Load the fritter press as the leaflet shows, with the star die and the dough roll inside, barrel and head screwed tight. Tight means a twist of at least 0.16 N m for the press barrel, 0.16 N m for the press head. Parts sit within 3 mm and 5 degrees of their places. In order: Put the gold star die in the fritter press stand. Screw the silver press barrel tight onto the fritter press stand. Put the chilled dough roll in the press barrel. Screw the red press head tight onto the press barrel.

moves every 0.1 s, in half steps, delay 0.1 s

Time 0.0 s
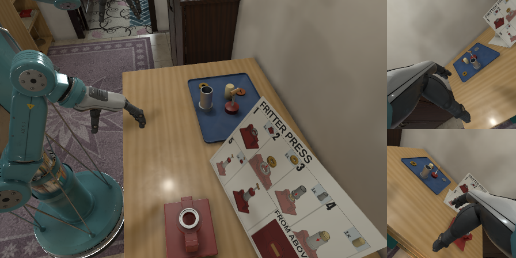C550 R450616346500600500597500525096t515488623i521606624m504606625e393623308 L439590440500600500403500476096t515512623i521394624m504394625e381587480

hold
B503503505
B509512518
B518524536
B525534551
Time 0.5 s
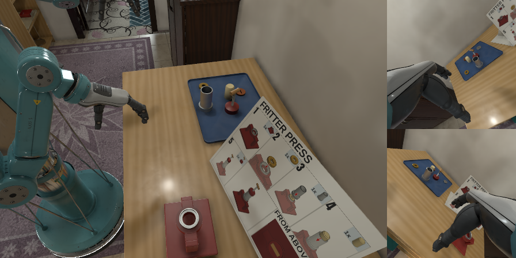C550 R453616357500600501595500530096t515488623i521606624m504606625e399623316 L437590450500600501405500470096t515512623i521394624m504394625e378587487

B530541560
B531544564
B530542563
B527537556
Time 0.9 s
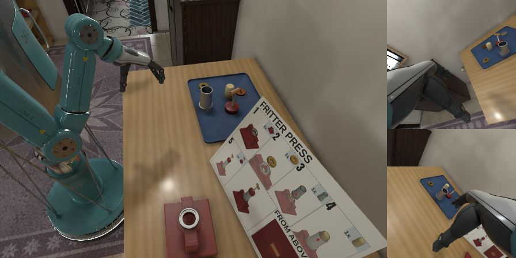C550 R460617394500600500589500545096t515488623i521606624m504606625e411623340 L429590483500600500411500455096t515512623i521394624m504394625e366587506

B521529544
B513518527
B505507510
hold
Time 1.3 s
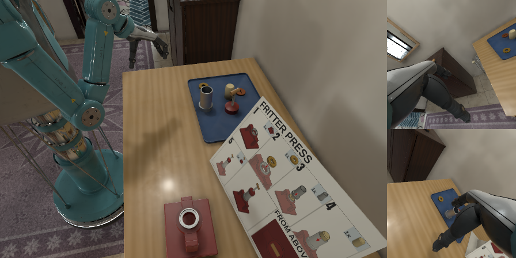C550 R460616420500600499583500555096t515488623i521606624m504606625e420623364 L419590505500600500417500445096t515512623i521394624m504394625e352587522

hold
hold
hold
hold
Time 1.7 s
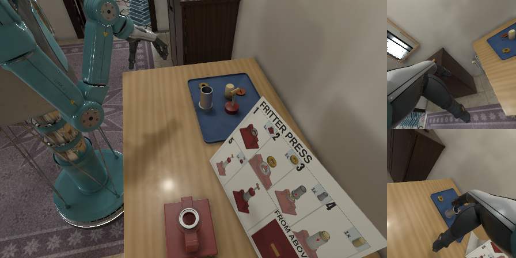C550 R460616419500600500583500555096t515488623i521606624m504606625e420623364 L419590504500600500416500445096t515512623i521394624m504394625e352587522

hold
R500502500 L500502500
R500512500e497512503 L500512500e502512501
R500528500e496528505 L500528500e503526503
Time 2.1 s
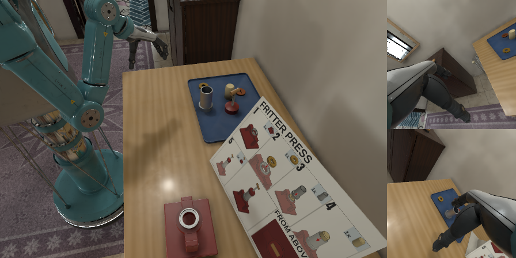C550 R460617419500600500583500555096t515488623i521606624m504606625e419624364 L419591504500600500416500445096t515512623i521394624m504394625e352588522

R502542501e495542507 L502544501e502538507
R502552501e490548505 L501552503e496542509
R502556501499500502500e487550506 L500552500e498542510
R501556503499500504500e494546504 L500548500e501540509
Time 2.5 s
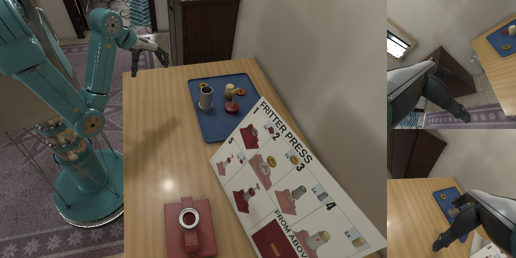C550 R461628419499600500583501555096t515488623i521606624m504606625e417634365 L419601504500600500417500445096t515512623i521394624m504394625e351597524

R503554503497500503500e499544502 L500544500e503536510
R504552501497500503500e501544503 L500540500e504534512
R502540501e507544509 L498530499e510530513
R500520500e511530511 Le513520510
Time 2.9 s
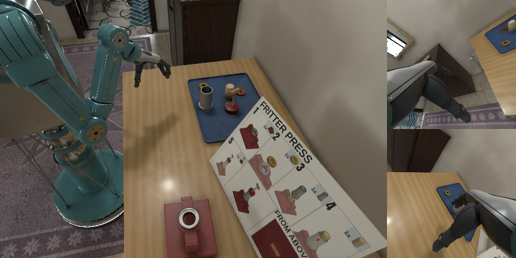C550 R461638419497600498583503555096t515488623i521606624m504606625e417641365 L419609504500600500416500445096t515512623i521394624m504394625e351603526

hold
hold
hold
hold
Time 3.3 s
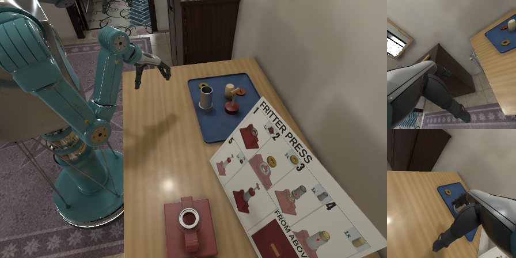C550 R461639419497600498583503555096t515488623i521606624m504606625e418644367 L419610504500600500416500445096t515512623i521394624m504394625e353605527

R502502501 E499500
E486491
E458475
E426456
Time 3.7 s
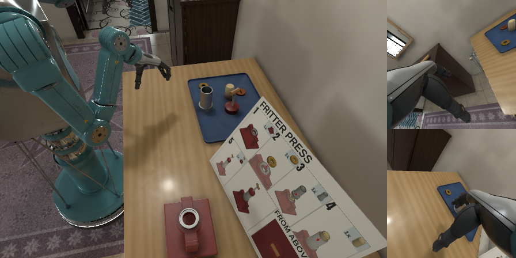C550 R461639419497600498583503555096t515488623i521606624m504606625e418644366 L419610504500600500416500445096t515512623i521394624m504394625e353605527

E403442
E398438
E413448
E445467
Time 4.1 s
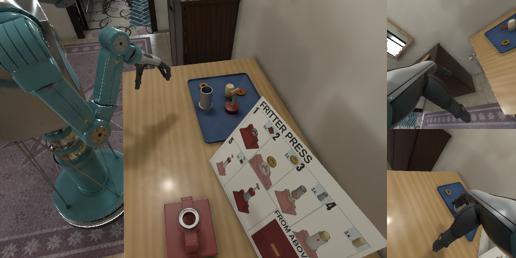C550 R461639419497600498583503555096t515488623i521606624m504606625e418644366 L419610504500600500416500445096t515512623i521394624m504394625e353605527

hold
hold
hold
hold
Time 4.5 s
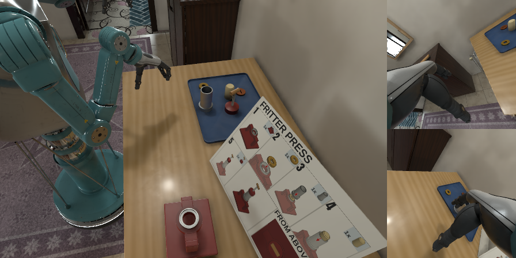C550 R461639419497600498583503555096t515488623i521606624m504606625e418644366 L419610504500600500416500445096t515512623i521394624m504394625e353605527

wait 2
R515504513t500502501i500498501m500497500e520496498
R532506528t500508501i500492501m500492500e544490497
R553510542500502500500t500511501i500489501m500488500e569484497
R568514554t500512500i500487500m500488500e587474495
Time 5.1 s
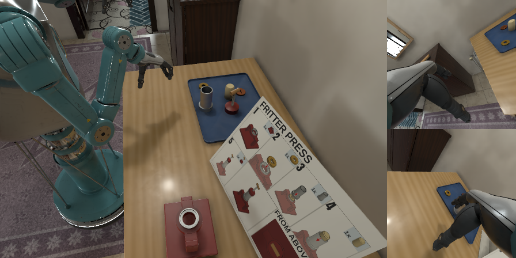C550 R466640423497600498584503555093t515493624i521600626m504601625e427642366 L419610504500600500416500445096t515512623i521394624m504394625e353605527

R583520567502504498500t500512500i500489500m500488500e590466503
R592524575t500512500i500489500m500488500e583462516
R597528579504504499500t500512500i500489500m500488500e569462529
R598532581504504499500t500505500i500497500m500499500e562458537
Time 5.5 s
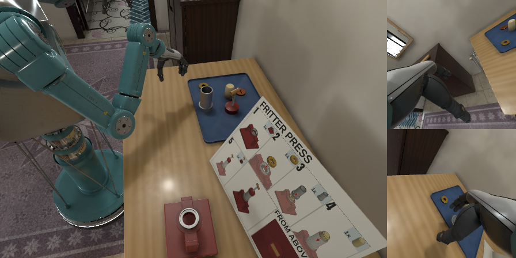C550 R483645438498600498585503553063t515507624i521586626m504586625e444635370 L419610504500600500417500445096t515512623i521394624m504394625e353605527

R597540579504504497500t501514499i500492499m500497499e555456540
R594546575t500502500i500498500m500497500e551452541
R581552568504502497500t500508500i500493500m500495500e544452538
R564556555504502497500t499497500i500501500e531460535
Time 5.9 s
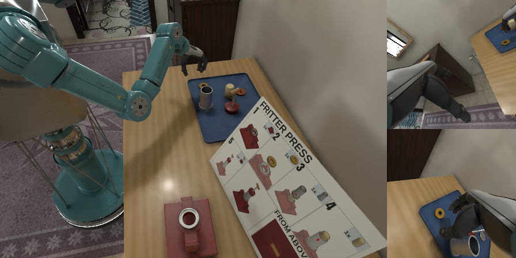C550 R503653454498600498586502550048t516517624i521579625m504581625e456624379 L419610504500600500417500445096t515512623i521394624m504394625e353605527

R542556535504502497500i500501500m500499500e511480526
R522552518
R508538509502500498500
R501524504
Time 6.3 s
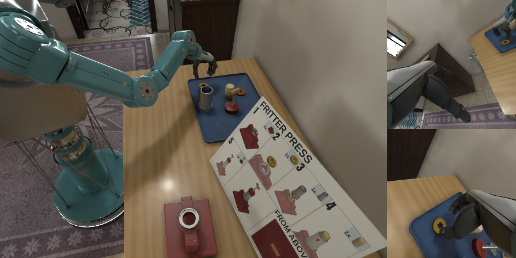C550 R511665460499600500587501549049t515515624i521579625m504579625e457621384 L419610504500600500416500445096t515512623i521394624m504394625e353605527

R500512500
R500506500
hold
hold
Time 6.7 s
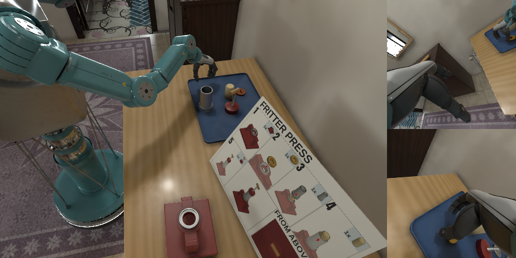C550 R511667461499600500587501549050t515515624i521579625m504579625e456622384 L419610504500600500416500445096t515512623i521394624m504394625e353605527

hold
R507492484
R516482466
R526476446
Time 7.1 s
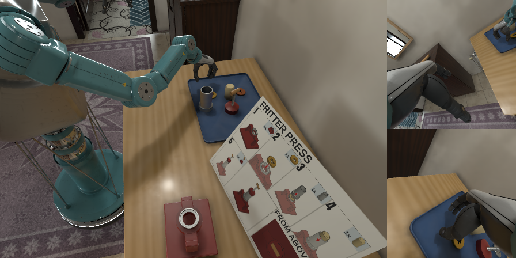C550 R512666460500600500587500549050t515515624i521579625m504579625e457622383 L419610504500600500416500445096t515512623i521394624m504394625e353605527

R528478437
R526496446500498500500
R519514464
R509522482 L500500500
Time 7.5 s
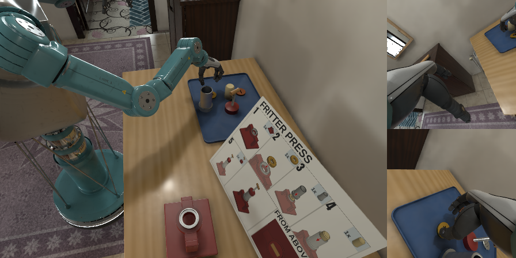C550 R518663447500600500587500550050t515515624i521579625m504579625e459623372 L419610504500600500416500445096t515512623i521394624m504394625e353605527

R503516493
R500510500
R500506500
hold
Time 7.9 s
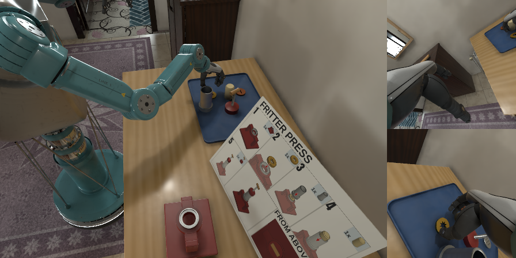C550 R519666446500600500587500550050t515515624i521579625m504579625e459623372 L419610504500600500416500445096t515512623i521394624m504394625e353605527

hold
hold
R503516493
R506530489
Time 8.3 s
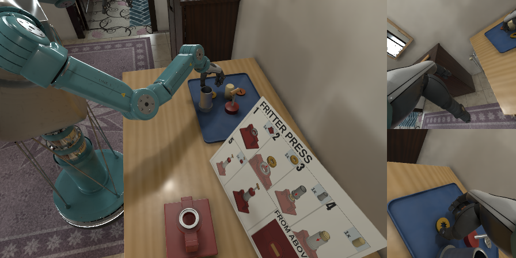C550 R519668445500600500587500550050t515515624i521579625m504579625e458624372 L419610504500600500416500445096t515512623i521394624m504394625e353605527

R506536487502500498500
R504532491
R501528496
R500524498
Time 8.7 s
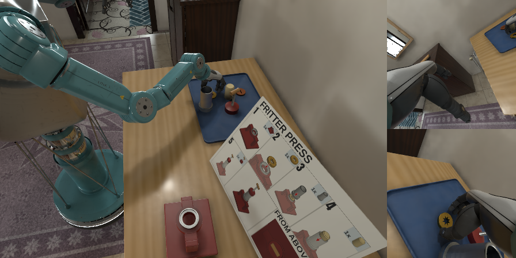C550 R520674443501600501587499550050t515515624i521579625m504579625e457625371 L419610504500600500416500445096t515512623i521394624m504394625e353605527

R500514500
hold
hold
Rt500505500i500495500m500495500
R500502500
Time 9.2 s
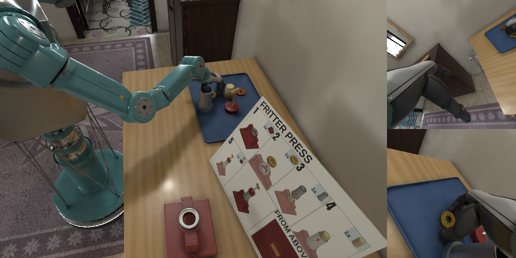C550 R520676443501600501587499550050t515514624i521579625m504579625e457625371 L419610504500600500416500445096t515512623i521394624m504394625e353605527

Ri500495500m500495500
Rt500504500i500495500m500495500
Ri500495500m500495500
Rt501501500i500499500m500500499
Rt501506499i500498499m500500499
Rt501511499i500495499m500499499
Rt501512499i500494499m500497500
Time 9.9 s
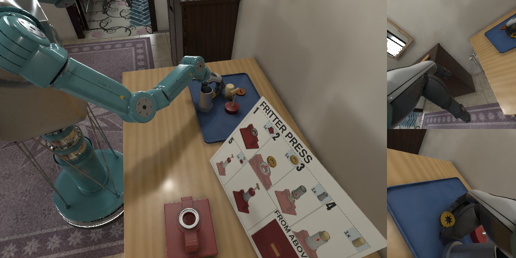C550 R520676443501600501587499550040t515518624i521573625m504574625e457625371 L419610504500600500416500445096t515512623i521394624m504394625e353605527

Rt501512499i500493499m500496500
Rt501512498i499492498m500495499
Rt501513498i499492499m500495499
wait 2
R500498500
R500490500
R500478500
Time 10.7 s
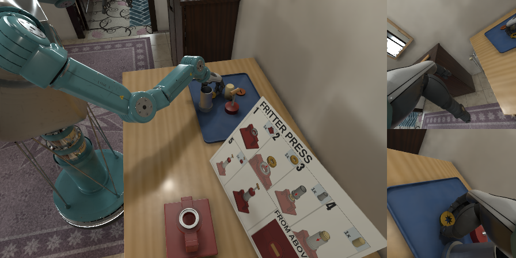C550 R520676443500600500587499550039t515519624i521572626m504573625e457625371 L419610504500600500416500445096t515512623i521394624m504394625e353605527

R500468500
R500466500
R500472500
R502484500
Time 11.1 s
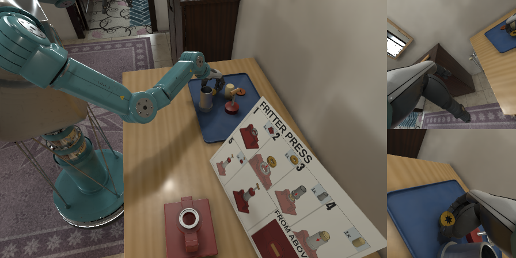C550 R520670443501600501587499550039t515519624i521573626m504573625e458625370 L419610504500600500416500445096t515512623i521394624m504394625e353605527

hold
hold
hold
R500478500500502500500
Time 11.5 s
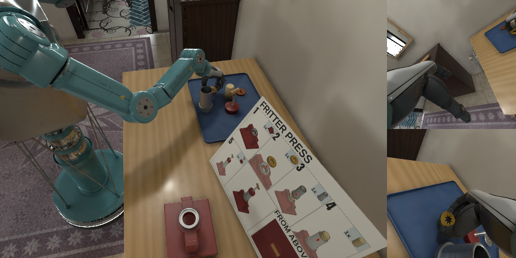C550 R520669443501600501587499550039t515519624i521573626m504573625e458624370 L419610504500600500416500445096t515512623i521394624m504394625e353605527

R499454496500504500500e513488493
R498426490500506500500e518482488
R496408482500506500500e520480486
R493392467498508500500e522478479
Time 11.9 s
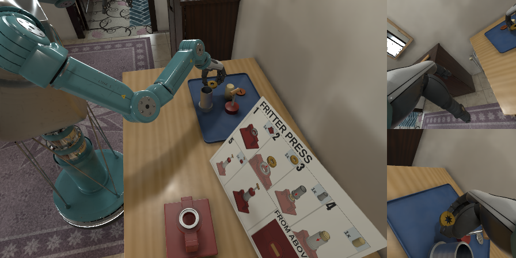C550 R520657442501600501588499547039t515519624i521573626m504573625e460622369 L419610504500600500416500445096t515512623i521394624m504394625e353605527

R490386449498510500500
R487390425500510502500
R486402407500510502500
R481420394498510502500
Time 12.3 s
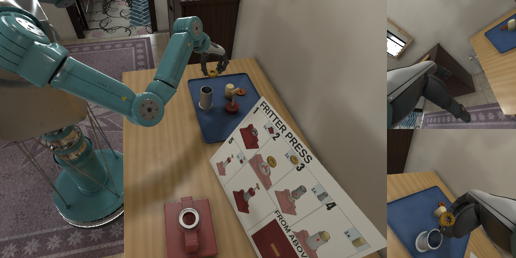C550 R517634430501600501591499541039t515519624i521573626m504573625e464618362 L419610504500600500416500445096t515512623i521394624m504394625e353605527

R479436384498510502500
R477452374498510502500t500513498i500492498
R478464368498510502500
R477476366498510500500
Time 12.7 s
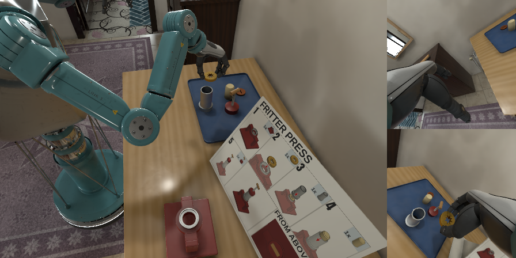C550 R513621401501600501594499534039t514519624i521572625m504573625e463615339 L419610504500600500416500445096t515512623i521394624m504394625e353605527

R476486366498510500500
R475496364498510502500
R475502364498510502500
R477508366498510502500
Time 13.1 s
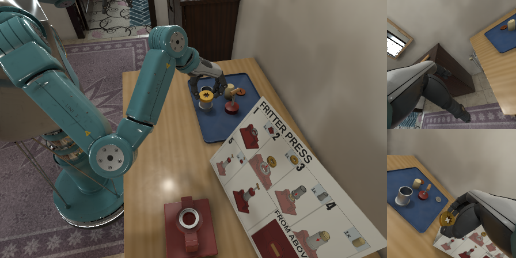C550 R508619373501600501596499527039t514519624i521572625m504573625e450613317 L419610504500600500416500445096t515512623i521394624m504394625e353605527

R477514366498512502500e412530456
R477522366498512500500
R475528364498510500500
R476532366498510500500
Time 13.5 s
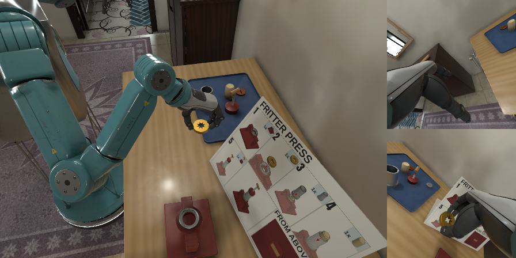C550 R503623345501600501598499520039t514519624i521572625m504573625e431620310 L419610504500600500416500445096t515512623i521394624m504394625e353605527

R476538368498512500500
R478544370498512500500
R479550372498510502500
R479556384498510502500
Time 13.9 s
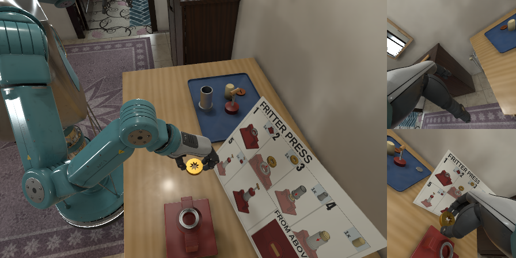C550 R499632318500600501599500512039t514519624i521572625m504573625e416624309 L419610504500600500416500445096t515512623i521394624m504394625e353605527

R481558402498510500500
R486556429498508500500
R491550455498506500500
R498538478
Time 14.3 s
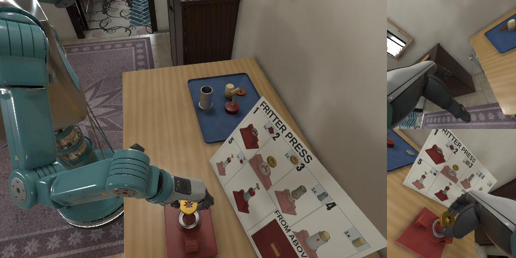C550 R496644302500600500600500507039t514519624i521572625m504573625e409626311 L419610504500600500416500445096t515512623i521394624m504394625e353605527

R499524494
R500512500
hold
R500502500
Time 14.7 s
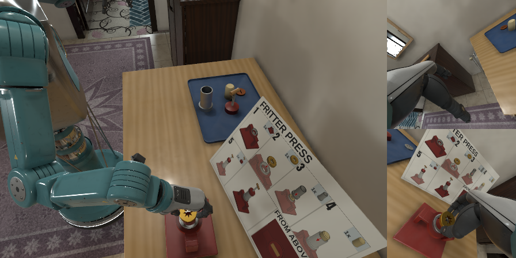C550 R496647301500600500600500506039t514519624i521572625m504573625e408627311 L419610504500600500416500445096t515512623i521394624m504394625e353605527

hold
hold
hold
R500512500
R502524500498500500500t502513498
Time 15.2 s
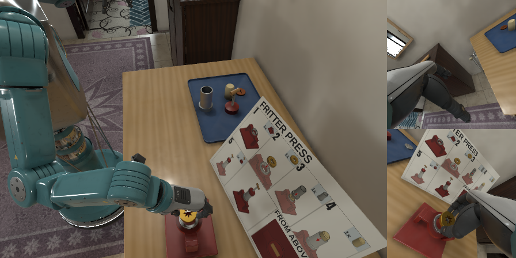C550 R496648301500600500600500506039t514519624i521572625m504573625e408627312 L419610504500600500416500445096t515512623i521394624m504394625e353605527

R504526499
R504522499498500498500
R500518500
R500516500
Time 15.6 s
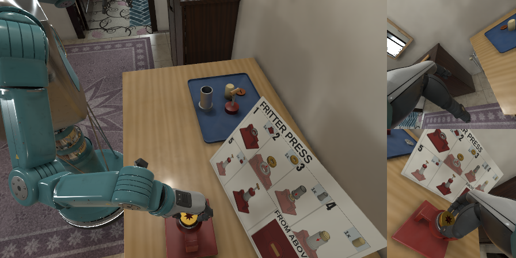C550 R496653301500600498600500506039t515519624i521572625m504573625e407628313 L419610504500600500416500445096t515512623i521394624m504394625e353605527

hold
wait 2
R498506500t501507499i500496499m500498500
Rt500501500i500501500m500500501
Rt500499500m500501500
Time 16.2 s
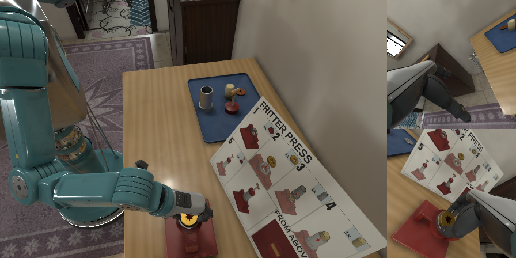C550 R497654301501600498600499506039t515518625i521572625m504572625e407629314 L419610504500600500416500445096t515512623i521394624m504394625e353605527

Rt500499500i500502500m500502500
Rt500498500i500502500m500503500
Rt500497500i500503500m500504501
Rt500497500i500503500m500506501
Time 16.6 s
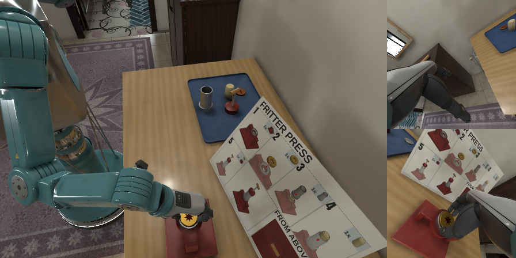C550 R496654301501600498600499506043t515516625i521574625m504573624e406629314 L419610504500600500416500445096t515512623i521394624m504394625e353605527

R500504500m500506501
Rm500507501
Rt500501500i500501500m500503501
Rm500500501
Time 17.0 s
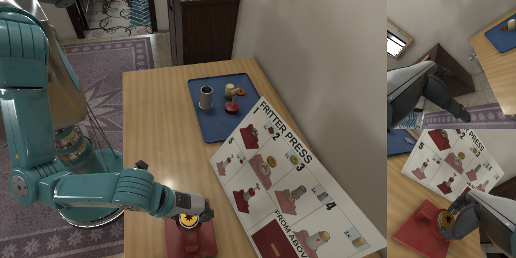C550 R496655301500600498600500506049t515514625i521577625m504578625e406629314 L419610504500600500416500445096t515512623i521394624m504394625e353605527

Ri500501500m500499500
hold
hold
R500482502t500495500i500506500m500506500
R502462508500498500500
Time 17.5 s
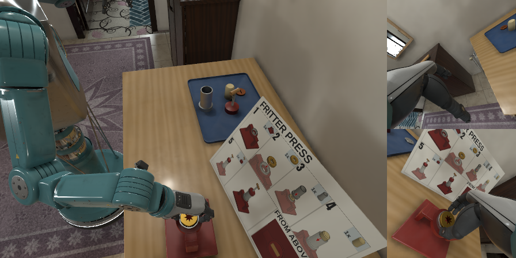C550 R496654301500600498600500506048t515515625i522578625m504578625e407629314 L419610504500600500416500445096t515512623i521394624m504394625e353605527

R504450530500496500500
R507448558500494500500
R514454589500492502500
R515462609500490502500
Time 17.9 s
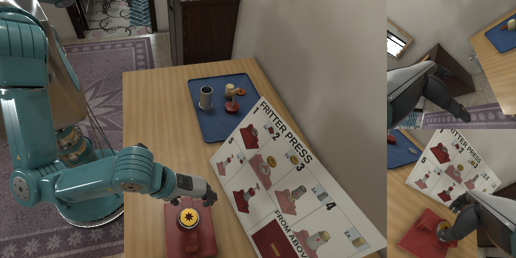C550 R497644310500600498600500510059t515510625i522583625m504584625e409627312 L419610504500600500416500445096t515512623i521394624m504394625e353605527

R517468619502490500500
R516474623502490500500
R517478625502490500500
R519482625502490500500
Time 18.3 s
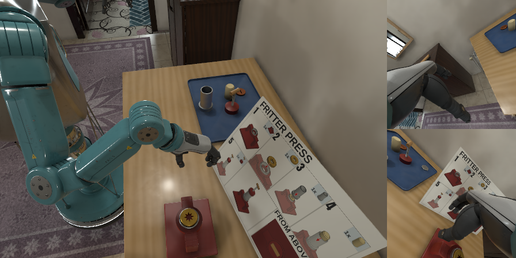C550 R501638336500600498599500517059t515510625i522583625m504584625e418628314 L419610504500600500417500445096t515512623i521394624m504394625e353605527

R518486623502490500500e567502530
R516490623502490500500e571502537
R517492625502490500500e572500545
R519494625502490500500e572498553
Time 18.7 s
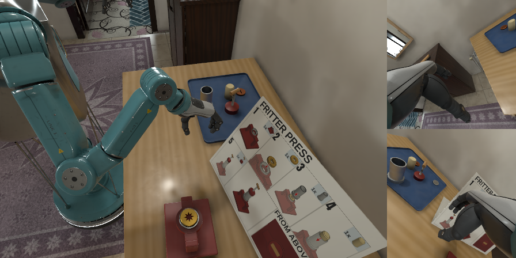C550 R505635365500600499597500524059t515510625i522583625m504584625e435628322 L419610504500600500417500445096t515512623i521394624m504394625e353606527

R517496625502490500500e568500564
R517500627502490500500e562502575
R517504627502490500500e553502583
R517506625502488500500e544500587
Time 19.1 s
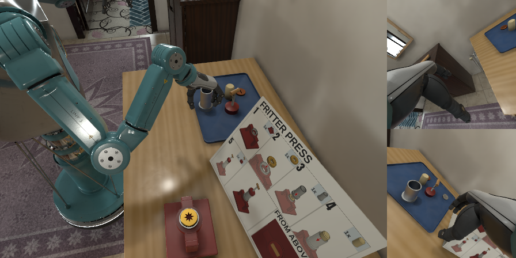C550 R508635389500600499595500530059t515510625i522583625m504584625e446628333 L419610504500600500417500445096t515512623i521394624m504394625e353605527

R517512625502488500500
R516518621502490500500
R516526609502492500500
R512532591502492500500
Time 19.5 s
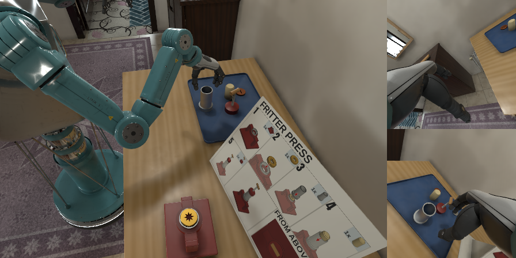C550 R512638417500600499593500537059t515510625i522583625m504584625e455627356 L419610504500600500417500445096t515512623i521394624m504394625e353605527

R506538562502492500500
R503540534
R500534512
R500522502
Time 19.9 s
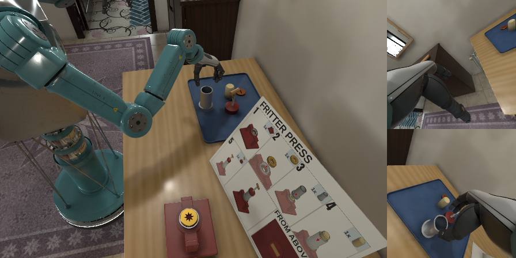C550 R512645426500600499591500541059t515510625i522583625m504584625e454628361 L419610504500600500416500445096t515512623i521394624m504394625e353605527

R500512500
R500506500
hold
hold
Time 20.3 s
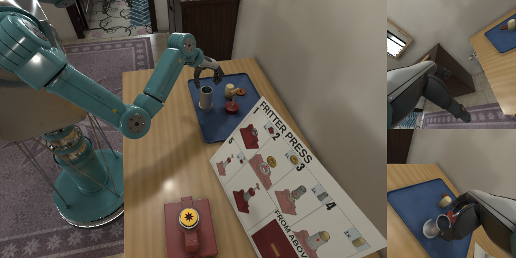C550 R512647426500600500591500541059t515510625i522583625m504584625e454629361 L419610504500600500416500445096t515512623i521394624m504394625e353605527

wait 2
R502516498
R501532496
R501546496500498500500
R500554498
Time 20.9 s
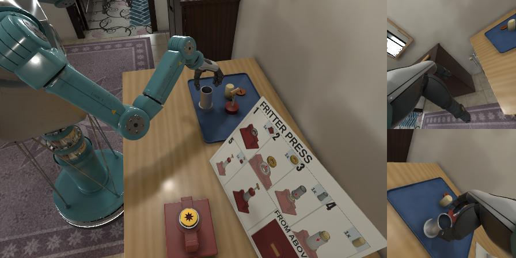C550 R513651426500600500591500541059t515510625i522583625m504584625e452630359 L419610504500600500416500445096t515512623i521394624m504394625e353605527

R500550500
R498540500
R500522500
hold
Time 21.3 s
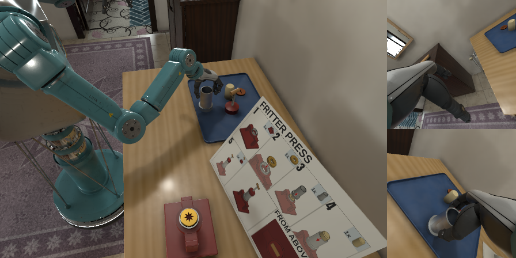C550 R513660425500600500591500541059t515510625i522583625m504584625e449632359 L419610504500600500416500445096t515512623i521394624m504394625e353605527

hold
hold
Rt500506500i500494500m500495500
hold
Rm500495500
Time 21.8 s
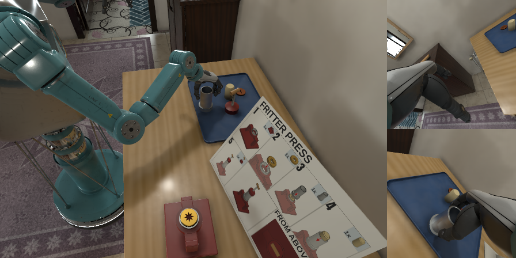C550 R513661425500600500591500541054t515512625i522581625m504582625e449632358 L419610504500600500416500445096t515512623i521394624m504394625e353605527

Rt500504500i500495500m500495500
Rt500504500i500495500m500495500
Rm500495500
Rt500499500i500501500m500495500
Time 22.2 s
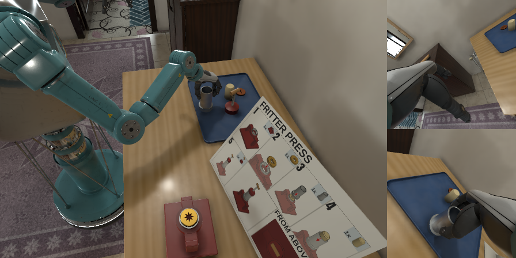C550 R513661425500600500591500541045t515516625i522576625m504575625e449632358 L419610504500600500416500445096t515512623i521394624m504394625e353605527

Rt501504499i499498500m500499500
Rt501513498i499493499m500498499
Rt502522496i499487498m500495498
Rt501522495i500486497m501494498
R500498500t501522495i500485497m501492498
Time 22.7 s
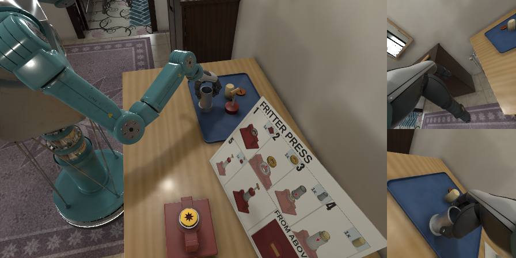C550 R513661425500600500591500542042t515518624i521575625m504575625e449632358 L419610504500600500416500445096t515512623i521394624m504394625e353605527

R500492500
R500482502
R500472502
R500468500
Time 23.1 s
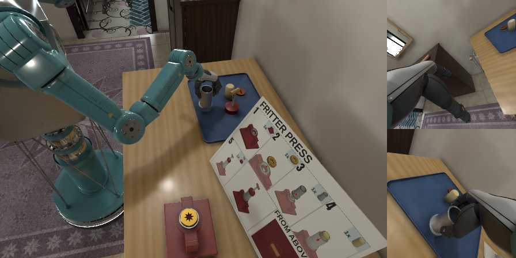C550 R513659426500600500591500541042t515518624i522575625m504575625e450632359 L419610504500600500416500445096t515512623i521394624m504394625e353605527

R500470500
R500478500
hold
hold
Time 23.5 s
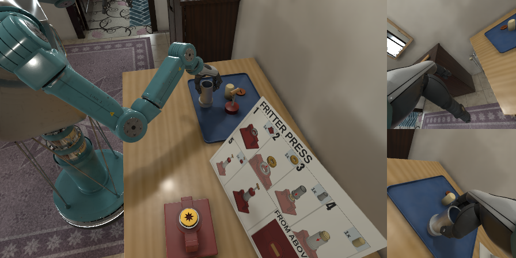C550 R513654426500600500591500542042t515518624i522575625m504575625e451631359 L419610504500600500416500445096t515512623i521394624m504394625e353605527

hold
R500498500
R499498496
R498492480500498500500
R494486460500496500500
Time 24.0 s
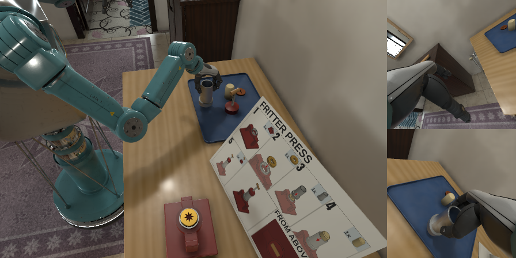C550 R512653425500600500591500542042t515518624i522575625m504575625e451631359 L419610504500600500416500445096t515512623i521394624m504394625e353605527

R491478434500492500500
R487472415500488500500
R485468393500486500500
R483464381500484502500
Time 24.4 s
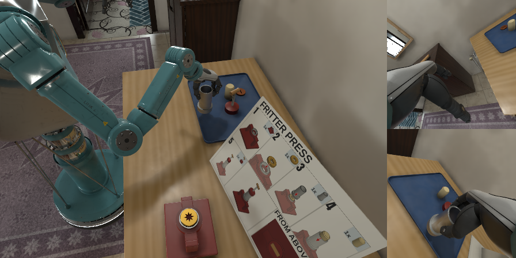C550 R510648407501600500587499549042t515518624i522575625m504575625e449629342 L419610504500600500416500445096t515512623i521394624m504394625e353605527

R481462375500484502500
R481462373500484500500
R481464371498482500500
R483464371498482502500
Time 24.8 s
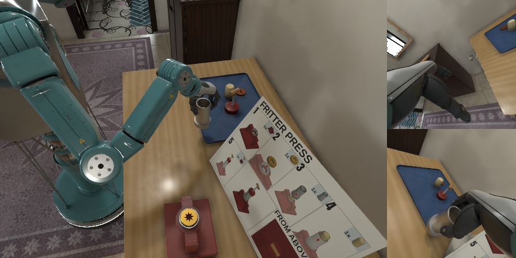C550 R506640380501600500581499559042t515519624i522575625m504575625e441622319 L419610504500600500416500445096t515512623i521394624m504394625e353605527

R483464373500484502500e446474435
R483466371500484500500e446484454
R481470371498484500500e452488463
R482470369498484502500e462486471
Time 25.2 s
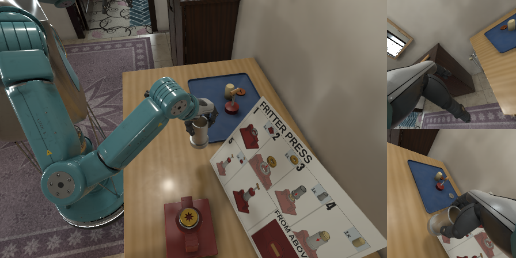C550 R503634357501600501574499568042t515519624i522575625m504575625e432619309 L419610504500600500416500445096t515512623i521394624m504394625e353605527

R482472369498484502500t503521496m500492498
R482474369498484500500
R480480367498484500500
R482482369500484502500
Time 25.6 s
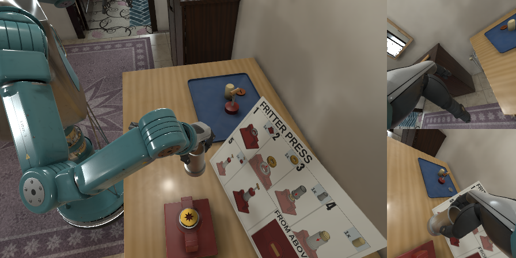C550 R499628326501600500564499577041t516518624i522575625m504574625e424614303 L419610504500600500416500445096t515512623i521394624m504394625e353605527

R482492377500484502500
R483504393498486502500e490462471
R488518421498490500500e487468476
R494530450498492500500t500521495
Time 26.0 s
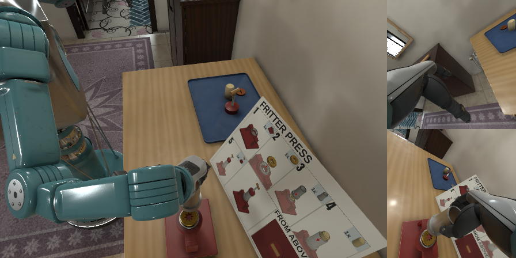C550 R496628304500600501556499583041t516518624i522575625m504574625e423608298 L419610504500600500416500445096t515512623i521394624m504394625e353605527

R497528476
R498520492
R498512498
R500506500
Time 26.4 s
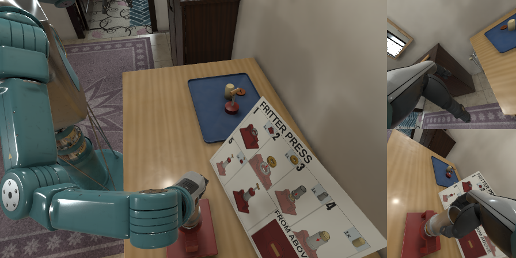C550 R496633301500600500554500584041t515518624i522575625m504574625e422608298 L419610504500600500416500445096t515512623i521394624m504394625e353605527

hold
hold
hold
R500510500
R502520502
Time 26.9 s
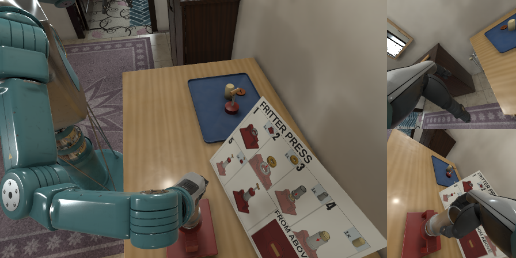C550 R496633301500600500554500584041t515518624i522575625m504574625e422608298 L419610504500600500416500445096t515512623i521394624m504394625e353605527

R502522502
R502518500
R500516500
R500514500
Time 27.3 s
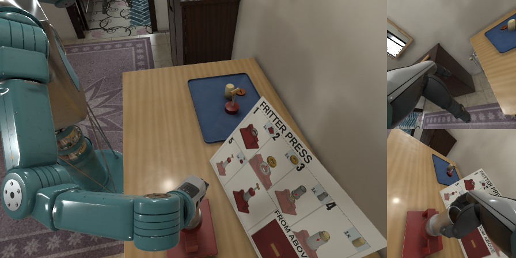C550 R496638301500600500554500584041t515518624i522575625m504574625e422610299 L419610504500600500416500445096t515512623i521394624m504394625e353605527

R500514500
R500512500
hold
R500506500
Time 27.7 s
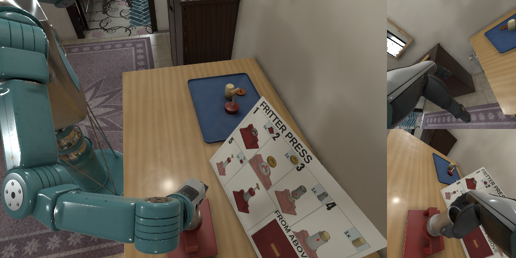C550 R496640301500600500554500584041t515518624i522575625m504574625e421610299 L419610504500600500416500445096t515512623i521394624m504394625e353605527

hold
hold
R502506500500522500500
R502506500500546500500
R500506500500574500500
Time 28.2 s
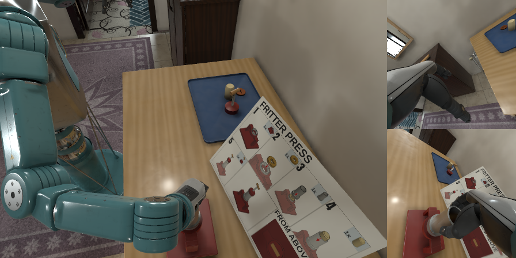C550 R496640301500600500563500578042t515517624i522574625m504574625e418613300 L419610504500600500416500445096t515512623i521394624m504394625e353605527

R502506500500596502500
R502506500500608502500
R502506500500612500500
R502506500500612498500e486544542
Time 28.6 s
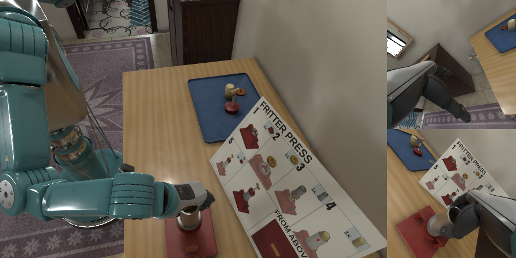C550 R496640301499600500598501521041t515517624i522574625m504574625e409621306 L419610504500600500417500445096t515512623i521394624m504394625e353605527

R502506500500610498500
R502506500500610500500
R502506498500612500500
R502504498500612500500
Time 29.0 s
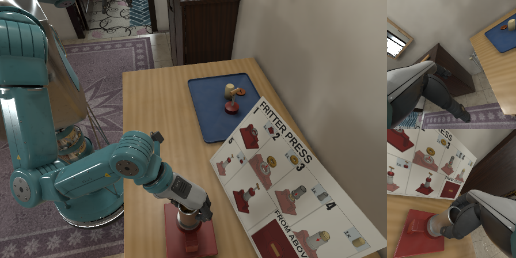C550 R497640301500600500588500453041t514517624i522574625m504574625e412627312 L419610504500600500417500445096t515512623i521394624m504394625e353605527

R500504498500608500500
R502504498500586500500e571516551
R501502496500564500500e577536603
R500504498500552500500e579538631
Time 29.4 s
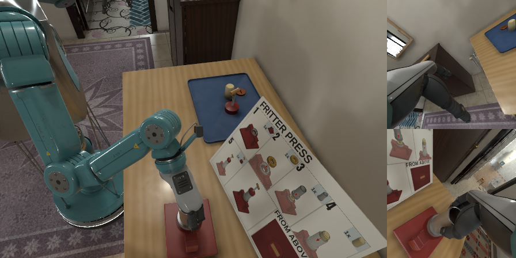C550 R497640301501600500534500406042t514517624i522574625m504574625e426631321 L419610504500600500417500445096t515512623i521394624m504394625e353605527

R500504500498548502500e572518614
R500504500498558502500t504524496m501495499e574494597
R498504500500584502500e589472601
R498504500500604502500e603446596
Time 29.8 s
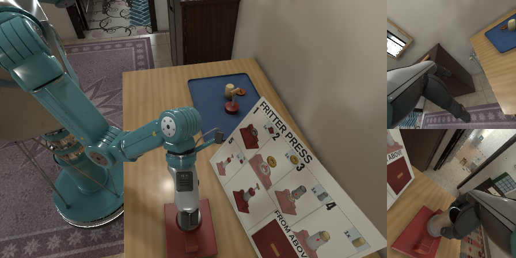C550 R497640300501600500488501401042t514517624i522573625m504573625e447633350 L419610504500600500417500445096t515512623i521394624m504394625e353605527

R500504500500610502500e603426577
R500504500498610502500e598408554
R500504500498610502500e591394529
R500504500498598502500e576394505
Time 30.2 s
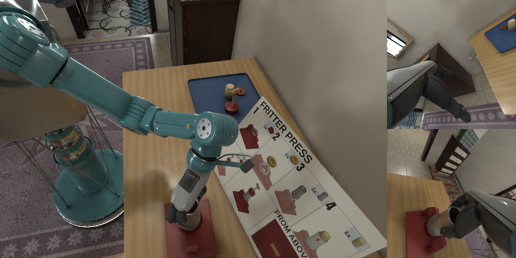C550 R496640300501600501428501431042t514517625i522574625m505574625e463620361 L419610504500600500416500445096t515512623i521394624m504394625e353605527

R500504502500576502500e553412489
R500504502500550500500e530442486
R500504502500524500500t504522495i498486497m500493498
hold
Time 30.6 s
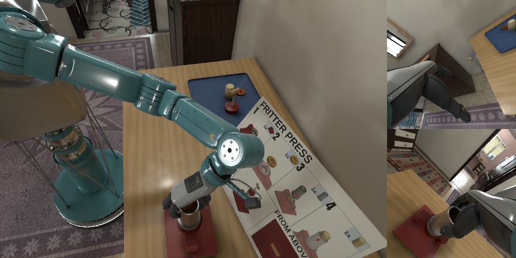C550 R496640300500600500402500482042t514518625i522575625m505575625e475601360 L419610504500600500416500445096t515512623i521394624m504394625e353605527

hold
hold
R500504500t501512498i499492499m500496499
Rt500501500i500499500m500499500e503492505
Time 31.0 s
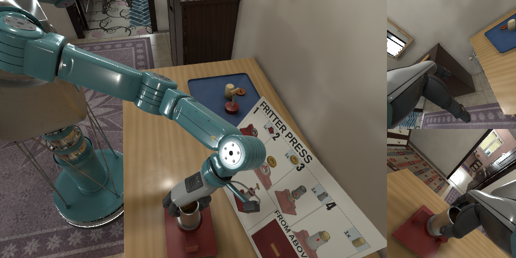C550 R496640300500600500401500483041t516518625i521575625m504574625e475601360 L419610504500600500416500445096t515512623i521394624m504394625e353605527

Rt500499500i500501500m500501500
R500504500500498500500t500499500i500501500m500502500
Rt500498500i500502500m500502500
R500502500500492500500t500498500i500502500m500503500
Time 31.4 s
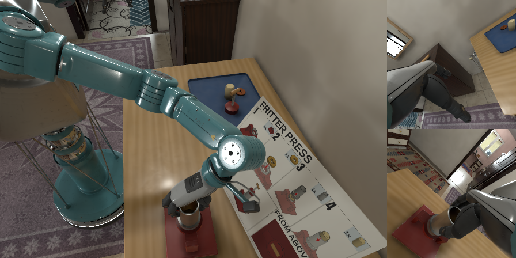C550 R496641300500600500402500482046t515516625i521577625m504576625e475600361 L419610504500600500416500445096t515512623i521394624m504394625e353605527

R500500500500476500500t500495500i500505500m500504500
R502500500500454500500t500497500i500503500
R502500500500424500500
R502500502500400500500m500501500
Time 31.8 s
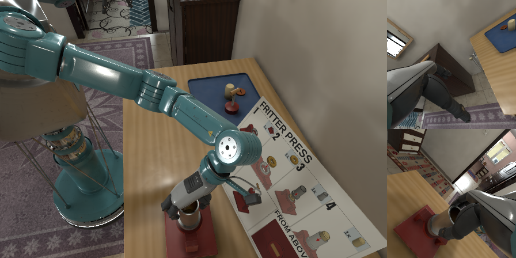C550 R496641300500600501409501459053t515512625i521581625m504580625e472606368 L419610504500600500417500445096t515512623i521394624m504394625e353605527

R500500502498390500500t500501500
R500500502498388500500
R500498502500388500500
R500500502500388500500
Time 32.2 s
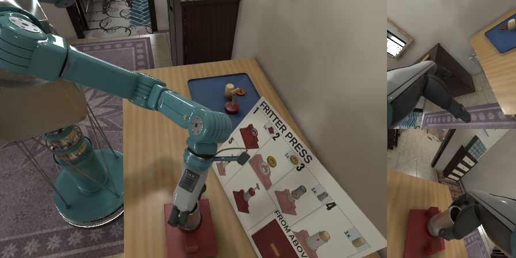C550 R497641301500600501466501406053t515513625i521581625m504581625e462618379 L419610504500600500417500445096t515512623i521394624m504394625e353605527

R498500500500388500500
R498500500498388500500
R500500500500388500500
R500500502500388500500
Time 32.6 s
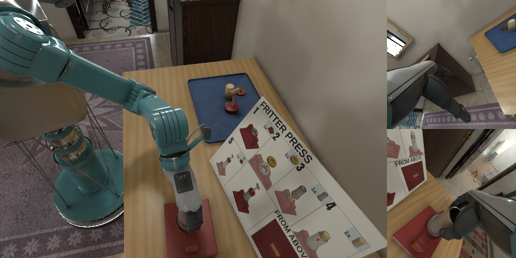C550 R497641301500600500546500411053t515513625i521581625m504581625e454626376 L419610504500600500416500445096t515512623i521394624m504394625e353605527

R498500502500388500500
R498500500502386500500
R498500500502386502500
R498498498502392500500e486502391
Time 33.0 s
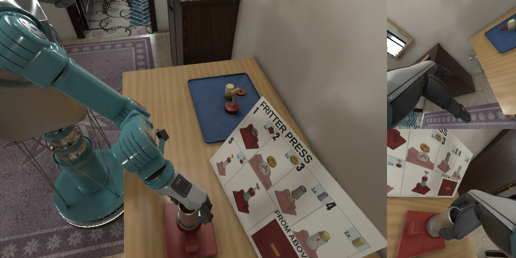C550 R497641301500600499596500473053t515513625i521581625m504581625e451630358 L419610504500600500416500445096t515512623i521394624m504394625e353605527

R498498498504414499500e452514383
R498500500504440501500e436516392
R496502501505454503500e444504411
R496502501504456501500e459494429
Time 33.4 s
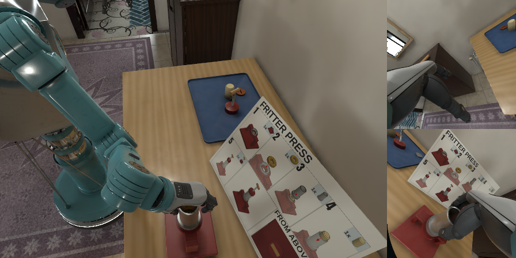C550 R497640301501600499597500525053t515513625i521581625m504581625e444632341 L419610504500600500416500445096t515512623i521394624m504394625e353605527

R498502500502454502500e466486433
R498500500500432500500e467468415
R498500498500406500500e471442394
R497500496502390500500e485420391
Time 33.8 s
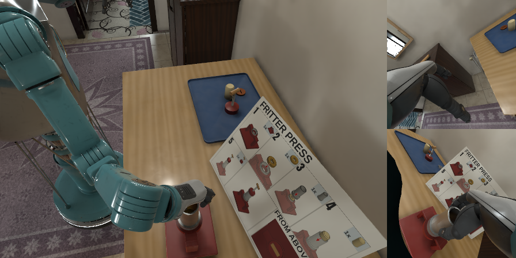C550 R496640301500600499574501568053t515513625i521581625m504581625e434626318 L419610504500600500416500445096t515512623i521394624m504394625e353605527

R497500496502390502500e504406405
R500500498502410502500e515414434
R500498498502436500500e516434458
R500498498502466500500
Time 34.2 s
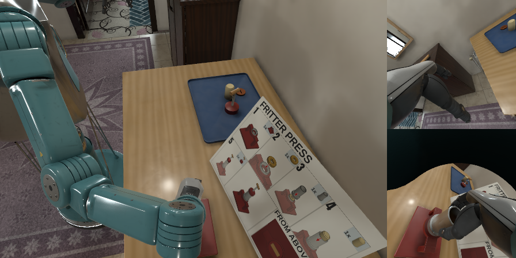C550 R496640301499600500511500599053t515513625i521581625m504581625e436608303 L419610504500600500416500445096t515512623i521394624m504394625e353605527

R500500498500488500500
R500500500
hold
Rt500502500i500498500m500498500
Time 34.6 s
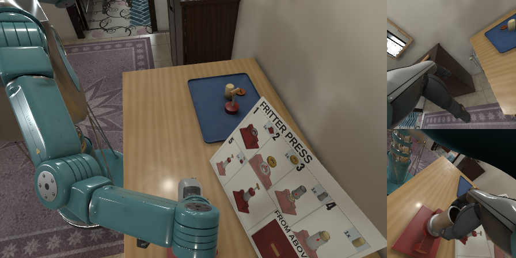C550 R496640301500600500501500600053t515513625i521581625m504581625e437607303 L419610504500600500416500445096t515512623i521394624m504394625e353606527

Rt500505500i500495500m500495500
hold
Rt500505500i500495500m500495500
Rt499500500i500495500m500498500
Rt500503500i500498500m500499500
Rt500511498i500494499m500497499
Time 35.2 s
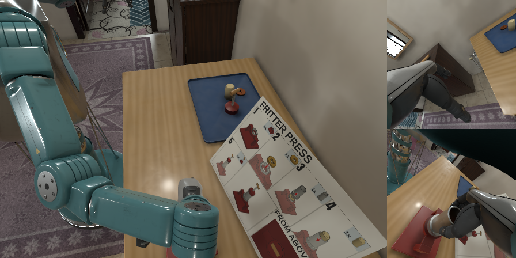C550 R496640301500600500501500600044t515517625i521575626m504576625e437607303 L419610504500600500416500445096t515512623i521394624m504394625e353606527

Rt501520496i499489498m500494498
R500500500500502500500t501522495i499487497m500493498
R500500500500520500500t501522495i499485497m500491498e480502492
R500500502500542500500e456508486
R500500502500572500500e427516482
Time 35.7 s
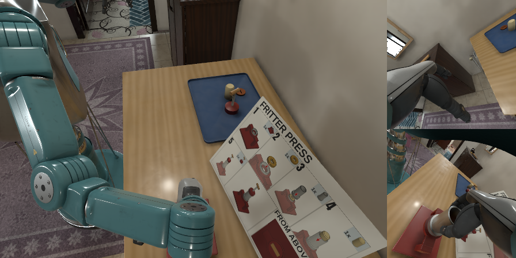C550 R496640301499600500516500599041t515519624i521575625m504575625e433608301 L419610504500600500416500445096t515512623i521394624m504394625e353605527

R502500502500598500500e411534493
R502500502500610498500
R502500502500614498500
R502502502502614500500
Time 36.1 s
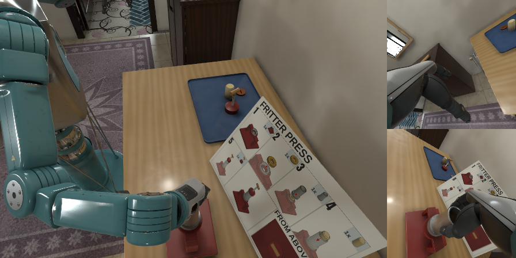C550 R496640301500600499573501569041t515518624i521574625m503575625e419614301 L419610504500600500417500445096t515512623i521394624m504394625e353605527

R502502502502614500500
R504502501500614500500e478544541
R504500501500614500500
R504500499500614500500
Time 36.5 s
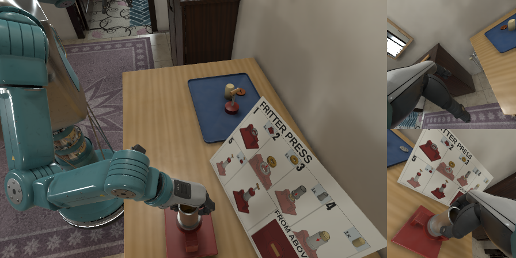C550 R496640301500600500600500492041t515518624i521574625m503575625e410624308 L419610504500600500417500445096t515512623i521394624m504394625e353605527

R504502499500612500500
R504502499500614500500
R504500497500612500500e579518548
R502500498500592500500
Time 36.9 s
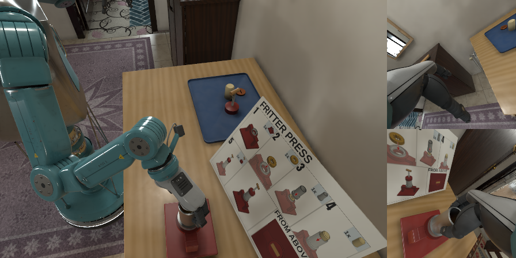C550 R497640301501600500554500416041t514518624i521574625m503575625e421631319 L419610504500600500417500445096t515512623i521394624m504394625e353605527

R502500498500568500500e570518566
R502500498500554502500e577528603
R502500500501552504500e580518615
R502500500501564504500t504523495i500488497m501493498e585496612
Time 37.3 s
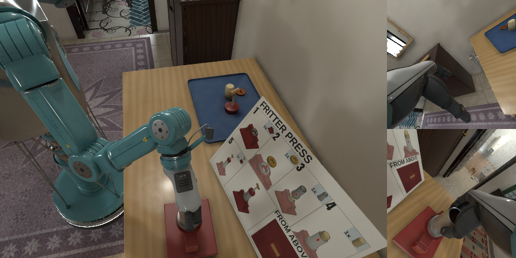C550 R497640301502600500516500401041t514518624i521573625m503575625e432635332 L419610504500600500417500445096t515512623i521394624m504394625e353605527

R500500498500588502500e601470610
R500500498500606502500e612444602
R502500498500612502500e614418583
R500500498501614504500e610396560
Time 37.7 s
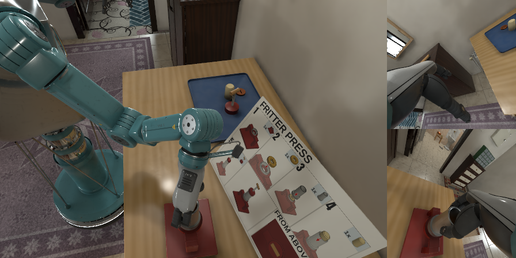C550 R497641300502600500443501418041t514518624i521573625m504575625e458625359 L419610504500600500417500445096t515512623i521394624m504394625e353605527

R500500500501614504500e600378529
R500500500500598502500e577384499
R502500500500574500500e552408484
R502500502500548500500
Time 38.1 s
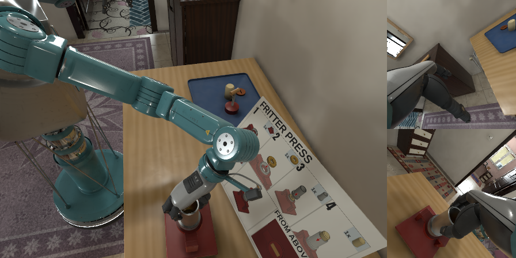C550 R496641300500600500403500475041t515518624i521574625m504575625e474603362 L419610504500600500416500445096t515512623i521394624m504394625e353605527

hold
Re505490497
R502498500502500500500
hold
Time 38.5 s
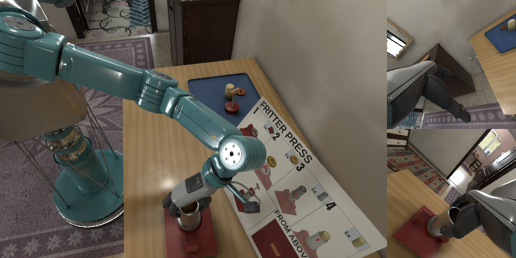C550 R496641300500600500401500484041t515519624i521574625m504576625e476600360 L419610504500600500416500445096t515512623i521394624m504394625e353605527

hold
Rt502511498i499493499m500496499
R502500500500498500500t500499500i500499500m500499500e503492504
Ri500501500m500501500e503492505
R502500502502498500500t500498500i500501500m500502500
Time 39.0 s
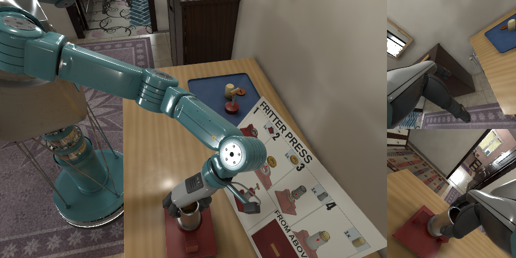C550 R496641300500600500401500484043t515518624i521575625m504576625e476599361 L419610504500600500416500445096t515512623i521394624m504394625e353605527

R502500502502496500500t500498500i500502500m500502500
R502500500500492500500t500497500i500502500m500502500
R500500500500474500500t500496500i500504500m500504500
R500500502500452500500i500504500
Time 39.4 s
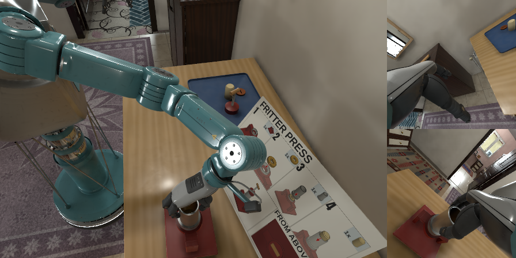C550 R497641300500600500402500479049t515515624i521578625m504579625e476600363 L419610504500600500416500445096t515512623i521394624m504394625e353605527

R502500502500426500500i500502500m500501500
R502502502500402500500
R500502502500390500500
R501500504498388500500
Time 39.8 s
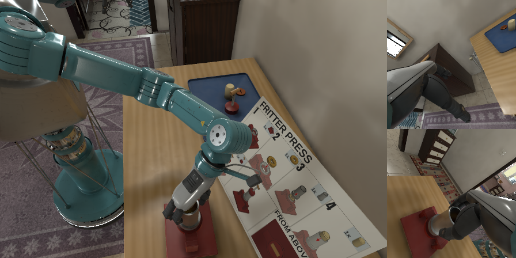C550 R497641300501600501424501435053t515513624i521581625m504581625e471607372 L419610504500600500417500445096t515512623i521394624m504394625e353605527

R501500504498388500500
R498500502500388500500
R498500502500388500500
R498500502498388500500
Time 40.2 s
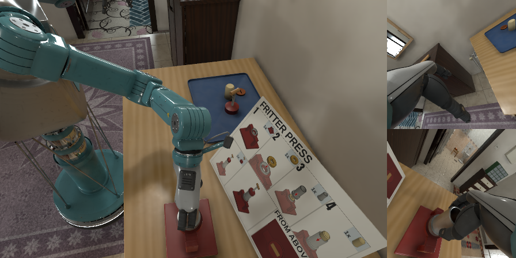C550 R497641301500600501495501400053t515513624i521581625m504581625e461617383 L419610504500600500417500445096t515512623i521394624m504394625e353605527

R498500502500388500500
R498500500500386500500e480538431
R498500500500386500500
R498500500502386500500
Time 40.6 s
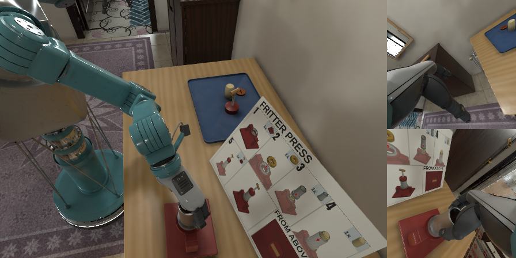C550 R497641301500600499577500436053t515513624i521581625m504581625e454627371 L419610504500600500416500445096t515512623i521394624m504394625e353605527

R498500500502388500500
R498500498502394500500e489504392
R499500496502422500500e444524381
R498500500502454502500e419530392
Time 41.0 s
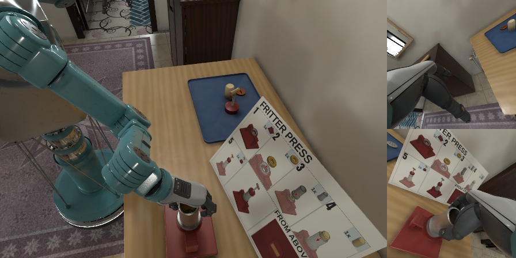C550 R497640301501600498600499508053t515513624i521581625m504581625e449631348 L419610504500600500416500445096t515512623i521394624m504394625e353605527

R495504503505470503500e442516426
R496502503504474501500
R500502500504474501500e487494466
R500502500502476502500e480494463
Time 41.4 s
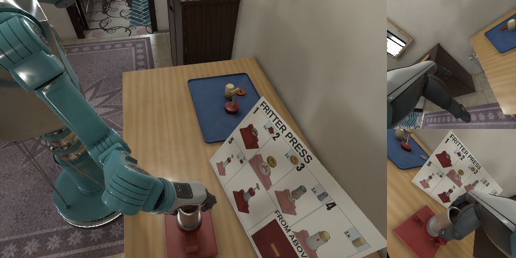C550 R496640301501600499595500531054t515512624i521581625m504581625e441632336 L419610504500600500416500445096t515512623i521394624m504394625e353605527

R498500498500476500500e480494461
R498500498500474500500e483492465
R500500500500462500500e480484449
R500500500500430500500e473462418
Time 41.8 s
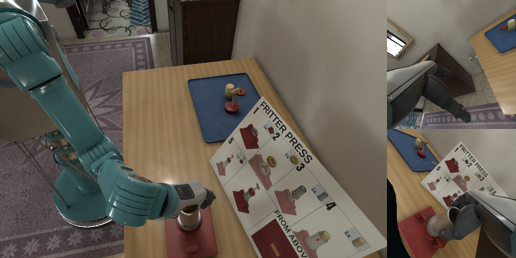C550 R496640301500600500588500547054t515512624i521581625m504581625e438631330 L419610504500600500416500445096t515512623i521394624m504394625e353605527

R497502496500400500500e477436394
R497500496502388500500e491414394
R500500498502398500500e508408415
R500500498502422500500e515422444
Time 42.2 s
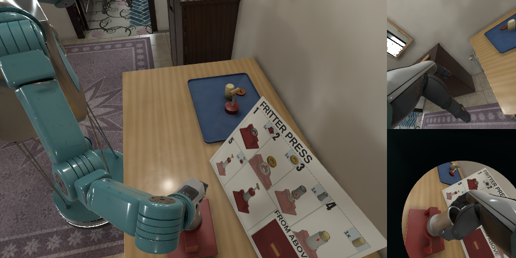C550 R496641301500600500534500594054t515512624i521581625m504581625e435614307 L419610504500600500416500445096t515512623i521394624m504394625e353605527

R498500498502448500500
R498500498500474500500e509474486
hold
hold
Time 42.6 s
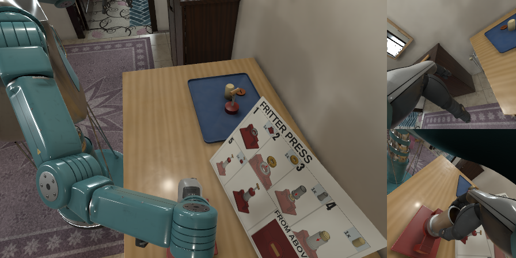C550 R496641301500600500501500600054t515512624i521581625m504581625e437607303 L419610504500600500416500445096t515512623i521394624m504394625e353605527

hold
Rt500505500i500495500m500495500
Rt500506500
Ri500495500m500495500
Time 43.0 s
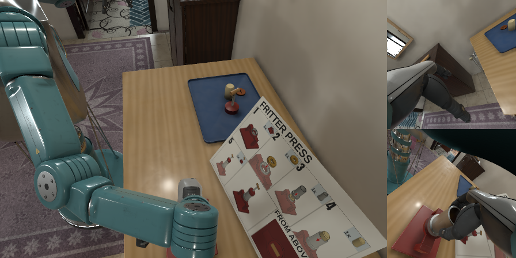C550 R496641301500600500502500600047t515515624i521578625m504577625e437607303 L419610504500600500416500445096t515512623i521394624m504394625e353605527

Rt500504500i500495500m500495500
Rt500501500i500499500m500499500
Rt501510499i499494499m500497499
Rt501518497i499490498m500495498
Rt502522495i499487497m500493498
R502500500500508500500
R502500502500528500500t502521495i500486497m501492498e474506491
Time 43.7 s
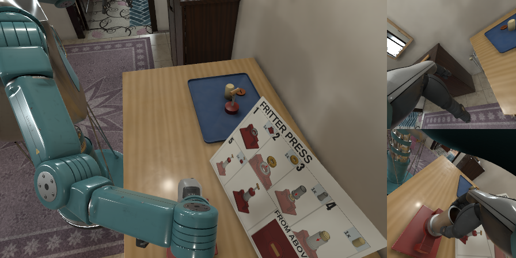C550 R496641301500600500502500600042t515519624i521575625m504575625e437608303 L419610504500600500416500445096t515512623i521394624m504394625e353605527

R500500502500554500500e444510483
R501500504500584500500e417522484
R501500504500604500500
R503500504502612500500
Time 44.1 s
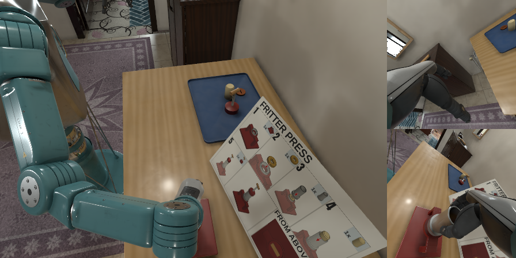C550 R496641301499600499538501592041t516518624i522574625m504575625e426610300 L419610504500600500416500445096t515512623i521394624m504394625e353605527

R503500504502614500500
R502500502500614500500
R504500501500614500500
R504500501500612498500
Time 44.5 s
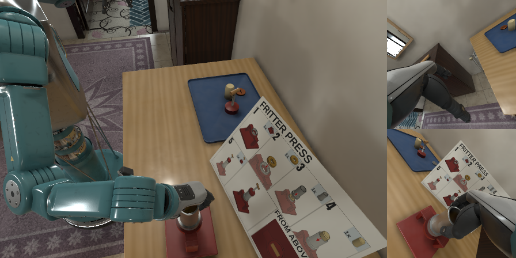C550 R496641301499600500594501534041t515518624i522574625m504574625e412621306 L419610504500600500417500445096t515512623i521394624m504394625e353605527

R504500501500612498500e511540545
R504500501500614500500
R506500501500614500500
R506500499500614500500
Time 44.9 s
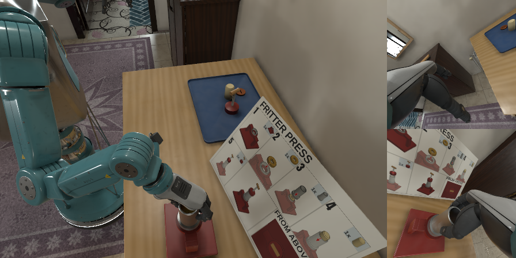C550 R497641301500600500589500454041t514518624i522574625m504574625e412629314 L419610504500600500417500445096t515512623i521394624m504394625e353605527

R504498499500604500500e580512545
R504498499500582500500
R504498497500562500500t504523495e572518577
R504498497500552502500e578522607
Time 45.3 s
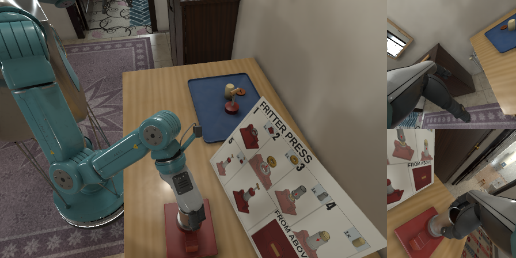C550 R497641301501600500531500405042t513517624i522573625m504574625e430634328 L419610504500600500416500445096t515512623i521394624m504394625e353605527

R504500499500554502500e581508610
R504500499500574502500e593486610
R502500500500598502500t506523495i499489498e609460609
R502498500501610504500e614434592
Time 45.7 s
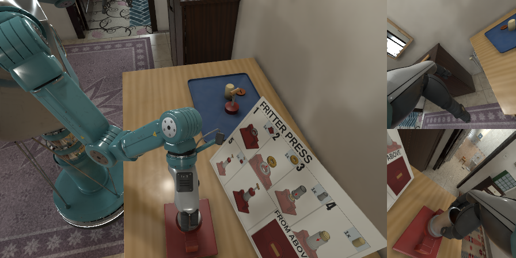C550 R497641300502600501482501402041t513517624i522573625m504574625e448632352 L419610504500600500417500445096t515512623i521394624m504394625e353605527

R502498500501612504500e611412566
R502498500500612502500e604394541
R502498500500610502500e593382514
R502498500500592502500t508523495m500492498e570394494
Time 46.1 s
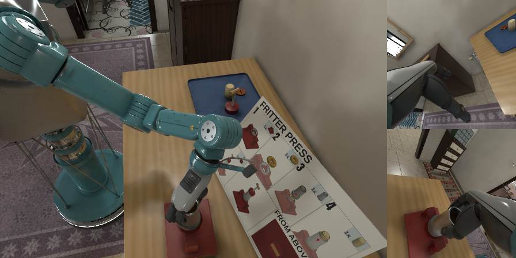C550 R497641300501600500422501437042t512518624i522574625m504575625e465618361 L419610504500600500416500445096t515512623i521394624m504394625e353605527

R501500504502568502500e546420485
R499498506502538502500
Rt504520496i498490498m499489498
hold
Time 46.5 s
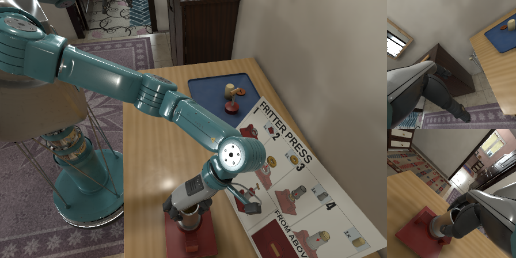C550 R497641298500600499401500483038t517520624i522571625m505577625e475602359 L419610504500600500416500445096t515512623i521394624m504394625e353606527

hold
Rt501511498i499495499m500494498e503490505
Rt500501500i500499500m500499500
Rt500499500i500501500m500501500e505486507
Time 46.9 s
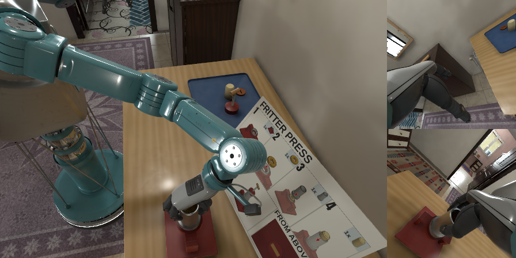C550 R497641299500600499401500483039t517520624i522571625m505577626e475601360 L419610504500600500416500445096t515512623i521394624m504394625e353605527

Rt500499500i500501500m500502500
R504500507502498500500t499499500i500502500m500503500e506488509
R503500505502496500500t499498500i500502500m500503500e506488509
R503492504502490500500t498495500i499506500m500503500
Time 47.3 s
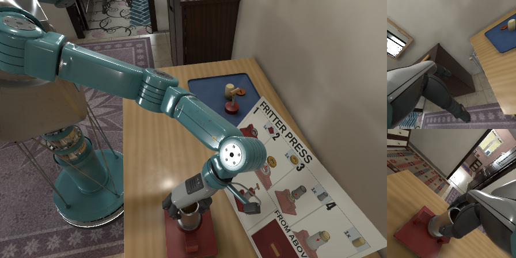C550 R496641299500600499401500484044t518517624i523574625m504579626e476599361 L419610504500600500417500445096t515512623i521394624m504394625e353605527

R503482504502482500500i499506500m500501500
R502472502502468500500t498497500i498505500
R500462502500458500500i499502500m500499499
R501450504500448502500i499500500
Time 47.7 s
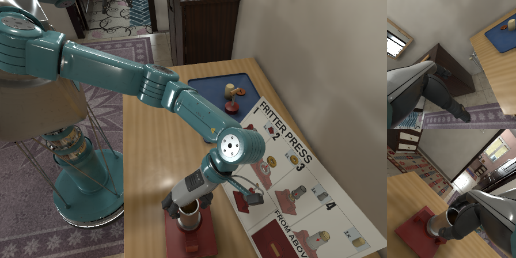C550 R497636300501600500406501466053t516513624i521581625m504581626e476599367 L419610504500600500417500445096t515512623i521394624m504394625e353605527

R505442515500442502500i500499500
R519444553500442500500
R531454596500442500500e477498600
R538468619500444500500
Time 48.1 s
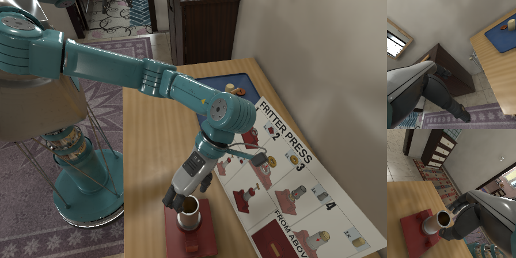C550 R499625307501600500427501432052t515513624i521581625m504580625e473600382 L419610504500600500417500445096t515512623i521394624m504394625e353605527

R539482625500446500500
R541492624500446500500e451530571
R541496624500444500500e449554539
R541502624500444500500e452560516
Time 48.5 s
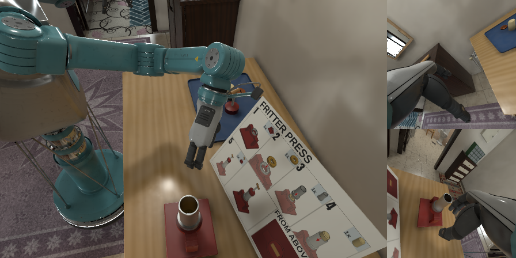C550 R506621331501600500456500410052t515513624i521581625m504580625e465602396 L419610504500600500417500445096t515512623i521394624m504394625e353605527

R539506627500444502500e460552502
R539508627502444502500e469546490
R539512627502444500500e479536486
R539516625502446500500e484524493
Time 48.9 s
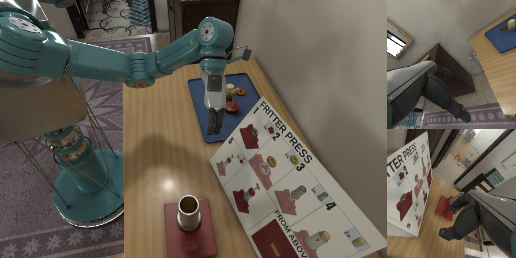C550 R516622361500600499501499400052t515513624i521580625m504580625e455615397 L419610504500600500416500445096t515512623i521394624m504394625e353605527

R539518625502446500500e491512496
R541518624502444500500e498506492
R541522622502444500500e507502486
R541526622502446502500e512498487
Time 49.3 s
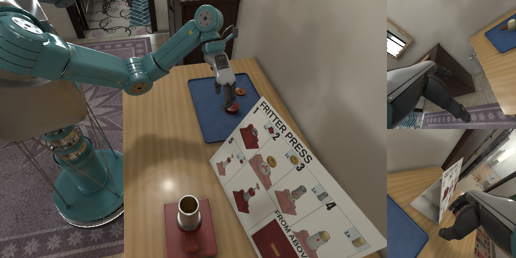C550 R523625385501600499536499407052t515513624i521580625m504580625e454617396 L419610504500600500417500445096t515512623i521394624m504394625e353605527

R538530621502446502500e513490495
R538532621502444500500e511486504
R538538619502444500500e513482504
R539546617502444500500e514478507
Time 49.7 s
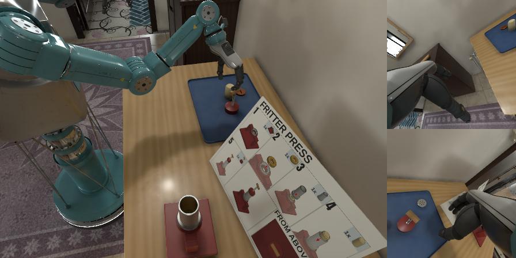C550 R531632414500600499574499433052t515513624i521580625m504580625e457614396 L419610504500600500417500445096t515512623i521394624m504394625e353606527

R538554609504446499500e511474514
R533562595504450499500e511476506
R527568576504454499500e513482502
R519566545502464500500
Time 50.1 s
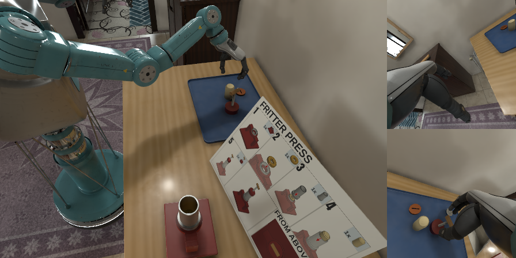C550 R538643437500600499594500466052t515513624i521580625m504580625e460608399 L419610504500600500416500445096t515512623i521394624m504394625e353605527

R511558522502476500500
R505540505502488500500
R504526497
R503514495
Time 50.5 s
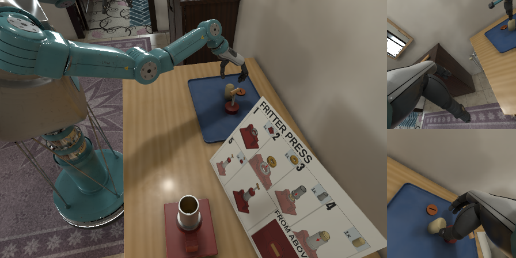C550 R539653442500600499598500481052t515513624i521580625m504580625e459609399 L419610504500600500416500445096t515512623i521394624m504394625e353605527

hold
R502502498
hold
hold
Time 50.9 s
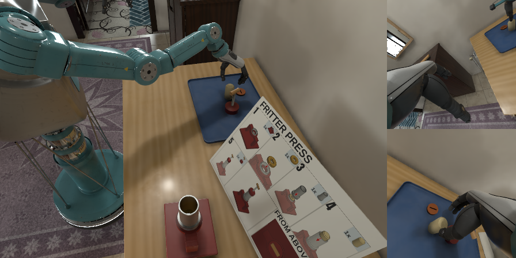C550 R540655442500600500598500481052t515513624i521580625m504580625e459609399 L419610504500600500416500445096t515512623i521394624m504394625e353605527

hold
hold
hold
R500500498
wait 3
R498518498
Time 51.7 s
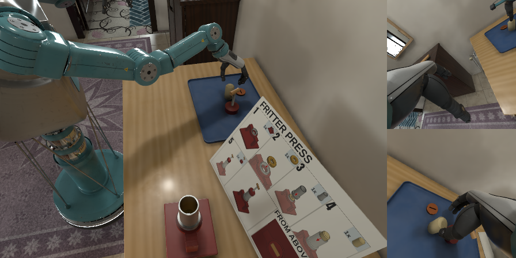C550 R540655441500600500598500481052t515513624i521580625m504580625e459609398 L419610504500600500416500445096t515512623i521394624m504394625e353605527

R496534499
R496542499
R498538500
R500526500
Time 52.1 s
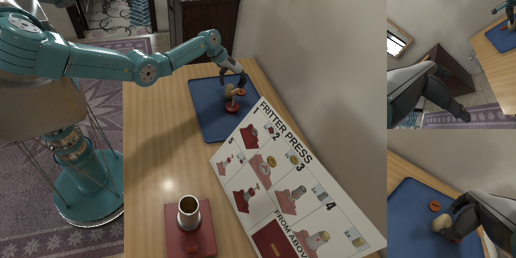C550 R539662441500600500598500481052t515513624i521580625m504580625e459610398 L419610504500600500416500445096t515512623i521394624m504394625e353605527

hold
hold
hold
Rt500505500i500495500m500495500
hold
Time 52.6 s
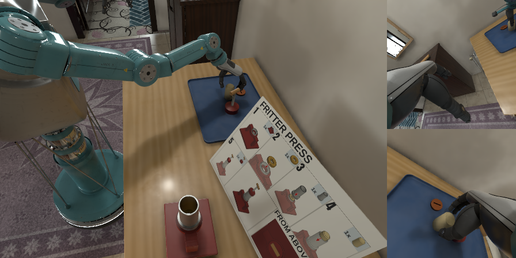C550 R539664441500600500598500481051t515513624i521580625m504579625e459610398 L419610504500600500416500445096t515512623i521394624m504394625e353605527

Rt500505500i500495500
Rt500504500i500495500m500496500
Rt500504500i500495500m500496500
Rt500504500i500495500m500496500
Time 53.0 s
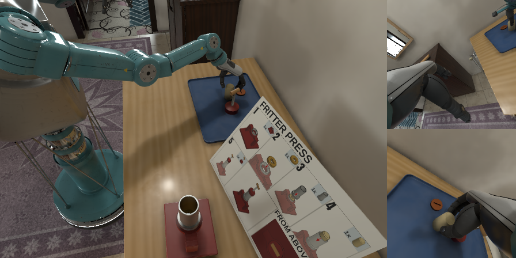C550 R539664441500600500598500481040t515519624i521574625m505574625e459610398 L419610504500600500416500445096t515512623i521394624m504394625e353605527

Rt500504500i500495500m500496500
Rt500504500i500495500m500496500
Rt500499500i500499500m500496501
Rt500499500m500496501
Rt500505499i500496499m499500500
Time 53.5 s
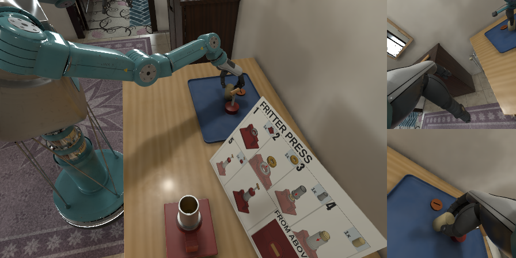C550 R539663441500600500598500481033t515521625i521570626m505569625e459610398 L419610504500600500416500445096t515512623i521394624m504394625e353605527

Rt501511498i500493499m500500499
Rt500510499i500495499
Rt501509499i500495499m500499499
Ri499494499m500498499
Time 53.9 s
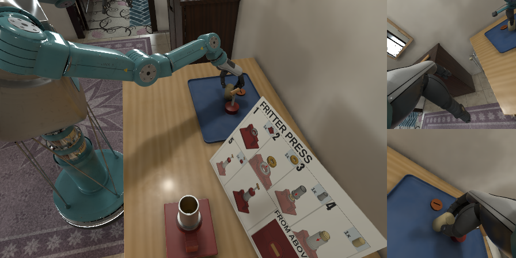C550 R539663441500600500598500481032t515522624i521569626m504569625e459610398 L419610504500600500416500445096t515512623i521394624m504394625e353605527

R500498500t501509498i499493498
R500492500
R500484500502500498500
R500472500t501510498
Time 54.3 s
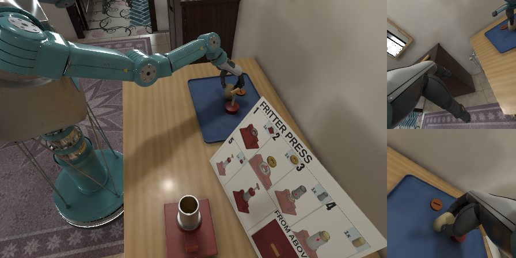C550 R539663441500600500598500481032t515522624i521569625m504569625e459610398 L419610504500600500416500445096t515512623i521394624m504394625e353605527

R500468498500500500500m500498499
R500470500t501511498i500492498m500497499
R500480500t501512498i500491498
R500490500
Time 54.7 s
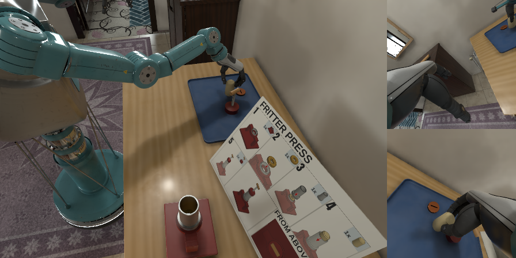C550 R539657441500600500598500481031t515522624i521569625m504569625e458611398 L419610504500600500416500445096t515512623i521394624m504394625e353605527

hold
hold
R500480498
R497456496
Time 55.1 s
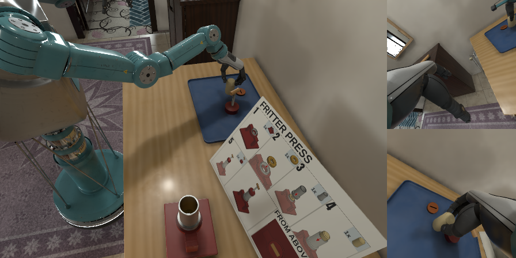C550 R539656441500600500598500481031t515523624i521569625m504569625e459611398 L419610504500600500416500445096t515512623i521394624m504394625e353605527

R493432493
R487414486
R480398471e515500475
R469390457e520502466
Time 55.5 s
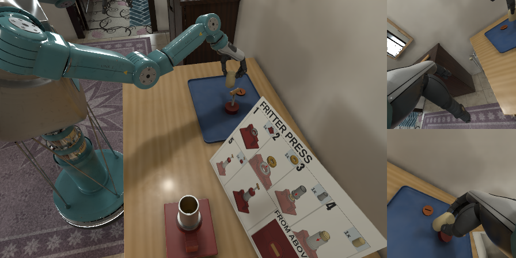C550 R537640438501600501598499481031t515523624i521569625m504569625e460611395 L419610504500600500416500445096t515512623i521394624m504394625e353605527

R460394443
R452402432
R450416422
R449424418e491512498
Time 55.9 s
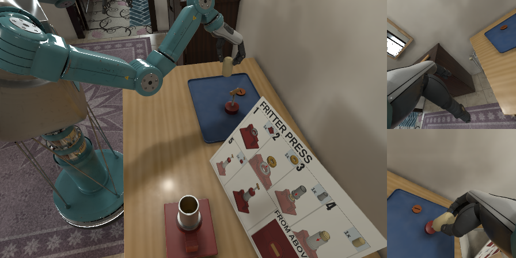C550 R529618426501600501598499481031t515523624i521569625m504569625e462614388 L419610504500600500416500445096t515512623i521394624m504394625e353605527

R450432410e456514558
R446442403498502502500e439502594
R442454393e448486588
R445460385e468474565
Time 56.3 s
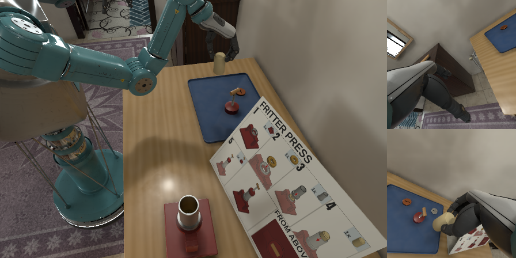C550 R518605406501600502598499481031t515523624i521569625m504569625e452614402 L419610504500600500417500445096t515512623i521394624m504394625e353605527

R448468382496502503500e487466547
R450472381e504458532
R454478379e520454518
R457482376e534448506
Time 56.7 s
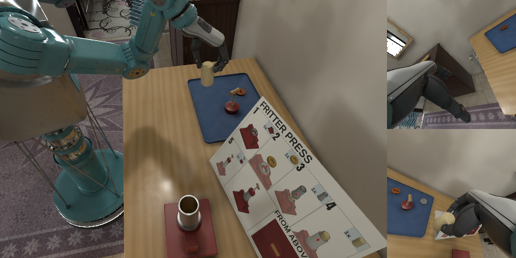C550 R507598381501600502598500480031t515523624i521569625m504569625e452606409 L419610504500600500416500445096t515512623i521394624m504394625e353605527

R463488373e547446491
R465494372e558444472
R470500371498502500500e562446455
R474504371e564446440
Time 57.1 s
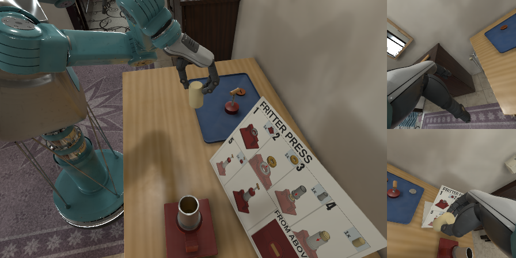C550 R499596355501600501598500480031t515523624i521569625m504569625e464595404 L419610504500600500416500445096t515512623i521394624m504394625e353605527

R480508369e563434437
R484514369e558416433
R491522371498502502500e548406435
R496530374e540416423
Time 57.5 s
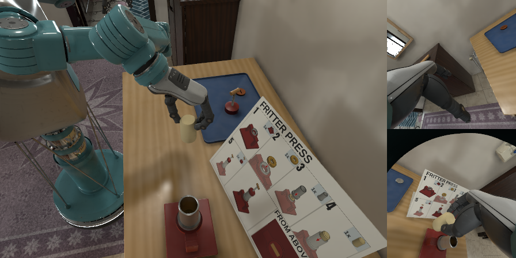C550 R496598331501600501598500479031t515523624i521569625m504569625e474583393 L419610504500600500416500445096t515512623i521394624m504394625e353606527

R502538385e529430421
R507542401e520448425
R509544431e510478449
R508544458
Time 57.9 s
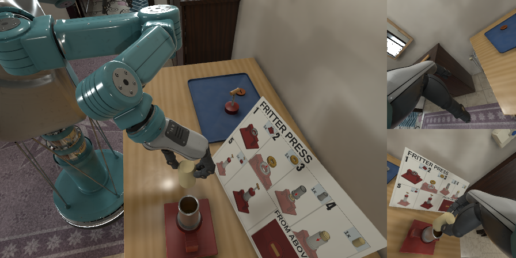C550 R496607305500600502598501479031t515523624i521569625m504569625e481567373 L419610504500600500416500445096t515512623i521394624m504394625e353605527

R506534480
R503522493
R500512500
hold
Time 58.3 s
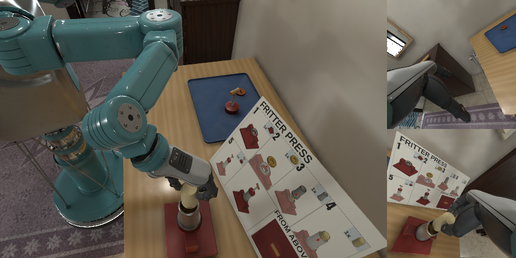C550 R497614301500600501598500479031t515523624i521569625m504569625e481569371 L419610504500600500416500445096t515512623i521394624m504394625e353605527

hold
R502500500
hold
hold
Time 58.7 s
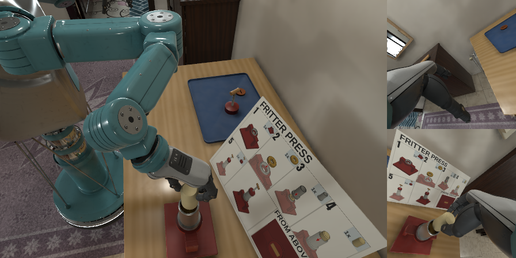C550 R497614301500600501598500478031t515523624i521569625m504569625e481570372 L419610504500600500416500445096t515512623i521394624m504394625e353605527

R498510500
R496522501
R498524500
R500520500
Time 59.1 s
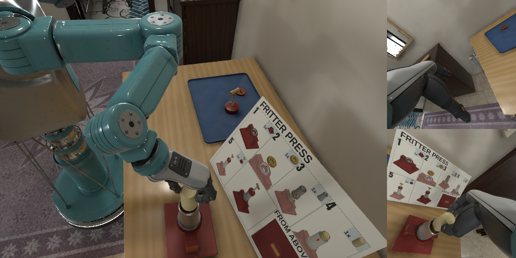C550 R497618301500600501598500478031t515523624i521569625m504569625e481571372 L419610504500600500416500445096t515512623i521394624m504394625e353605527

R500520502
R500522502
R500532500
R500540500
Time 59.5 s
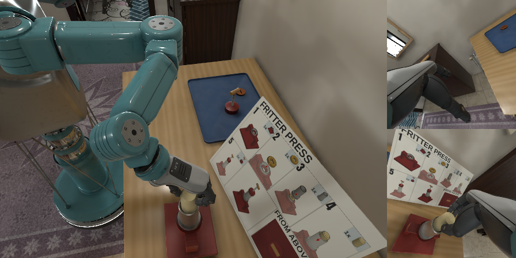C550 R497623301500600501598500478031t515523624i521569625m504569625e481574372 L419610504500600500416500445096t515512623i521394624m504394625e353605527

R500544500
R500540500
R500524500
R500508500
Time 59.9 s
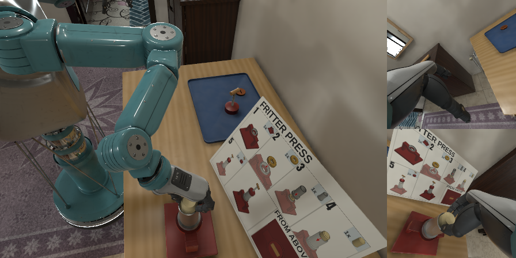C550 R497631301500600501598500478031t515523624i521569625m504569625e481578372 L419610504500600500416500445096t515512623i521394624m504394625e353605527

hold
hold
R500500500t501506499i499496499m500498500
Rt500501500i500499500m500500501
Rt500499500i500501500m500501500
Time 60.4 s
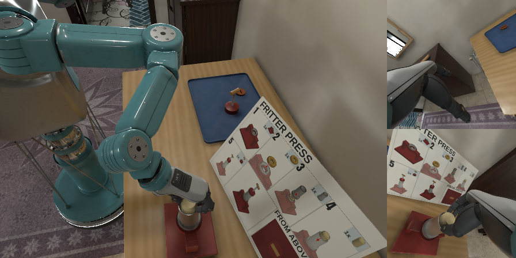C550 R497631301500600501598500478032t515522625i521569625m504569625e481578372 L419610504500600500416500445096t515512623i521394624m504394625e353605527

Rt500499500i500502500m500502500
R500502500t500498500i500503500m500503500
Rt500498500i500503500m500504500
Rt500496500i500505500m500507500
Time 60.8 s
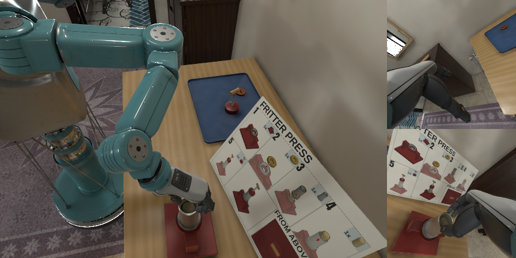C550 R497631301500600501598500478035t515520625i521571626m504570625e481578372 L419610504500600500416500445096t515512623i521394624m504394625e353605527

Rt500498500
hold
Rm500500501
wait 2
Re499510504
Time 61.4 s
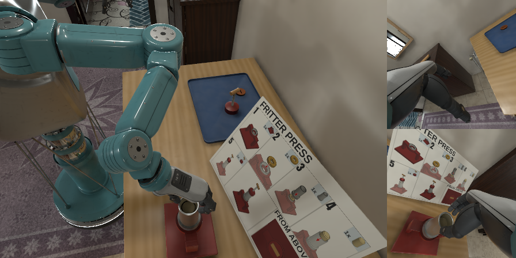C550 R497631301500600501598500478043t515518625i521576625m504576626e481578372 L419610504500600500416500445096t515512623i521394624m504394625e353605527

Re495538505
Re489566504
Re484574501
Re483570497
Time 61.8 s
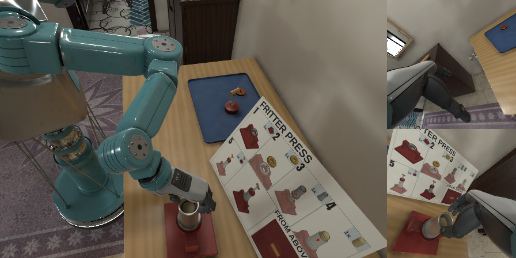C550 R497631301500600500598500478043t515518625i521576625m504575626e479589372 L419610504500600500416500445096t515512623i521394624m504394625e353605527

R500500500500500498500e480566494
Re482552493
hold
hold
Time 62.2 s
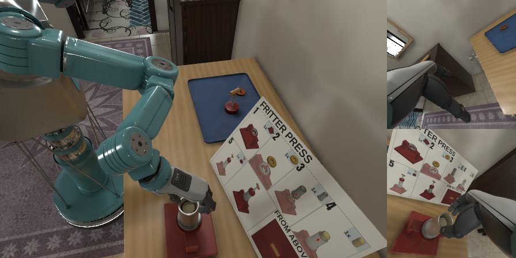C550 R497631301500600500598500478043t515518625i521576625m504575626e475599371 L419610504500600500416500445096t515512623i521394624m504394625e353605527

hold
R502484508498498500500t500498500i500502500m500502500
R506468519496494501500t500493500i500507500m500508500
R517462544492488502500t500487500i500513500m500513500
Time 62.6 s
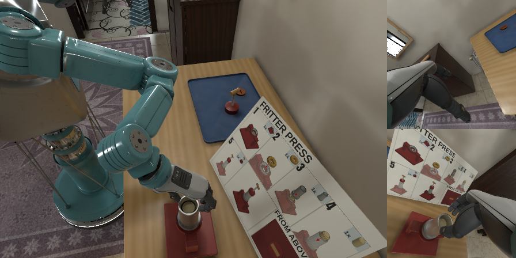C550 R497629302500600499598499479045t515517625i521577626m504576626e475599371 L419610504500600500416500445096t515512623i521394624m504394625e353605527

R526466570488484502500i500511500
R536476597486478503500
R541484612484476503500
R542492620484474501500e445532592
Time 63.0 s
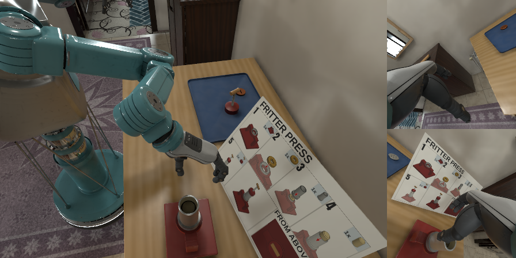C550 R504622321499599489600500495069t515505625i521589626m504588626e470600389 L419610504500600500417500445096t515512623i521394624m504394625e353605527

R543496622484474499500e430562567
R543502622484474499500e422582538
R543508622484474499500e425582515
R543510622485472497500e432576497
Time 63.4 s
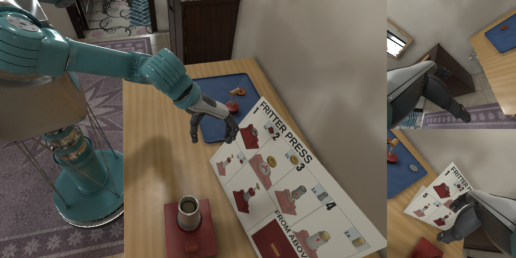C550 R513622347503597476599500514069t515505625i521589626m504588626e454614399 L419610504500600500416500445096t515512623i521394624m504394625e353605527

R543512622485472495500e443566481
R543516622485474495500e457558466
R542518620485474495500e473548454
R542520620485472495500e489536447
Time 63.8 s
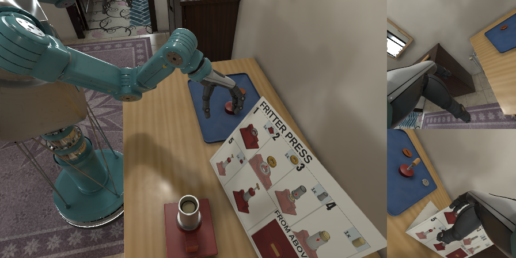C550 R521624369510594467595500530069t515504625i521589626m504588626e446624395 L419610504500600500416500445096t515512623i521394624m504394625e353605527

R542522618486472493500e503524444
R541526616486474491500e517512444
R541528616486474491500e530500447
R541534614486472491500e540488453
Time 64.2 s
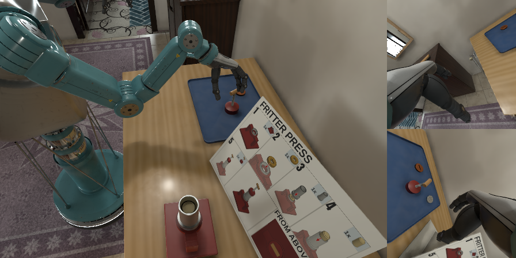C550 R529629395522588459588500548069t515504625i521589626m504589626e446630385 L419610504500600500416500445096t515512623i521394624m504394625e353605527

R542538610488472490500e545478460
R537544595490476490500e541474471
R531546575492480491500e531476484
R522544549495484493500e520486488
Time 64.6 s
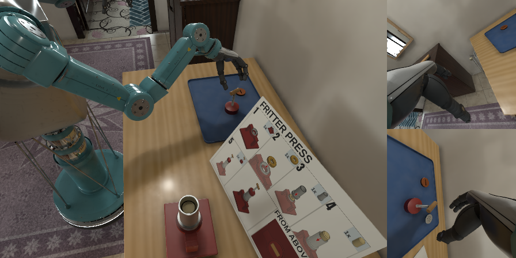C550 R538639419536582455577501564069t515504625i521589626m504589626e456625377 L419610504500600500416500445096t515512623i521394624m504394625e353605527

R513540526497488495500e508496488
R508530509
R504518499500498498500
R504510497
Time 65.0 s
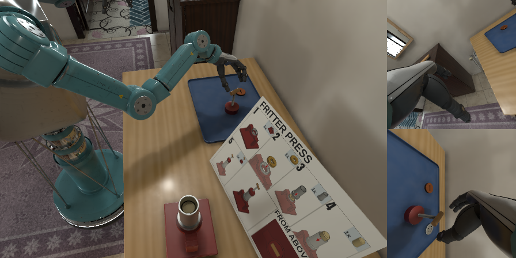C550 R539645423541580456573500568069t515504625i521589626m504589626e456624376 L419610504500600500416500445096t515512623i521394624m504394625e353605527

hold
hold
hold
hold
R500520498
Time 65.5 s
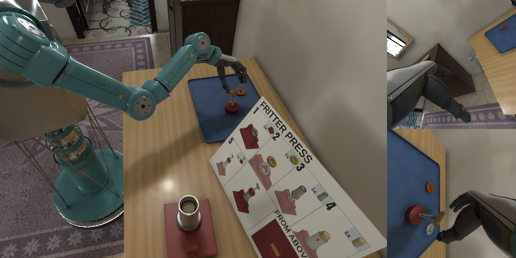C550 R539646423541580456573500568069t515504625i521589626m504589626e456625376 L419610504500600500416500445096t515512623i521394624m504394625e353605527

R500542498
R500566500
R500582500
R500592500
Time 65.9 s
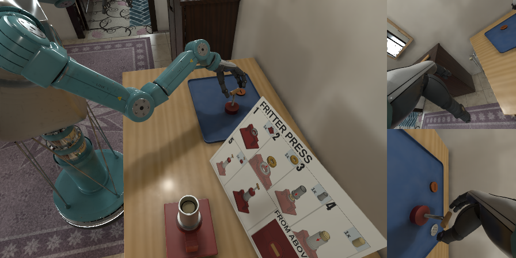C550 R540654422541580456573500568069t515504625i521589626m504589626e454626375 L419610504500600500416500445096t515512623i521394624m504394625e353605527

R498590500
R498574502e496504499
R498552500e507498493
R502526498
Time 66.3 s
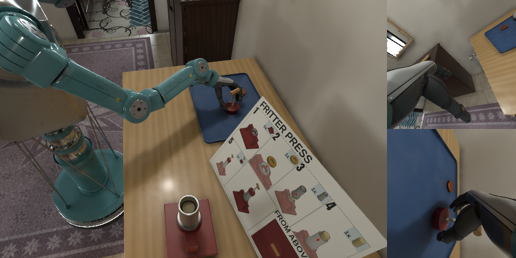C550 R539672423541580456573500568069t515504625i521589626m504589626e452628376 L419610504500600500416500445096t515512623i521394624m504394625e353605527

hold
R500502500
hold
Rt500501500i500498500m500497500
Rt500503500i500496500m500495500
hold
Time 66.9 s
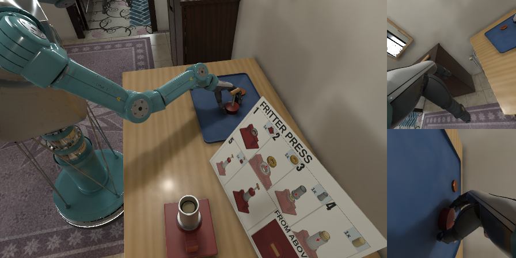C550 R540675422541580456573500568068t515505625i521588625m504587626e453628375 L419610504500600500416500445096t515512623i521394624m504394625e353605527

Rt500504500i500495500m500495500
Rt500503500i500495500m500495500
Rt500503500m500495500
Rt500503500i501495500m500494500
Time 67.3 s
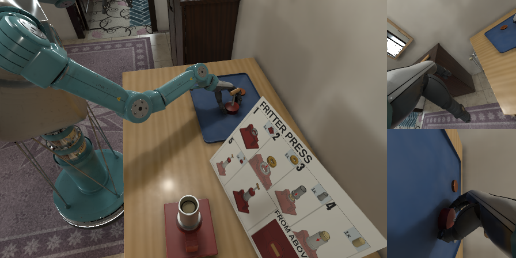C550 R540675423541580456573500568059t515509625i520584625m504582626e453628375 L419610504500600500416500445096t515512623i521394624m504394625e353605527

Rt500504500i501495500m500500499
Rt500499500
Ri500495500
Ri500495500
Rt500506500i500497500m500498500
Rt501513499i500493499m500496500
Rt501519498i500490498m500494499
Rt501517498i500489498
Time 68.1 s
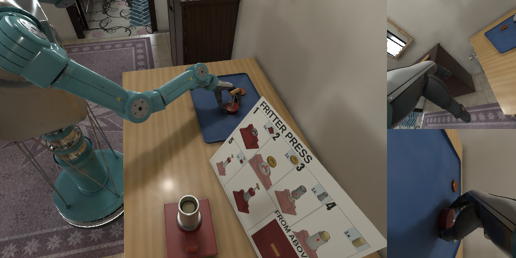C550 R539675422541580456573500568053t515512625i521579625m504580625e453628375 L419610504500600500416500445096t515512623i521394624m504394625e353605527

Rt501518498i500487499m500492499
R500496500i500487499
R500490500
R502478500m501493499
R502466502
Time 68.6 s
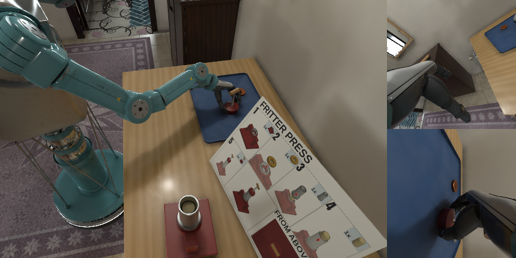C550 R539675422541580456573500568052t516511625i521579625m504579625e453628375 L419610504500600500416500445096t515512623i521394624m504394625e353605527

R500466502
R500472500
R500484500
R500492500
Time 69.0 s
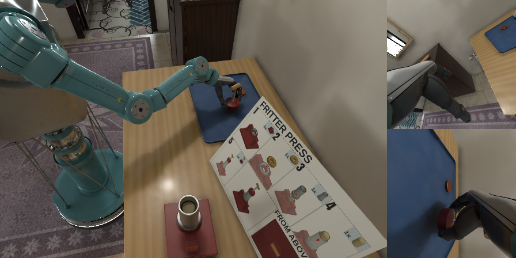C550 R539668422541580456573500568052t516511625i521579626m504579625e454628374 L419610504500600500416500445096t515512623i521394624m504394625e353605527

hold
hold
R497480495500494500500
R493458487500490500500
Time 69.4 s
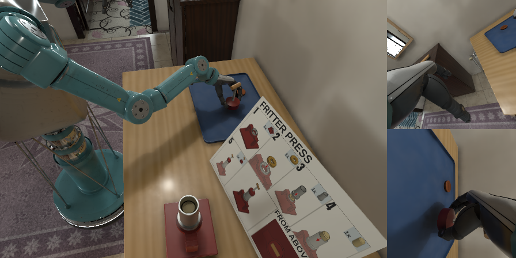C550 R539667422542580456572500569052t516511625i521579626m504579625e454628373 L419610504500600500416500445096t515512623i521394624m504394625e353605527

R488438468500486500500
R481428447500482500500
R472422422500476500500
R464424403500474502500
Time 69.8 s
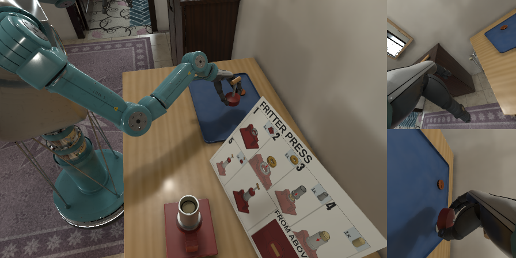C550 R537654414546580462564500577052t516511625i521579626m504579625e454629363 L419610504500600500416500445096t515512623i521394624m504394625e353605527

R460430392500472502500
R457436386500472500500
R456442382498472500500
R456446380498472502500
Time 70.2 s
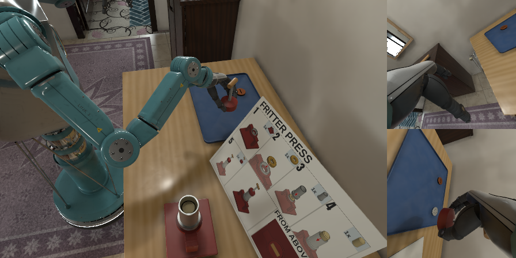C550 R528640392553580472547499588052t516511625i521579626m504579625e451625335 L419610504500600500416500445096t515512623i521394624m504394625e353605527

R455450378500472502500
R455452378500472500500e425438388
R455454378500472500500e413466423
R455458376498474500500e413488450
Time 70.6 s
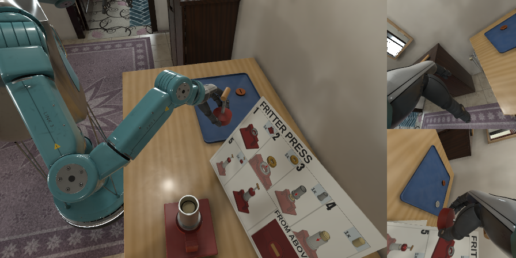C550 R519630367558580484527500596052t516511625i521579626m504579625e439611307 L419610504500600500416500445096t515512623i521394624m504394625e353606527

R457462374498474500500e420498469
R456466372498474502500
R456470370500472502500
R456474368500472500500
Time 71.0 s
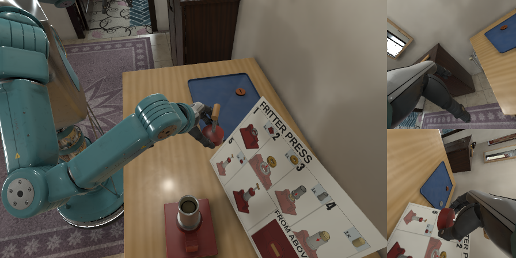C550 R509621338560580498504500600052t516511625i521579626m504579625e420610299 L419610504500600500416500445096t515512623i521394624m504394625e353605527

R456478368500474500500
R454486370500474500500
R458496380498476502500
R463506393498478502500
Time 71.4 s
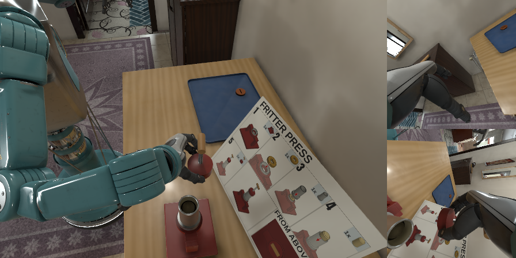C550 R499618312560580510484500599052t516511625i521579626m504579625e416608296 L419610504500600500416500445096t515512623i521394624m504394625e353605527

R472520420500482500500
R482532449500488500500
R491530475
R498522490
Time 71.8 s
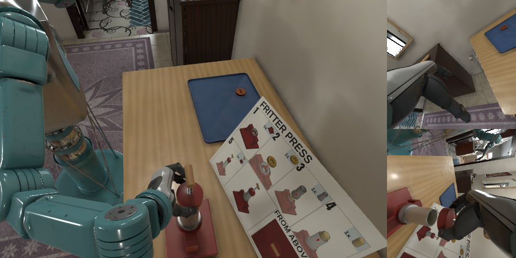C550 R495624301558580516474499597052t516511625i521579626m504579625e416606295 L419610504500600500416500445096t515512623i521394624m504394625e353605527

R500512498
hold
R500502500
Rt499518498m500493498
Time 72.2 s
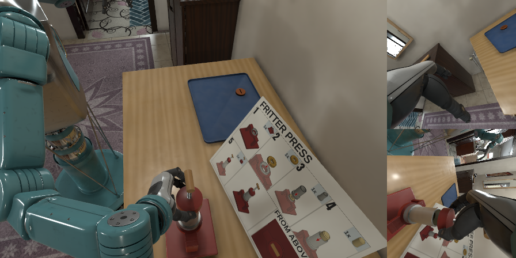C550 R495625300558580515475500597052t516511625i521579626m504579625e416607296 L419610504500600500416500445096t515512623i521394624m504394625e353605527

hold
hold
R496510499
R494522499500498500500
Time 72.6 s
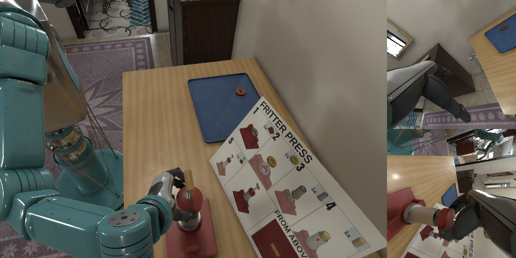C550 R495626300558580515475500597052t515511625i521578626m504579625e416607296 L419610504500600500416500445096t515512623i521394624m504394625e353605527

R496524501
R498520500
R498518500
R498516500
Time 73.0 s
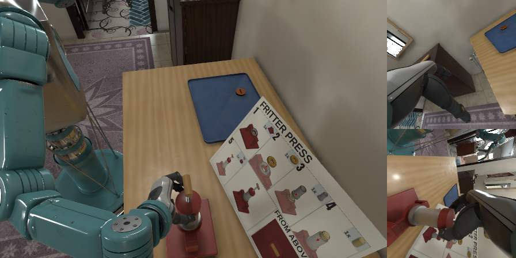C550 R495631301558580516474500597052t515511625i521578626m504579625e415609297 L419610504500600500416500445096t515512623i521394624m504394625e353605527

R500512500
hold
hold
R498502500498524500500t502518497
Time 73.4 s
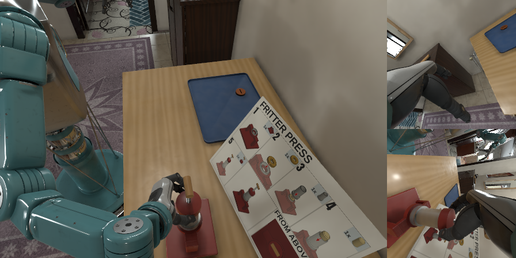C550 R495632301558580516474500597052t514511625i521579626m504579625e415609297 L419610504500600500416500445096t515512623i521394624m504394625e353605527

R499502504498552500500e446530515
R500502508498582502500
R502504512498604502500
R504504511498614500500e434552550
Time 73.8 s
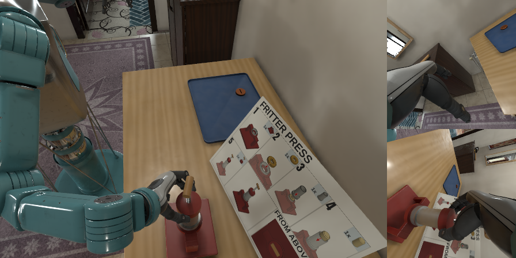C550 R495632301556581483528501596052t515511624i521579625m504579625e401617302 L419610504500600500417500445096t515512623i521394624m504394625e353605527

R506504511500612498500e465552552
R508504509500610498500e504554552
R512502508500610498500e545554552
R513502504500614500500e580548553
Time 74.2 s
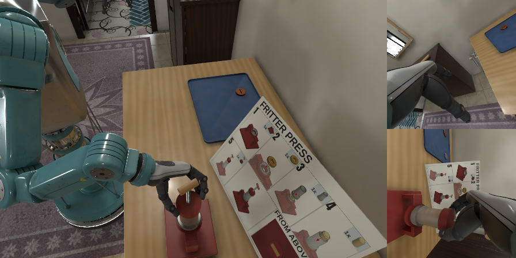C550 R496633302527580447588501547052t514511624i520579625m504579625e402628313 L419610504500600500416500445096t515512623i521394624m504394625e353606527

R515502501500618500500e610534552
R516500499498620500500
R515500495498622500500
R513500491498612498500e625490553
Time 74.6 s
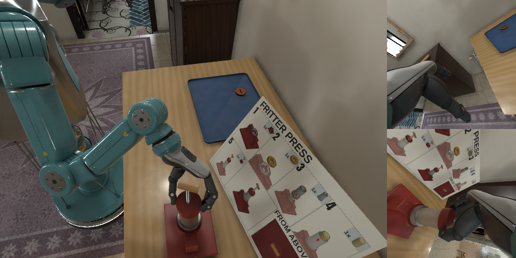C550 R497633301478580444593501464052t515511624i521578625m504578625e427632323 L419610504500600500417500445096t515512623i521394624m504394625e353605527

R508500490498598498500e612498590
R506500491500588500500e605496616
R506500491500594502500e611472619
R506500487498608500500e620436603
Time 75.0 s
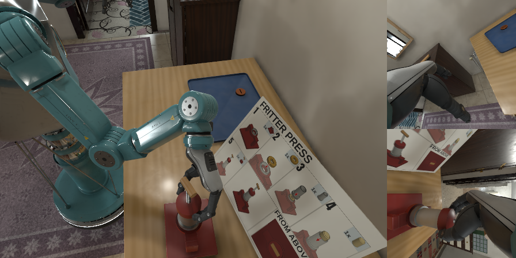C550 R497633301450580467556501417052t515510624i521578625m504578625e444631338 L419610504500600500417500445096t515512623i521394624m504394625e353605527

R503500485498614500500e621400574
R499498484498614500500e611370537
R497498486498598500500e588366503
R498498490498574500500e559384478
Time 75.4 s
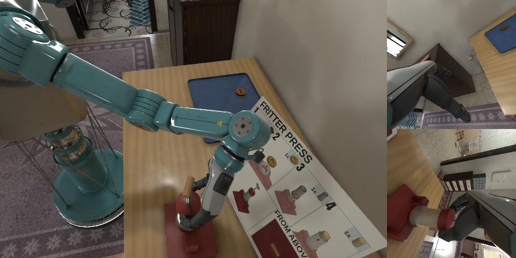C550 R497633300443580519469500405052t515510624i521577625m504578625e473605354 L419610504500600500416500445096t515512623i521394624m504394625e353605527

R501498494498544500500e532424475
R502498498500518500500
hold
hold
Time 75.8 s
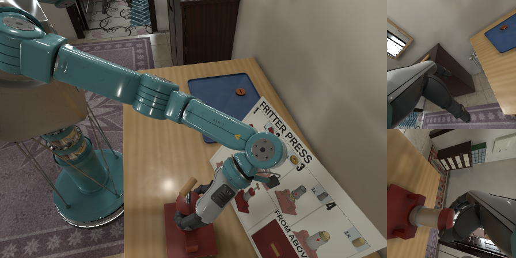C550 R497633300447579530451500413052t515511624i521578626m504578625e477596351 L419610504500600500416500445096t515512623i521394624m504394625e353606527

Rt502518498i500489498
R502500498t501508500i500495500m500497500
Rt500499500i499500500m500501500e501492504
Ri500501500
R502500500500498498500t500498500i500501500m500502500
R500500500500496500500t500498500i500502500m500502500
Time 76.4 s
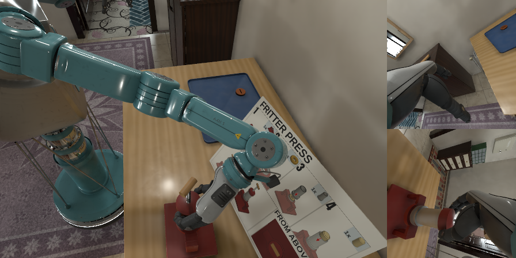C550 R497633300447580530451500413056t515510624i521580626m504580625e477594351 L419610504500600500416500445096t515512623i521394624m504394625e353605527

R500500500500492500500t500497500i500503500m500503500
R500500502500476500500t500495500i500509500m500508500
R503500505500454500500t500497500i500507500m500506500
R504502509500426500500
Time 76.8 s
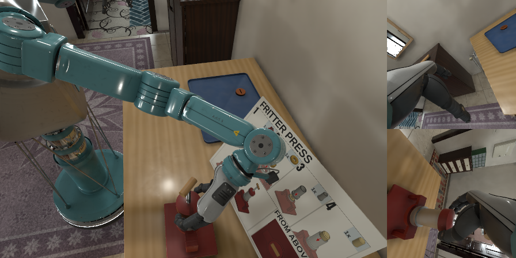C550 R497633299445580525459500409062t515507624i521584626m504584625e477597355 L419610504500600500416500445096t515512623i521394624m504394625e353605527

R503502514500402500500
R499500516500390500500
R495498515500390500500
R492500512500392500500
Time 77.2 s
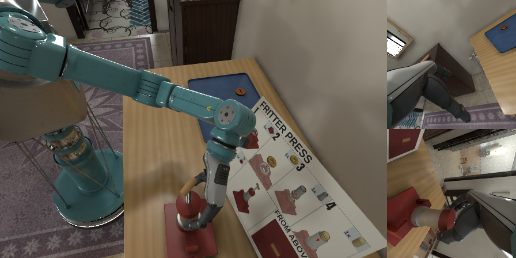C550 R498633301442580487523501403068t515505624i521589626m504588625e467612377 L419610504500600500417500445096t515512623i521394624m504394625e353605527

R489500508498394500500e425558545
R487500507498396500500e419578494
R487500507500396500500e424578458
R487500505500392500500
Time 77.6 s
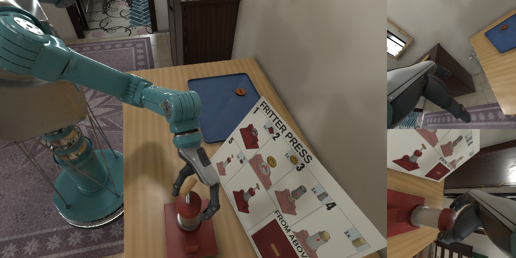C550 R497633302473580446590500455068t515505624i521589626m504588625e447630383 L419610504500600500416500445096t515512623i521394624m504394625e353606527

R486498501500390500500
R485500497500388500500
R487500494502388502500e482520379
R486498491502388502500e488504366
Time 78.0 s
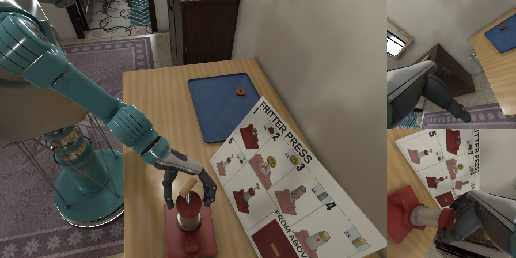C550 R496633302520579442594500534068t515505624i521589626m504588625e439638363 L419610504500600500416500445096t515512623i521394624m504394625e353605527

R487498488502388500500e463498342
R489500486502388502500e434484323
R491500484503388504500e430458320
R493500483503388504500e442426330
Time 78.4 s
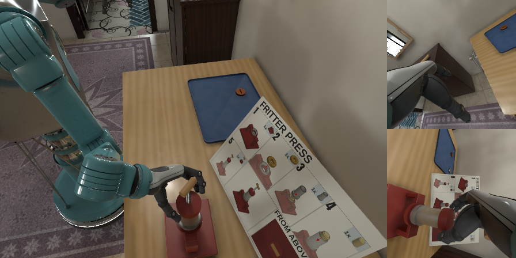C550 R495633301555579474540501592068t515505624i521589626m504588625e428634328 L419610504500600500416500445096t515512623i521394624m504394625e353605527

R497500484502388502500e465398344
R501498484502388502500e498372366
R503498485502390502500e531346388
R506498489502410500500e548352425
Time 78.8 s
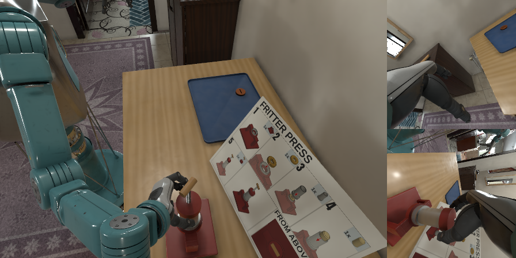C550 R495633300557580518469501595068t515505624i521589626m504588625e425617305 L419610504500600500416500445096t515512623i521394624m504394625e353606527

R505498493502436500500e551380461
R503498495500464498500
R502500498500486498500
hold
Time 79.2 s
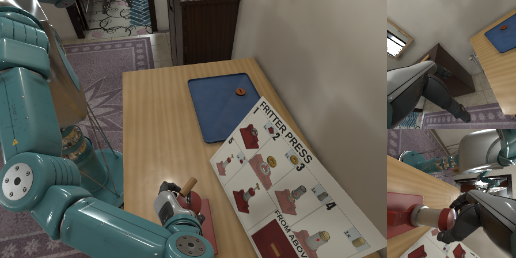C550 R495633299541580544427500568068t515505624i521589626m504588625e434593295 L419610504500600500416500445096t515512623i521394624m504394625e353605527

hold
Rt501503501m500498500
Rt501507501i500497500m500495500
Rt500506500
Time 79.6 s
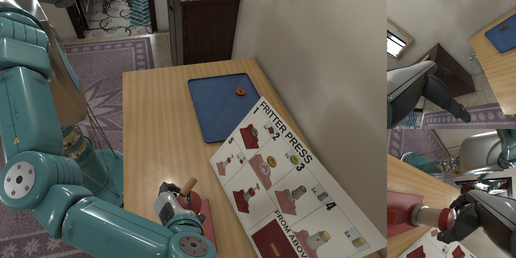C550 R495633299541580544426500568065t515507625i521588626m504586625e435593295 L419610504500600500416500445096t515512623i521394624m504394625e353605527

Ri500497500m500495500
Rt500502500i500497500m500495500
Rt500503500i500497500m500495500
Rt500504500i500497500m500500499
R500500500500502500500t500499500i500496500m500501500e495492495
R500500500500506500500e488492492
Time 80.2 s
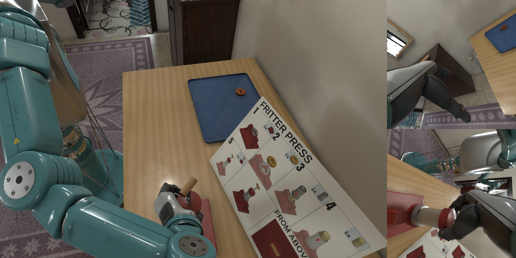C550 R495633299541580544426500568056t515512625i521583626m504582626e435593295 L419610504500600500416500445096t515512623i521394624m504394625e353605527

R498500502500522500500i500496500e465506489
R497500505500544500500t500506500i500498500m500498500
R495502507500572500500t501513499i500493499m500496499
R494502511500598500500t501519498i500489499m500494499
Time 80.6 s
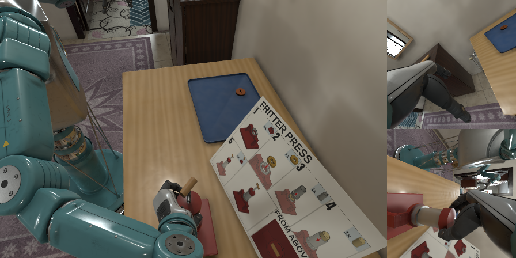C550 R495633300550580533444500583055t515512625i521582626m504583626e421598292 L419610504500600500416500445096t515512623i521394624m504394625e353606527

R494500513500612500500t502517498
R497500515500614500500t502517498i500488499m500493499
R501502514500610500500
R502502512500604498500e431532532
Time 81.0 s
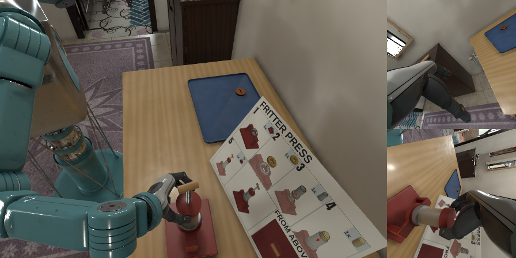C550 R495633301559581493510501599053t515514625i521581626m504582625e401608296 L419610504500600500417500445096t515512623i521394624m504394625e353606527

R506502511500600498500t501517497e465536531
R508502511500598498500e503546534
R510502510500600498500e540558539
R514502507500604498500e577560540
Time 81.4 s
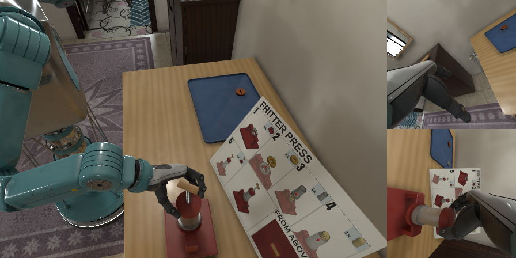C550 R495633302539580454575502566053t515514625i521581626m504582625e393616302 L419610504500600500417500445096t515512623i521394624m504394625e353605527

R515502503500608500500e609548537
R516500501500612500500
R516500499498610500500
R512498498498588500500
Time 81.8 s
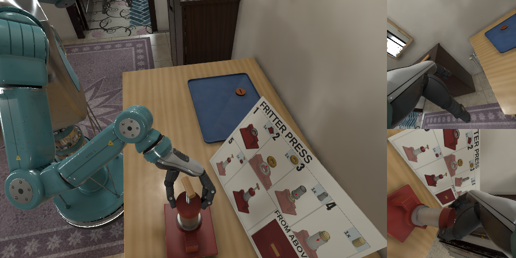C550 R496633302497580441600500495053t515513624i521581626m504581625e413626310 L419610504500600500417500445096t515512623i521394624m504394625e353605527

R507498496498564500500
R507498493498552500500e566524566
R507498495498548502500e568542609
R507500495498556502500e578532627
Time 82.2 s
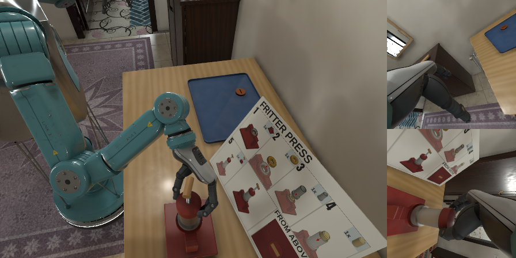C550 R497633301468580450584499445053t515512624i522580626m504580625e432628320 L419610504500600500417500445096t515512623i521394624m504394625e353605527

R508500490498576500500e597502632
R508498488498596500500e614464622
R506498487498608502500e621428596
R503498485498612502500e619396564
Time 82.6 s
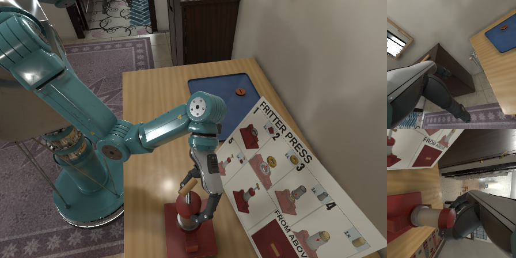C550 R497633301444580480534500406053t515512624i522579626m504580625e458624351 L419610504500600500417500445096t515512623i521394624m504394625e353605527

R501498484498610502500e609368527
R497498484498604502500e591350488
R498498488498584500500e562364461
R498498492498560500500e531394451
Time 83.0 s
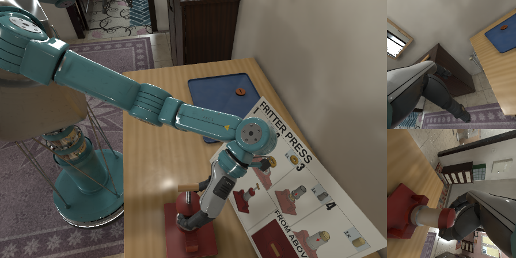C550 R497633300445579527457500410053t515512624i522579626m504580625e477596351 L419610504500600500416500445096t515512623i521394624m504394625e353606527

R499498496498532500500e511440465
Rt502520497i499490498m501496499
hold
hold
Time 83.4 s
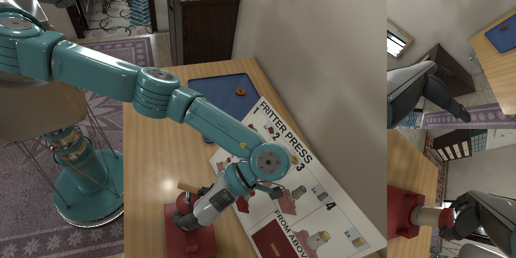C550 R497633300452579537439500421053t515513624i521580625m504581625e478588346 L419610504500600500416500445096t515512623i521394624m504394625e353606527

Rt501509500i499494500m500497500
R502498498500498500500t500499500i500499500m500499500
Rt500499500i500501500m500501500
R500498498500498500500t500498500i500501500m500501500
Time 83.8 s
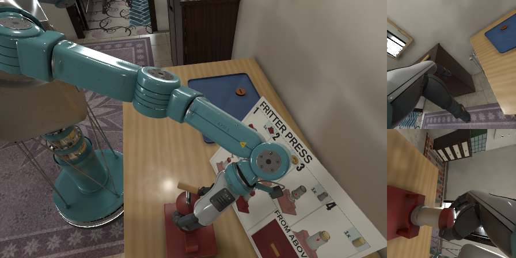C550 R497633300451580536440500420056t515511624i521581625m504582626e478588346 L419610504500600500416500445096t515512623i521394624m504394625e353606527

R500498500500496500500t500498500i500502500m500502500
R500500502500492500500t500497500i500503500m500503500
R501502504500476500500t500494500i500506500m500506500e503512546
R503502505500454500500t500495500
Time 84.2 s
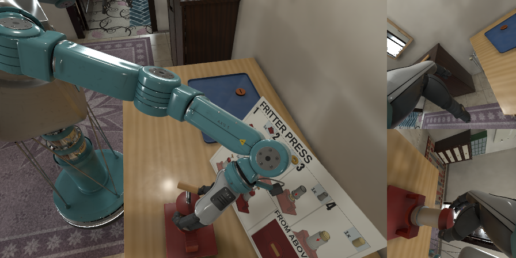C550 R497633300449580532447500415062t515508624i521585625m504585626e479590351 L419610504500600500416500445096t515512623i521394624m504394625e353605527

R504500511500422500500t500497500
R503500514500398500500
R499500516500386500500e451558656
R497500517500386500500
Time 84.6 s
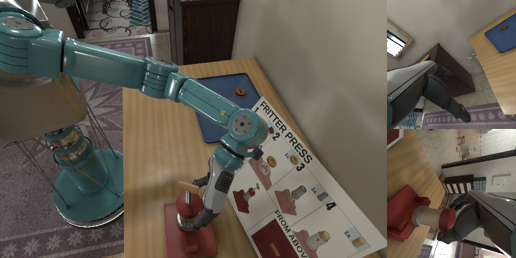C550 R498633301440580494511501401068t515505624i521588625m504588626e473601379 L419610504500600500417500445096t515512623i521394624m504394625e353605527

R493500514498392500500e435540613
R490500510498398500500e428564567
R487500507498402500500e420594518
R489500504498402500500e414616468
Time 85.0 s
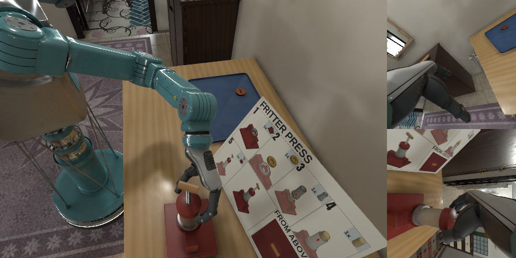C550 R497633302457580458571501429068t515505624i521588625m504588626e462608394 L419610504500600500416500445096t515512623i521394624m504394625e353605527

R489500504500400500500e411624420
R488500502500398500500e416610386
R488500500500396500500e438576382
R487502498502392502500e460544381
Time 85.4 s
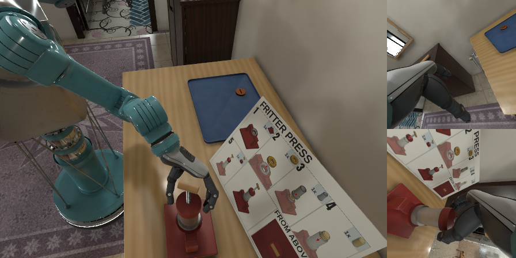C550 R496633302497579439600500494068t515505624i521588625m504588626e444632381 L419610504500600500416500445096t515512623i521394624m504394625e353606527

R487502496502388502500e479520374
R486500491502386502500e483504361
R487500488502384502500e461496336
R489500486502384502500e436480319
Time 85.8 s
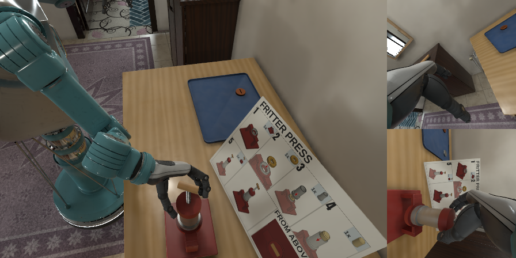C550 R496633302542579455573501569068t515505624i521588625m504588626e438639355 L419610504500600500416500445096t515512623i521394624m504394625e353605527

R491500484502384502500e429452316
R492500481503384504500e443420328
R496500482503386504500e473390342
R501500484502386502500e506364364
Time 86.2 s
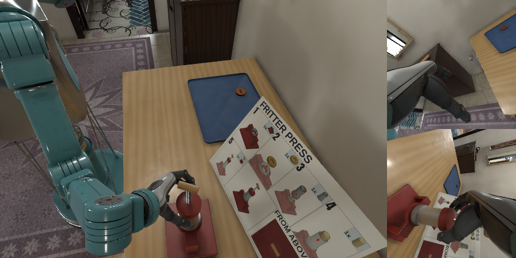C550 R495633300560580508486501599068t515505624i521588625m504588626e424623310 L419610504500600500416500445096t515512623i521394624m504394625e353606527

R504498487502392502500e536344393
R504498489500414500500e550356431
R505498493500442500500e549392468
R503498495500470498500
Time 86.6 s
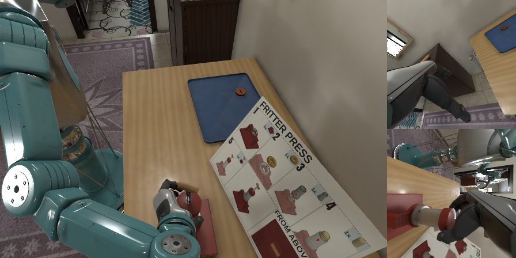C550 R495633300544580540433500574068t515505624i521588625m504588626e430600296 L419610504500600500416500445096t515512623i521394624m504394625e353605527

hold
R500500500
hold
Rt501504500i500497500m500497500
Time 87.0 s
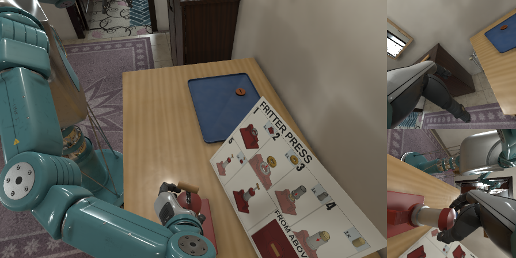C550 R495633299541580544427500568068t515505624i521588625m504588626e434593295 L419610504500600500416500445096t515512623i521394624m504394625e353606527

Rt501506500i500495500m500495500
hold
Rt500505500i500495500m500495500
Rt500505500i500495500m500495500
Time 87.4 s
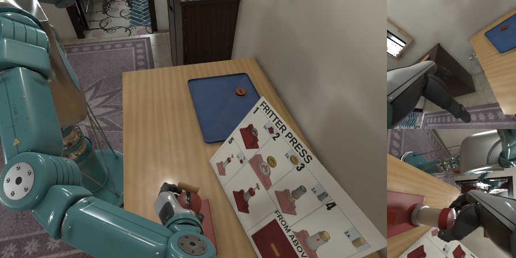C550 R495633299541580544427500568057t515511624i521582625m504583626e434593295 L419610504500600500416500445096t515512623i521394624m504394625e353606527

Ri500495500m500495500
Rt499500500i500499500m500499500
Rt500507500i500496500m500498499
Rt501514499i500492499m500496499
Rt501518498i499489499m500494499
Rt501516498
R500500500500504502500t501517497i499488498m500492498e495494497
R498500500500510502500e482496493
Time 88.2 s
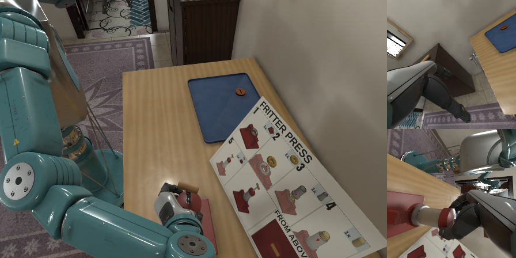C550 R495633299541580544427500568053t515514624i521581625m504582626e434593295 L419610504500600500416500445096t515512623i521394624m504394625e353606527

R496500503500528500500e455512489
R495502505500550500500i500488499
R494502509500580500500
R494502511500602500500
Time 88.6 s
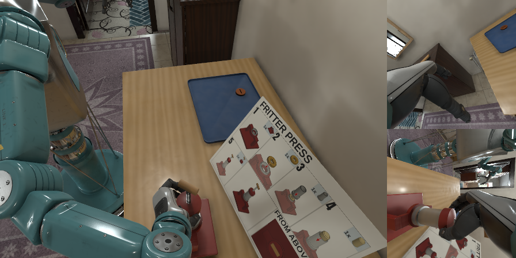C550 R495633300551581530448500586052t515513624i521580625m504581625e425596293 L419610504500600500416500445096t515512623i521394624m504394625e353605527

R496502513500614500500
R499502515500614500500
R502502512500608498500
R504502511500602498500e441536534
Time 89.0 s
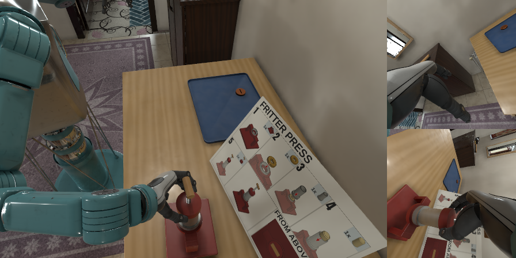C550 R495633301556581483526502596052t515513624i521580625m504581625e400609297 L419610504500600500417500445096t515512623i521394624m504394625e353606527

R506502511500600498500e476540533
R508502511500598498500e514552538
R512502508500600498500e551560541
R513502506500606500500e588556542
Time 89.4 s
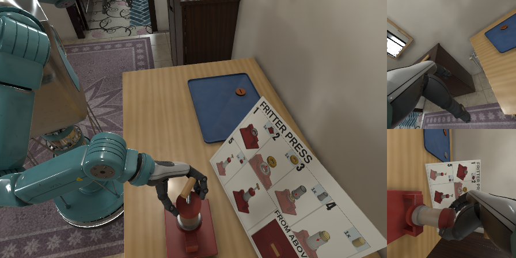C550 R495633302532580450584501555052t515514624i521580625m504581625e394618304 L419610504500600500417500445096t515512623i521394624m504394625e353606527

R515502501500612500500
R516502499498614500500
R514500497498604500500
R509498496498578500500
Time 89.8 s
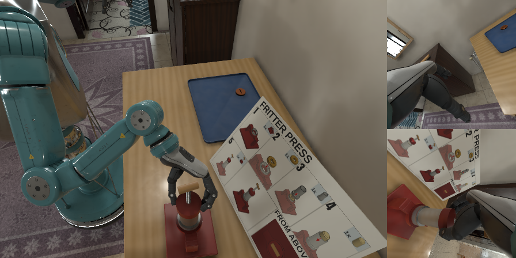C550 R497633302487580442598500479052t515513624i521580625m504581625e416627312 L419610504500600500417500445096t515512623i521394624m504394625e353605527

R505498495498556500500
R505498495498546500500e559528574
R505500495498546500500e562540606
R505500495500556500500t500518498m500494500e575526620
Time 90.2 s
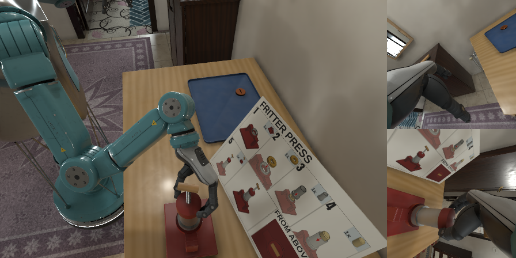C550 R497633302464580452580500440052t516513624i522580625m504580625e433629322 L419610504500600500417500445096t515512623i521394624m504394625e353605527

R506500491500578500500e595496622
R506500489498598500500e613460616
R506500487498608502500e618426591
R501500484498610502500e616394561
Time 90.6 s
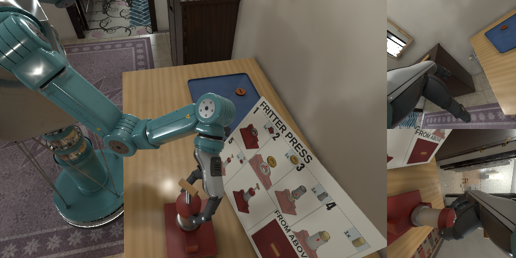C550 R498633301441580488521501402052t516513624i522579625m503580626e459624351 L419610504500600500416500445096t515512623i521394624m504394625e353605527

R499500484498610500500e605368526
R495500485498604500500e587352485
R494500489498582500500e559370458
R497500495498558500500e529400449
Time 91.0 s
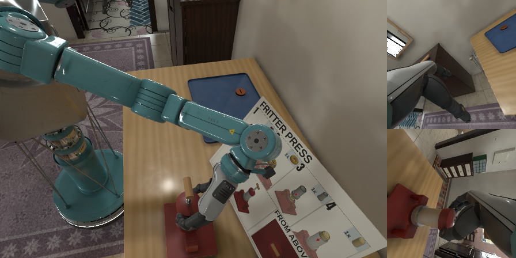C550 R497633300447580530451500413053t513512624i522579625m504580626e477596351 L419610504500600500416500445096t515512623i521394624m504394625e353605527

R498498498498530500500t505520498i498490499m501495499
R500498500
R500500500500504500500
Rt508519497
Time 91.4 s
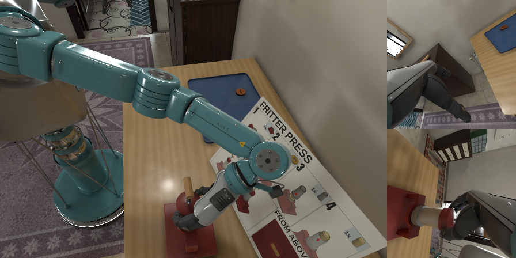C550 R497633300452580536440500420052t512513624i522580626m505581626e478589347 L419610504500600500416500445096t515512623i521394624m504394625e353605527

hold
Rt506513499i498492499m500495499
R500500500500500500500t501504500i500498500m500499500
Rt499499500i500501500m500501500e503492505
Rt499499500i500501500m500501500
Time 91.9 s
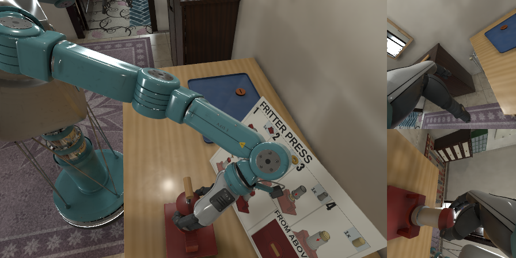C550 R497633300452580536440500420054t512512624i522580626m505582626e478589346 L419610504500600500417500445096t515512623i521394624m504394625e353605527

R500500500500500500500t500498500i500502500m500502500
Rt500498500i500502500m500503500e501494504
R500496500t501494500i500506500m500506500
R500482502t502489500i499510500m500510500e505482507
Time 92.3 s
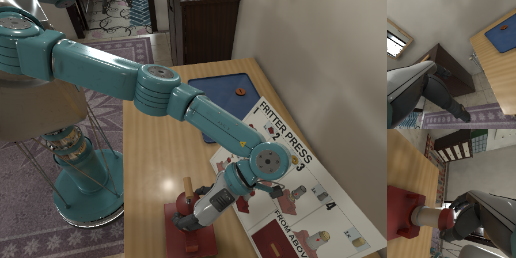C550 R497633300452580536440500420060t512509624i522584626m505585626e479587347 L419610504500600500416500445096t515512623i521394624m504394625e353605527

R500464500500502500500t503491500m500507500e506472509
R498446500t502495500e510462510
R498428500e510458510
R500410500t501500500e508452509
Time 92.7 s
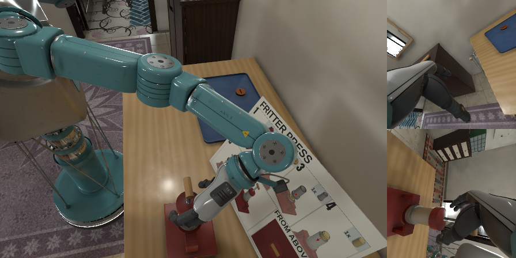C550 R497624300452580537439501420076t514501625i521592626m504592626e480582349 L419610504500600500416500445096t515512623i521394624m504394625e353605527

R496400503e506446511
R480406514e507454537
R462422526e507468564
R450450536e505490576
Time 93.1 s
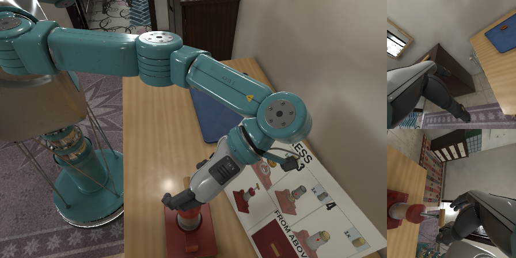C550 R493603302453580537439501420076t515501625i521592626m504592626e482570357 L419610504500600500417500445096t515512623i521394624m504394625e353606527

R447472539
R451486532
R464492523
R482498512
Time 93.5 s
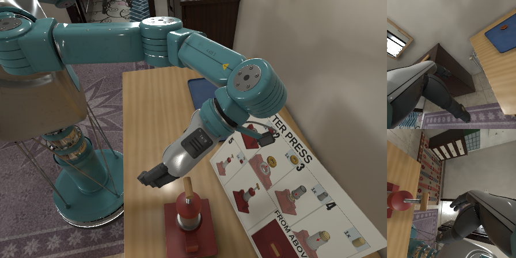C550 R484599309453580537439501420076t515501625i521592626m504592626e482571369 L419610504500600500417500445096t515512623i521394624m504394625e353606527

hold
hold
R500500500
hold
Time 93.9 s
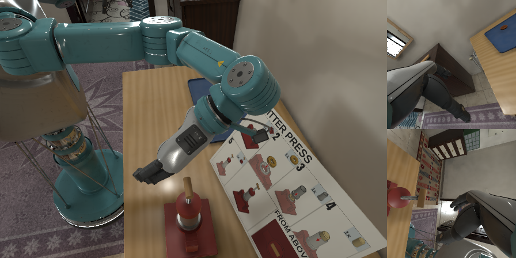C550 R483599309452580537440500420076t515501625i521592626m504592626e481571371 L419610504500600500416500445096t515512623i521394624m504394625e353606527

hold
hold
hold
hold
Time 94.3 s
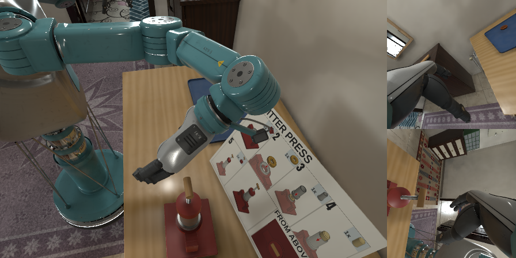C550 R483598310452580537440500420076t515501625i521592626m504592626e481572371 L419610504500600500416500445096t515512623i521394624m504394625e353606527

hold
hold
hold
hold
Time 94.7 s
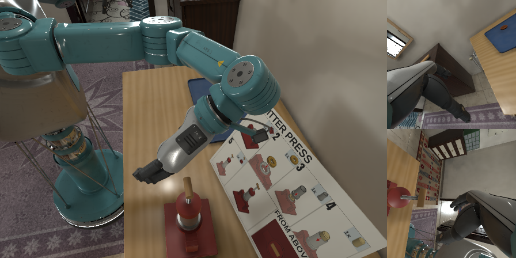C550 R483598310452580537440500420076t515501625i521592626m504592626e481572371 L419610504500600500416500445096t515512623i521394624m504394625e353606527

done
